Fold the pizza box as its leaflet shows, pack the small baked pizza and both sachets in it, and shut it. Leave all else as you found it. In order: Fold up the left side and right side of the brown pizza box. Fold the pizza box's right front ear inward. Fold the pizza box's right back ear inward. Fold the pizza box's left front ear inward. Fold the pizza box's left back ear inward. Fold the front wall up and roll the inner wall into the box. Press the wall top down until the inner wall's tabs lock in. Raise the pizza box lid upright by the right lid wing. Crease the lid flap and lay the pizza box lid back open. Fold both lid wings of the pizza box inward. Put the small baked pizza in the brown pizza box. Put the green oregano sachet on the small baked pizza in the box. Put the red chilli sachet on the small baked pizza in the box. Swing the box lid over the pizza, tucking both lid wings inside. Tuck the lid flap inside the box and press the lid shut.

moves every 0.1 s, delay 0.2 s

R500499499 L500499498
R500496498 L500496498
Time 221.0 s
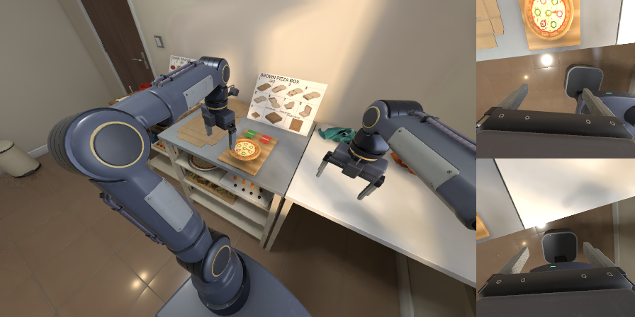C545 R578599321500600500574500432110e573538242 L486592365500600500574500432110e455535293 E542545

R500490498e500491500 L500489499e500491500
R500481499e500482500 L500481499e500482500
R500475499e500478500 L500476498e500477500
R500475498e500479500 L500475498e500479500
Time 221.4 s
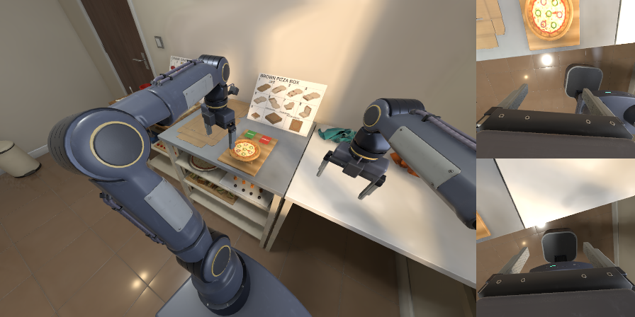C545 R578599321500600500574500432110e573538242 L486591365500600500574500432110e455535293 E542545

R500478498e500480500 L500477499e500480501
R500484499e500480500 L500483499e500480500
R500492499e500486501 Le500486500
hold
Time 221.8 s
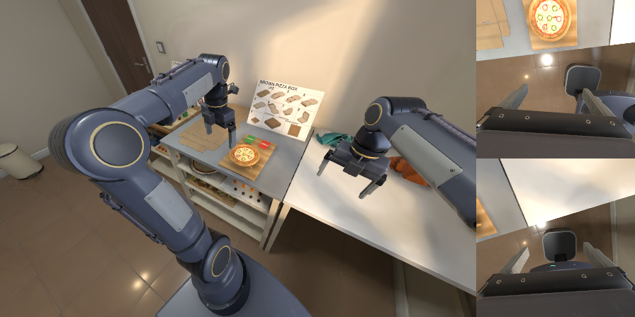C545 R578598321500600500574500432110e573538242 L486591365500600500574500432110e455535293 E542545

hold
hold
hold
hold
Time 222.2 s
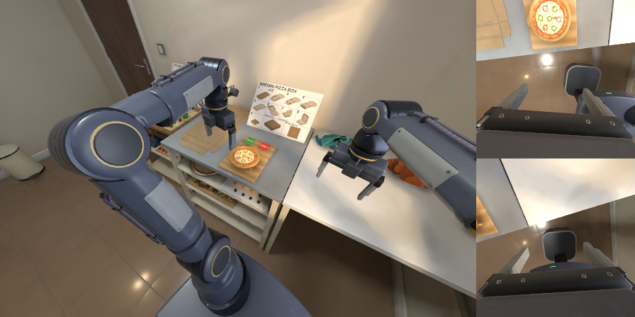C545 R578600321500600500574500432110e573538242 L486592365500600500574500432110e455535293 E542545

B501506501
B502517503
B503529506
B503539508
B504549510
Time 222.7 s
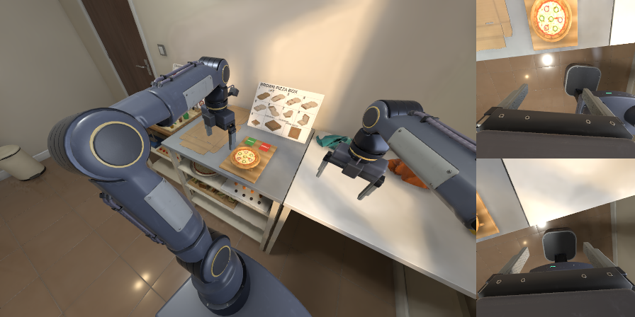C545 R578600321500600500574500432110e571538245 L486591365500600500574500432110e452535295 E542545

L499499499 B505557511
B506561512
B506565513
B506566513
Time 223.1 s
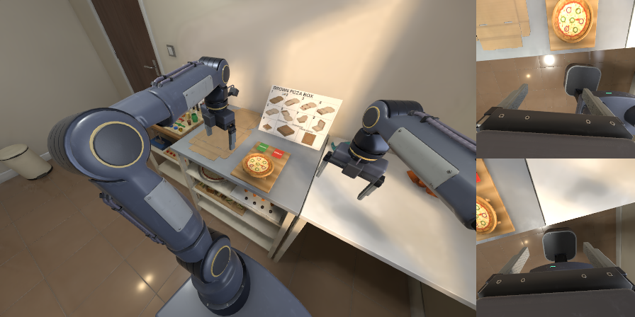C545 R578600321500600500574500432110e573538243 L486592365500600500574500432110e454535293 E542545

B506565513
B506561512
B505555511
B504548510
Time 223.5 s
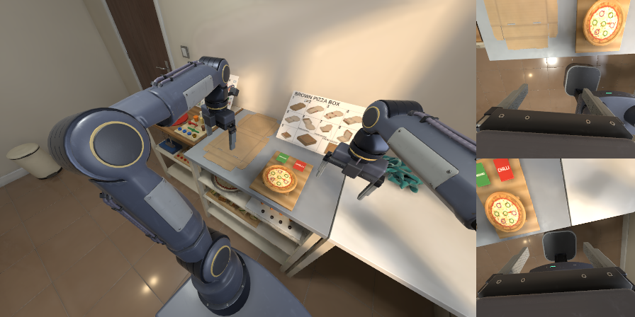C546 R578599321500600500574500432110e571538245 L486592365500600500574500432110e452535295 E542545

B503537508
B503526505
B502514503
B501507502
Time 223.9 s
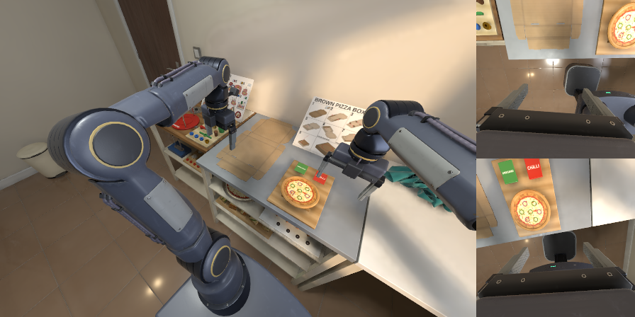C546 R579599320500600500574500432110e574538241 L486592364500600500574500432110e455535292 E542545

B502510502
B504520503
B507533506
B509543508
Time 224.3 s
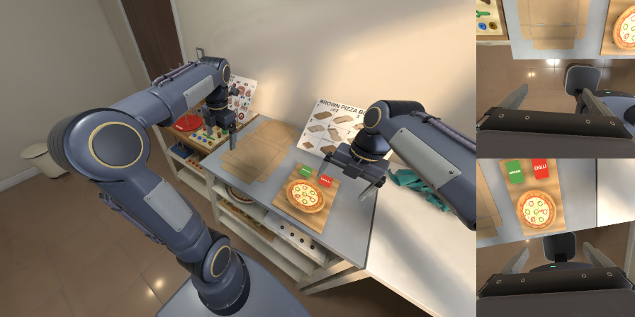C545 R578599321500600500574500432110e571538245 L486591365500600500574500432110e453535295 E542545

B510551509
B511559511
B512564512
B513565512
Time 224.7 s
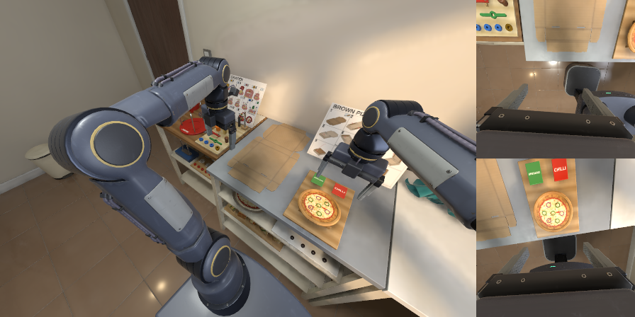C545 R578600321500600500574500432110e572538243 L486591365500600500574500432110e454535293 E542545

B513565512
B512562512
B511558511
B510552509
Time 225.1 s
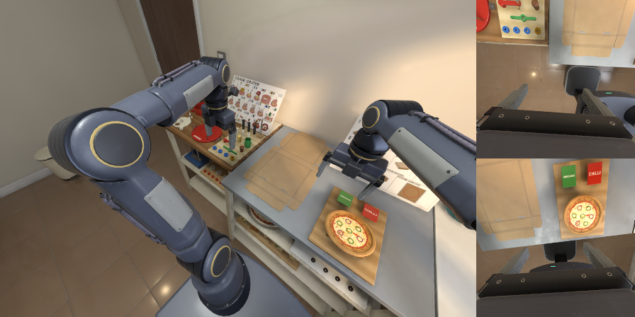C546 R578600321500600500574500432110e571538245 L486592365500600500574500432110e452535295 E542545

B509542507
B507533506
B505522505
B502510502
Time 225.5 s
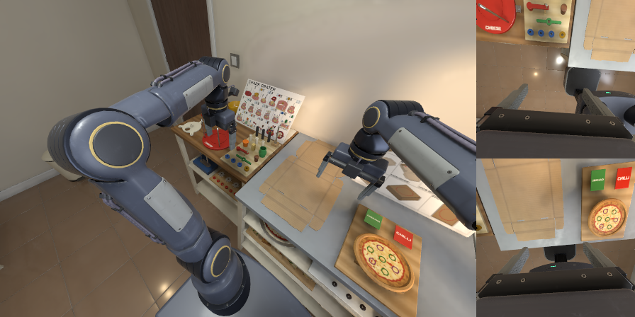C546 R579599320500600500574500432110e573538243 L486592364500600500574500432110e454535293 E542545

hold
hold
hold
hold
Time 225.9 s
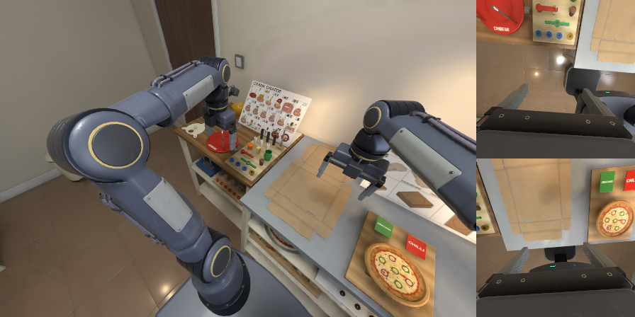C545 R579599320500600500574500432110e573538242 L486591364500600500574500432110e454535293 E542545

hold
hold
hold
E495500
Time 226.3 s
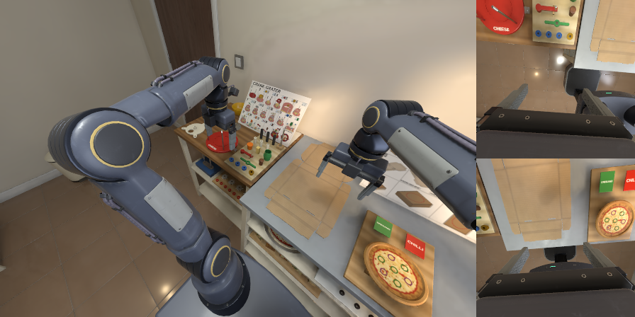C545 R578599321500600500574500432110e573538243 L486592365500600500574500432110e455535293 E542545

E474500
E442501
E408501
E385502
E378501
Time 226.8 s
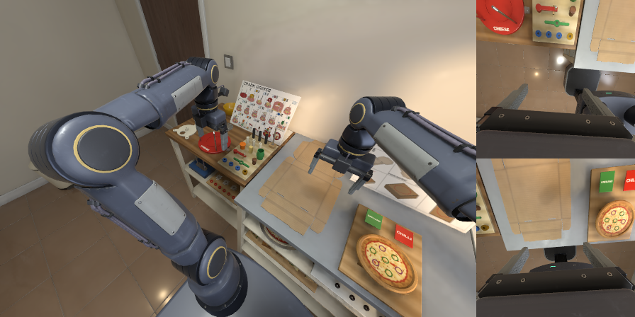C546 R565599330500600500582500443110e570538252 L468592361500600500582500443110e446535286 E535545

E390501
E419501
hold
hold
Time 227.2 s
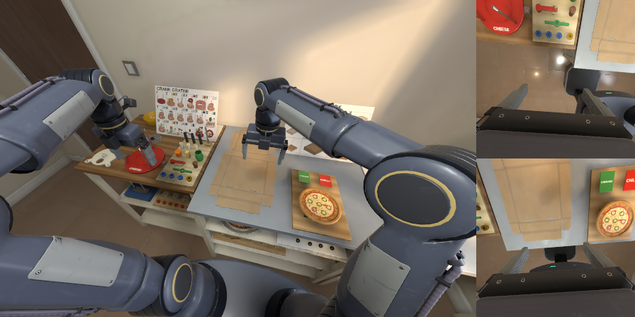C546 R506599349500600500600500493110e550538284 L406591326500600500600500493110e426535250 E504546

hold
hold
hold
hold
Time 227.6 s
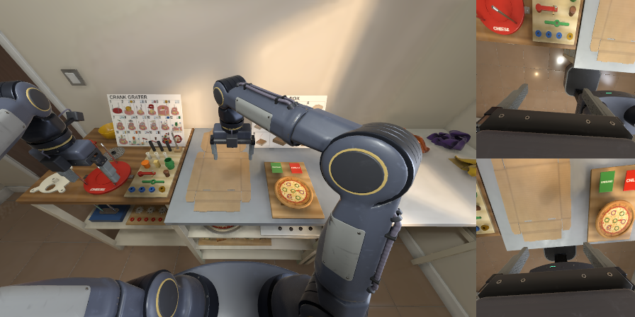C546 R497599349500600500600500500110e546538287 L399591319500600500600500500110e425535245 E500546

hold
R503506505500500500494 L506504506500500500496
R505514512500500501490 L513511514500500500494
R508525521 L521519525
R511533527500500501487 L527523532500500499500
R512535529500500502500 L528525534
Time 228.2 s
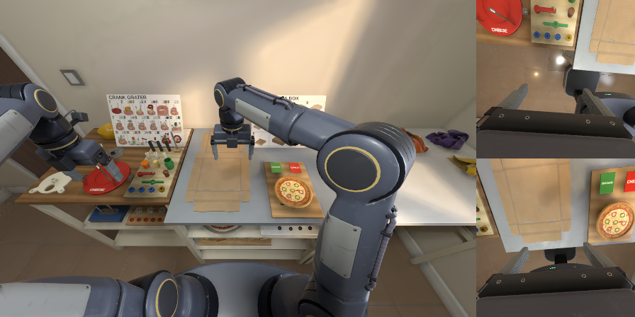C546 R498603353499600500600501500102e545540291 L403595324500600500600500500110e424535250 E500546

R512536530501500502496 L529526534501500499495
R512536530501500502500 L530526535
R511536530 L529526535501500499500
R511537530 L529526535
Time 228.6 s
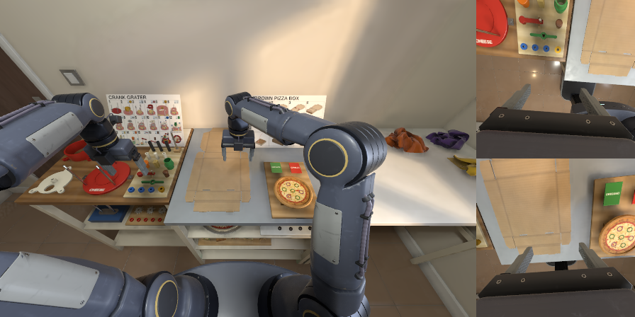C546 R504621367497600500600503500093e544546301 L416607340502600500600498500099e422536263 E500546

R510537528501500502500 L528526534500500499496
R509538524 L529526535
R507537519500500501497 L528525534501500499497
R505539511 L528525534
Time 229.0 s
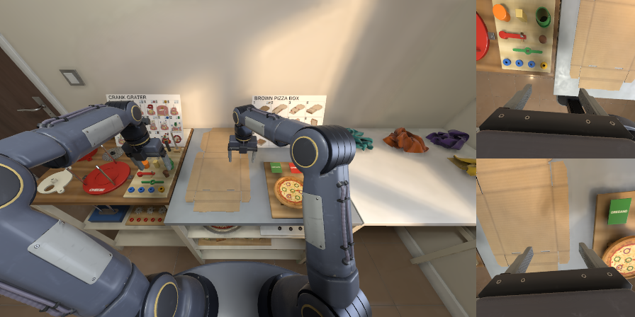C546 R508637379495600500600505500093e543555311 L428619355503600499600497500095e423540280 E500546

R503538505 L528526534501500499500
R501530501 L528526534
R501521499 L528528534
R501510499 L525530531501500499500
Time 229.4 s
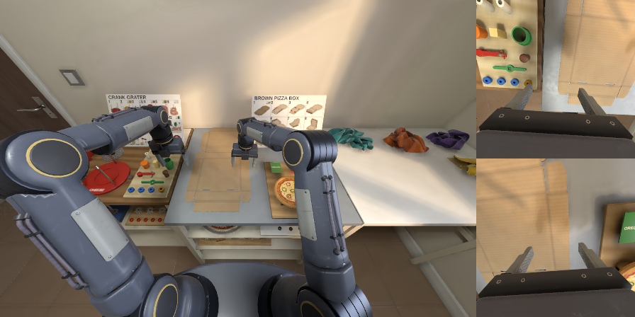C546 R509653382495600499600505500090e542562317 L440631370504600500600496500092e427547297 E500546

L522534526
L514537516
L507538508
L502531502
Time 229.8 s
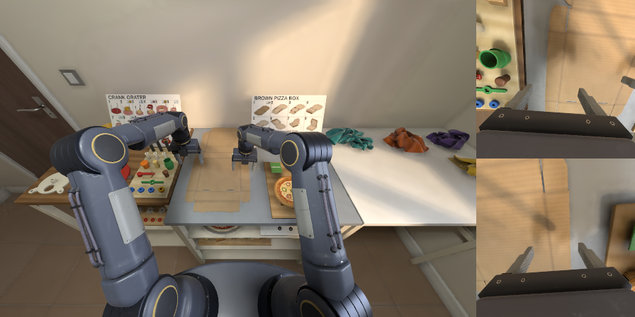C546 R509656382495600500600505500090e542563318 L449645382505600500600495500092e432557310 E500546

L500522499
L500511499
L500503499500500500500
hold
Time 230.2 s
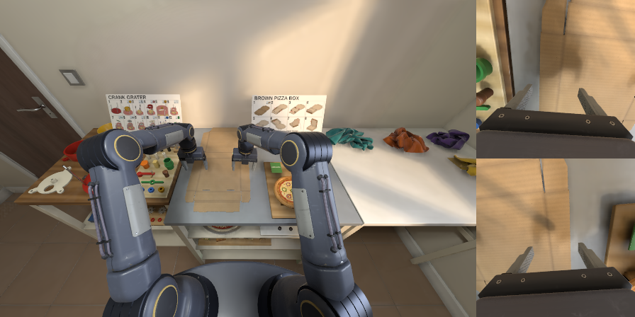C546 R509656382495600500600505500090e542563318 L449656382505600500600495500092e432561314 E500546

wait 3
R501499498 L501498498
hold
hold
R500499498
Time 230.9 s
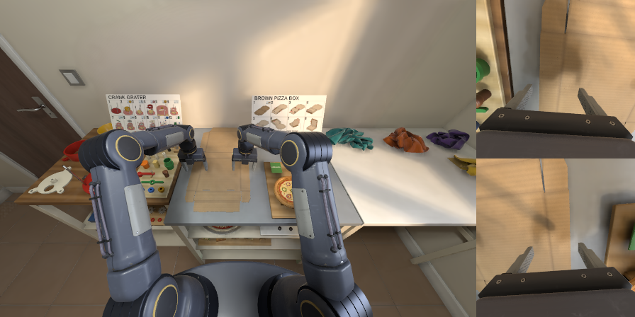C546 R509656382495600500600505500090e542563318 L449656382505600500600495500092e432560314 E500546

hold
R500500499 L501500499
R499505500501500501500 L501505499
R498511500 L500512500
R499516499 L500516499
R500516499 L500516499
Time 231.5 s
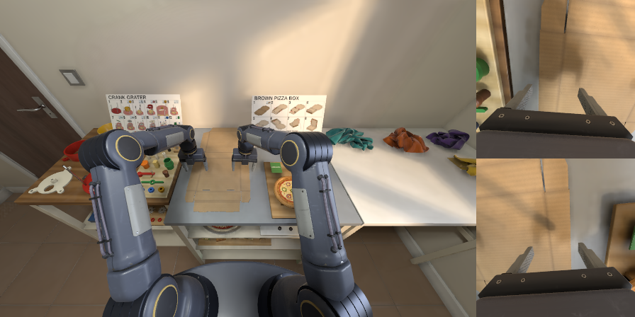C546 R508657382494600500600506500090e541564318 L449657382505600500600495500092e432562315 E500546

R500513499 L501512499
R499509499 L502509499
R495509499 L506508499
R490508499 L511508499499500499497
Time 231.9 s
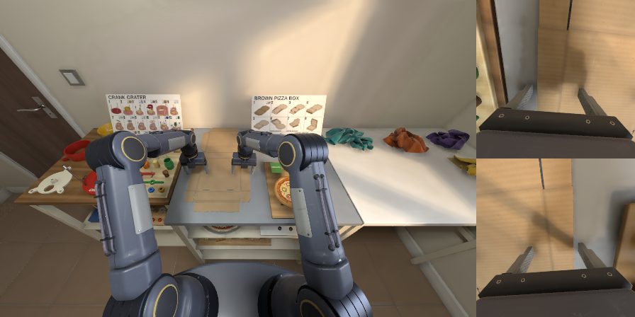C546 R508663383495600501600505500090e540566320 L449663383504600500600496500092e433563317 E500546

R485508499 L516508499
R482507499 L520507499
R486507499
R487507498 L511507499500500497496
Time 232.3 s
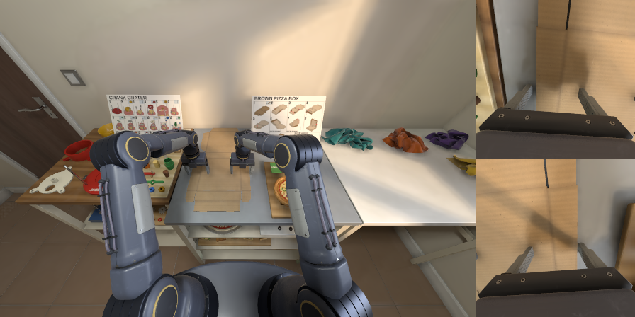C546 R506663383497600501600503500091e538568321 L452663384503600500600497500094e435564319 E500546

hold
R488507498
hold
hold
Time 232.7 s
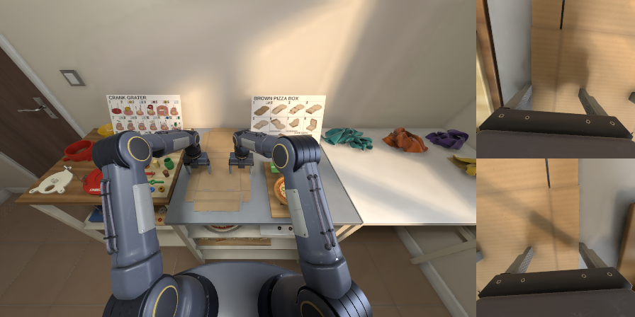C546 R505663383497600500600503499092e537568321 L452663383503600500600497500094e435564318 E500546

L511507499500500497506
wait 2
R486502498500499503500 L513503499500500498500
R485498498500499501500 L515498499500500500500
R484495498500499499500 L516496499500500502500
R483493498501500497496 L517494499500500503500
R483492497501500497500 L518493498500500503500
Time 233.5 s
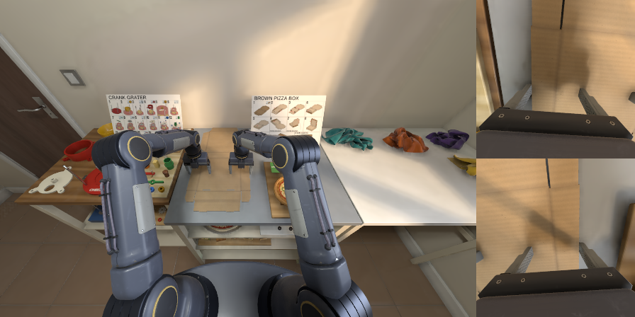C546 R505662383500600500600500499094e536568320 L452662383500600500600500500096e437563317 E500546

R482491497500499498500 L519492498500500502500
R481491497 L521491498500501500500
R480491497 L521492498500501497490
R481493497501499506500 L520495499500501494500
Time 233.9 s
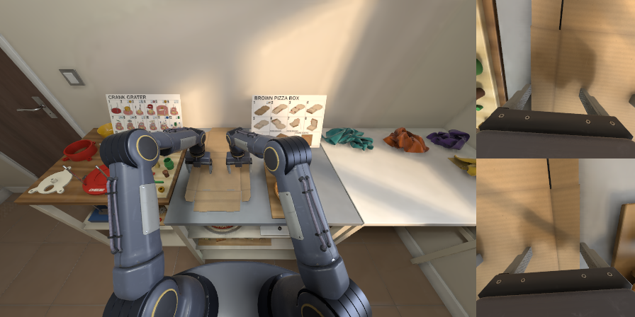C546 R504660383510600500600490499097e531568319 L453659382489599500599511501097e442561317 E500546

R484496497501499508500 L517498499500501492500
R490500497500500510504 L512501498500501490497
R498503497499500510500 L505504498500501489500
R503505497499500511500 L499506498500501488500
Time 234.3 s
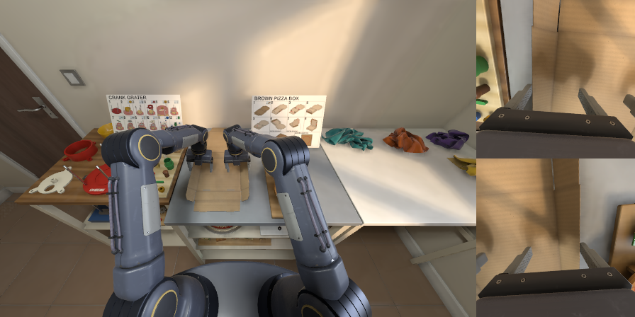C546 R503657383508600501600492500096e532567319 L454657383491600500600509501093e441561317 E500546

R507505497500500511500 L496506498500500488500
R508505498500500508500 L494506498500500491500
R507506498500500506510 L494506499501500493500
R504506499500500504500 L497505499501500495500
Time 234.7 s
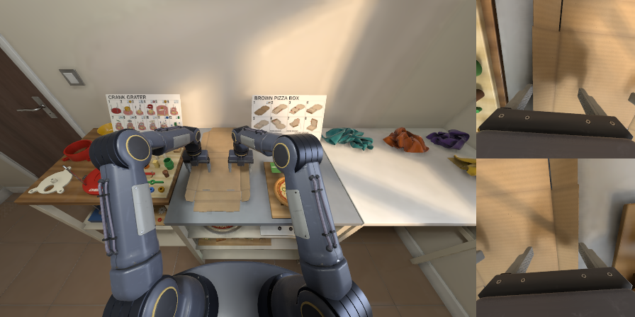C546 R506659382494600500600506500090e540565319 L452659382504600500600496500090e434562315 E500546

R501503499500500503490 L501503499500500497500
L502501499500500498500
R500500499
hold
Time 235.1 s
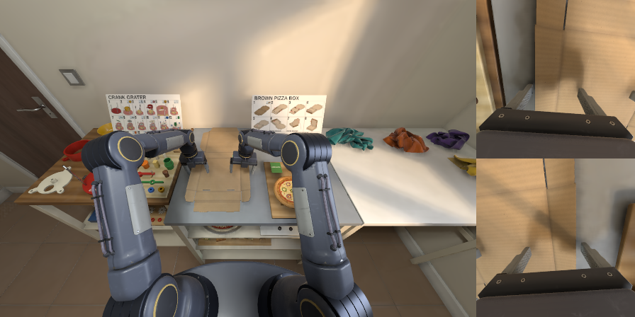C546 R507661382489599500599511500101e543565320 L451661382510599500599490500090e431563316 E500546

hold
hold
hold
R496498499 L504499499
R492497499 L508497499
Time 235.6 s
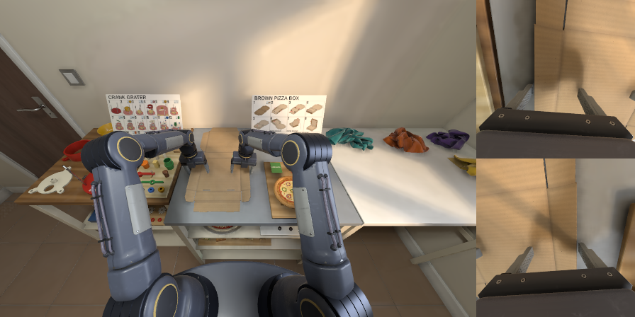C546 R507661382489599500599511500091e543565320 L451661382511599500599489500090e431563316 E500546

R490494499500500501497 L510494499500500499500
R490491498500500503491 L510490499500500497492
R489487496501499507500 L512487496500500493500
R488486492501499510481 L513486493500500490481
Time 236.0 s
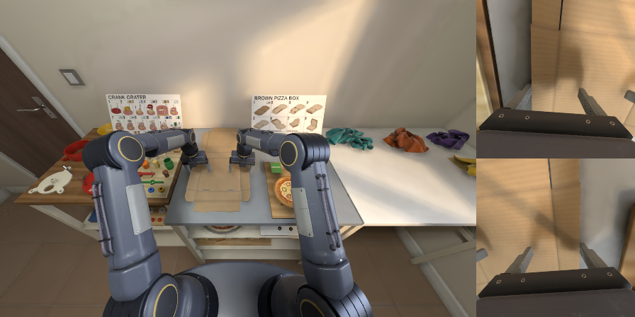C546 R504659382488599500599512500093e542565319 L453659382511599500599489501093e431562315 E500546

R487488485500500511500 L514489486500501489500
R486491478499500512486 L517492480500501488483
R492494475500500511500 L512494476500500490500
R493494473500500509489 L510495474500500491489
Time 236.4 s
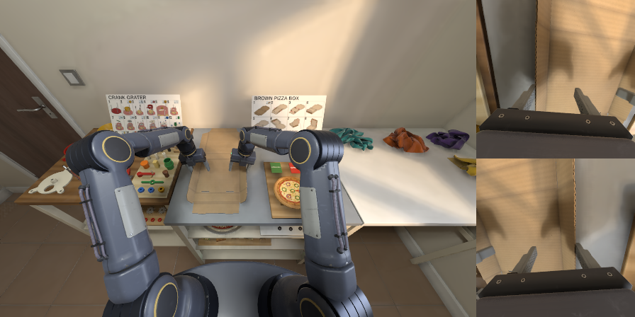C546 R501654376474597500597526500066e549560316 L456654376525597500597475500066e426559310 E500546

R493495472500500508500 L511495472500500492500
R491498472500500506494 L512497473500500494494
R488500475500499505500 L516499476500501495500
R485500479499499505500 L517500480499501495500
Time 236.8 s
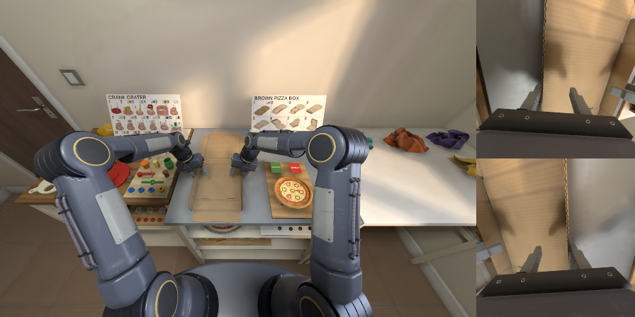C546 R500653367467594501594533500052e555554311 L459653367533595501595467501052e422554303 E500546

R485500486 L517501486
R487501492500500503500 L515501492500500497500
R490501495 L512500496
hold
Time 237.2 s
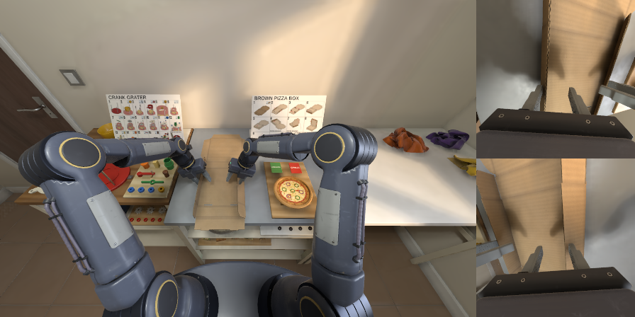C546 R496653362464593500593536500052e555553310 L463654362536593500593464500052e421553301 E500546

hold
hold
hold
hold
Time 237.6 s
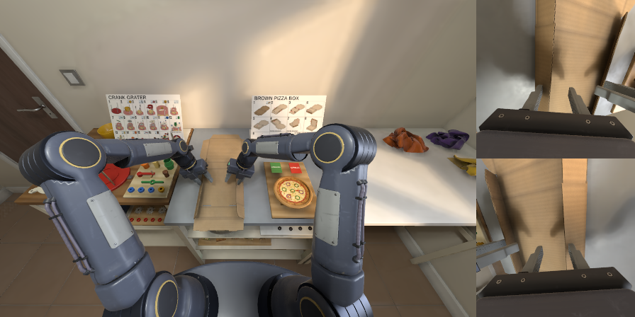C546 R495653361463593500593537500051e555553310 L464654361536593500593464500051e421553301 E500546

hold
R502501498500500501500 L498499500500500501500
R509501499500500500500 L492499501500500503500
R519502500500500498500 L483502501500500509500
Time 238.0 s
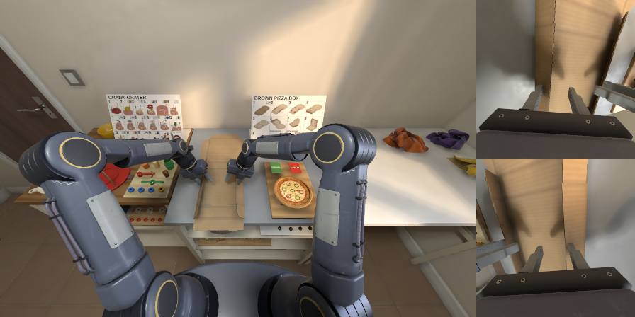C546 R496653361463593501593537500050e555553310 L463654362535594500594465501050e422553301 E500546

R526502499500499495500 L478505500500500514500
R528503493500499491500 L483509499500500517500
R526503485500500488500 L490513499500500518500
R517502472500500492503 L496515499500500517500
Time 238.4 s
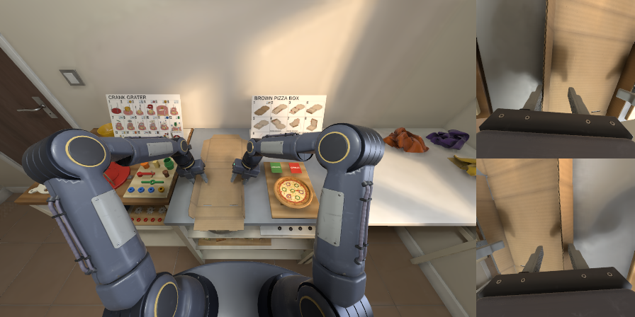C546 R505654360471596500596529501050e556551307 L456656362518598500598482501050e426551302 E500546

R509501459 L499515499500500515500e522504513
R504501450500500501500 L500512499500500509500
R501501446500500502500 L500508499500500504500
R499501448500500502500 L499504499
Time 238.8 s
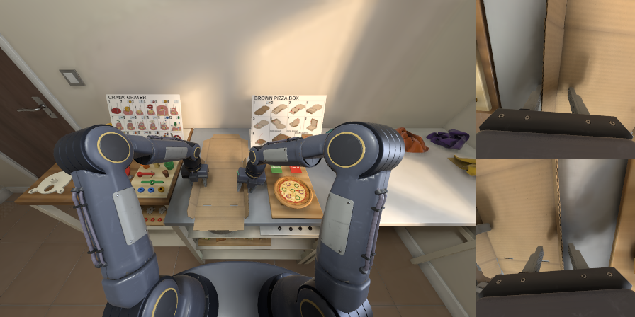C546 R509655342476597500597524501053e557544299 L455662362498600500600502501050e435552307 E500546

R496501453500500502500 L499504499500500501500
R488501468
R478501483
R467501498
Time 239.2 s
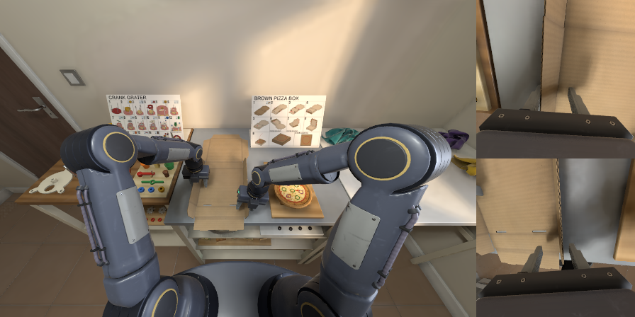C546 R506656326474597501597526501053e559539291 L455662363497600500600503501050e435552307 E500546

R462500508
R469499520
R478499530500500501500
R489499536
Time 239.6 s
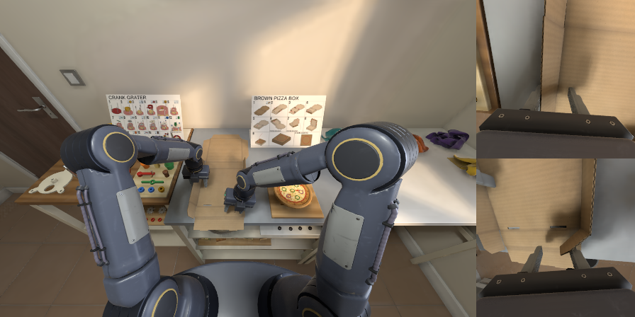C546 R494656330474597500597526500053e549541295 L455662362497600500600503501050e435552307 E500546

R494498537
R493495533
R492491529501500500497
R502487526502500498500
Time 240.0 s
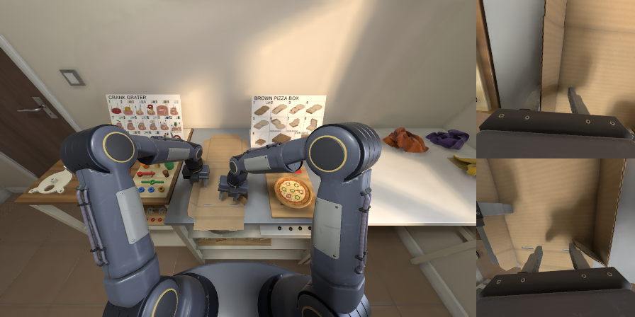C546 R489655344474596500596526500053e546547302 L455662362497600500600503500050e435552307 E500546

R516485526503500497500
R528482529504500496500
R535481534504500495500
R537484537504501493500
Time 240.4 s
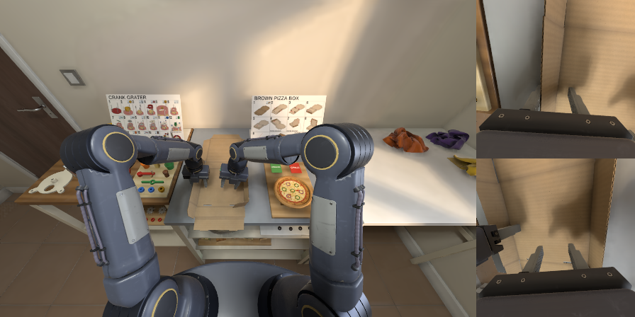C546 R497648358479598504598521501050e547547303 L455662362497600500600503500050e435552307 E500546

R538489540504501492503
R537495542503501492500
R537499542503501492505
R537501543503501491500
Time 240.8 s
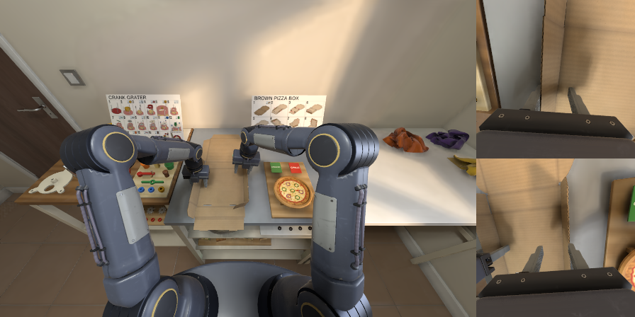C546 R511644374488599509599512501053e549550307 L455662362497600500600503500050e435552307 E500546

R536502542503501491500
R530506538503501492500
R523510533503501492512
R508518524502500494500
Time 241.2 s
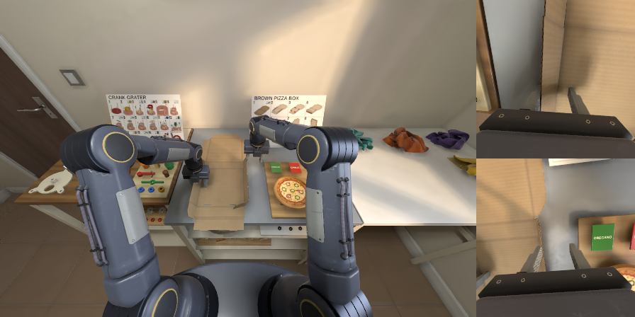C546 R527646393502599513600498500061e548558315 L455662362497600500600503500050e435552307 E500546

R495523515501500496516
R482522508501500500500
R472516502501500505504
R465512495500499510500
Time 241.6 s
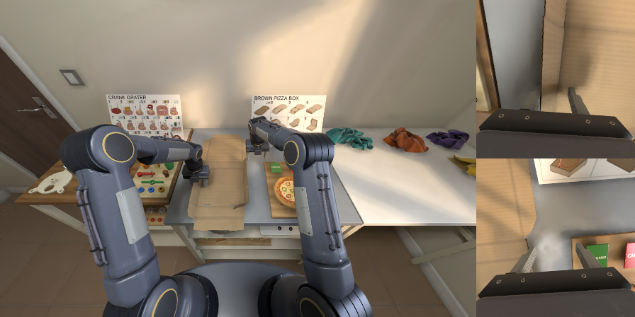C546 R525654399506599514600494499082e543567321 L455662362497600500600503500050e435552307 E500546

R464509488499498513481
R471506475497498512500
R480502465495499509460
R489500463495499507500
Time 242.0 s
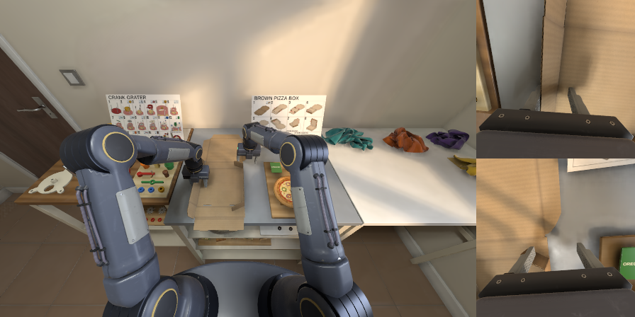C546 R511658394490599512599510501084e544567321 L455662362497600500600503500050e435552307 E500546

R495500466496499507460
R500499477497499506460
R501498488497500505462
R503499495497500504500
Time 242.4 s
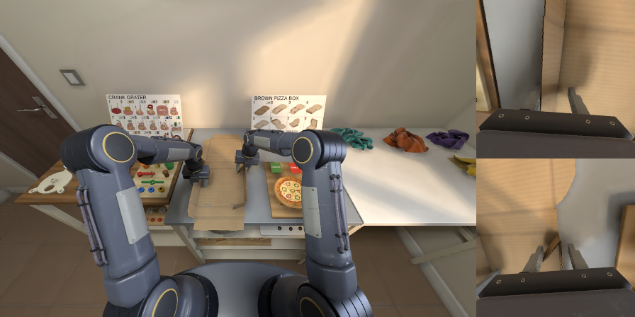C546 R508658381480598506598520502035e549561317 L455662362497600500600503500050e435552307 E500546

R502498497496500504500
R500498498497499503500
R500499499498500502500
R500499499
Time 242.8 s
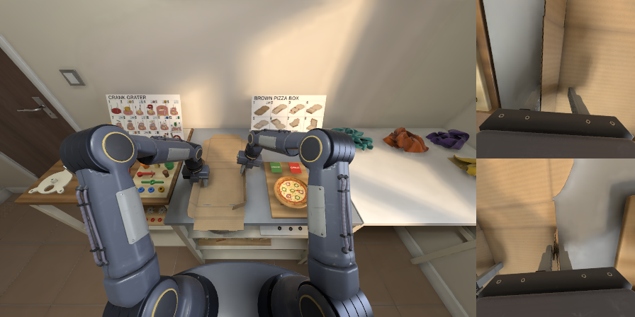C546 R509658380475597501597525501012e553561318 L455662362497600500600503500050e435552307 E500546

R500499499499500501500
R500499499
hold
R500499499500500500532
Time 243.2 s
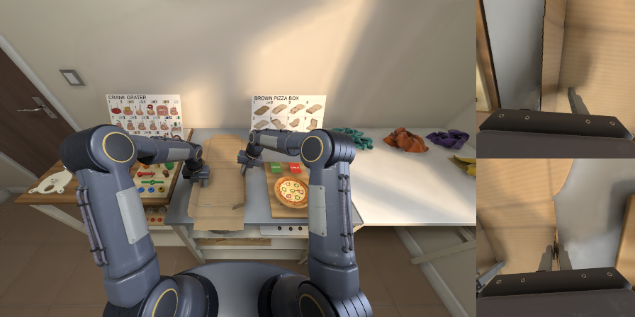C546 R509658380473596500596527500011e554562318 L455662362497600500600503500050e435552307 E500546

R500499499500500499500
R500499498500500498540
R500500497501500496540
R501501497501500495540
R501500497500500494540
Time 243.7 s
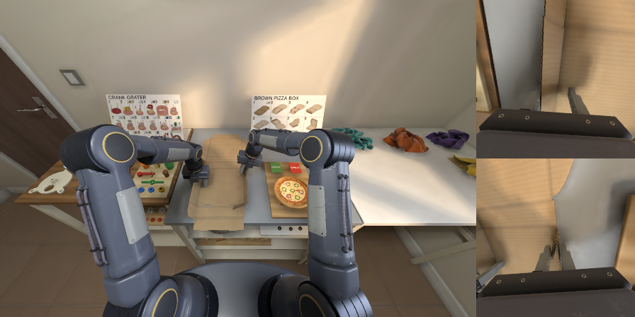C546 R509658379476597500597524500041e552561318 L455662362497600500600503500050e435552307 E500546

R501500497500500493540 L500504499500500501503
R501501496500500492526 L500500498500500498500
R501502495500500491500 L500493498500500495500
R500505493500500489500 L500487492500500492500
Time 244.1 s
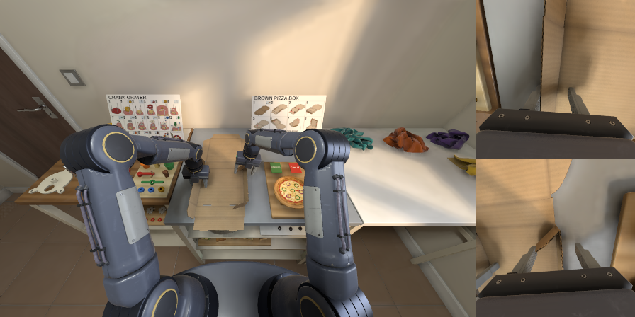C546 R509658378485599501599515500091e547561317 L455662362497600500600503500050e435552307 E500546

R501508492500500487500 L501484484501500491500
R501509493500500490500 L501489470500500491500
R501509497 L501493457500500492500
R501505499 L500496449500500492500
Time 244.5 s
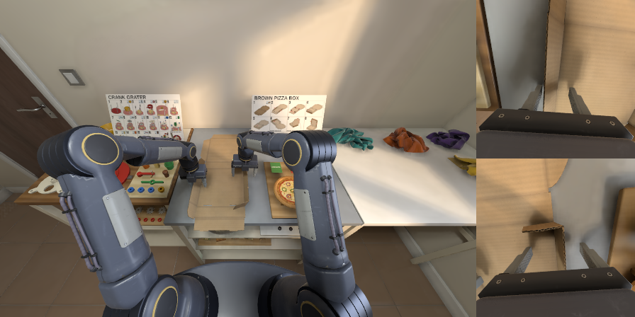C546 R509662375502600500600498500096e539561316 L455657355511599500599489500053e428548299 E500546

L501496445500500492500
L503497449500500493500
L507497455500500494500
L516498470499500496500
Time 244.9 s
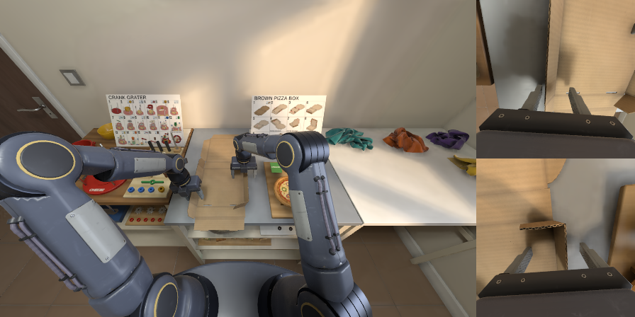C546 R509662376502600500600498500095e538562317 L455656336521598501598479500053e422542283 E500546

L525500485499500498500
L533501499
L537500509
L531499521
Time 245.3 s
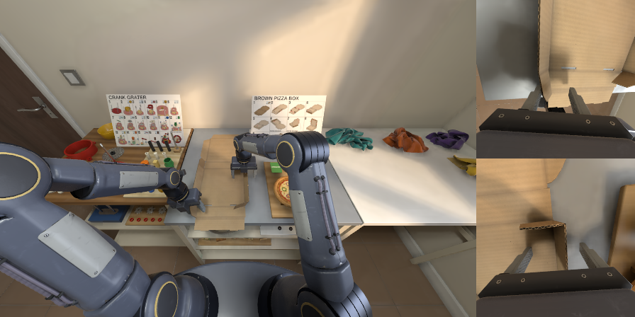C546 R509662376502600500600498500095e539562317 L463656326525597500597475501053e423540282 E500546

R501503499 L521500531
L511499535
L506498535500500499497
L506495532501500500497
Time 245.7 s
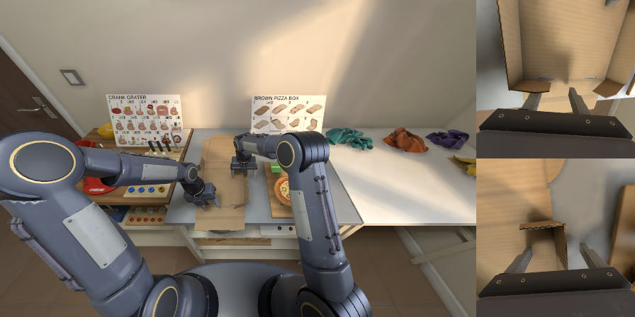C546 R509662376502600500600498500095e538562317 L474656336525597500597475501053e428544292 E500546

L507492529
L498488526502500502500
L485485526503500503500
L473482528504500504500
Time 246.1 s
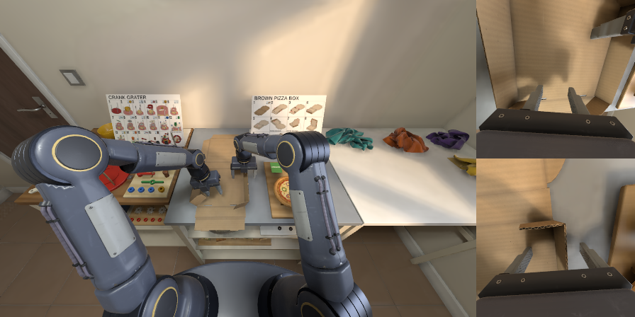C546 R509662376502600500600498500095e539561316 L477653349525597500597475500050e430546298 E500546

L466480533504500505500
L463484537504500507500
L463489539504499508503
L463494541503499508500
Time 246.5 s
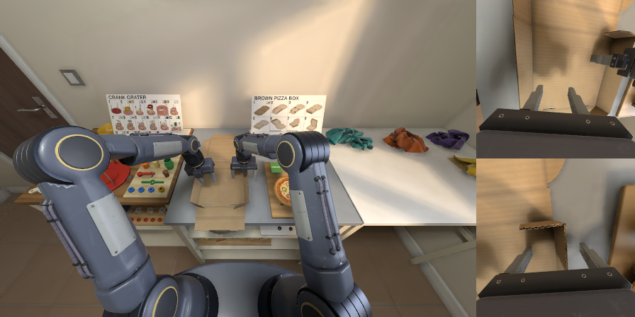C546 R509662376502600500600498500095e539561316 L463645365517598506599483499050e429547298 E500546

L463499541503499508504
L464501541503499509500
L464501542503499510506
L469504538503499509500
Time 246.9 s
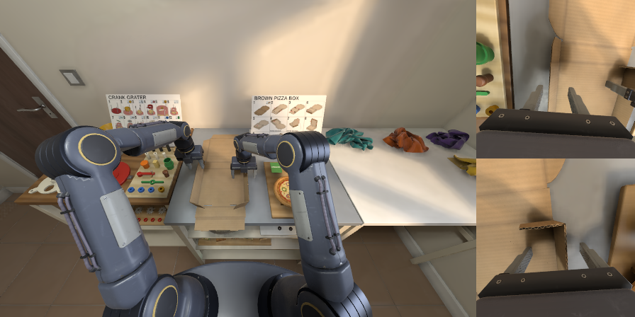C546 R509662376502600500600498500095e539561316 L448644381507599510600493500050e430553307 E500546

L477510533503499507518
L490517524502499506500
L503523515501500504525
L517523509501500501500
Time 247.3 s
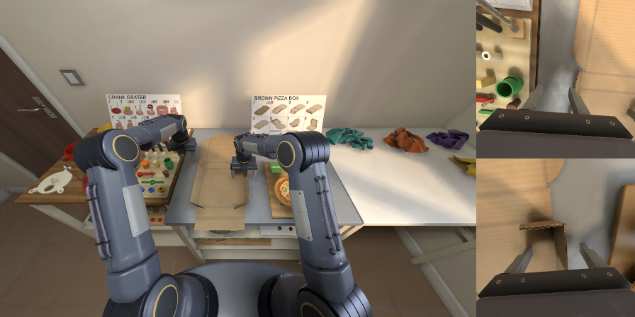C546 R509662376502600500600498500095e539561316 L437647396495599513600505501066e433563316 E500546

L527517505501501496500
L538516496500502491500
L544519488498502487484
L534510478497501488500
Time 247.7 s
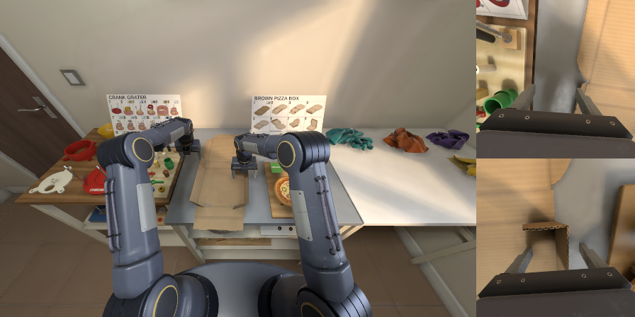C546 R510662376502600500600498501094e539562317 L446655400499599514600500500084e435567320 E500546

L523503465495501490460
L513500461495501492460e484487485
L507499465497501494460e483488485
L502499476497501495460
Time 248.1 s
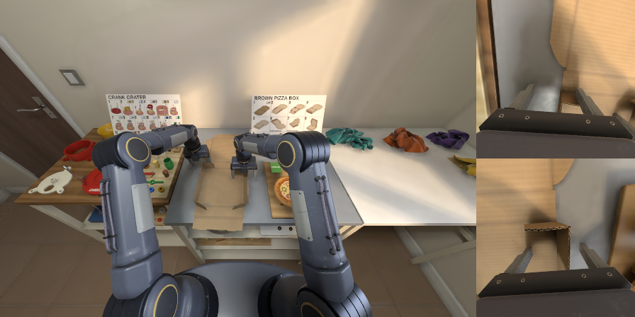C546 R509662375502600500600498501095e539561316 L456658389514599509599486499073e430563316 E500546

L500499486497501495460
L498499493496500495467
L498499495496500496500
L500498498497500497500
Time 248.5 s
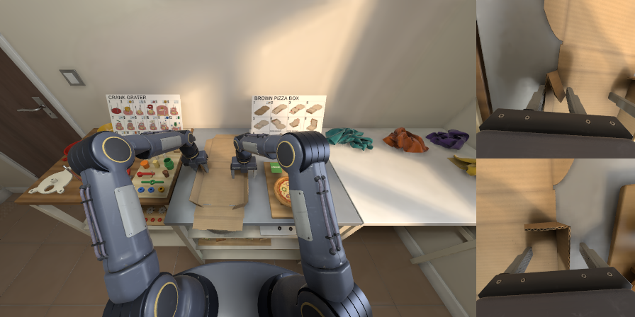C546 R509662376502600500600498501095e539561316 L456658381522598504598478500021e426562313 E500546

L499499499498500498500
hold
L499499499499500500500
hold
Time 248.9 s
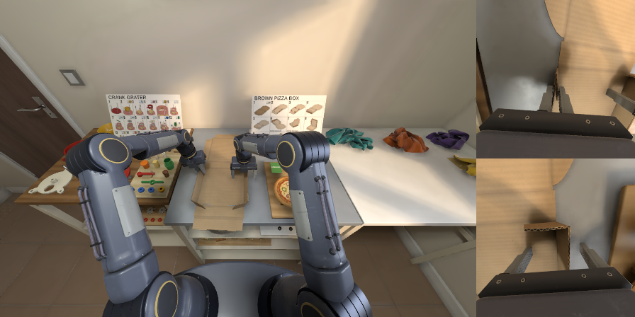C546 R509662376502600500600498501095e539561316 L456658380526597501597474500012e424563313 E500546

L499499499500500500500
hold
hold
L500499499500500502531
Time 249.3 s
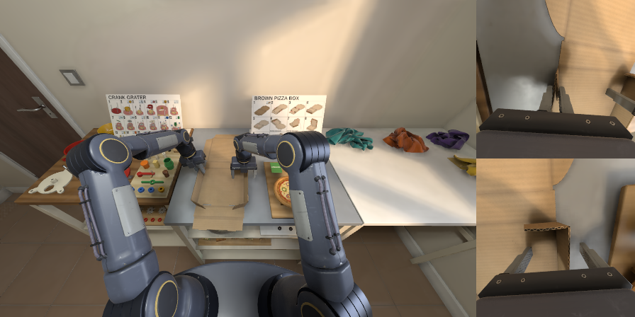C546 R509662376502600500600498501095e539561316 L456658380526597500596474500012e424563313 E500546

L501499498500501503540
L501499498500501505540
L502500497500501506540
L502500497500502507540
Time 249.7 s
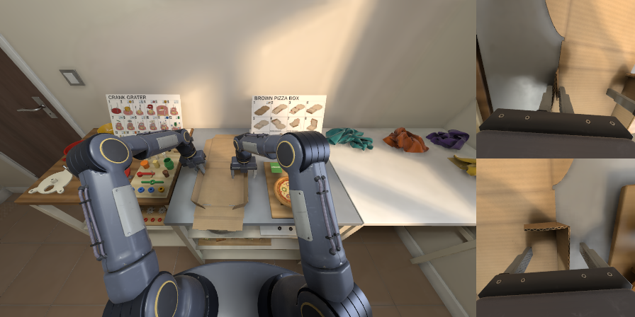C546 R509662376502600500600498501095e539561316 L456658380524597500597476500012e426563313 E500546

R502501499500501499503 L503500496500502507540
R500492496501501499500 L503500493500504507540
R498480493502501499505 L504500489500506508540
R495463488503501499500 L504498483500511509540
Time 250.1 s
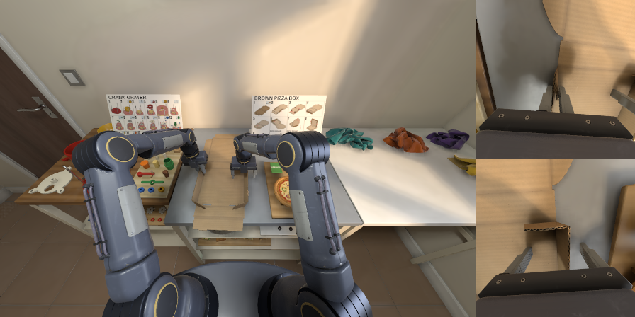C546 R509662375502600500600498500096e539561315 L457658379514599500599486497013e430561313 E500546

R494456483503501500500 L505497478500515509540
R494461475 L505497476500517509540
R495474467502500501504 L506497476500518508540
R496487457503500500500 L505500480500518507540
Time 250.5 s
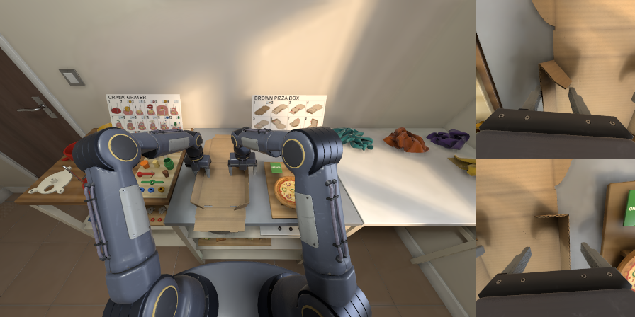C546 R507647370502600504600498499101e540550305 L458658372502600499598498480059e434556310 E500546

R497495450503501500500 L505503486500517506530
R498499446503501501500 L504508493500513504500
R497500445503501501503 L503513499499509501500
R497500444503500500500 L502513501499505500500
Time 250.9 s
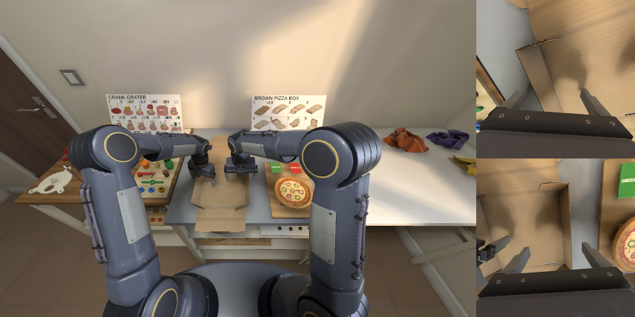C546 R505642348501600509600499498105e544540291 L460659365491600500589508454110e437553309 E500546

R497500446503500500500 L500508501
R497500444503501501500 L500508500
R497501446502501501500
R498503449502500500500
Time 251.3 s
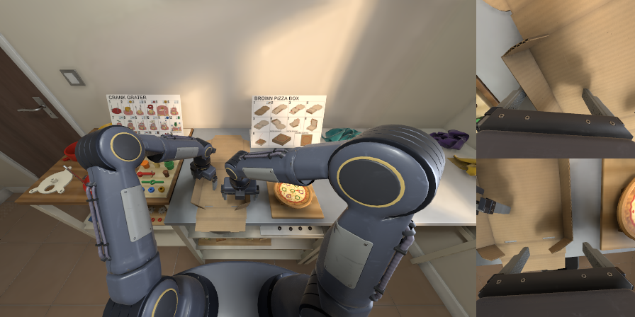C546 R504642328501599514600499498108e548534277 L461662366492600499586506450110e436555311 E500546

R498508453503500500500
R498518467503501500500
R499528480504501500500
R500537494504500500500
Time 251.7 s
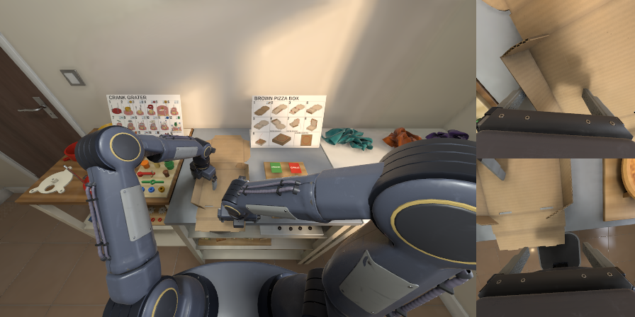C546 R502645307500598518600500497108e547531268 L461662366494600499586505449109e436556312 E500546

R500542500505499500500
R500542504505500500500
R500538505505500500500
R501525509504500500500
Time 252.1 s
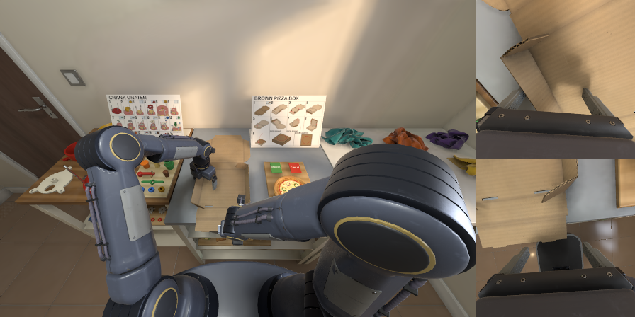C546 R502661305501597525600500497108e526536269 L461662366494600499586505449109e436556311 E500546

R501511511504500501500
R501494509503500501500
R501480507502499501503
R501472510502497504500
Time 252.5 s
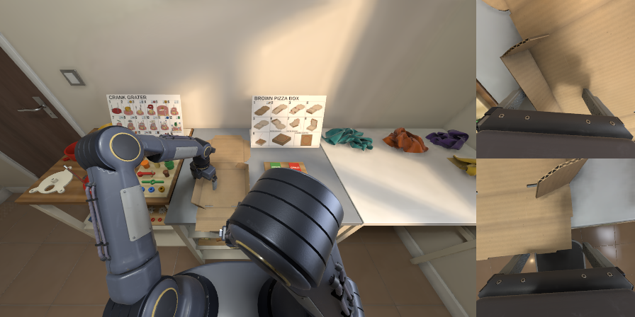C546 R503670309500595531600500497107e514540267 L461662366494600499586505450109e436556312 E500546

R503471515502495507500
R506473522503492509500
R508478527503489511500
R506484528503487511500 L499506498501503503500
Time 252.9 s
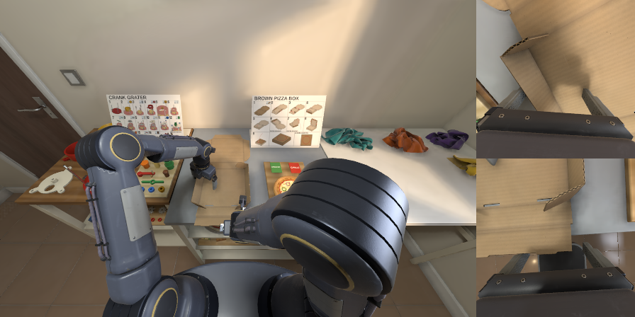C546 R503660313491594533600508505110e533534268 L461662366494600500587505450109e436556311 E500546

R505486529503487510500 L500506499500505503500
R503488528502489508500 L501507500499508503500
R502491527501491507500e545511527 L502507502499511504500
R499493525500492506500e537513525 L503507503499514504500
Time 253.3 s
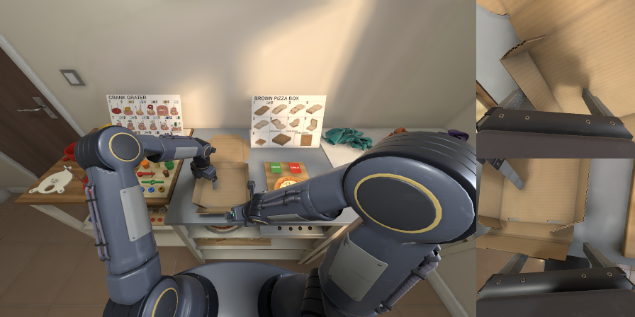C546 R505653324471590532594522524110e555534280 L461662367494600500584505447110e436556312 E500546

R491495523499495505500e523513523 L504507503499516503500
R484495522499497504500e510512521 L504508503499517502500
R483494521499498503500 L504508501499514502500
R486495523499499503500 L503508500499509503500
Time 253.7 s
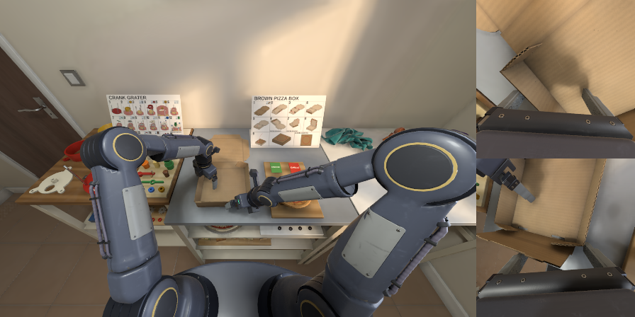C546 R502651333460587527589530534110e566540290 L463661369493600500573505432109e435558313 E500546

R491497527497501501500 L502508498499505503500
R492500530495502499500 L502508497500503502500
R494504526491503495500
R496508518489504492500
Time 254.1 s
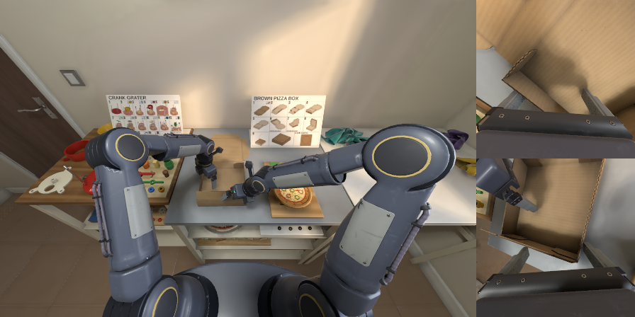C546 R499651344461590521590532530110e567544298 L463662371493600500566505425109e435559315 E500546

R499512509489505489500
R503513502490505487500
R506515497490506485500
R510517495491507483500
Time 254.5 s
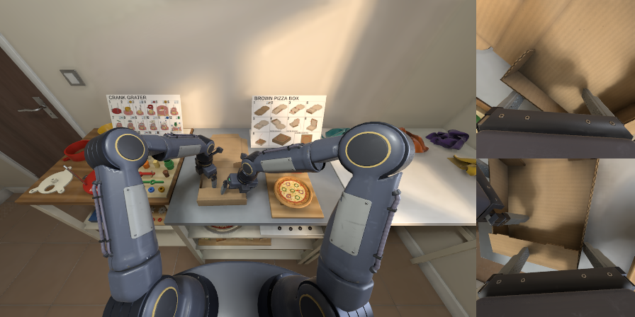C546 R499653348475596509595523520110e560548304 L463662371493600500566505425109e436559314 E500546

R513520492492507482500 L502507495
R512518491493506483500
R507513492496503488500
R503508494
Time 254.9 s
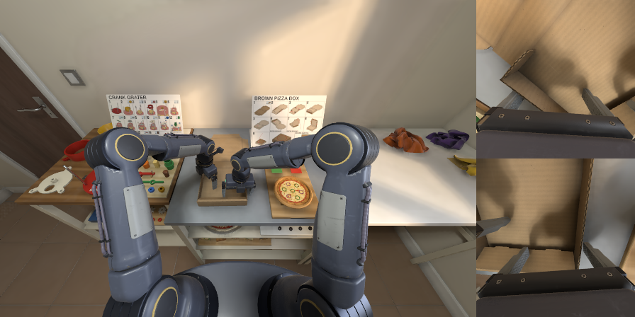C546 R502660346496600497600504509110e549552308 L464662370493600499565504424110e436559314 E500546

R502504496499500498500
hold
R502504497499499497500
hold
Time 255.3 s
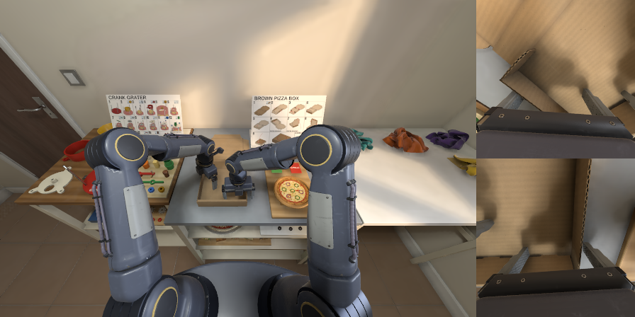C546 R503662345502600496600498506110e547552309 L464662370493600499565504424110e436559314 E500546

hold
L497496498
L495483497501501503496
L492466497
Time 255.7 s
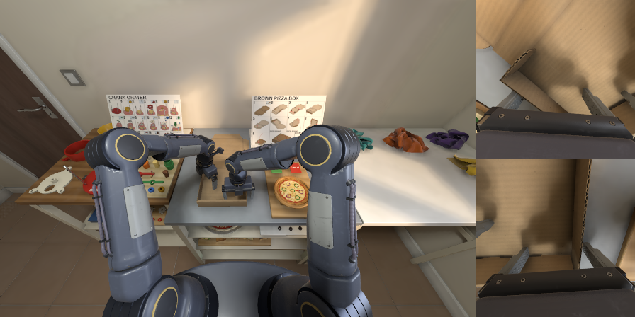C546 R503662345502600496600498506110e546552309 L464661370493600499565504424110e435559314 E500546

L492457495501502501490
L495466489501505500500
L500479482501510499484
L504489475500515499500
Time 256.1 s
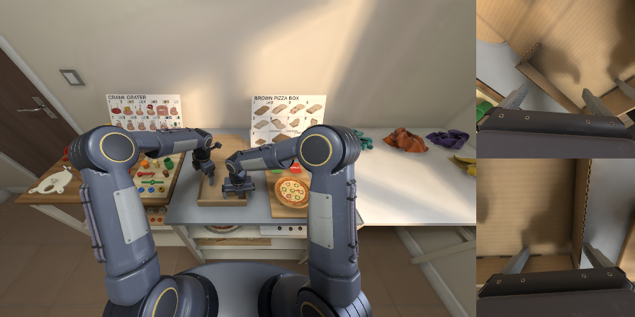C546 R503662345502600496600498506110e547552309 L461647367491600501562506421100e433552306 E500546

L506495470500518498494
L508498468500520498500
L508499469501519498495
L508499469500519498500
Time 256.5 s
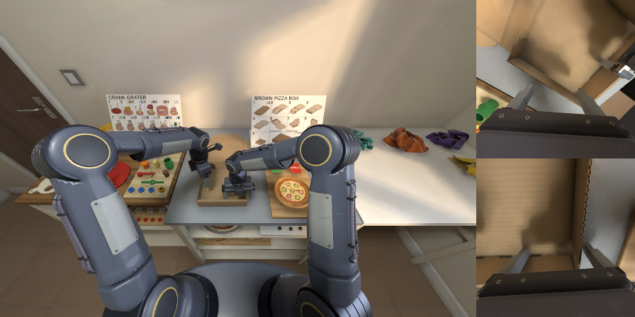C546 R503662345502600496600498506110e546552309 L463644357494600503543505410088e429546297 E500546

L508499468500519498500
L508500470500518498500
L507503472500516499496
L505512480499512499500
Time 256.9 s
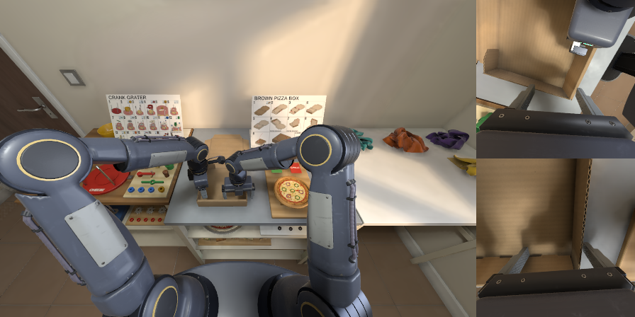C546 R503662345502600496600498506110e546552309 L466644344498600505516505401083e426542289 E500546

L503523489498507499479
L501533495
L500536498497500500470
L500526499496500500500
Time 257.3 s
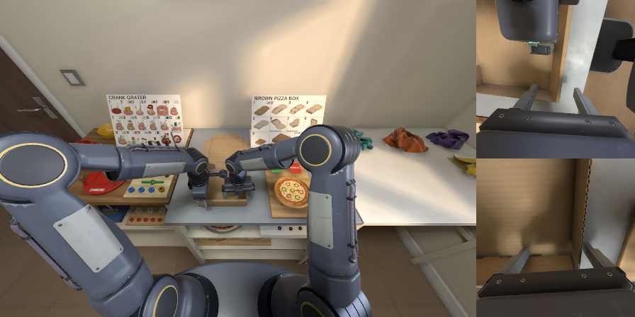C546 R503662345502600496600498506110e547552309 L468651337500600504501504400059e426544292 E500546

L500514499496500500470
L500505498497500500500
L500502497498499500485
L500501498498500500500
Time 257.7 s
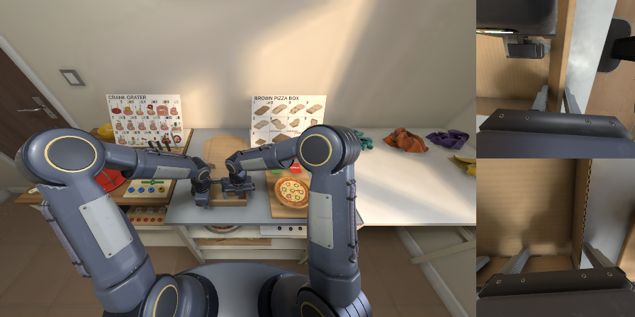C546 R503662345502600496600498507110e547552309 L468661337500600498501498400018e427548298 E500546

L500501499498500500493
hold
L500500501498499500495
L500499500498499500495
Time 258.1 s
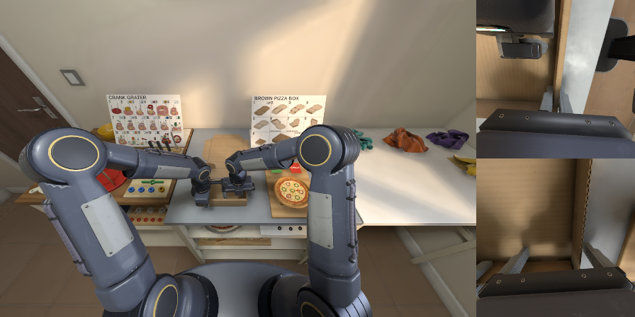C546 R503662345502600496600498506110e546552309 L468661336500600497501497400009e427548299 E500546

L500498501499500500495
hold
L500497500
R503504496
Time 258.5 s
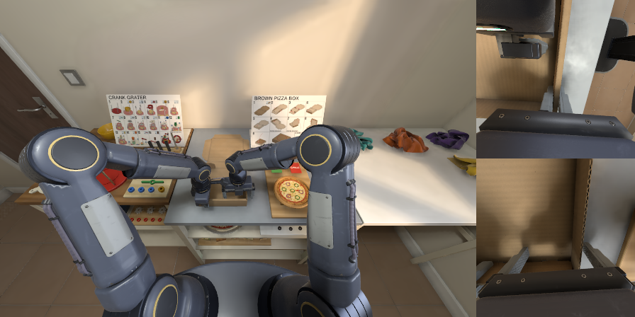C546 R503662345502600496600498506110e546552309 L468661336500600497501497400009e427548299 E500546

L501497500498499500500
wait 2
R503499499
R503494502
R502485504
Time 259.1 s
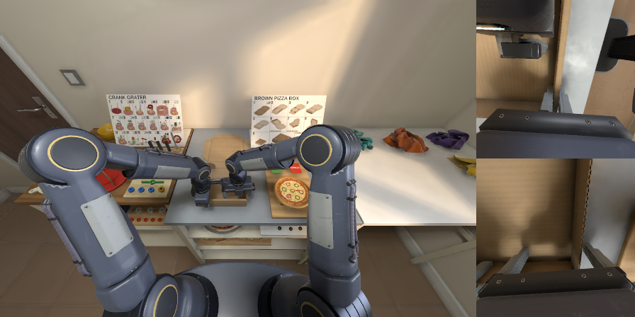C546 R503662345503600496600498506110e547552309 L468660336500600497501497400009e427548298 E500546

R501475504
R501467500
R502466495499500500500
R503474489498502500500
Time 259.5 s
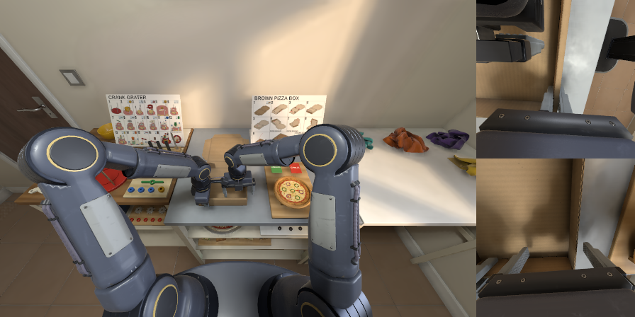C546 R504651346505600495600496507110e548549306 L468660337500600497501497400009e427548298 E500546

R505486483498503500500
R506495480497504499500
R507501479497504499500
R505508486
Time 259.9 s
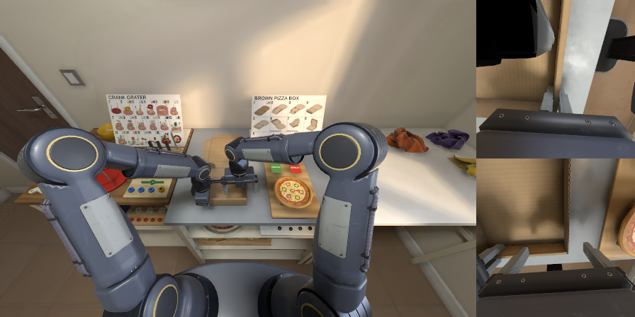C546 R505645341505600492600496503110e551545301 L468660337500600497501497400009e427548298 E500546

R502511495499501500500
R500510499
R500506500
R501505499
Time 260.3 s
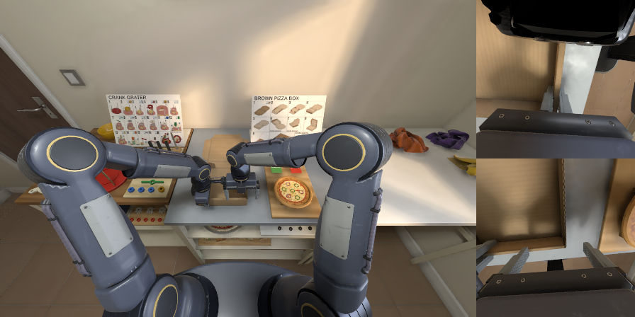C546 R506649337504599490600496501110e552545301 L468660337500600497501497400009e427548298 E500546

hold
hold
hold
R501505500 L500498498498500499508
R501507500
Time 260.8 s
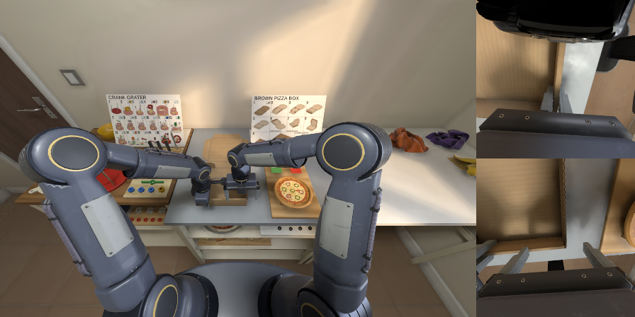C546 R506649337503599489600497501110e552545301 L468660337499600497501497400009e427548298 E500546

R501511500
R502515499
R502516499
R502517499 L501498499499500500508
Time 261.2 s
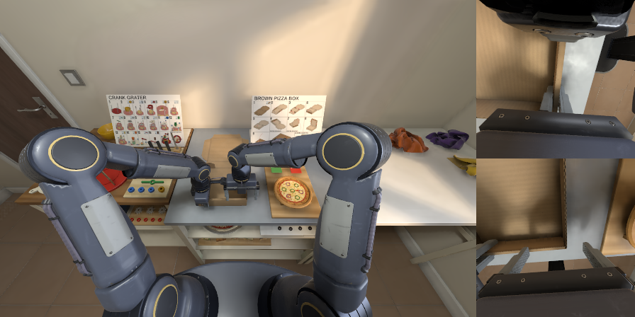C546 R506650338501599490600499502109e552546302 L467661337500600497501497400010e427548299 E500546

hold
R502516499 L501498499499500500510
L501498499499500500508
hold
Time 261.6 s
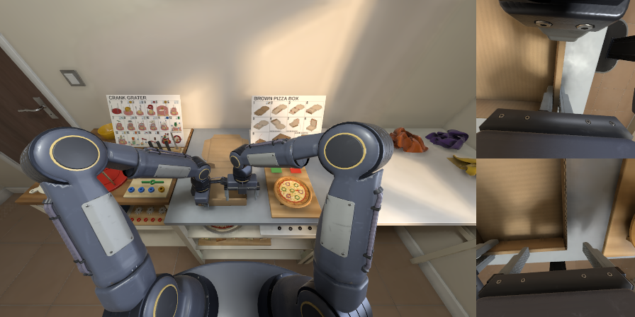C546 R505651338499599490600501502108e553546303 L468660337500600496501496400020e427548300 E500546

hold
R502514499
R502510499
R502506499
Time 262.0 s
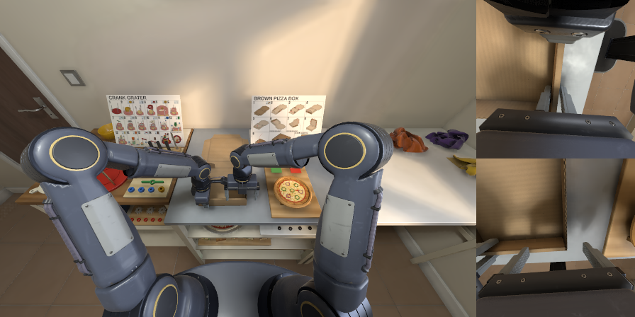C546 R505651338499599490600501502108e553546303 L468660337500600496501496400018e427548300 E500546

R502502499
R502499499
R501499499
hold
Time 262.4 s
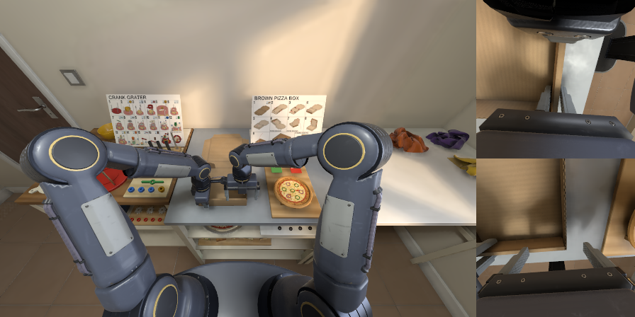C546 R506650338503599489600498501110e552546301 L468660337500600495501495400018e427548299 E500546

hold
hold
hold
R501501499
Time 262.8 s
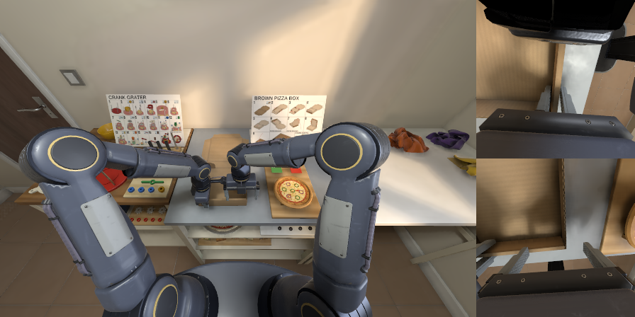C546 R506650337504599490600496501110e551546301 L468660336500600495501495400018e427548299 E500546

L500500499
L500501499
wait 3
R501494499 L500499499500500500482
R502487500500502500497
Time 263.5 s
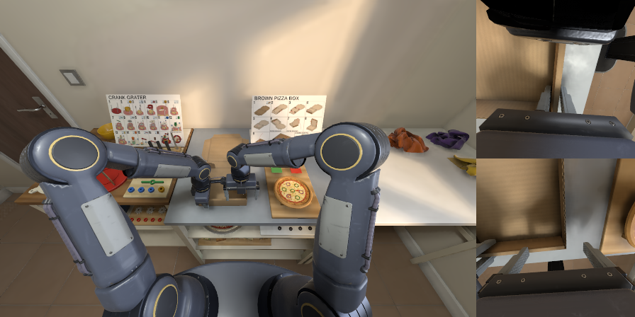C546 R506650337504599490600496501110e551546301 L468660336500600495501495400018e427548299 E500546

R503482502498507502500
R505480503495513503495
R507481505493517504500
R507482506493518505500
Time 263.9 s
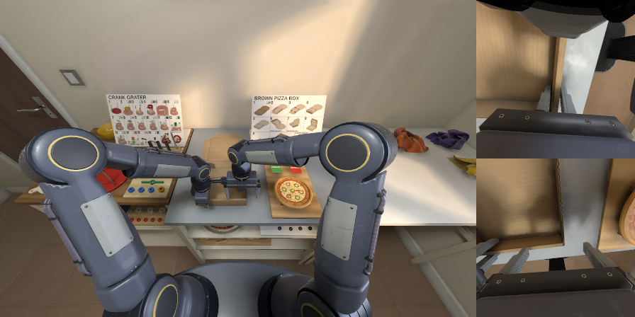C546 R507644338502599487600498494110e554544299 L468660336500600495501495400012e427548299 E500546

R506483506493517505500
R505484507493518504497
R505486509493518504500e511505505
R504488511493517505500e510506507
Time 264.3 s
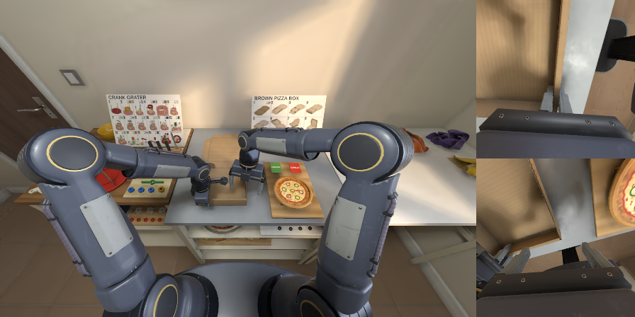C546 R510636341489597477593502465102e559544299 L468660337500600497501497400009e427548298 E500546

R504490514493517505500
R502493515493517505497
R502495517493518505500 L500501498499500500500
R502496519493518505500 L500500498500500500500
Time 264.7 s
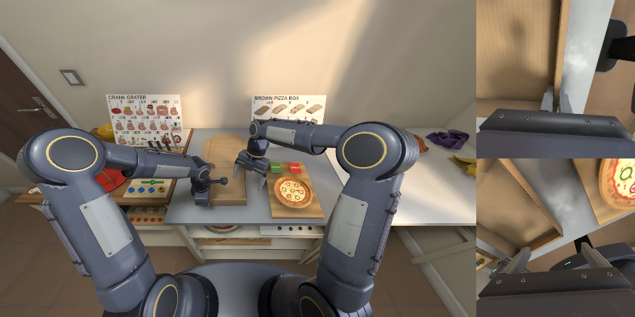C546 R511632347477593472583504445099e562547302 L468660336500600497501497400009e427548298 E500546

R501497519494518504500 L499500497500500500500
R501497518494517504496 L499500496501500500500
R501497519493518505500 L498500495503500500500
R501497519493518505500 L497500495504500500500
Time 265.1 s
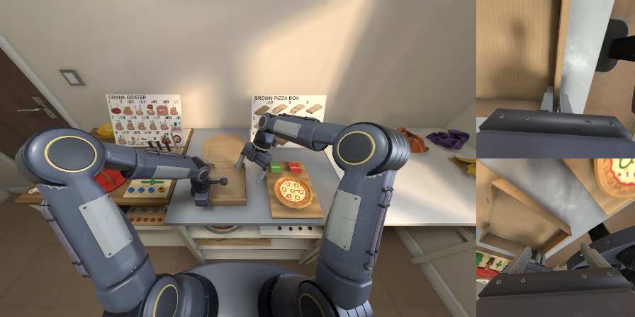C546 R511630355463588471565502424095e564550306 L467660336500600498501498400009e427547297 E500546

R501497520493518505500 L497500495504500500500
R500497519494517505497 L497500494504500500500
R501497520494518505500 L497500495505500500500
R501497519493518505500 L497500495505500500500
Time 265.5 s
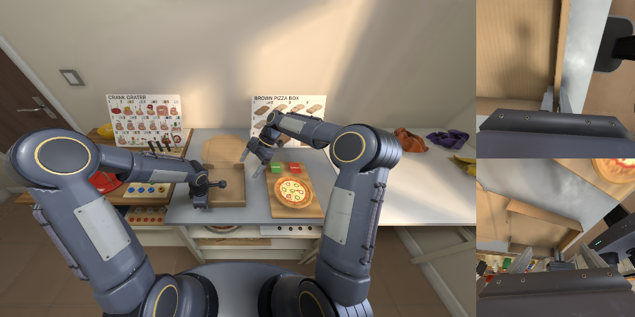C546 R512629364448581474540496409092e565554310 L466660334500600504501504400009e427545294 E500546

R502497520493518505500 L497500495505500500500
R501497520494517504497 L497500495505500500500
R501497520494517504500 L497500494505500500500
R501498521493518505500 L497500495505500500500
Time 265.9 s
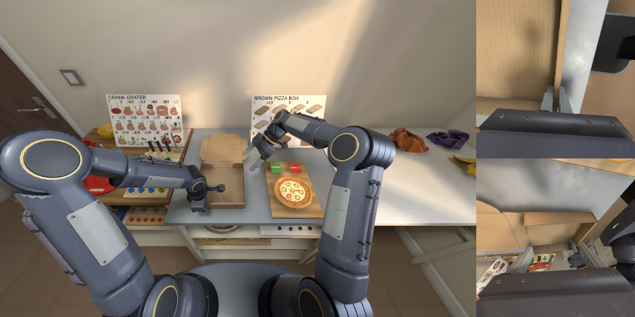C546 R513628372438576480519490402089e567557312 L465660332500600510501510400009e427543290 E500546

R501498521493518505500 L497500495505500500500
R501501521493518505497 L497500495505500500500
R500502520494517505500 L497500495505501500500
R499504520494518504500 L497500495505501500500
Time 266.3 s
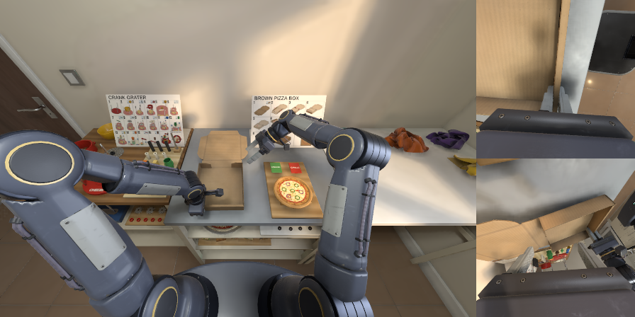C546 R513628382429570490494479402086e568561315 L464660330500599517501517401009e427541287 E500546

R499505519494518504500 L496500495505500500500
R498507519493518505496 L497500495504500500500
R498508519493517505500 L498500495504500500500
R497510518494517505500 L498500496503500500500
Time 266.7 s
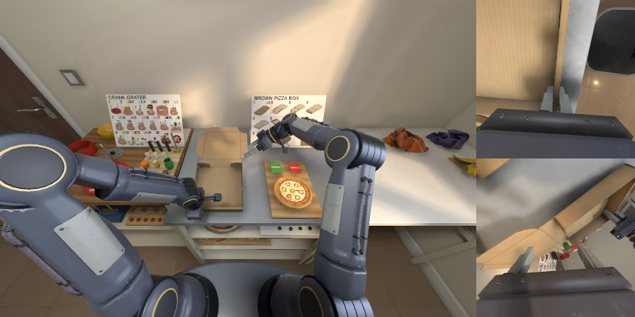C546 R513630392423563504468467411082e569563317 L462660328500597524500524403009e428540284 E500546

R497511518494518504500 L498500497502500500500
R497511517493518504500
R497511518493518505500 L499500499501500500500
R498511517494517505497
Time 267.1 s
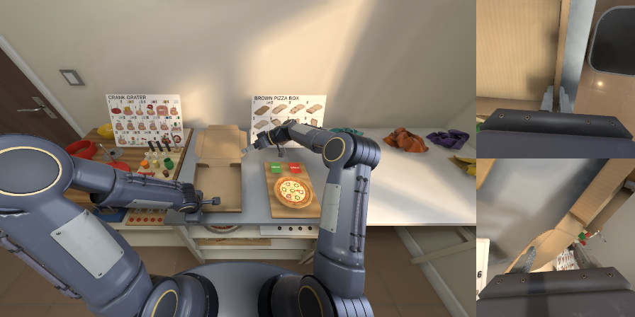C546 R511635400422559518449456426082e568566319 L462660327500596527500527404009e429539282 E500546

R498509514495514503500
R498506509497510502497
R499502504498506501500
hold
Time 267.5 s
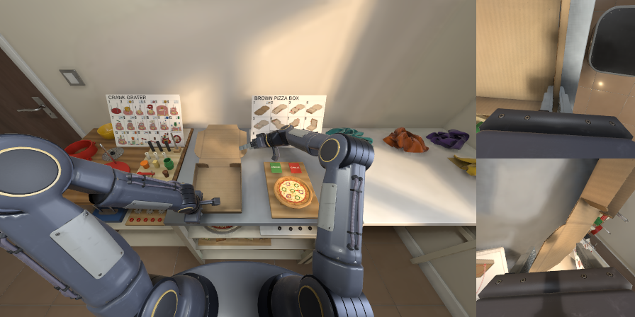C546 R511639406423557529439448440079e568568321 L462660327500596527500527404009e429539282 E500546

hold
hold
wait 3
R494503501
R488507504
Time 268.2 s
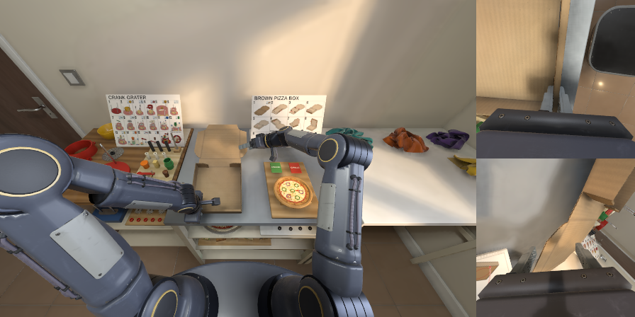C546 R511639407424557531437447443079e567568321 L462660327500596527500527404009e429539282 E500546

R480512507501499500500
R477513508501499501500
R481505505504497502500
R489493500507495504500
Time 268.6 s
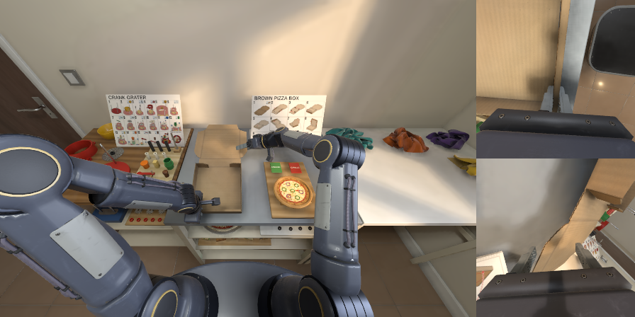C546 R504643409424557530438447442079e563573325 L462660327500596527500527404009e429539282 E500546

R494486496510493506500 L499500500497500501500
R496484494512492507496 L500501501493500500500
R497486494513491508500 L500502502487500500500
R498489494514490507493 L500503502483500500500
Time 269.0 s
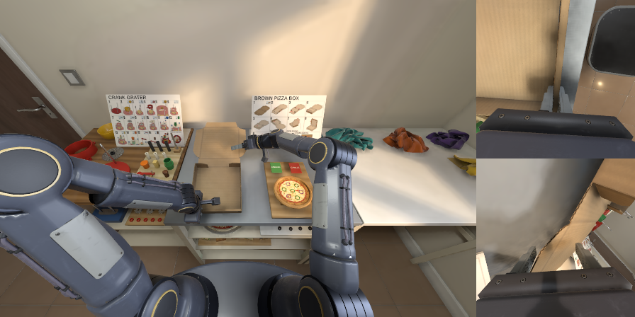C546 R500641409418548530446451432079e567575325 L461660328500597524501524403009e428539283 E500546

R498489494515490507500 L500503501484501500500
R498484492515490507500 L500503499488501500500
R498476488514490507495 L501503498493501500500
R498469485514490506486
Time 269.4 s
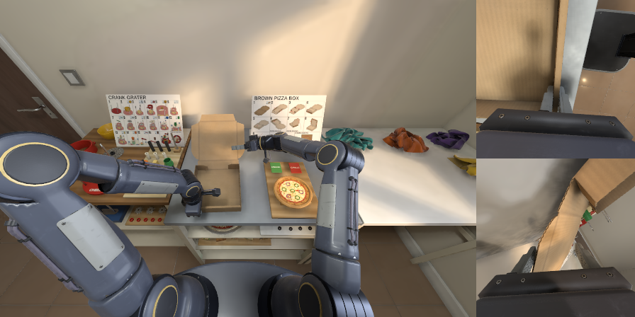C546 R499636407409533526462462416073e574580326 L461660329500600505502505400009e425543289 E500546

R497463482515490506500
R497460480515490507487
R497459478514491507500 L500503498
R497459476513492506488 L500503498498501500500
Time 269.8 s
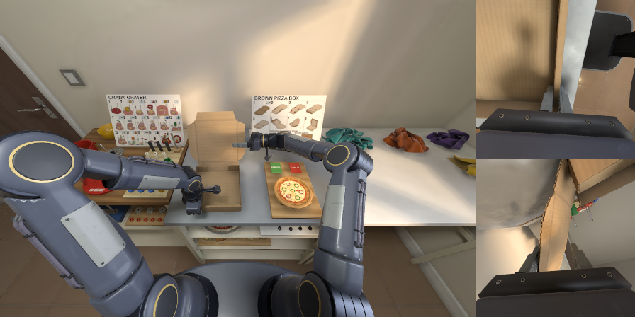C546 R498623401404520518478478405053e579577323 L461660329500600502502502400009e425543290 E500546

R497461473513492506500
R497463471512492506494
R497464471512493505500
R497465472512493505500
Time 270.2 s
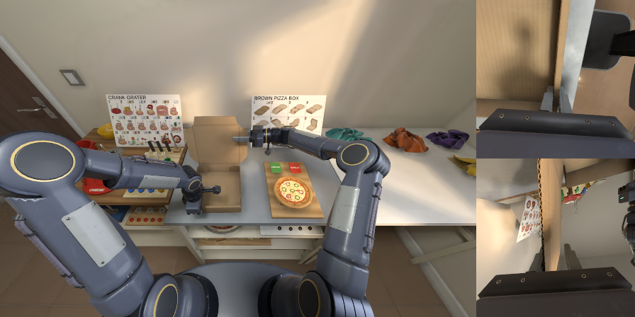C546 R496604389401506508492498400028e583571317 L461660328500600501501501400009e425544290 E500546

R497471477510494504500
R499480483506496503500
R499490491503498502500
R500497497
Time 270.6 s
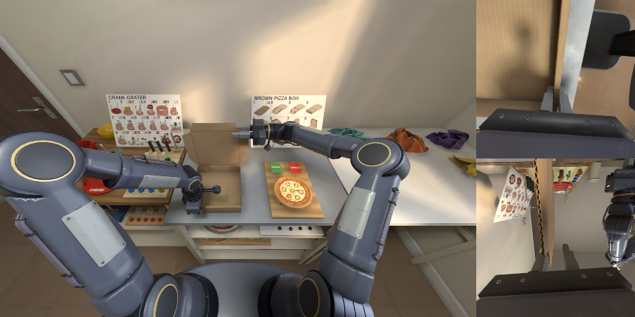C546 R495593380400501501499511401028e586566312 L461660329500600500500500400009e425544290 E500546

hold
hold
R499499499500500500480
R499497499500500500472
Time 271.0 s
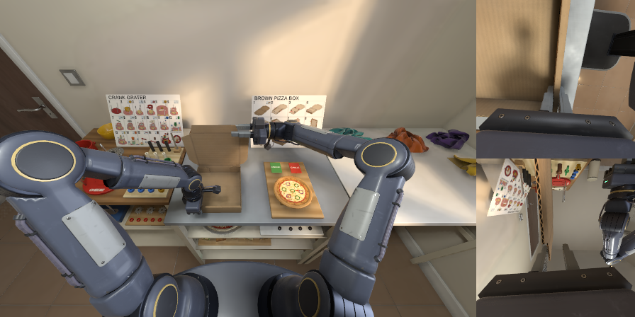C546 R495591379400499500500512401028e586566312 L461660329500600500500500400009e425544290 E500546

R498496499
R498495500500499499500
R499496500
R499498499501500500500
R499499498506500500500
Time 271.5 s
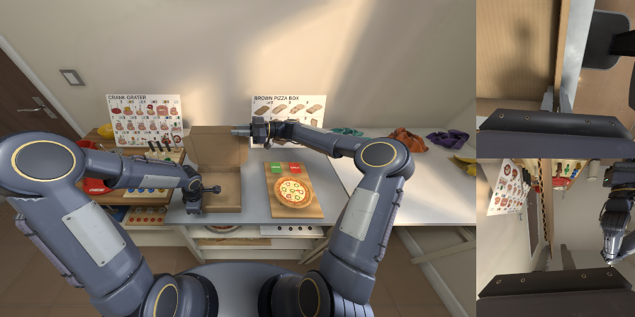C546 R495590379400500499501512401003e585565312 L461660329500600500500500400009e425544290 E500546

R499500496512500500500
R500501495517500501500
R500502495520500501500
R500502495520500500500
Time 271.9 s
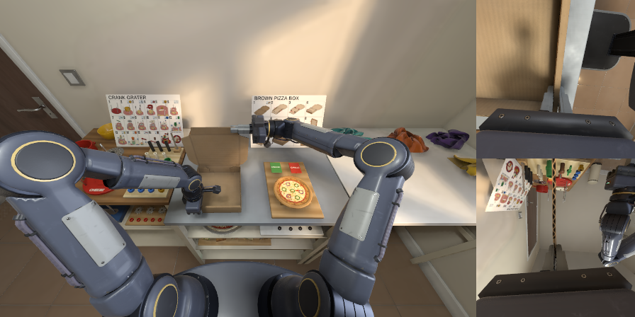C546 R495590379400500499501523403002e586566312 L461660329500600500501500400009e425544290 E500546

R500502495520500500500
R500502495520500500500
R500503496521500500500
R500504496520500500500
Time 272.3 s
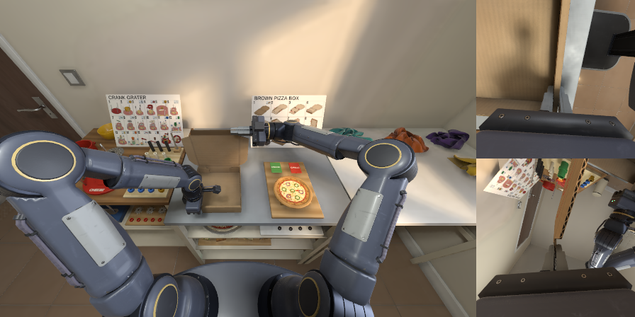C546 R495591377400500499501550414002e588566311 L461660329500600500501500400009e425544290 E500546

R500504496521500500500
R500505496520500500500
R500505496520500500500
R500506496520500500500
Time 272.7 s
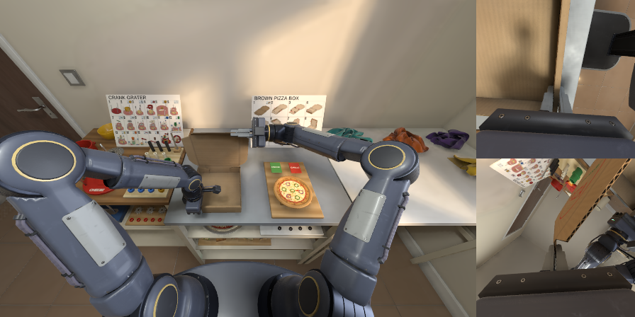C546 R495593376400500499500574432002e590568311 L461660329500600500501500400009e425544290 E500546

R500506497520500500500
R500506498520500500500
R500506498520500500500
R500506498519500500500
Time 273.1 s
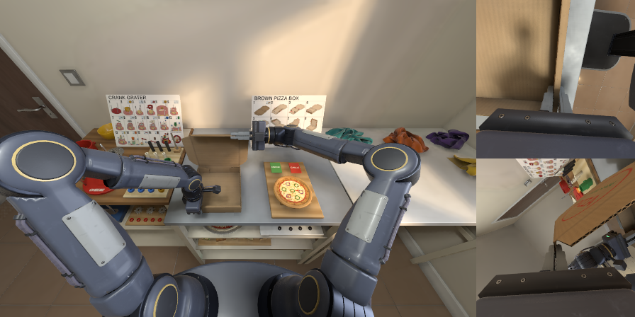C546 R495595375400500499500590457002e592570312 L461660329500600500501500400009e425544291 E500546

R500506498520500500500
R500506498520500500500
R500506499519500500500
R500505499519500500500
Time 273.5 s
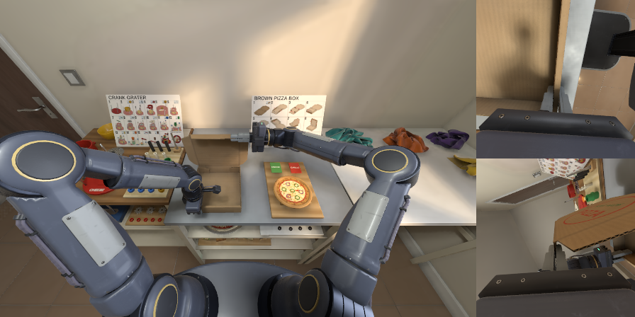C546 R495597374400500499500599489002e594573312 L461660329500600500501500400009e425544290 E500546

R500505499520500500500
R500505500520500500500
R500505500520500500500e505512504
R500505500520500500500
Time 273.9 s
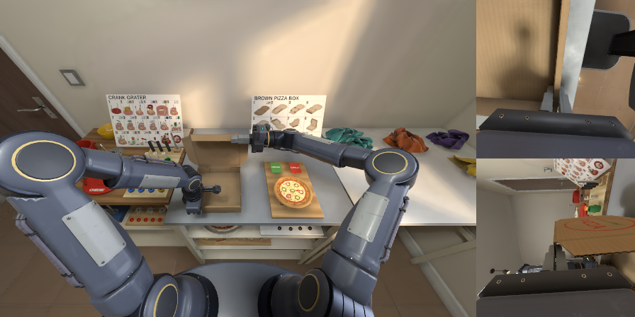C546 R495599374400500499500598518002e596576313 L461660329500600500501500400009e425544290 E500546

R500504500520500500500
R500504501519500500500
R500504501519500500500
R500503501518500500500
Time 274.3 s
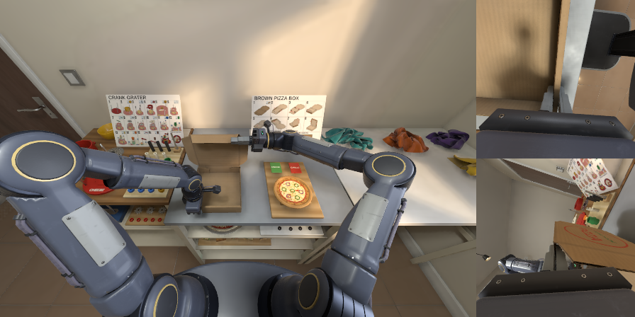C546 R495601374400500499500591542002e598580314 L461660329500600500501500400009e425544290 E500546

R500502501515500500500
R500501500509500500500
hold
hold
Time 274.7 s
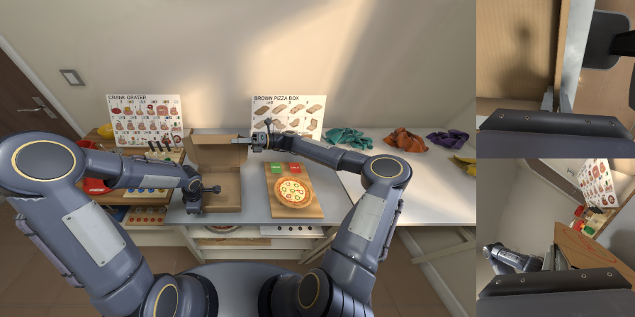C546 R495602375400500499499578562002e599583315 L461660329500600500501500400009e425544290 E500546

R499498506496500500500
R499498515492500500500
R499498525488500500500
R499499533484500500500
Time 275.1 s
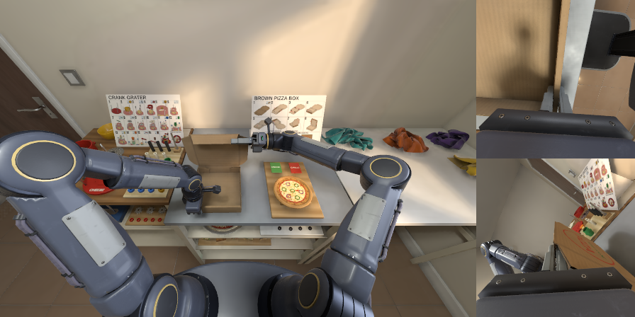C546 R495602377400500499499580560002e597583317 L461660329500600500501500400009e425544290 E500546

R499501538481501500500
R499503538481501500510
R499505538481501500505
R499507537482501500523 L500503498500500500510
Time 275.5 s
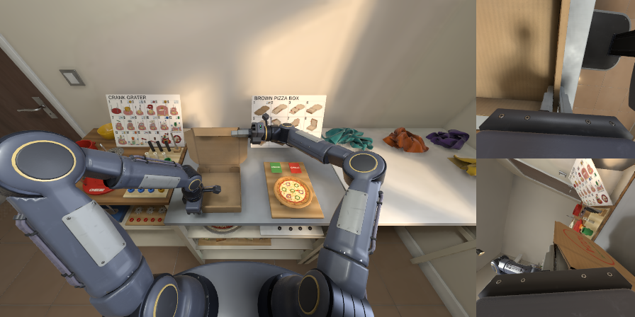C546 R495602394400500498499593535002e585587325 L461660329500600500501500400009e425544290 E500546

R499509534483502500500
R500509530484502500540 L500503498499500500520
R501506518488501500532 L500502499
R502502507493501501522 L500499500500500500516
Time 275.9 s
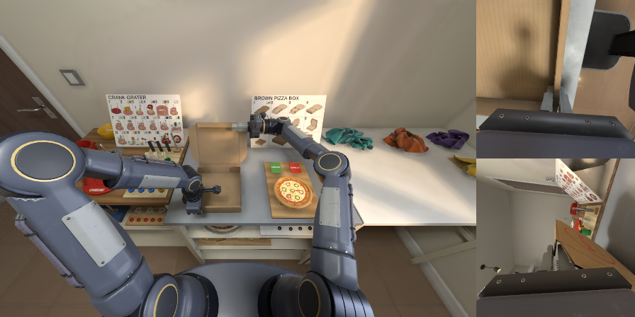C546 R495606407400500498500599513020e570598333 L461661328500600500501500400018e425544291 E500546

R505499500496501501500 L500495500
R511498499497501500500 L500492500501499500500
R523499499499501499500 L500485501500495500500
R532502498502501497504 L500480500500491500504
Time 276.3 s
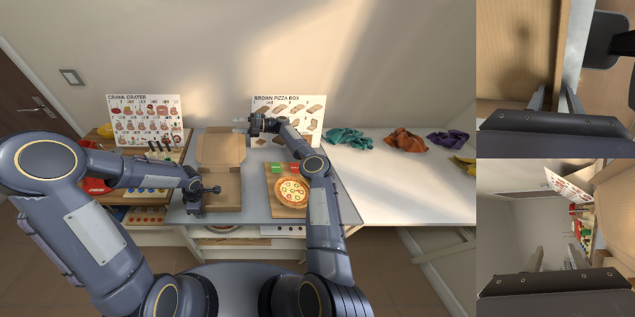C546 R496607410400500499500600503050e569600333 L461660328500600500501500400041e425544289 E500546

R528506495505502493500 L501477501500486500500
R517510492508503488500 L500478503500483499500
R508512492510503485500 L498480508501482498500
R503513492510504484503 L497482514501482496504
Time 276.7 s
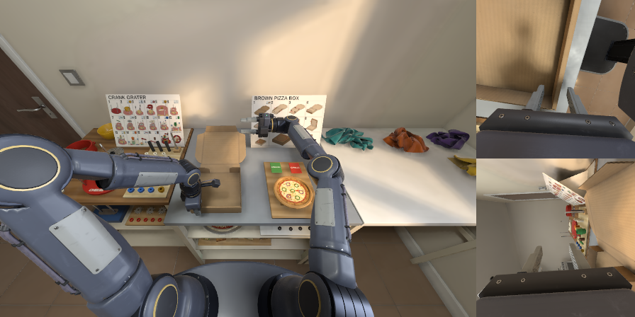C546 R508609409401510502510599508054e577595330 L461651330500600500520500402045e424541283 E500546

R501513493510504484500 L495486523501484492500
R501512493510504484500 L492489531503485489500
R501512493510504485500 L491492534504486488500
R501512493510504485503 L492492535503486488505
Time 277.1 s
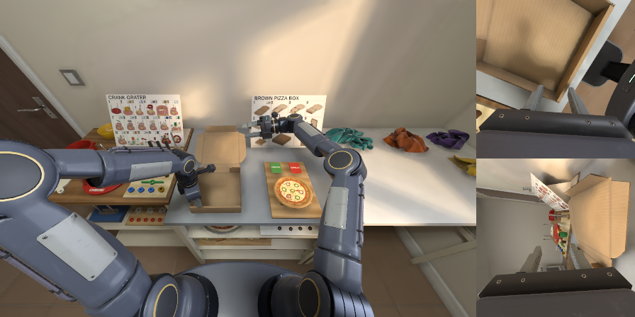C546 R509615406406532511533592521057e582583324 L459644339510599503544498410049e422541281 E500546

R502512493510504484500 L492492534503487488500
R502511493510504484500 L492491535504487488500
R503511493510504485500 L492491534504486488500
R504511494510504484504 L492491534504486488504
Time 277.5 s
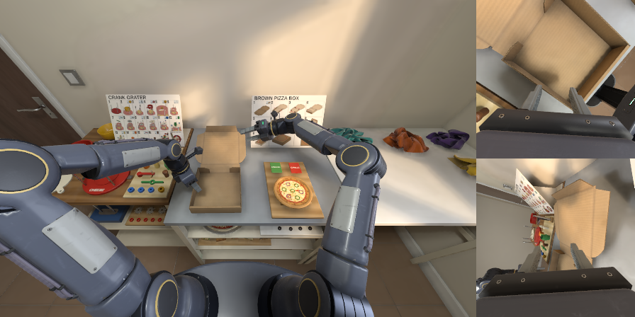C546 R509620404415548521552580530060e583572318 L456641352525596510558494419054e418544284 E500546

R503511494510504484500 L492491534504486488500
R503510493510504484500 L492490535503486488500
R503510493510504485500 L492490535503486488500
R503510494510504485500 L491490535504486488505
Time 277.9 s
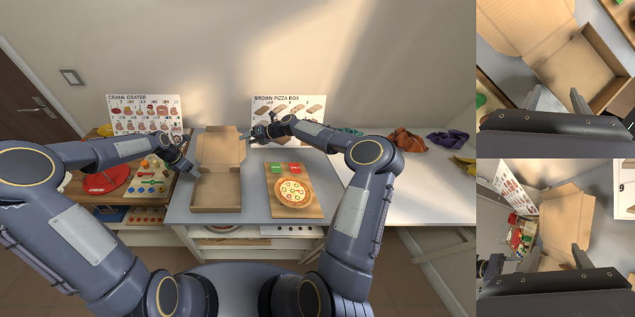C546 R511626401431563536572558538064e580562312 L452637370540589523573484434058e415548289 E500546

R503508495508503488500 L491490534504487488500
R502505495505502492500 L491490535504487488500e487516512
R502502497502501496500 L491490535504486488500
L490490535503486488500
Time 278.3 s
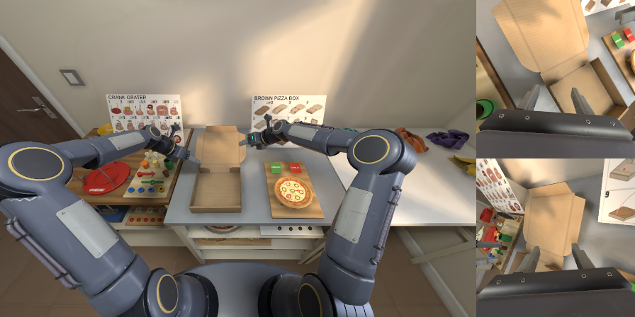C546 R512629400444569546582541540064e576556308 L449634383548581534581474447063e410554293 E500546

L493492528503489491500
L495494520502493494500
L498495510501496497500
L499498502
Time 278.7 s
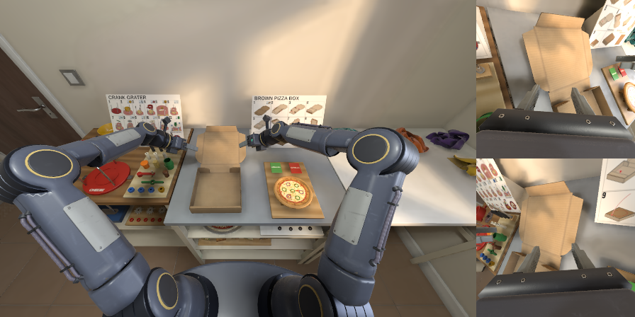C546 R512630399446570547583538540064e575555308 L445630398553571547584463461063e407559298 E500546

hold
L500499499501500500500
L501499499
hold
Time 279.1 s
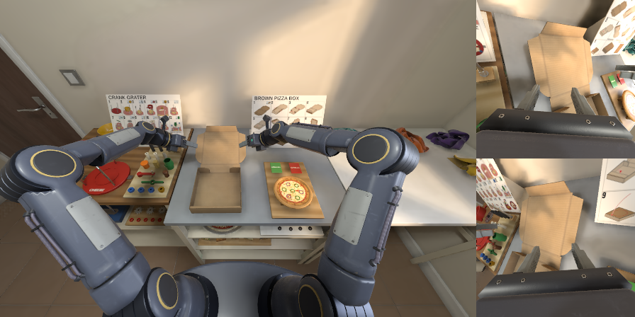C546 R512630399446570547583538540064e575555308 L444630399553570548584462462063e407559298 E500546

hold
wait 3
L501498499
hold
hold
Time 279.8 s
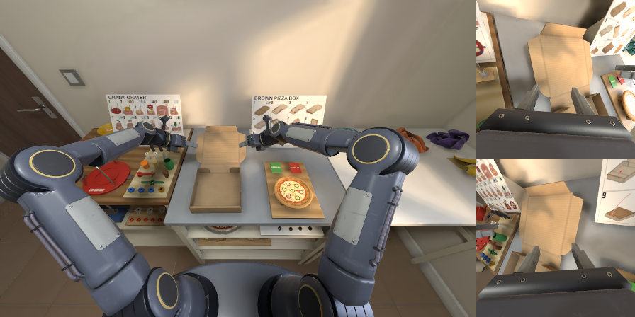C546 R512630399446570547583538540064e575555308 L445630399553570548584462462063e407559298 E500546

hold
R500506505497502501497 L501506504497498499497
R499513512493504502500 L502513511492496498495
R497521520488506503500 L502521521488494497500
R496526526485507503493 L503526526485493496500
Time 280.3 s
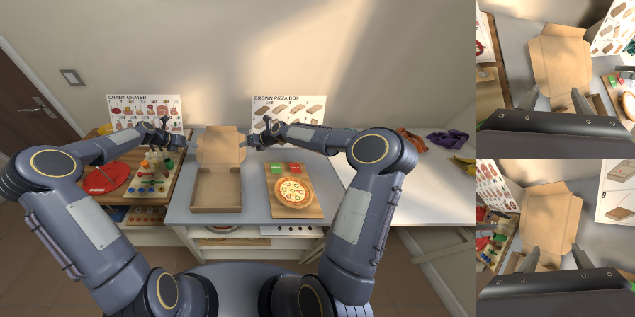C546 R512631401446571545584540537064e573558311 L445631400553571547585460465063e408561302 E500546

R496529528484508504500 L503529527484492495496
R496528526484508504497 L504528526484492496493
R495525519489506503500 L507525519489494497500
R491520511494503501500 L510521511494497499500
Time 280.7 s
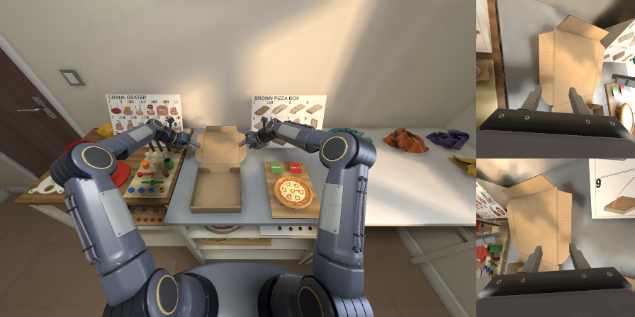C546 R510643412446577534584551518051e564572323 L446643411553577535584449484051e416575318 E500546

R491516504 L509516505
R493510501 L507510502500499500500
R497505500 L504504500
L502501499
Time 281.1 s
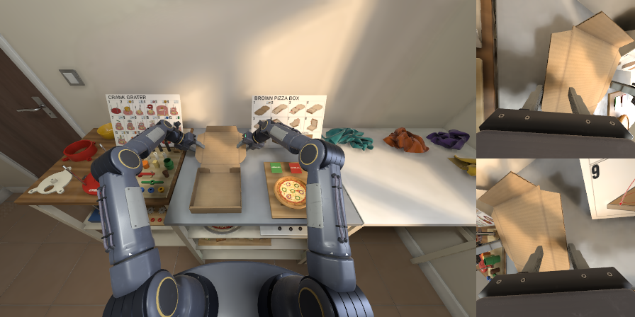C546 R507652417446579530584553510051e559579328 L449651416553579531584447492051e419582323 E500546

hold
R501499499500500501460 L500499499500500500460
R501499499500500501460 L500499499500500500460
R501499499500500500460 L501499499500500500460
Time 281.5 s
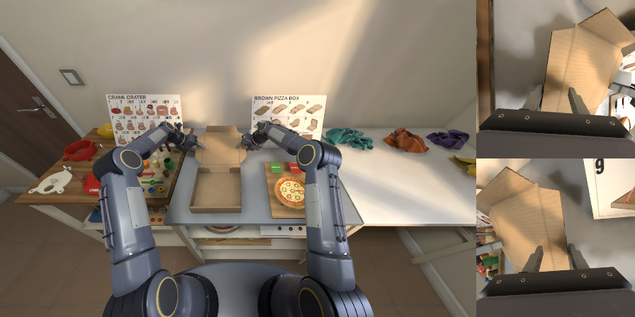C546 R506652417446579530584554510051e559580328 L450652416553579531584446492051e420582323 E500546

hold
L501499498500500500460
R498499498500500501460 L503498498500500500490
R494498497500500501470 L507498499500501499490
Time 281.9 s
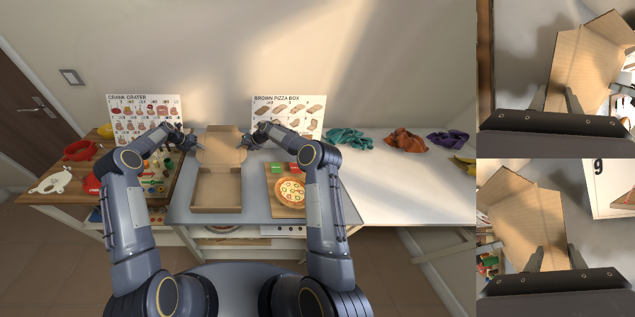C546 R507652417447579530584553510036e560580328 L449653416553579531584447493027e419582323 E500546

R493499497 L508499499500501499493
L504501499500500500492
hold
hold
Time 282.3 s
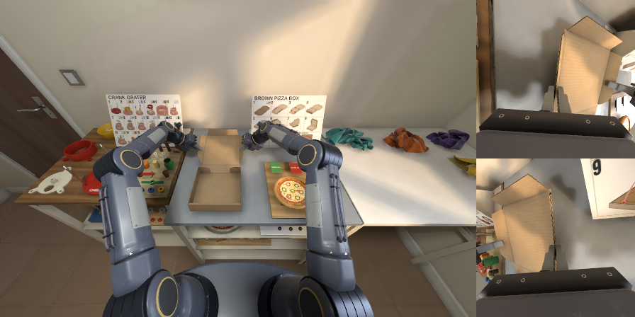C546 R507652417446579530584554510002e560579328 L449652416553579531584447492021e420582323 E500546

hold
hold
hold
hold
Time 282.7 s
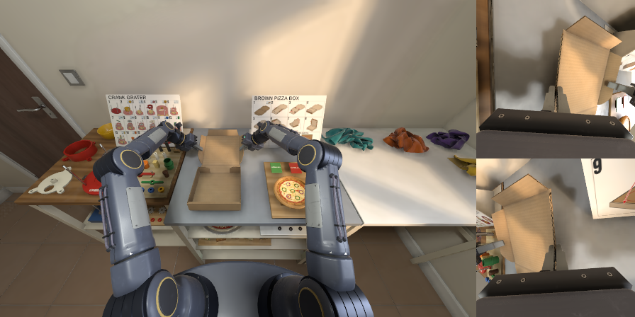C546 R506652417446579529584554510002e559580328 L450652416554579531584446491002e419582323 E500546

hold
R499497499502501497500 L501498499501498504500
R499495498504502493500 L501496498503497507500
R498493497506503489500 L502493497504497511500
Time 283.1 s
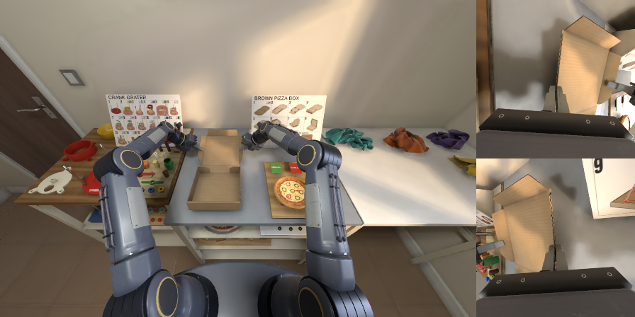C546 R506652417447579530584553510002e559579328 L450652416552579531585448491002e420581322 E500546

R498491496507503485500 L503492496505496515500
R498491496507504484500 L503491496506495516500
R498490496508504484500 L504491496506495516500
R498491495508504483500 L504492496506495516500
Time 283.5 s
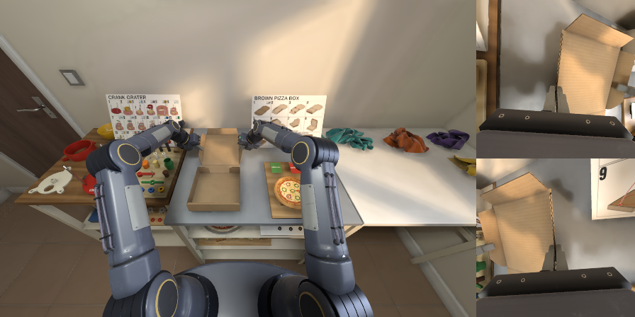C546 R505649416465585539593535509002e549570324 L451649415534585540594466492002e425570319 E500546

R497491495508505484500 L504492496506494516500
R497492495507505484500 L503492495506494516500
R497492495507505484500 L503492495506494516500
R498492495508505484500 L504493495506493515500
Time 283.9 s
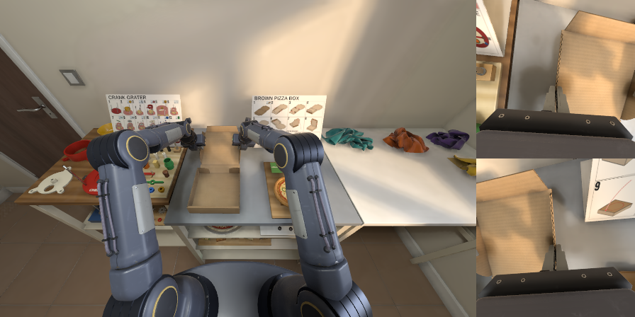C546 R504646414492586550600508503002e533564317 L452646413507586551600493498002e439559315 E500546

R498492495508505485500 L504493496506493514500
R498493496506504488500 L503494496504494512500
R499495497505503491500 L502495497503496508500
R500497498 L502497498501497504500
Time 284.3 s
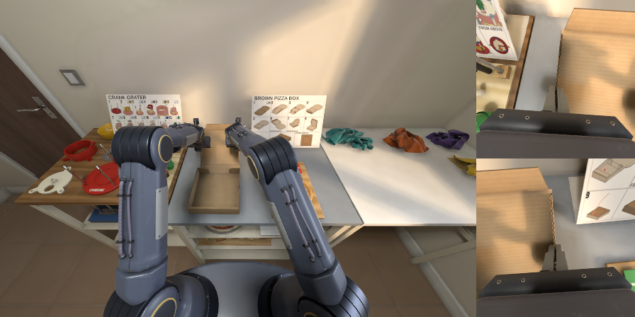C546 R503643413511582556599490496002e518564310 L453643412488581557599511506002e457555311 E500546

L501498499
hold
L501499500500499500500
hold
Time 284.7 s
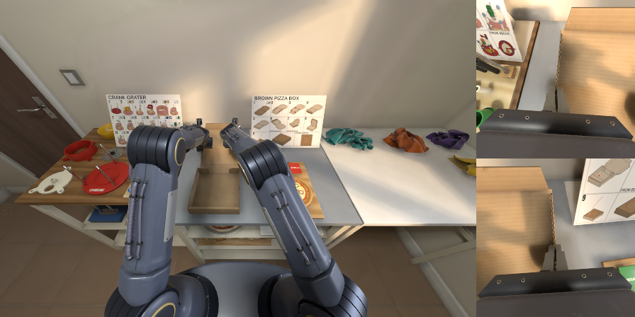C546 R503643412514581557599487494002e516565309 L453643412484580558599514507002e461554311 E500546

hold
R500498499501499500530 L500499499500500499529
R501497498501498502540 L500498499500501497540
R501495497501497505500 L499497498500502494500
R503493496501495508540 L499494496500503492540
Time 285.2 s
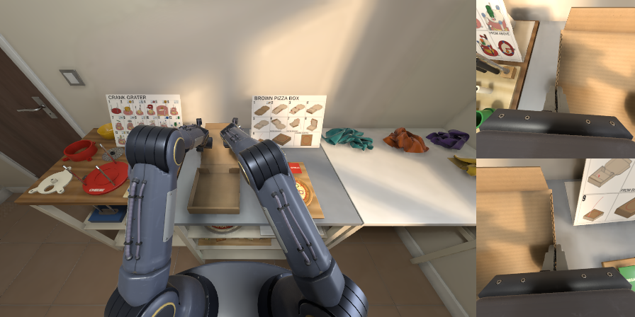C546 R503642412511581558599490495002e517564309 L453642412488580558599511506002e459554310 E500546

R505484492500493511540 L497486492499505488538
R507475487499491513540 L496476488499507486529
R510471484499488508527 L492471485499508490500
R515474483498485502519 L494474483498509496516
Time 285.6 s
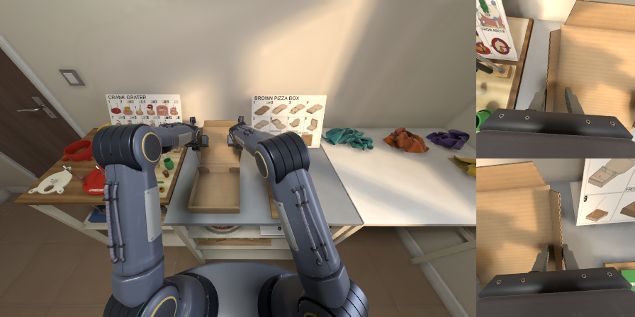C546 R505635408491581558600506507044e530555307 L451635408506581558600494498042e443551307 E500546

R520485482497483497500 L503484480497510501500
R528494481497482495505 L513493476497510503522
R531501479497482494500 L526502469496512504500
R532503479497482494505 L534507464495513505521
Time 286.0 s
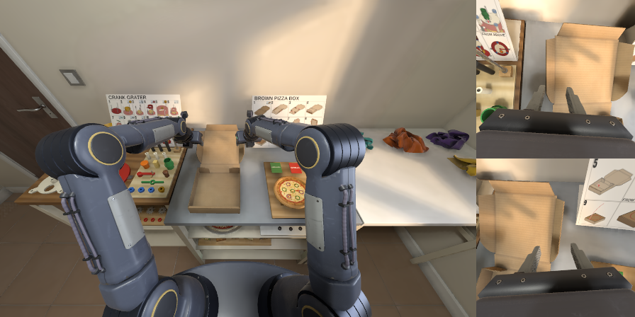C546 R513630402482583552596503528065e548548304 L453630401513583554599495485050e434546299 E500546

R533504480497482494500 L539510461495514505500
R533505480497482494506 L540510462495514505506
R531505480497481494500 L541509464494515505500
R531505480497481494505 L543508466494515505506
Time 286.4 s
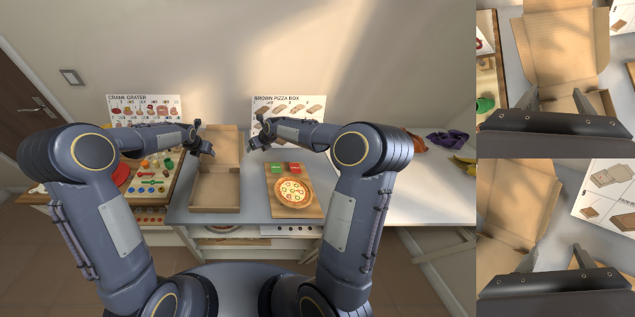C546 R526631394477587543585496552076e563547301 L468634385516588545594500466077e437543294 E500546

R531504481497482494500 L545506469495514505500
R530505481497482494505 L547505471495514505507
R529504481498482494500 L547504474495514505500
R529504481498482494505 L547503476495514505506
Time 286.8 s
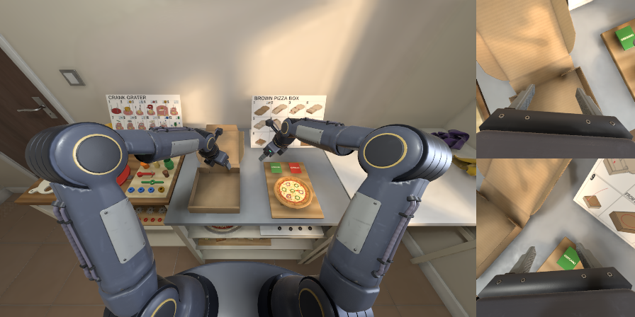C546 R540634386475591533567492574086e574547298 L487637372518592534584503446090e444541294 E500546

R530504481497482494500 L548502477495514505500
R531505481497482494505 L548502477495514505506
R531505481497481493500 L549503476495515505500
R531504480497482493506 L547502476495515505506
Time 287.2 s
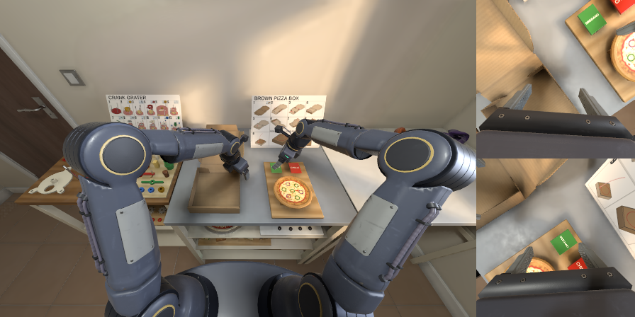C546 R554636377475595521541490591096e581548295 L510639361516596522569505427102e454543297 E500546

R531504480497482494500 L548502476495515505500
R531504480497482494505 L547502477495514504500
R532504480497482494500 L547503477495514505500
R532504480497482494503 L543505478495513505500
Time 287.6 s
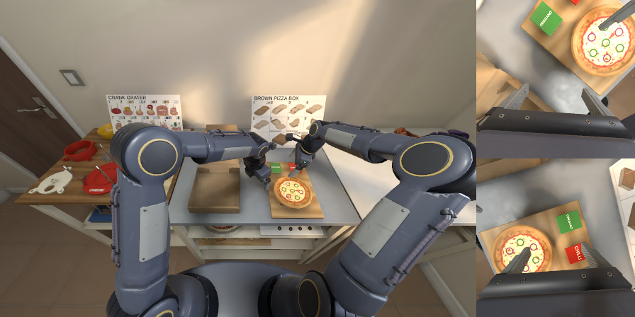C546 R566638370479597512517491598107e586548291 L529640352513598513553504415108e466547301 E500546

R533505480497481494500 L533511480495513504500
R531507481498482494500 L519515485496510503500
R524512483498483494500 L508516490498507502500
R517516484497484494500 L501516493499505501500
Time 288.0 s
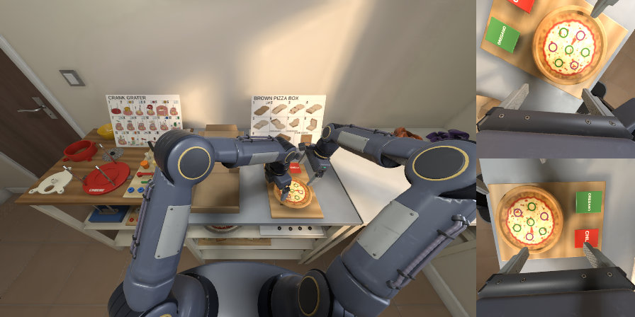C546 R582641361487599503486495599110e590548289 L544645344507600503535500406108e478553304 E500546

R509518489498487495500 L498510497499503500500
R503516493499490496500
R500509496
hold
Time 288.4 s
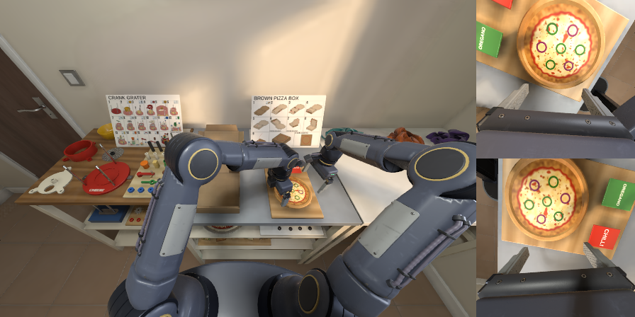C546 R585648357492600498470499595110e591550290 L544649343507600502532500405108e479555306 E500546

hold
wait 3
R498498500 L498499499
R497498500
L498499499
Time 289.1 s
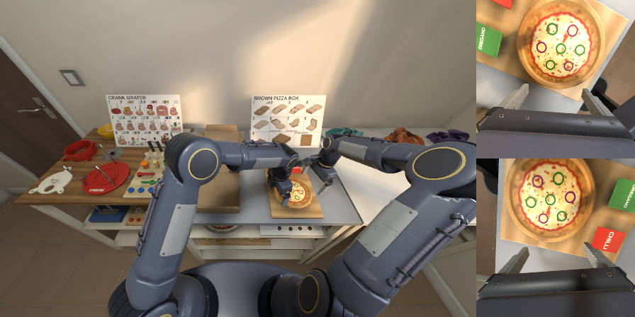C546 R585649357493600498469500595110e591550290 L544649343507600502532500405108e479555306 E500546

hold
hold
R497504498 L498504499
R495509497 L498510499500501500500
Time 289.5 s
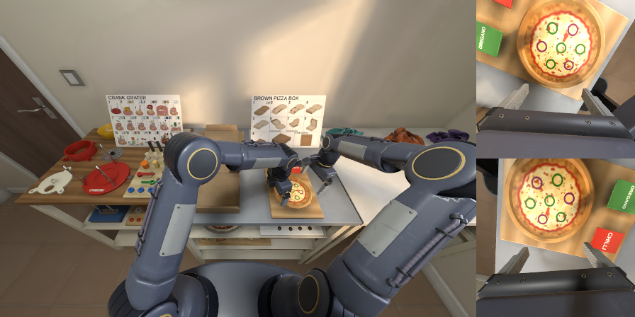C546 R585649357493600498469499595110e591550290 L543649343507600502532500405108e479555306 E500546

R493513496500501500500 L498514500
R492514496 L499514501501501500500
R492511496 L501510501501501500500
R494505497 L502506500
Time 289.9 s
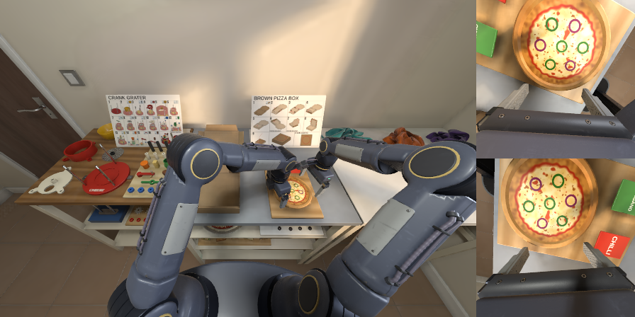C546 R583654356493600498469500595110e591551292 L543654343507600502531500405108e480557307 E500546

R497501498
L500500499
R499499499500501499478 L499499499500500500480
hold
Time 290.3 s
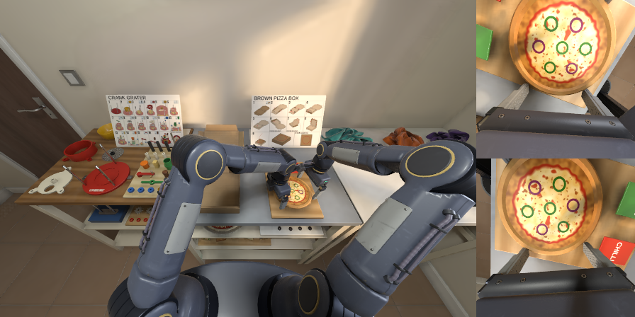C546 R581656355493600498470500595110e591551292 L544656343507600502530500405108e481558308 E500546

R499499499500500500500
hold
hold
hold
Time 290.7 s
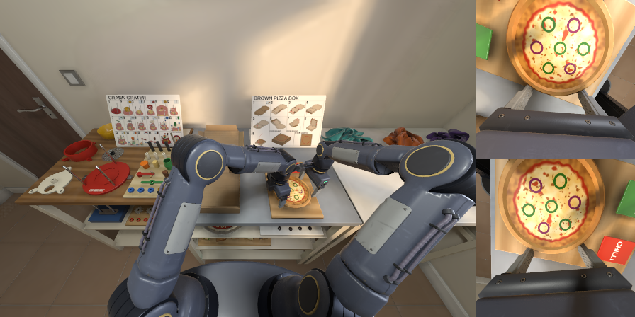C546 R582656355493600498470500595089e591551293 L543656343506600502530500405090e481558308 E500546

R498499499500500500496 L501499500500500499495
R498498499 L501497500
R497495499 L501494500
R497487498 L501486499
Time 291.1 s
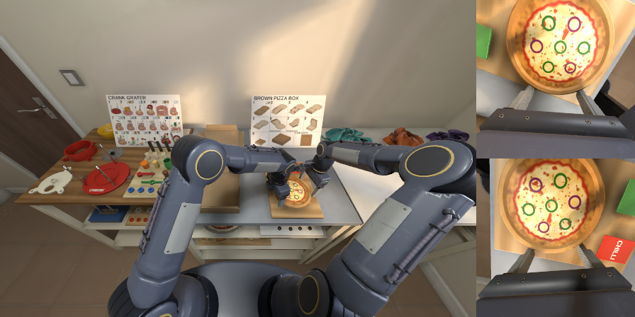C546 R582655355494600498470500595086e590551292 L543655343506600502530500405085e481558308 E500546

R497480498 L501480499
R497480499 L501480499
R497484499 L501484499
R497490499 L501490499
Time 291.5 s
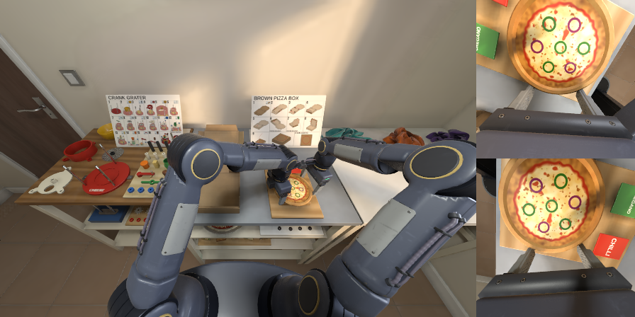C546 R582649355494600498470500595085e590549290 L543649343506600502530500405084e479556306 E500546

hold
hold
hold
R488497499500501501496 L491497500500501500496
R477495499500502501494 L479494502500502500495
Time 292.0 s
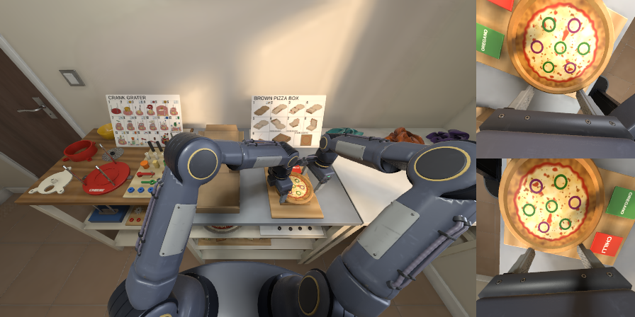C546 R582647355494600498470500595085e589548289 L543647343506600502530500405084e479555306 E500546

R463492499500503500500 L465491504500504499500
R453490498500504500500 L456490506501505498500
R447491498500504501500 L451492507501505499500
R447495498499505501500 L451494507500505499500
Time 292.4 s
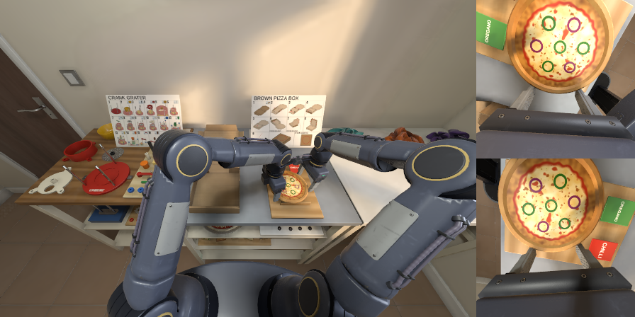C546 R569645356494600499475500597080e585547289 L530645345506600501525500403080e468551305 E500546

R446498498499505501500 L450496507500505499500
R447498498500504501497 L451498507500505499497
R446498498500504501500 L450498507501505500500
R447499498500504501500 L451498506501505500496
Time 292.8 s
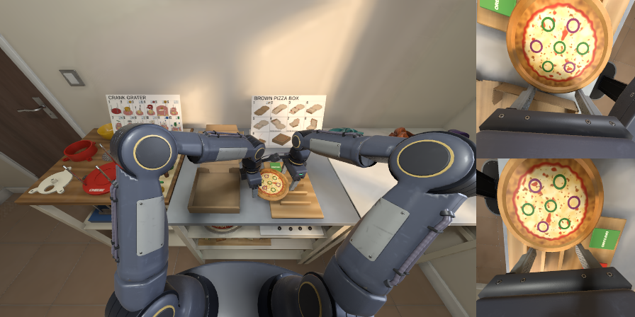C546 R548644356494600499483500599080e579546293 L508644348506600500517499402080e453547303 E500546

R447499498500504501500 L451499506500505499500
R447499498500505501496 L451499507500505499500
R445499498500505502500 L450499507501505499497
R445499498500505502500 L450498507501505499500
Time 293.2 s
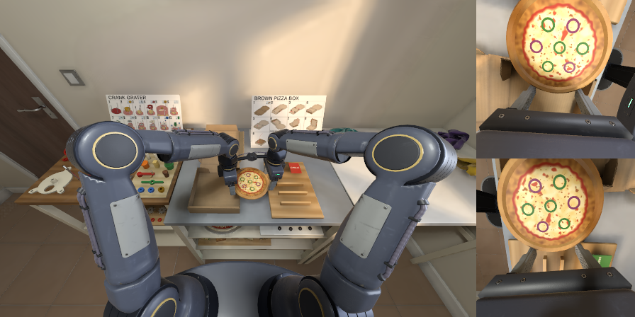C546 R528644356495600500491500600076e569546299 L487644351506600500510499400076e440545299 E500546

R446499498499504501500 L452499507500504499500
R448500498499504501500 L454501506500504499500
R455508498500503502500 L461508505501504500500
R465516497500502502500 L471516504501503500500
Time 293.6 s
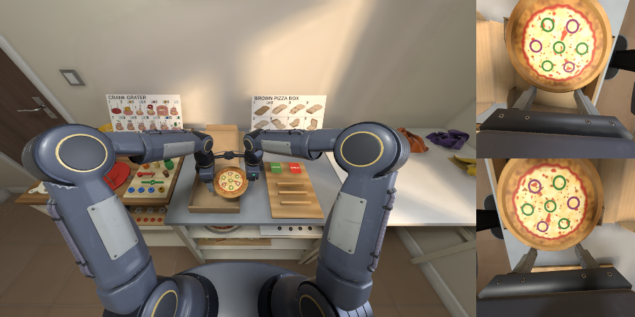C546 R506644356494600500499500600076e557549305 L466644354507600499502499400075e430545295 E500546

R480526498500501501500 L485526502
R490532499 L496532501
R496531498 L501531499
R497523498 L503523499
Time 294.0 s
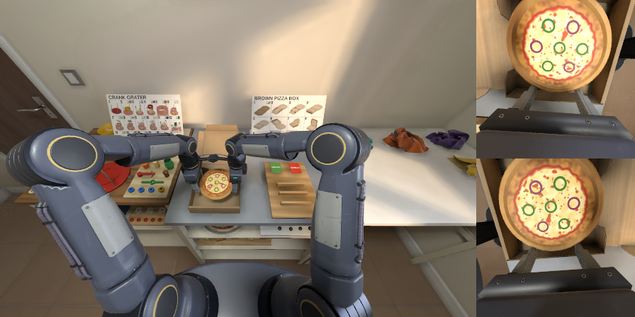C546 R498652356494600500501500600076e549554311 L458652356506600500499500400075e427549299 E500546

R498516498 L503515499
R498509499501500501532 L503509499500500499533
hold
L502500499
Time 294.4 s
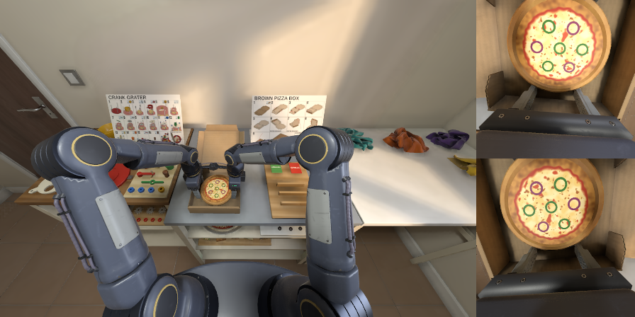C546 R497662355494600500501500600076e548557313 L457662356506600500500500400075e428551303 E500546

R499499499
hold
hold
L500500499
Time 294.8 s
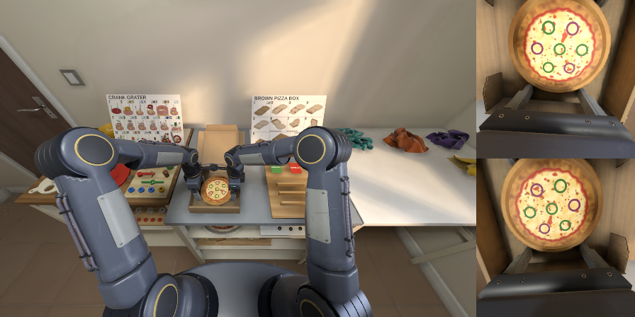C546 R497662356494600501501500600108e548557313 L458662356507600500500500400108e427552303 E500546

R502499499 L498499499
R504498499 L497498499
L498499499
R502499499 L500499499
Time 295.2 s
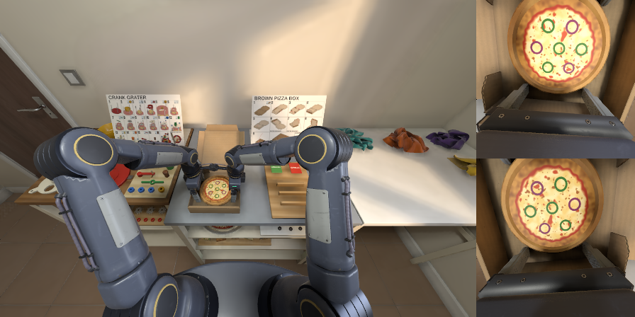C546 R497662356493600501501500600108e548557313 L457662356507600500500500400108e427552303 E500546

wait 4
R501500499 L501499499
R502500499 L502499499
hold
hold
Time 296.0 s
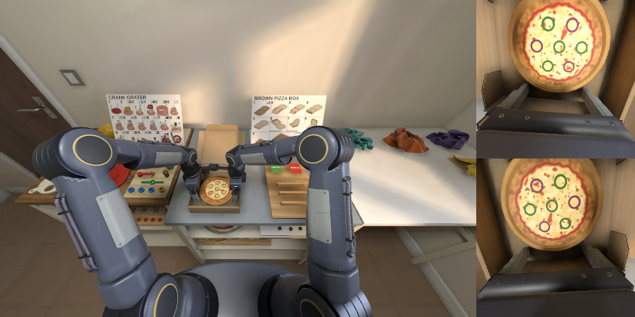C546 R498662355493600500501500600108e549556313 L457662356507600500500500400108e427552303 E500546

hold
R500489498 L500489499
R501477499500500501497 L500477499
R501464499 L500464498
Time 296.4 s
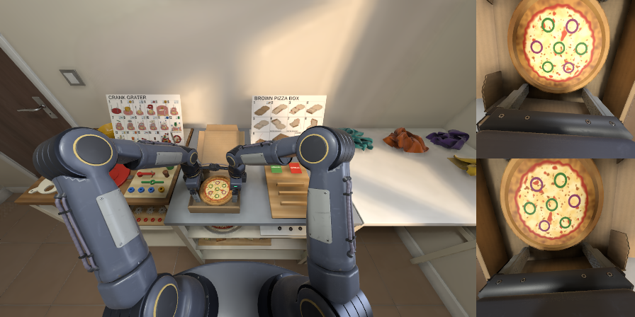C546 R498661355494600500501500600108e549556312 L457661355507600500500500400108e427551302 E500546

R503459501500502500500 L500458497500498500500
R509467504501507501500 L498466492500492501500
R516480509501512502500 L496478487499486501497
R521492512502515502493 L496489484498483501500
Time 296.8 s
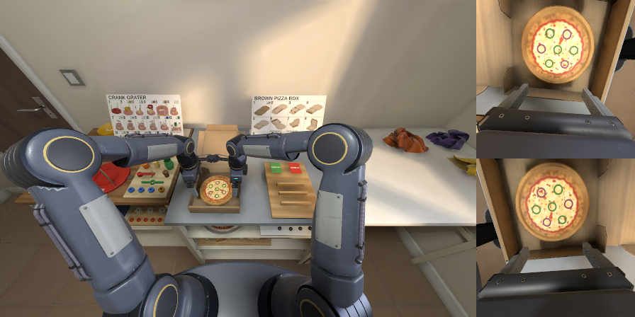C546 R500646356492600502506499600105e553550307 L457646354507600500505500400108e426545293 E500546

R523497514503517502490 L495494483499482501500
R524499514503518502500 L494496483499482501500
R524498513502519503496 L495496483499482501500
R523498513502518503500 L495497484498482502500
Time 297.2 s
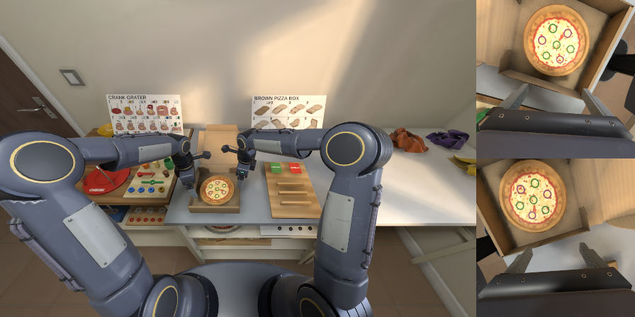C546 R510644363490599508533496594091e558548304 L454642347505600500533498406105e426541286 E500546

R523499514503518503497 L495497484498482502497
R523499514503519502500 L495496484499482501500
R523499513503518502497 L495496484499482501500
R524499513503518503500 L495496483499481501500
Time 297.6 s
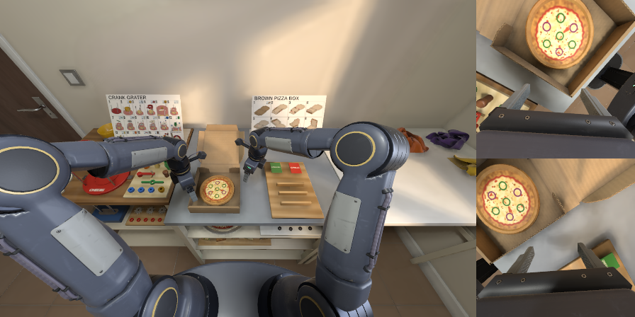C546 R519644368489598513555495584088e561547302 L452641341503600499555498416102e426539281 E500546

R524499513503518503496 L496496484499482501500
R523498513503519502500 L495496484499482501500
R524498514503519502497 L494497484499482502497
R524499513503518503500 L495497484499482501500
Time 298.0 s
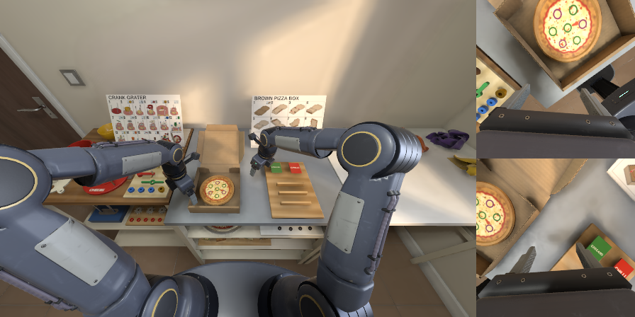C546 R530643375490597521578494562078e563546301 L449639334502600499578498437102e426537274 E500546

R524500513503518503500 L495496484499482501496
R524500513502518502500 L495496483498482501500
R523502513503518502500 L495496484498482501500
R522505512503518502500 L495496484499482501500
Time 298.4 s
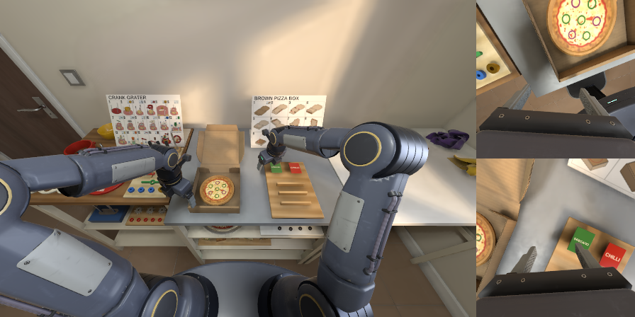C546 R539643381492596526591496542078e564546301 L447638328501600497590498457098e425536268 E500546

R522508511503518503500 L495496483499482502500
R521512510503518503500 L495496482499482502500
R519515509503518502500 L495497483499483501500
R514514506502514502500 L495497486499486500500
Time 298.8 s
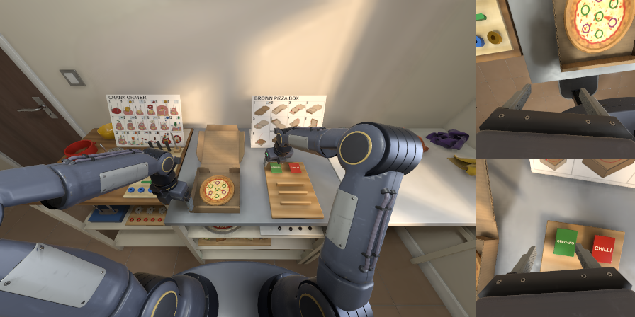C546 R549648386497595532599499513078e564548303 L445637320500600496599500486098e424535262 E500546

R509510504502510501500 L497498490499490500500
R505504502501505500500 L499499494499495501500
hold
L500499499500500500500
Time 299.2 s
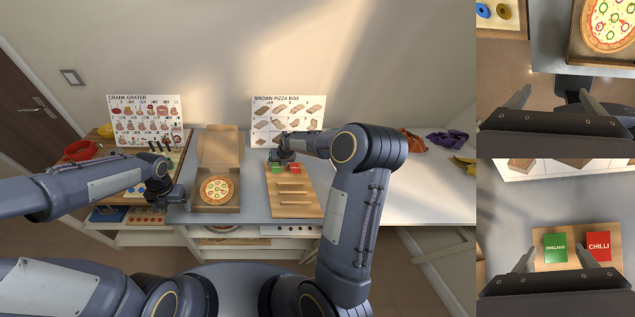C546 R553652388500594534600500500078e562550306 L444636317500600494600500499098e424535258 E500546

hold
R500500499500500500497
R500506499
R500512499
R499514499500499500500
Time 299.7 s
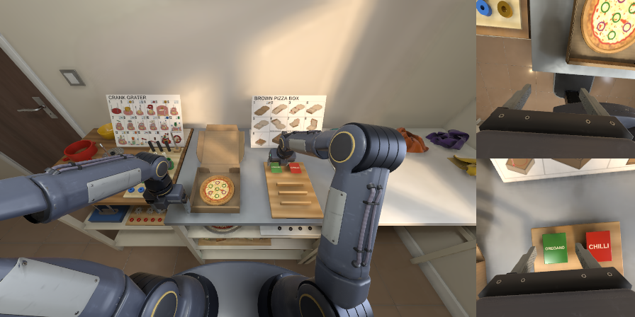C546 R553652388500594534600500500078e561550306 L444636317500600494600500499098e424535258 E500546

R499513499500499500497
R499508498
R500503499500500501497
hold
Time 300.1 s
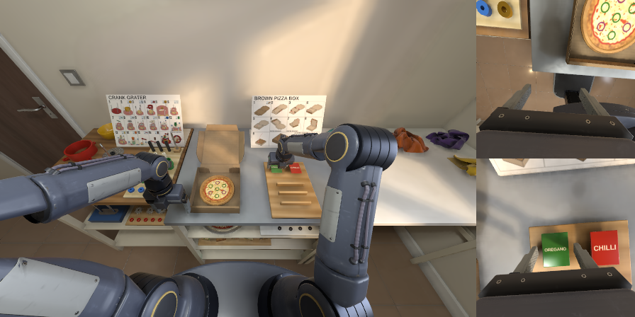C546 R552658388500594534600500501072e561552309 L444636317500600494600500499098e424535258 E500546

R501499499500500500497
hold
R500499499501500500497
R500499499
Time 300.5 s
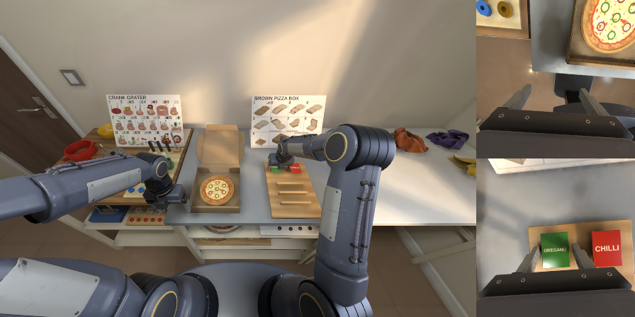C546 R552658388499594534600500501066e561552309 L444636317500600494600500499098e424535258 E500546

R500499499500500500497
hold
R500499499500500500497
hold
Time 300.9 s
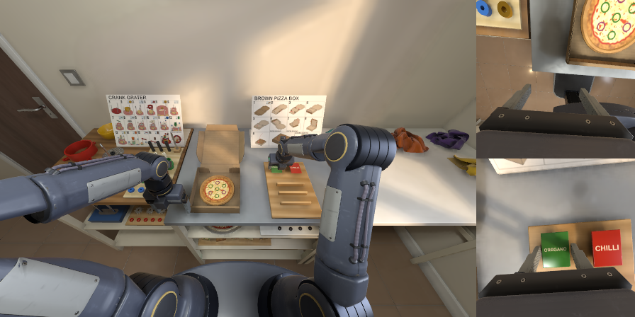C546 R552658388499594534600500501060e561552309 L444636317500600494600500499098e424535258 E500546

R500499499500500500497
hold
R500500499500500500497
hold
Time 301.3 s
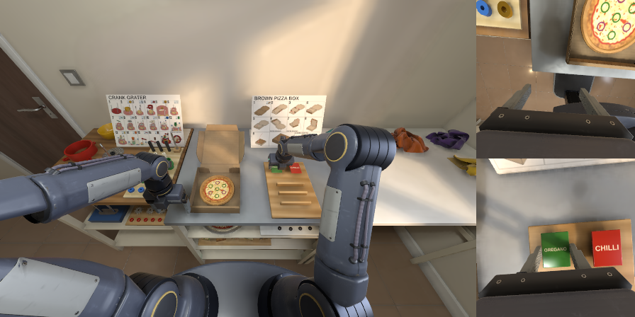C546 R552658388499594534600500501055e561552309 L444636317500600494600500499098e424535258 E500546

R501499499500500500497
hold
R500499499500500500497
hold
R500500499500500500497
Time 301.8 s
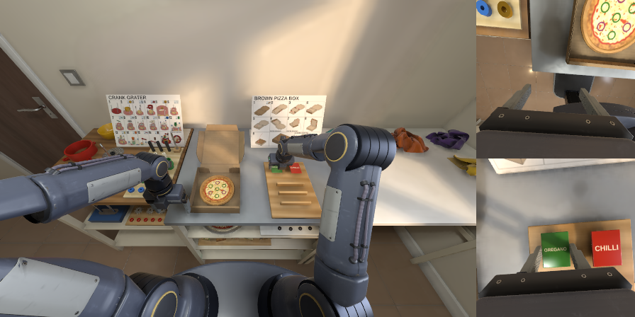C546 R552658388499594534600500501055e561552309 L444636317500600494600500499098e424535258 E500546

hold
hold
R499488498
R496476495
R490467493
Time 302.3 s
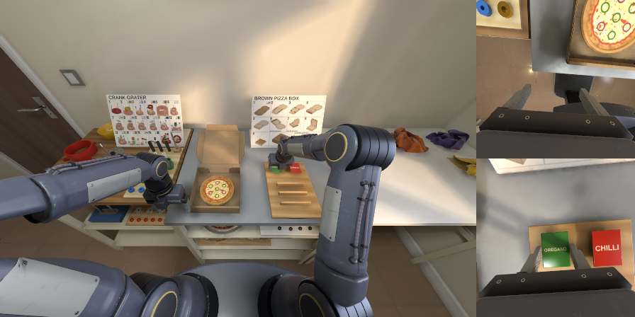C546 R552655388499594534600500501055e561552308 L444636317500600494600500499098e424535258 E500546

R483467490
R471475488
R460486486500501500500
R452494485
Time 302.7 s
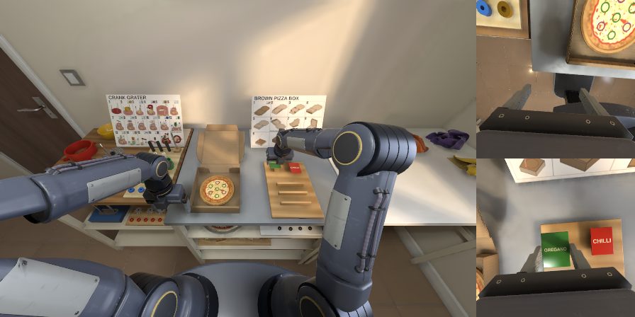C546 R542644384499594534600500501055e558545300 L444636317500600494600500499098e424535258 E500546

R447498484
R446500484
R446501483
R447500483500501500500
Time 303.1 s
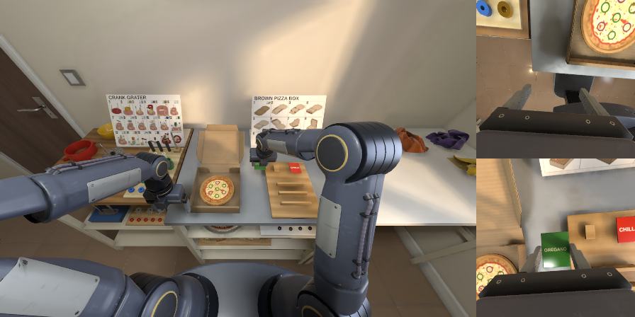C546 R523643378500594534600500500055e546543298 L444636317500600494600500499098e424535258 E500546

R446500483
R448500484
R447500484
R449501484
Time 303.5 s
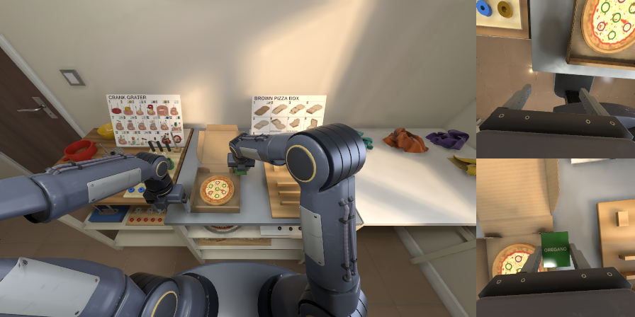C546 R500643371500594534600500499055e533544295 L444636317500600494600500499098e424535258 E500546

R452505485
R465514489500501501500
R479523493
R492529497
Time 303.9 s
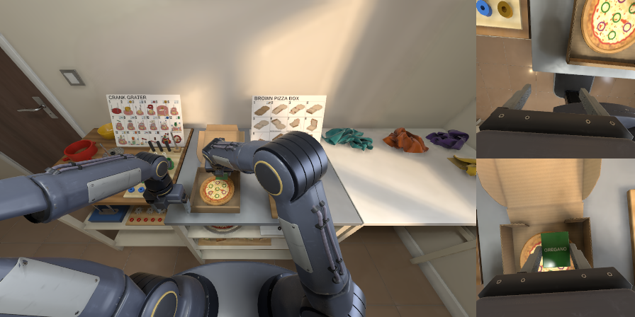C546 R479648366501594534600500498055e520548294 L444636317500600494600500499098e424535258 E500546

R498530499501500500500
R502522499
R502512499500500500513
R501504499
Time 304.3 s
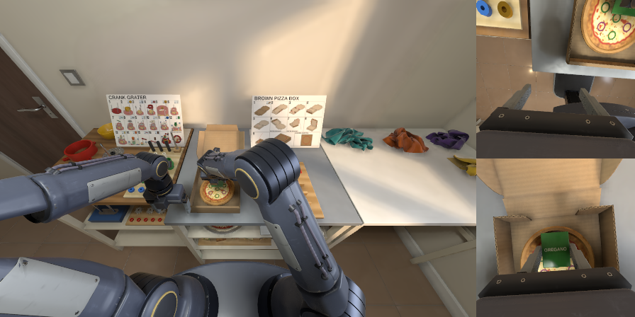C546 R478658365501594534600500498055e514553296 L444636317500600494600500499098e424535258 E500546

hold
hold
hold
hold
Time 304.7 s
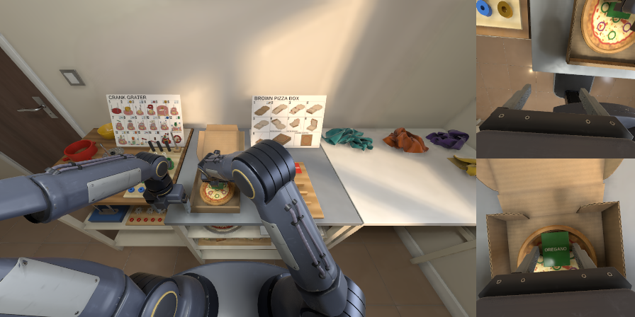C546 R478659365501594534600500498068e513554296 L444636317500600494600500499098e424535258 E500546

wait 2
R501488499
R502475499
R503465499
R506464500500499500503
R517473503
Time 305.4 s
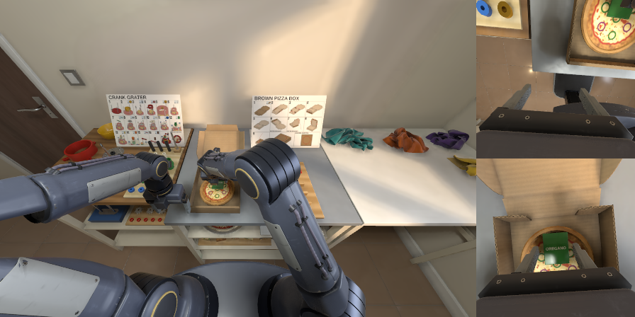C546 R478653365501594534600500498068e517550294 L444636317500600494600500499098e424535258 E500546

R529485506
R543494508
R551498509
R555499509
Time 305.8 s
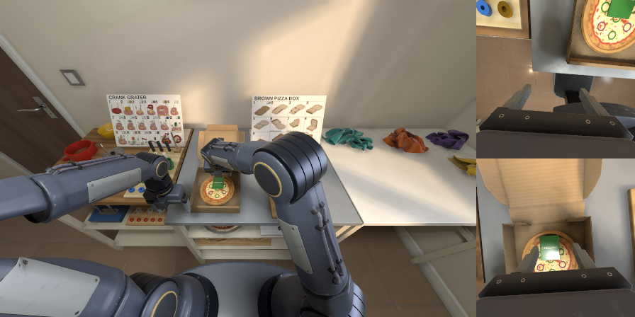C546 R487643367500594534600500499071e526545293 L444636317500600494600500499098e424535258 E500546

R554499509
R556499510
R555499511500500500503
R555500510
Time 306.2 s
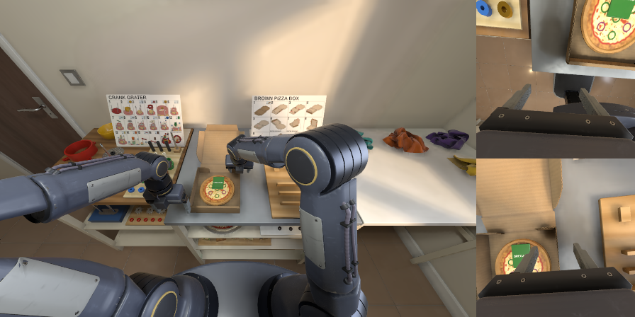C546 R512643372500594534600500499071e540542294 L444636317500600494600500499098e424535258 E500546

R554500510500500500504
R553499509
R554499510
R555499510
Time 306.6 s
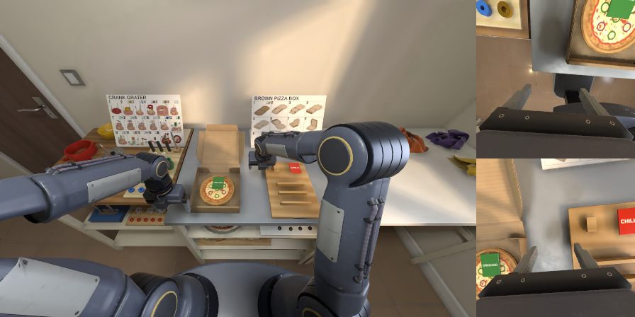C546 R535643377500594534600500499075e554542295 L444636317500600494600500499098e424535258 E500546

R554500510
R553500510
R553503511
R546510511
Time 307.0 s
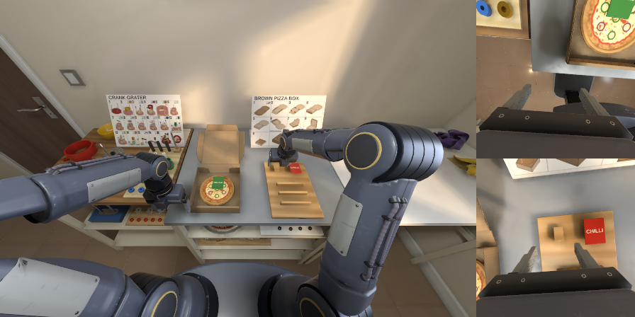C546 R559643381500594534600500499075e566544297 L444636317500600494600500499098e424535258 E500546

R538517511
R527519509
R518516507
R508509503
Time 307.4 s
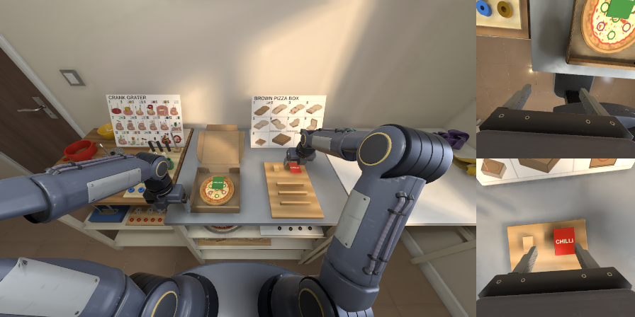C546 R576649386500594534600500499075e574549302 L444636317500600494600500499098e423535258 E500546

hold
R500499499
hold
R500500499501499500497
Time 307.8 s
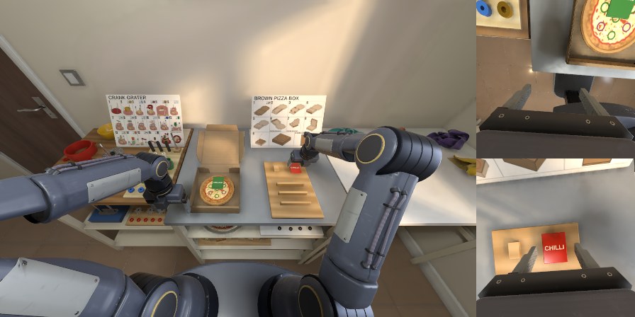C546 R578652387500594534600500499075e575551303 L444636317500600494600500499098e424535258 E500546

R499505499
R498510499
R497513499500500500497
R497513499500500500497
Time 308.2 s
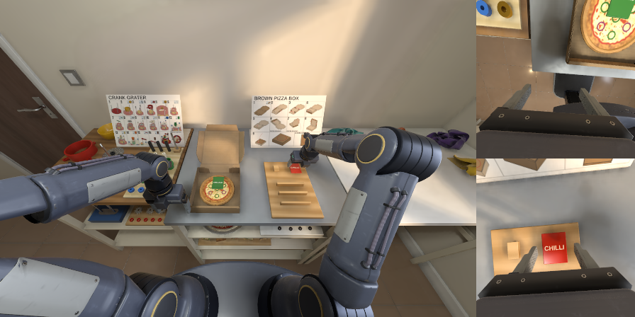C546 R577654387500594535600500500072e575552304 L444636317500600494600500499098e424535258 E500546

R498508499500500500497
hold
hold
R500499499500500500497
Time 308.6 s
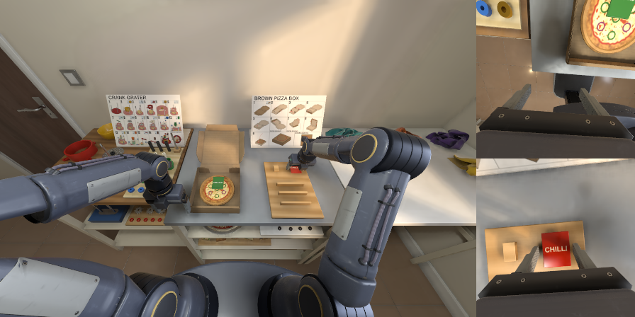C546 R577658387500594535600500500067e575553306 L444636317500600494600500499098e424535258 E500546

hold
R500499499500500500497
hold
R500499499500500500497
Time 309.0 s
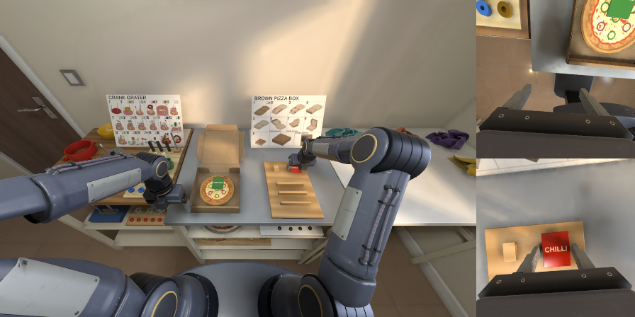C546 R577658387500594534600500500061e575553306 L444636317500600494600500499098e424535258 E500546

hold
R500499499500500500497
hold
R500499499500500500497
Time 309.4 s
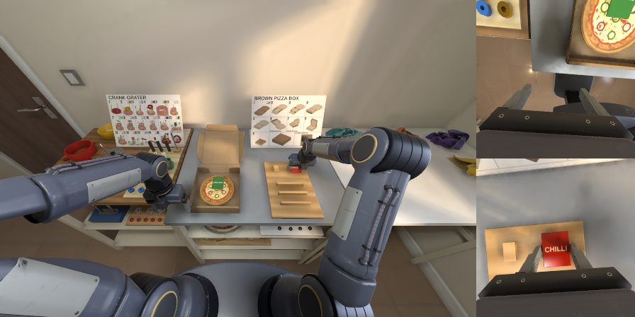C546 R577658387500594534600500500055e575553306 L444636317500600494600500499098e424535258 E500546

hold
R500499499500500500497
R499499499500500500497
hold
R500499499500500500497
hold
R500498499
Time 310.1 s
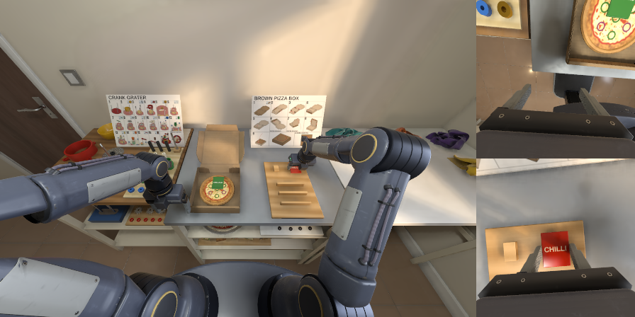C546 R577658387500594534600500500055e575553306 L444636317500600494600500499098e424535258 E500546

R498489498
R496478496
R491470493
R485467490
R474474486
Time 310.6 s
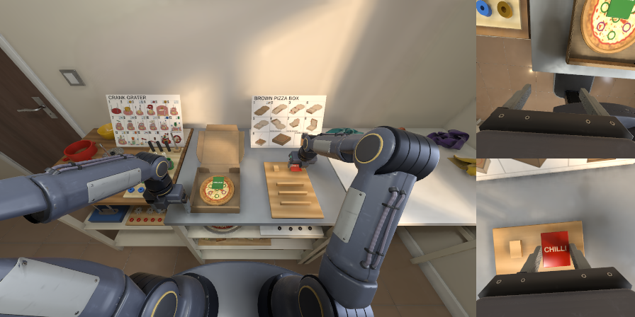C546 R574648385500594534600500500055e574549302 L444636317500600494600500499098e423535258 E500546

R465485483
R456493482
R451497480
R449500479
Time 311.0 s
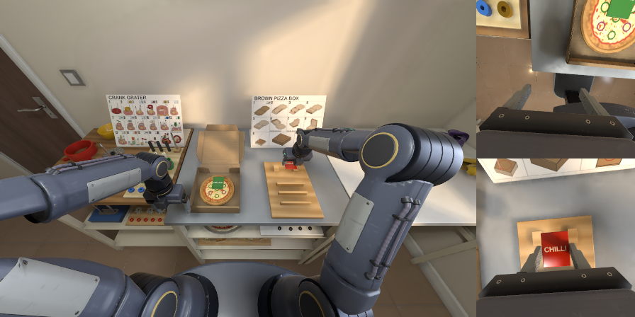C546 R561642380500594534600500500055e567543295 L444636317500600494600500499098e424535258 E500546

R450500479
R451500480
R450500479
R449500479500500500500
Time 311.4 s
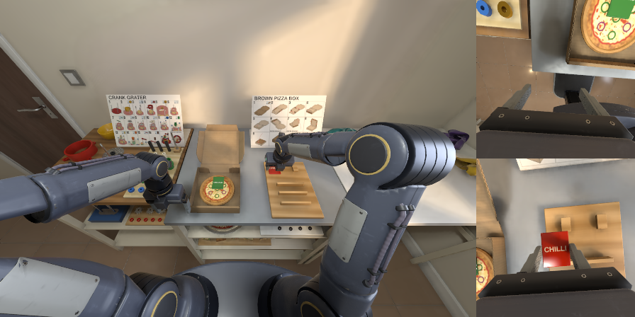C546 R537643370500594534600500500055e557540291 L444636317500600494600500499098e424535258 E500546

R450500479
R450500479
R450500479
R451500479
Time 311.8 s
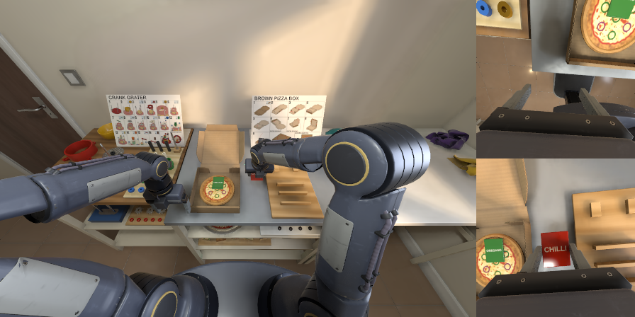C546 R518643363500594534600500499055e545538288 L444636317500600494600500499098e424535258 E500546

R451500480
R451499480
R452500480500501500500
R453503480
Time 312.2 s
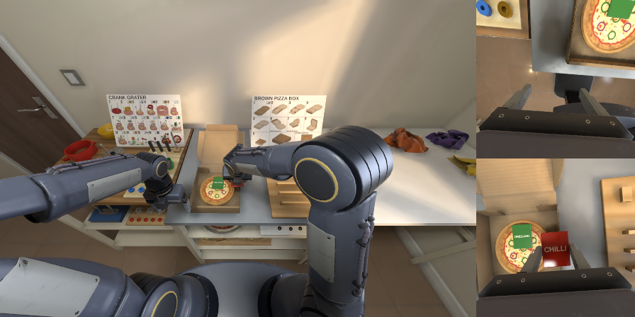C546 R497643354500594534600500499055e532539284 L444636317500600494600500499098e424535258 E500546

R459507482
R471515488
R484524493
R494530496
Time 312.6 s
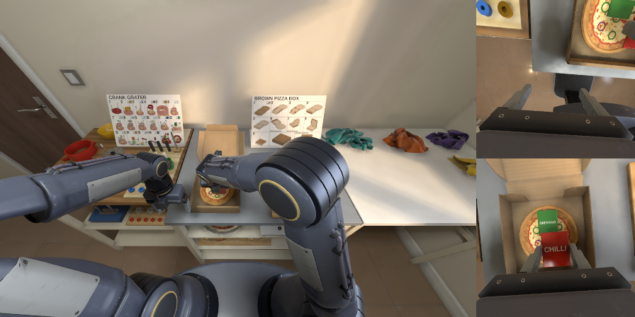C546 R478648347501594534600499498055e520542282 L444636317500600494600500499098e424535258 E500546

R499529498
R501520499
R502511499500500501513
hold
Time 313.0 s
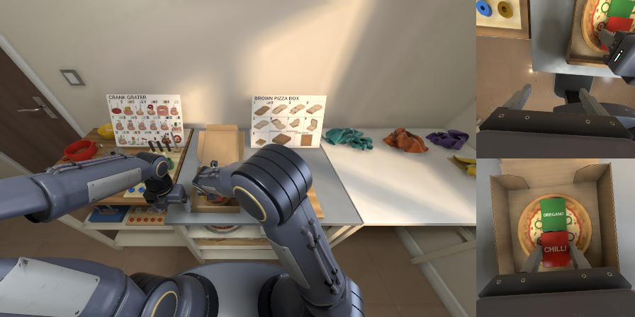C546 R477658347501594534600500499055e513547285 L444636317500600494600500499098e424535258 E500546

hold
hold
hold
hold
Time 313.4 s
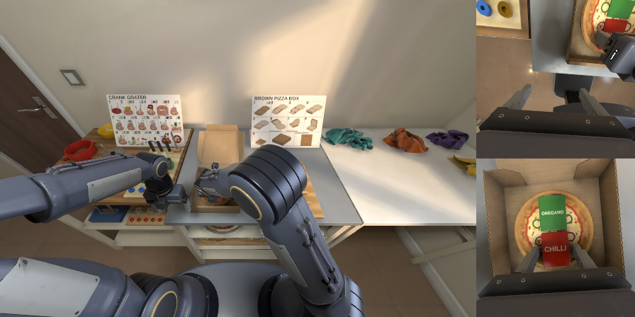C546 R478659347500594534600500498068e513548285 L444636317500600494600500499098e424535258 E500546

R500488500500500503492
R500476500500501506487
R503467502500502509500
R507464505500503511488
R516472512500503512500
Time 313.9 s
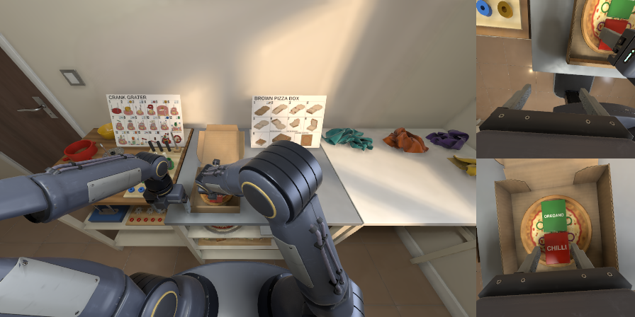C546 R478649348491594534599510496050e521543284 L444636317500600494600500499098e424535258 E500546

R525482520500502513494 L502500500
R534489527499503513500 L508502503
R539491531499503514494 L517505507
R542492533500503515500 L528509512
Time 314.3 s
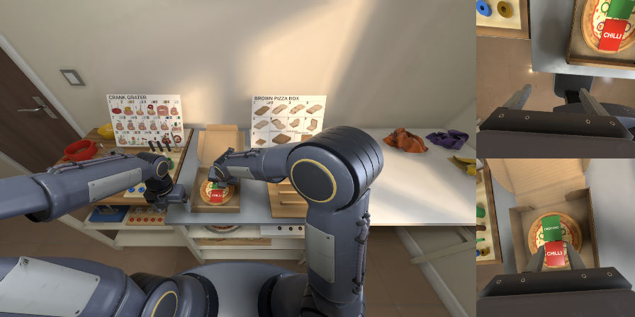C546 R489641357475591534595529492038e539539288 L446637318500600494600500499098e424535259 E500546

R541492532500503514494 L537512517
R541492532500504514500 L541513519
R540492532500503515493 L539514518
R540493534500503515500 L531515514
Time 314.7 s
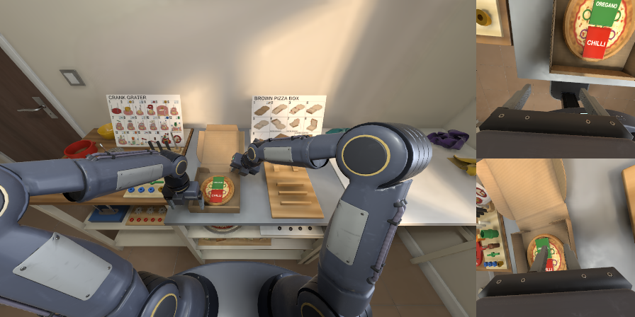C546 R506638371458584536586549488025e563543296 L461642326500600494600500499098e429536273 E500546

R537495536500503515495 L520516509
R527502540500504515500 L509516503
R517508544500504515495 L503516501
R505515545500503514500 L500512500
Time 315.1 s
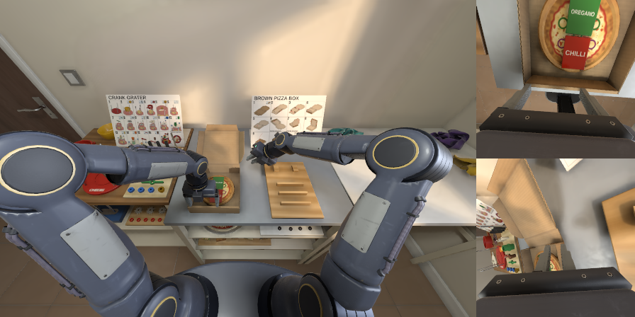C546 R519637386444574538575565484019e581554303 L468649329500600494600500499098e435538285 E500546

R497518544500503514495 L499508498
R493520545500503514500 L499508498
R492520544500503513500
R492520544500503513500
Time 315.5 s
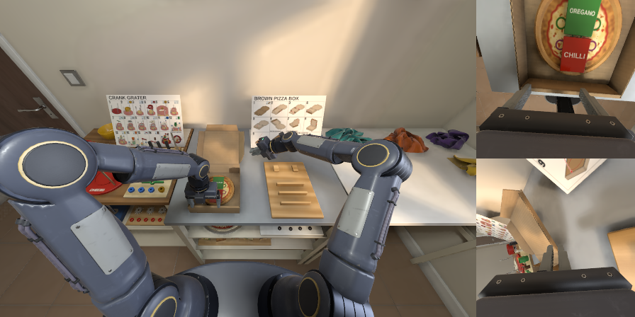C546 R519644405432561540559579481009e587574317 L468651330500600495600500499097e435539286 E500546

R492519543500503513500
R493515535500503510500
R494511525500502507503
R496504512500501504503
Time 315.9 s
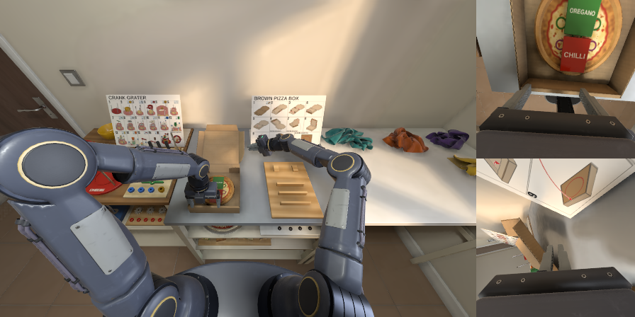C546 R516653424423547543542588478009e583595328 L468651330500600495600500499097e435539286 E500546

R498501503500501501503
R499499500500501500496
hold
hold
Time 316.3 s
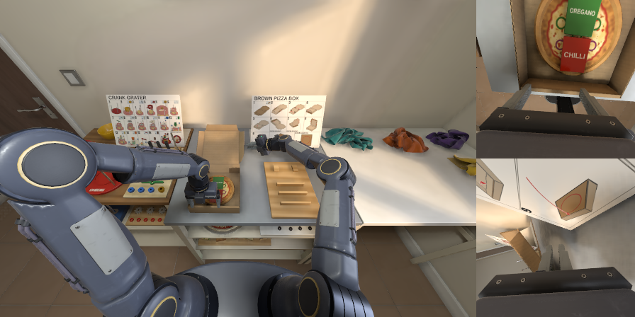C546 R516654426422546543540589478007e581600330 L468651330500600495600500499097e435539286 E500546

R500499499
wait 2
R491501499
R480504500500499499500
R468507500
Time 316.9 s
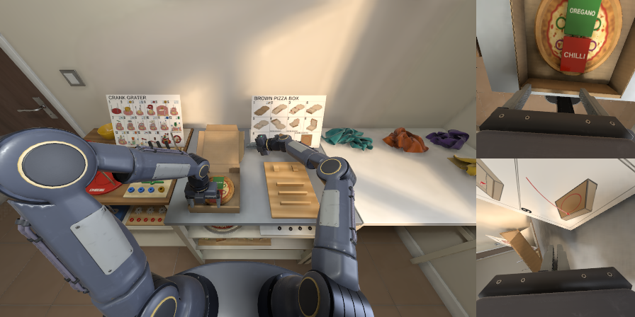C546 R515654426422546544540589477006e580600330 L468651330500600495600500499097e435539286 E500546

R464507500
R472501497500499500500
R485492495501498501505
R494475490502495503500
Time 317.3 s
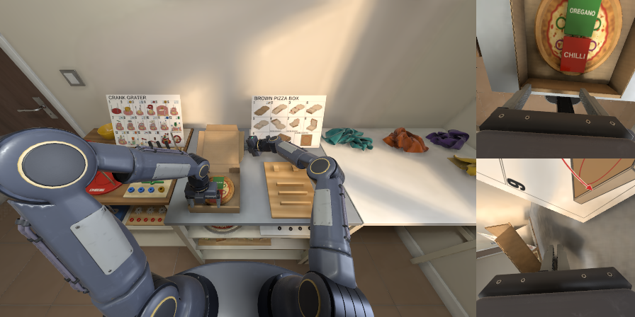C546 R502656426422546542541589478006e573601333 L469651330500600495600500499097e435539286 E500546

R498461484502492504520
R500453478502490503500
R500454474501488502540
R502455469500485500500
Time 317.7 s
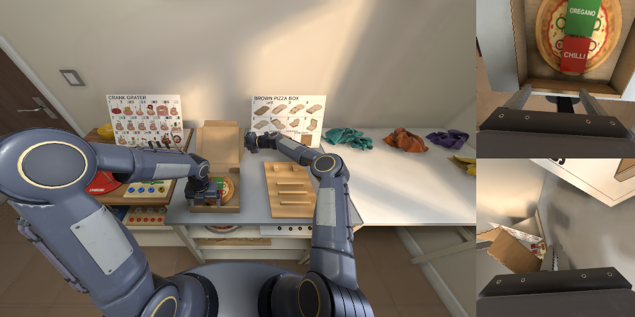C546 R500643420416542535539591484018e577594330 L468651330500600495600500499097e435539286 E500546

R503460464499484497532
R505466459498485492500
R506472456498486488516
R507479456497488485500
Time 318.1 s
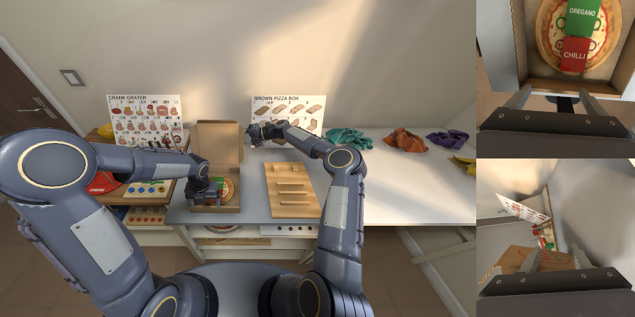C546 R502624403414548514548587493070e580581325 L468651330500600495600500499097e435539286 E500546

R507485459495491484508
R505488465493495483500
R503490471492498483506
R501491476491500483500
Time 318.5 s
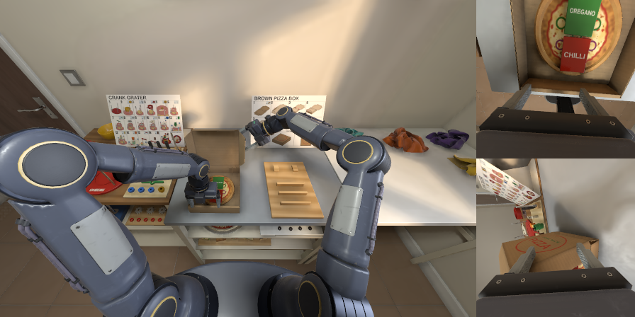C546 R504618389424565502565575494083e577565316 L468651330500600495600500499097e435539286 E500546

R500493480489502483507
R499494482489503484500
R498494483489504485506
R499493483489504485500
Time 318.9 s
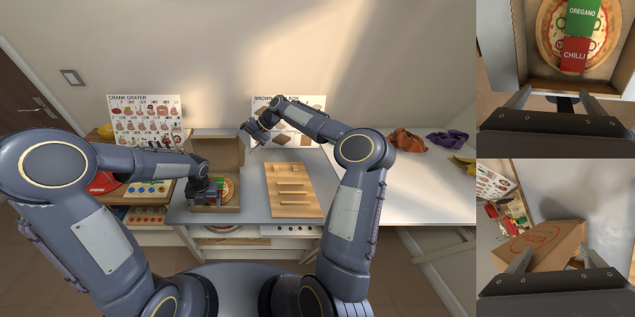C546 R505615379445583491583553480102e569558313 L469651330500600495600500499097e435539286 E500546

R499494483489503485506
R499493483489503484500
R498493483490503484500
R495495481490503486500
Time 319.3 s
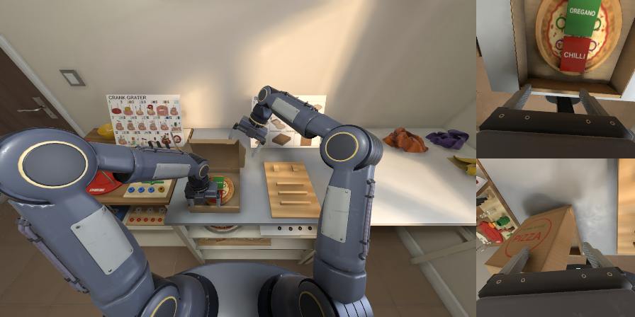C546 R504612373461590481590532470108e559556313 L469651330500600495600500499097e435539286 E500546

R491498479491503489500
R487502481495501495500
R486506486499499500500
R491504492
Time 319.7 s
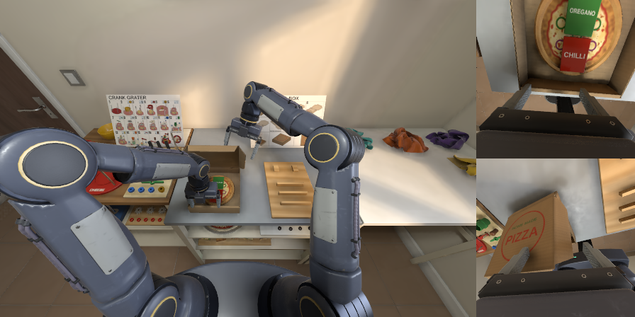C546 R500612364474592471592514464108e553556313 L469651330500600495600500499097e436539286 E500546

hold
R500500499
R500500499
L499507498
L496502497
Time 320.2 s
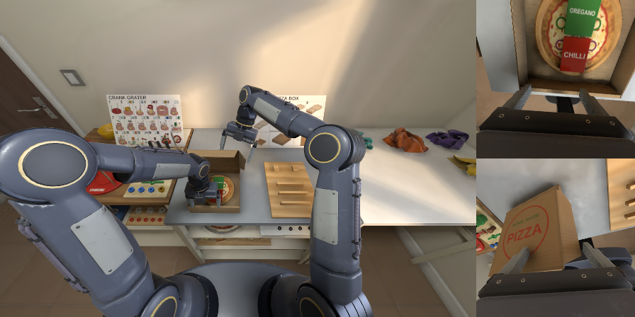C546 R498613363474592471592515464108e552555312 L469651330500600495600500499097e435539286 E500546

R500500499 L491495496
R500500499 L480485497499499499500
R500500499 L470476499498497498500
L463472502497496498500
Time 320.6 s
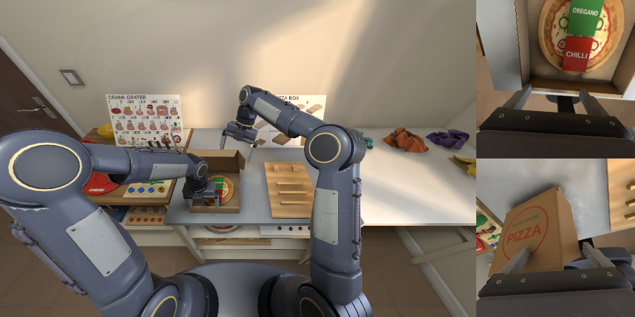C546 R498613363474592471592515464108e552555311 L465648329500600494600499499098e433538282 E500546

R500501499 L459471504496496498503
L458470505496496498500
R501501499 L458470506496496497504
R501501499 L461471511496495497500
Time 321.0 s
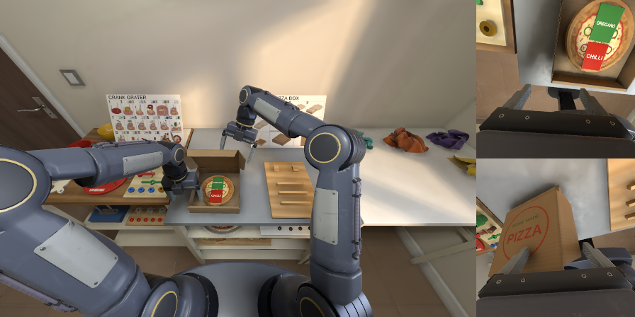C546 R498613363474592471592515464108e553555312 L448636331505599489600496505098e426536273 E500546

L465473518496495498500
R501501500500499500500 L471476528496496498500
L478478536496496498500
L483481542496495498500
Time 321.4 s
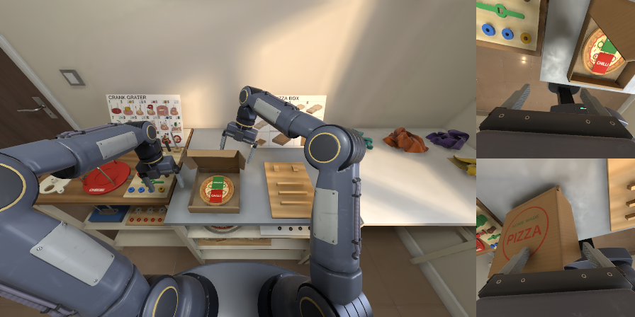C546 R499613364474592471592515465108e553555312 L432624339510598484599492513102e424538275 E500546

R501501499 L486482544496495498503
L489483544496496498500
L492485541497496497504
R500500499 L501489531497496498500
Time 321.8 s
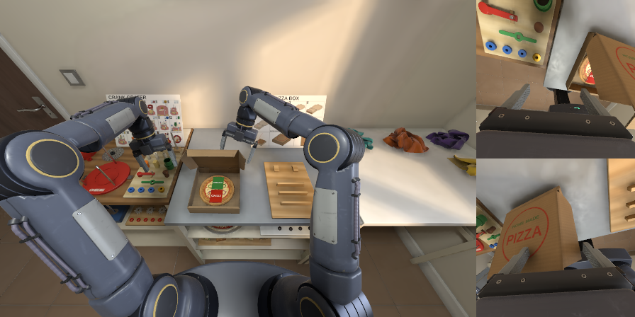C546 R499614364474592471592515465108e553555312 L426616357515596478597490520102e425545293 E500546

R500501499 L513494519497497498505
L529497509497497498500
L541500502497496498500
L546501497497496498500
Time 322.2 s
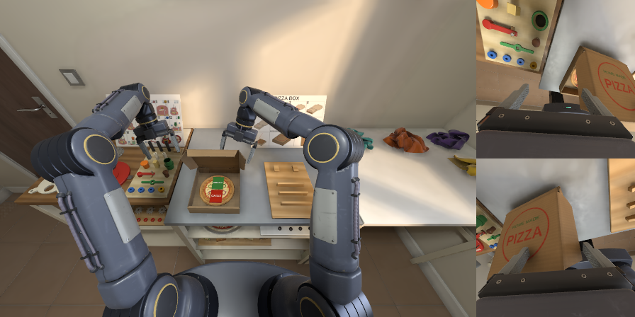C546 R499614364474592471592515465108e553555312 L430613367520595474596487525107e428552304 E500546

R501501499 L544502496497497498500
L538502495498497498500
L534503495498497498500
R501500499 L525502495498498499500
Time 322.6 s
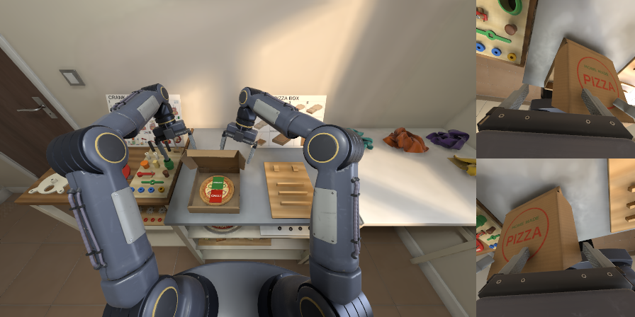C546 R498615364474592471592515465108e552555312 L448614366524593471594486531107e433551305 E500546

L518501497499499499500
L509500498
R500500499
hold
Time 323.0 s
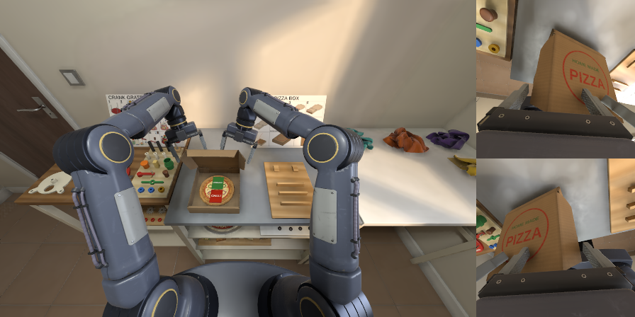C546 R499615364474592471592515465108e552556312 L456615365525592470593485533107e435551305 E500546

hold
L501499499
R499500498 L502500498
R498500498 L504500497
R496500498500500500493 L505500497500500500494
R495499498500501501500 L505500497500498499500
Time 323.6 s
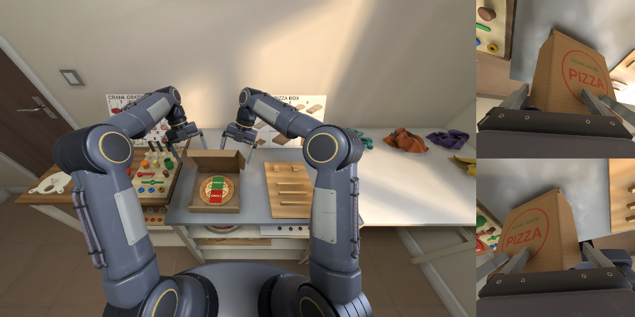C546 R498615364474592471592515465108e552556312 L457615365526592470593485533107e435550305 E500546

R495500497500503501486 L505500496500497498487
R496500496500506502500 L506500496500495497500
R494500495500507504485 L508500497500493497475
R492500496500507505500 L508500496500493496500
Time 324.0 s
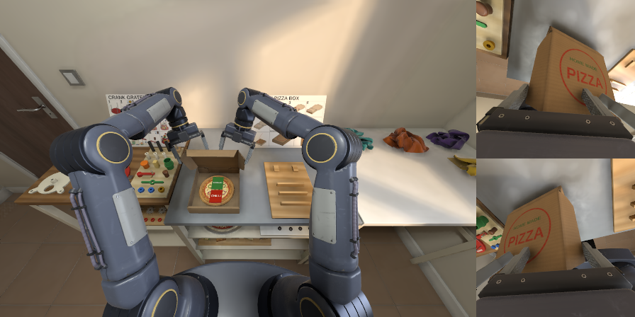C546 R497615364472592472591516461098e553555312 L458615364528591471592484536107e434549303 E500546

R491500496500507505488 L508500496500494497489
R493500497500507504500 L508500498500493496500
R492499497500507504490 L509500498500492496493
R490499497500507504500 L511500499500492496500
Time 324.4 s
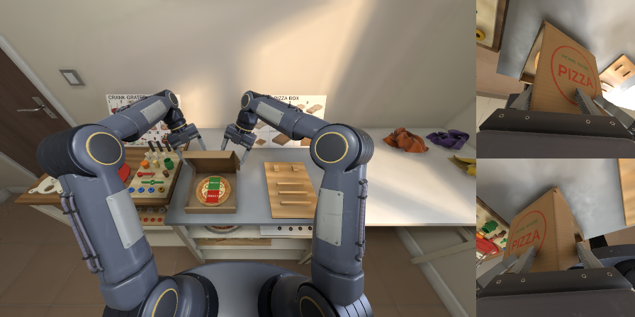C546 R495616363463590476584521450078e556553309 L460615363536590475585479548077e433548301 E500546

R488498496500506504500 L513500500501493496495
R489498496499505503500 L513500500501494496500
R491499496499503502500 L511500499501495496500
R493499497500502502497 L509500499500496496500
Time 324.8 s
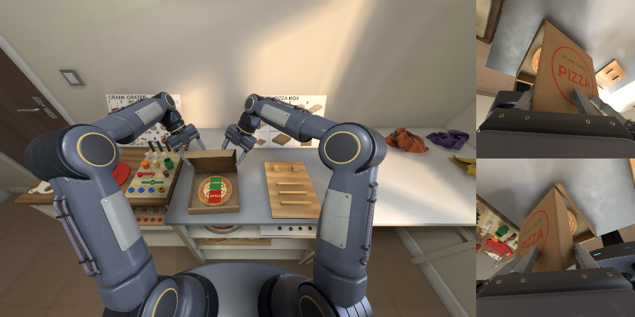C546 R492615364455588482576526440072e558551307 L462615363542588479579476557070e432547299 E500546

R494499497500501501500 L507499499500497497500
R496499498500500501500
hold
hold
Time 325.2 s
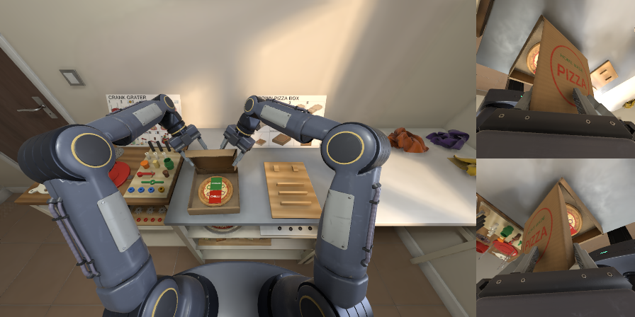C546 R490615363453587484573527437069e558550307 L464615363546587481575473561070e431546298 E500546

R498503492503499502500 L503502495503501498500
R498508486506498503500 L503507489507502497500
R498513479510497505500 L503512481511502495500
R498518476513496506500 L503517477514503494500
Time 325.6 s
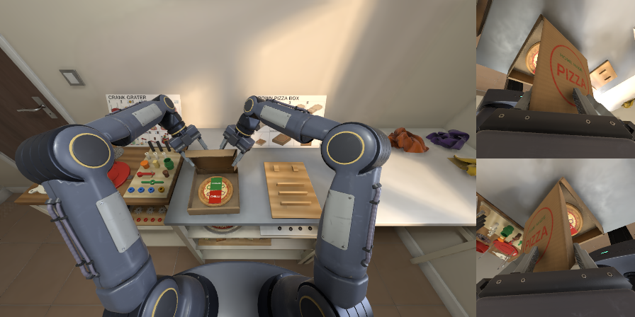C546 R490616362452587486572530438070e560548304 L464616362547587483575471560070e430545294 E500546

R498522474516495505500 L502521475516504494500
R498524475516495504513 L502523477516505494513
R498524478516495503500 L501524480516505495500
R499524482515494501527 L500524483515505498527
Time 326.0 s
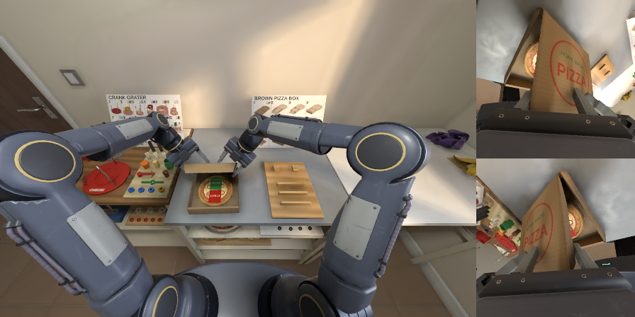C546 R490626352445584502572549451070e567544296 L465626352554584500574452547069e425540283 E500546

R503519487511492495500 L497519487512507504500
R508513490508491489537 L493513492509509510527
R511511493507490485500 L490509495507509513500
R512511493506490484537 L489508496507509514500
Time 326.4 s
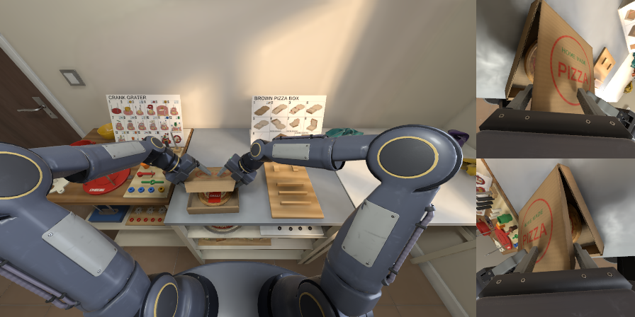C546 R490633347447584512577554465072e568542292 L464634347553585509579447532102e423539277 E500546

R511512494506491485500 L489509496508508514500
R509512495508492487500 L491511495508507512500
R506513495508494491500 L494513494508505508500
R503513495508497495500 L498513495507503504500
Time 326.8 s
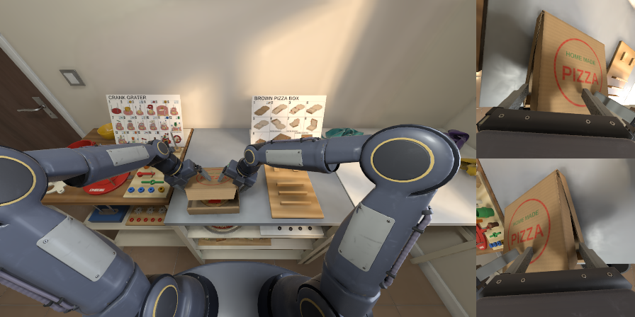C546 R495638345463592515590539481107e562540290 L459638345536592514591462516108e424538275 E500546

R502509496 L499508496505501501500
L500502498
hold
hold
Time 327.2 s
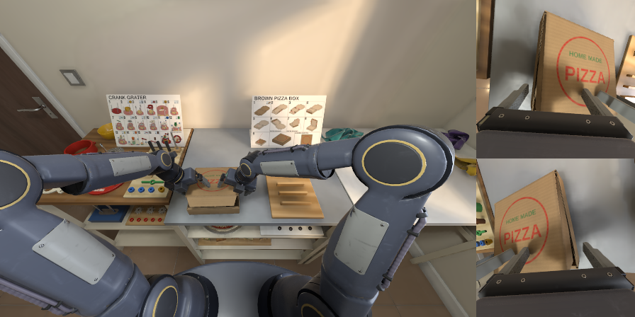C546 R496642343468592521593535488109e559539289 L458642344532592521593465509108e424537274 E500546

L495496499
L490492500
R501498497499503500500 L489484503
R501497495498507500500 L492477508500500500497
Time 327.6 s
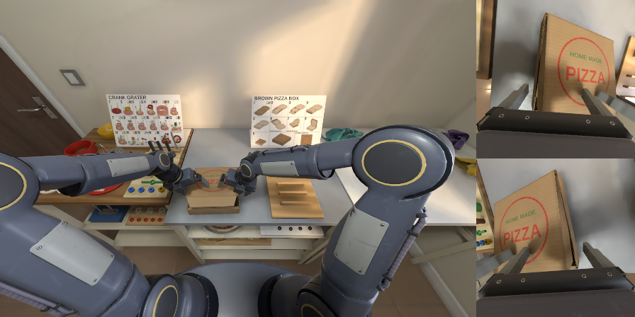C546 R496642343468592521593535487109e559539289 L455640344533592520593465509108e424537272 E500546

R501496493496511501500 L496472514
R501496491494515501500 L501472520499501501500
R499497491494516501500 L509484527497502501493
R498498491494517501500 L516495534496503501489
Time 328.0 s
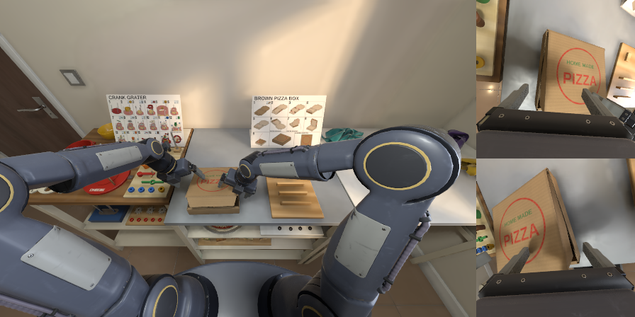C546 R496641340471594520589534468109e558537287 L454629352532593519594466509101e424537271 E500546

R497499492494517501500 L520505540496503501500
R497499491494517502500e495499497 L523508544496504501495
R496499491494516502500 L524509545495504501500
R496498492493516501500 L525509545495504500500
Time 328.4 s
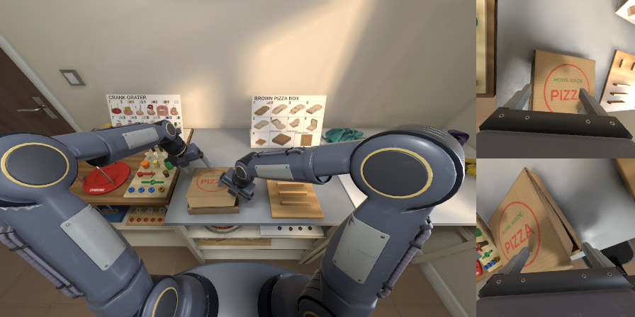C546 R495641337474595519579532447109e555536284 L462631367532594512594467507091e429542290 E500546

R495498492493517501500 L524509543496504500500
R495499492494517501500 L521511539496503501500
R494499492494516501500 L516518529497502501500
R494498494494516501500 L511526517
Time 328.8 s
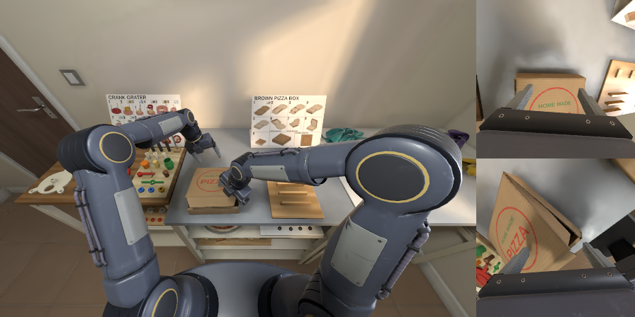C546 R493640334476596516562527427109e551535282 L471635385531595503595469504091e437555311 E500546

R493498494494517501500 L505534506
R493497494494517501483 L502539499
R493497495493517501500 L500535496500501500500
R493497497493517502475 L499524496
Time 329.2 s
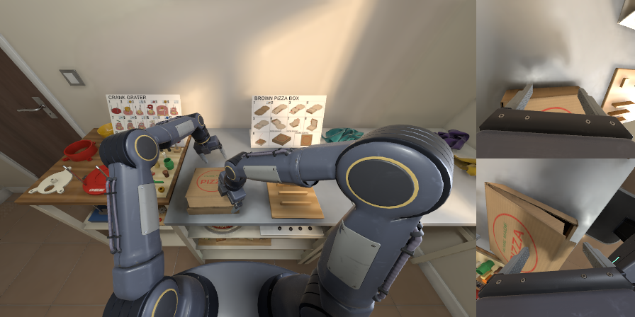C546 R489639332479597512539519410109e547535281 L474652389531595501595469503091e440563318 E500546

R492496501494516502500 L500511498
R493496504494515501500
R494496505495512501500
R496498503497509501500
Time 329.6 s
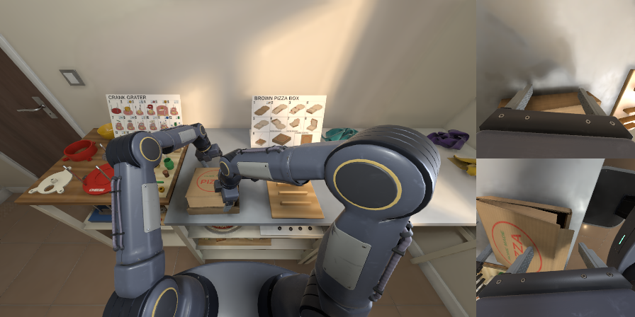C546 R487638333479597508518512402084e543536282 L474656389531595500595469503091e440566320 E500546

R498498501
R499499500500501500500
hold
hold
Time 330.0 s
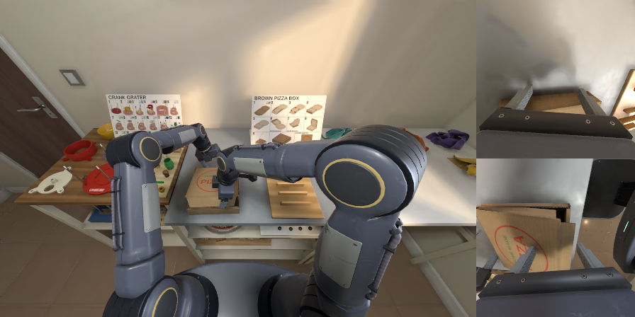C546 R485638334479598507510509401084e542536282 L474656389531595501595469503091e440565320 E500546

R501499499500500500494 L500500498
R501499499500500500482 L500500496
R501500501 L501500493
R501501503501500500473 L501500491
R500501504504500500500 L501501492
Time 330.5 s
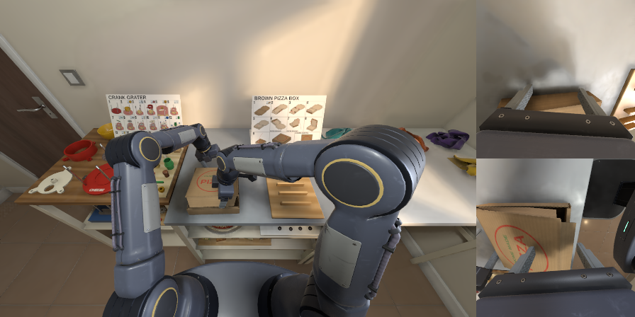C546 R485638334479598507510509401066e542536282 L474656387531595501595469503091e439565319 E500546

R500503506508500500496 L500500494
R500504507513500500500
R499504507516500501497
R499505504511500501500 L501499498500500500500
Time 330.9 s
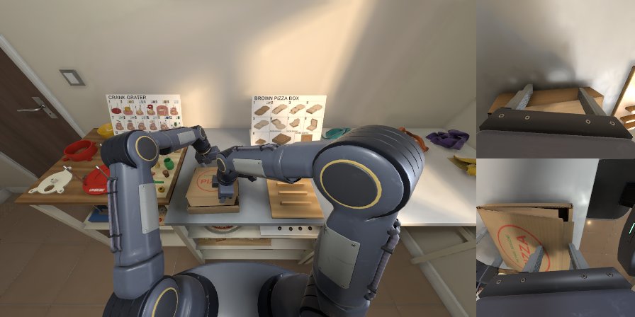C546 R485639336479597514510517402051e540536280 L474657386531595501595469503091e439563318 E500546

R499507501505500501500
R500509500
R500511499500500500507
R500511498498500500500
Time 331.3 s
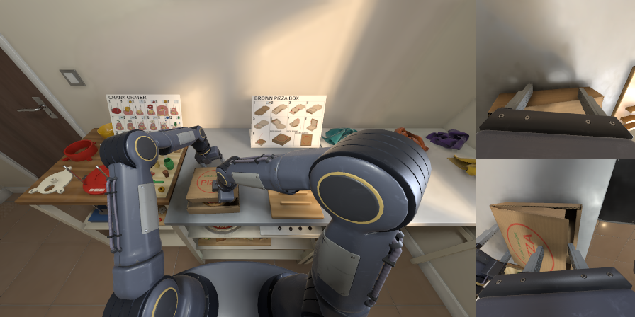C546 R485642337478594526510529405048e538535278 L474657386531595501595469503091e439563318 E500546

R500511497495500500510
R500511496489500500500
R500510495484500499500
R500509495482500499500 L501500498
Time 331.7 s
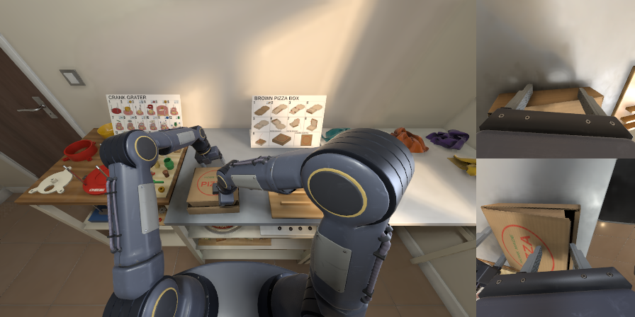C546 R485646337478595521510524403059e537537283 L474657386531595501595469503091e439563318 E500546

R500507496483500500500
R500505497486500500500
R501503498490500500500
hold
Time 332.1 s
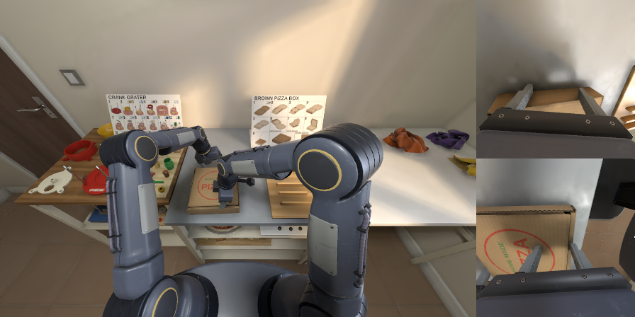C546 R484650335479598497510499400059e538542293 L474657385531595501595469503091e439563318 E500546

R501501498498500500500
hold
hold
R501492498501497499510 L500495502
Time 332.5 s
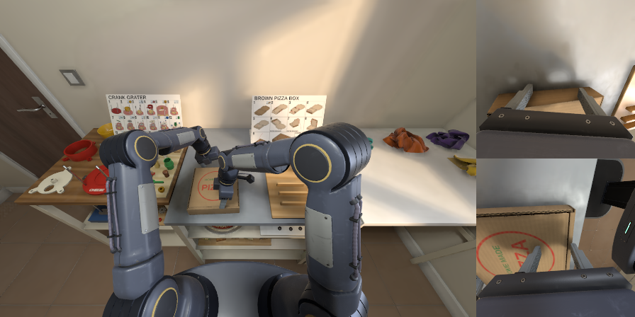C546 R485650335479597491510493401059e538543295 L474657385531595501595469503091e439563318 E500546

R502482498502493498517 L500489506500500500503
R504470499503489497500 L500479506500500501500
R510465498503487497524 L500471502500500503505
R520466497503485497500 L499461499500500504500
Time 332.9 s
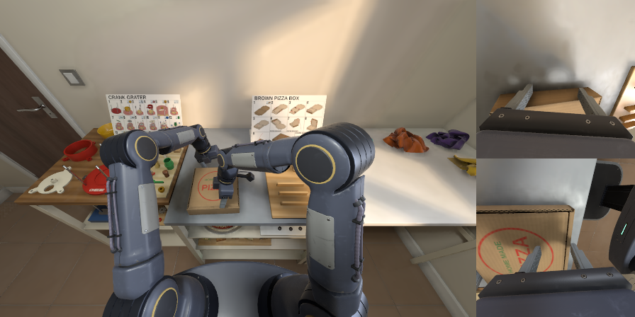C546 R485643335483598491519495402059e540541292 L474653387530595501595470503091e440563318 E500546

R532471495503484496519 L496456495500500505503
R541477494504483496500 L491460487500500506500
R545480494504483496507 L485469478500500505500
R547481493504484496500 L479477468500500505500
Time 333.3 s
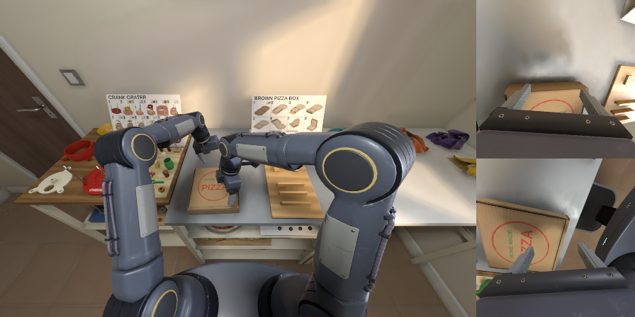C546 R495631334489599493538498408090e549536284 L473638386525597501597475503099e441555311 E500546

R547481493504484496503 L474483461500500506505
R547481493504483496500 L473486458499500506500
R546482494503483495500 L471487458499500505500
R536486495502487496500 L472487459500500505500
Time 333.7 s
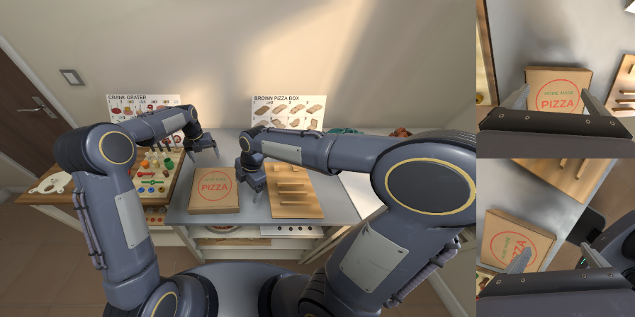C546 R515623331495600497560501420100e563533274 L463629372517599501599483503104e436544297 E500546

R524490496502492497500 L471487459500500505505
R513494498501496499500 L471487458499500505500
L472487458499500506500
R500500499500500500500 L472487458499500506500
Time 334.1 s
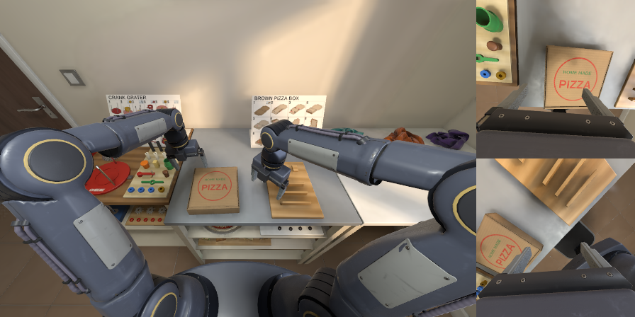C546 R528618330500600500573500431100e569533268 L451624355510600501599490503109e430538280 E500546

L472488460499500505500
L478490468499500504500
L486493478500500503500
L493496489
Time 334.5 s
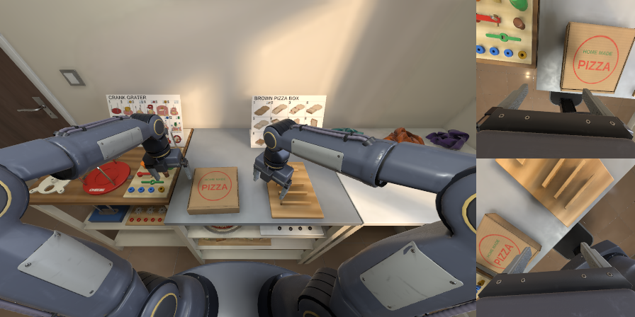C546 R529618330500600500573500432100e569533268 L439619338502600500600498503109e425535264 E500546

hold
L500499499
hold
hold
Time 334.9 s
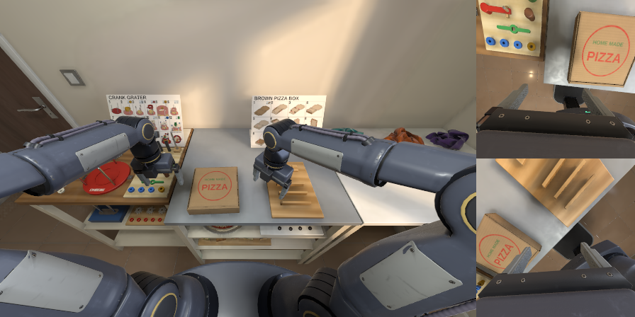C546 R529618330500600500573500432100e569533268 L436617334500600500600500503109e425535260 E500546

hold
hold
hold
hold
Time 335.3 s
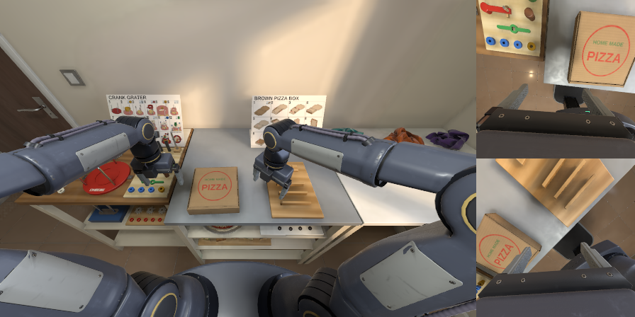C546 R529618330500600500573500431100e569533268 L436617334500600500600500503109e425535260 E500546

hold
hold
hold
hold
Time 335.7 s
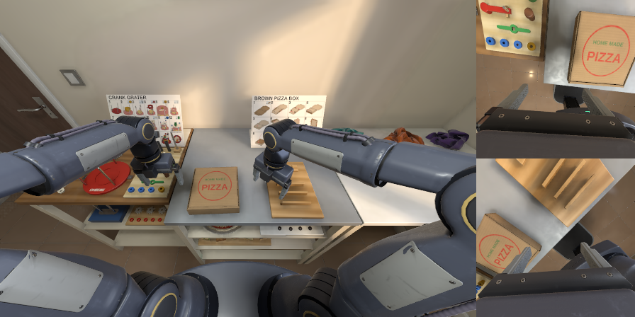C546 R529618330500600500573500431100e569533268 L436617334500600500600500503109e425535260 E500546

done
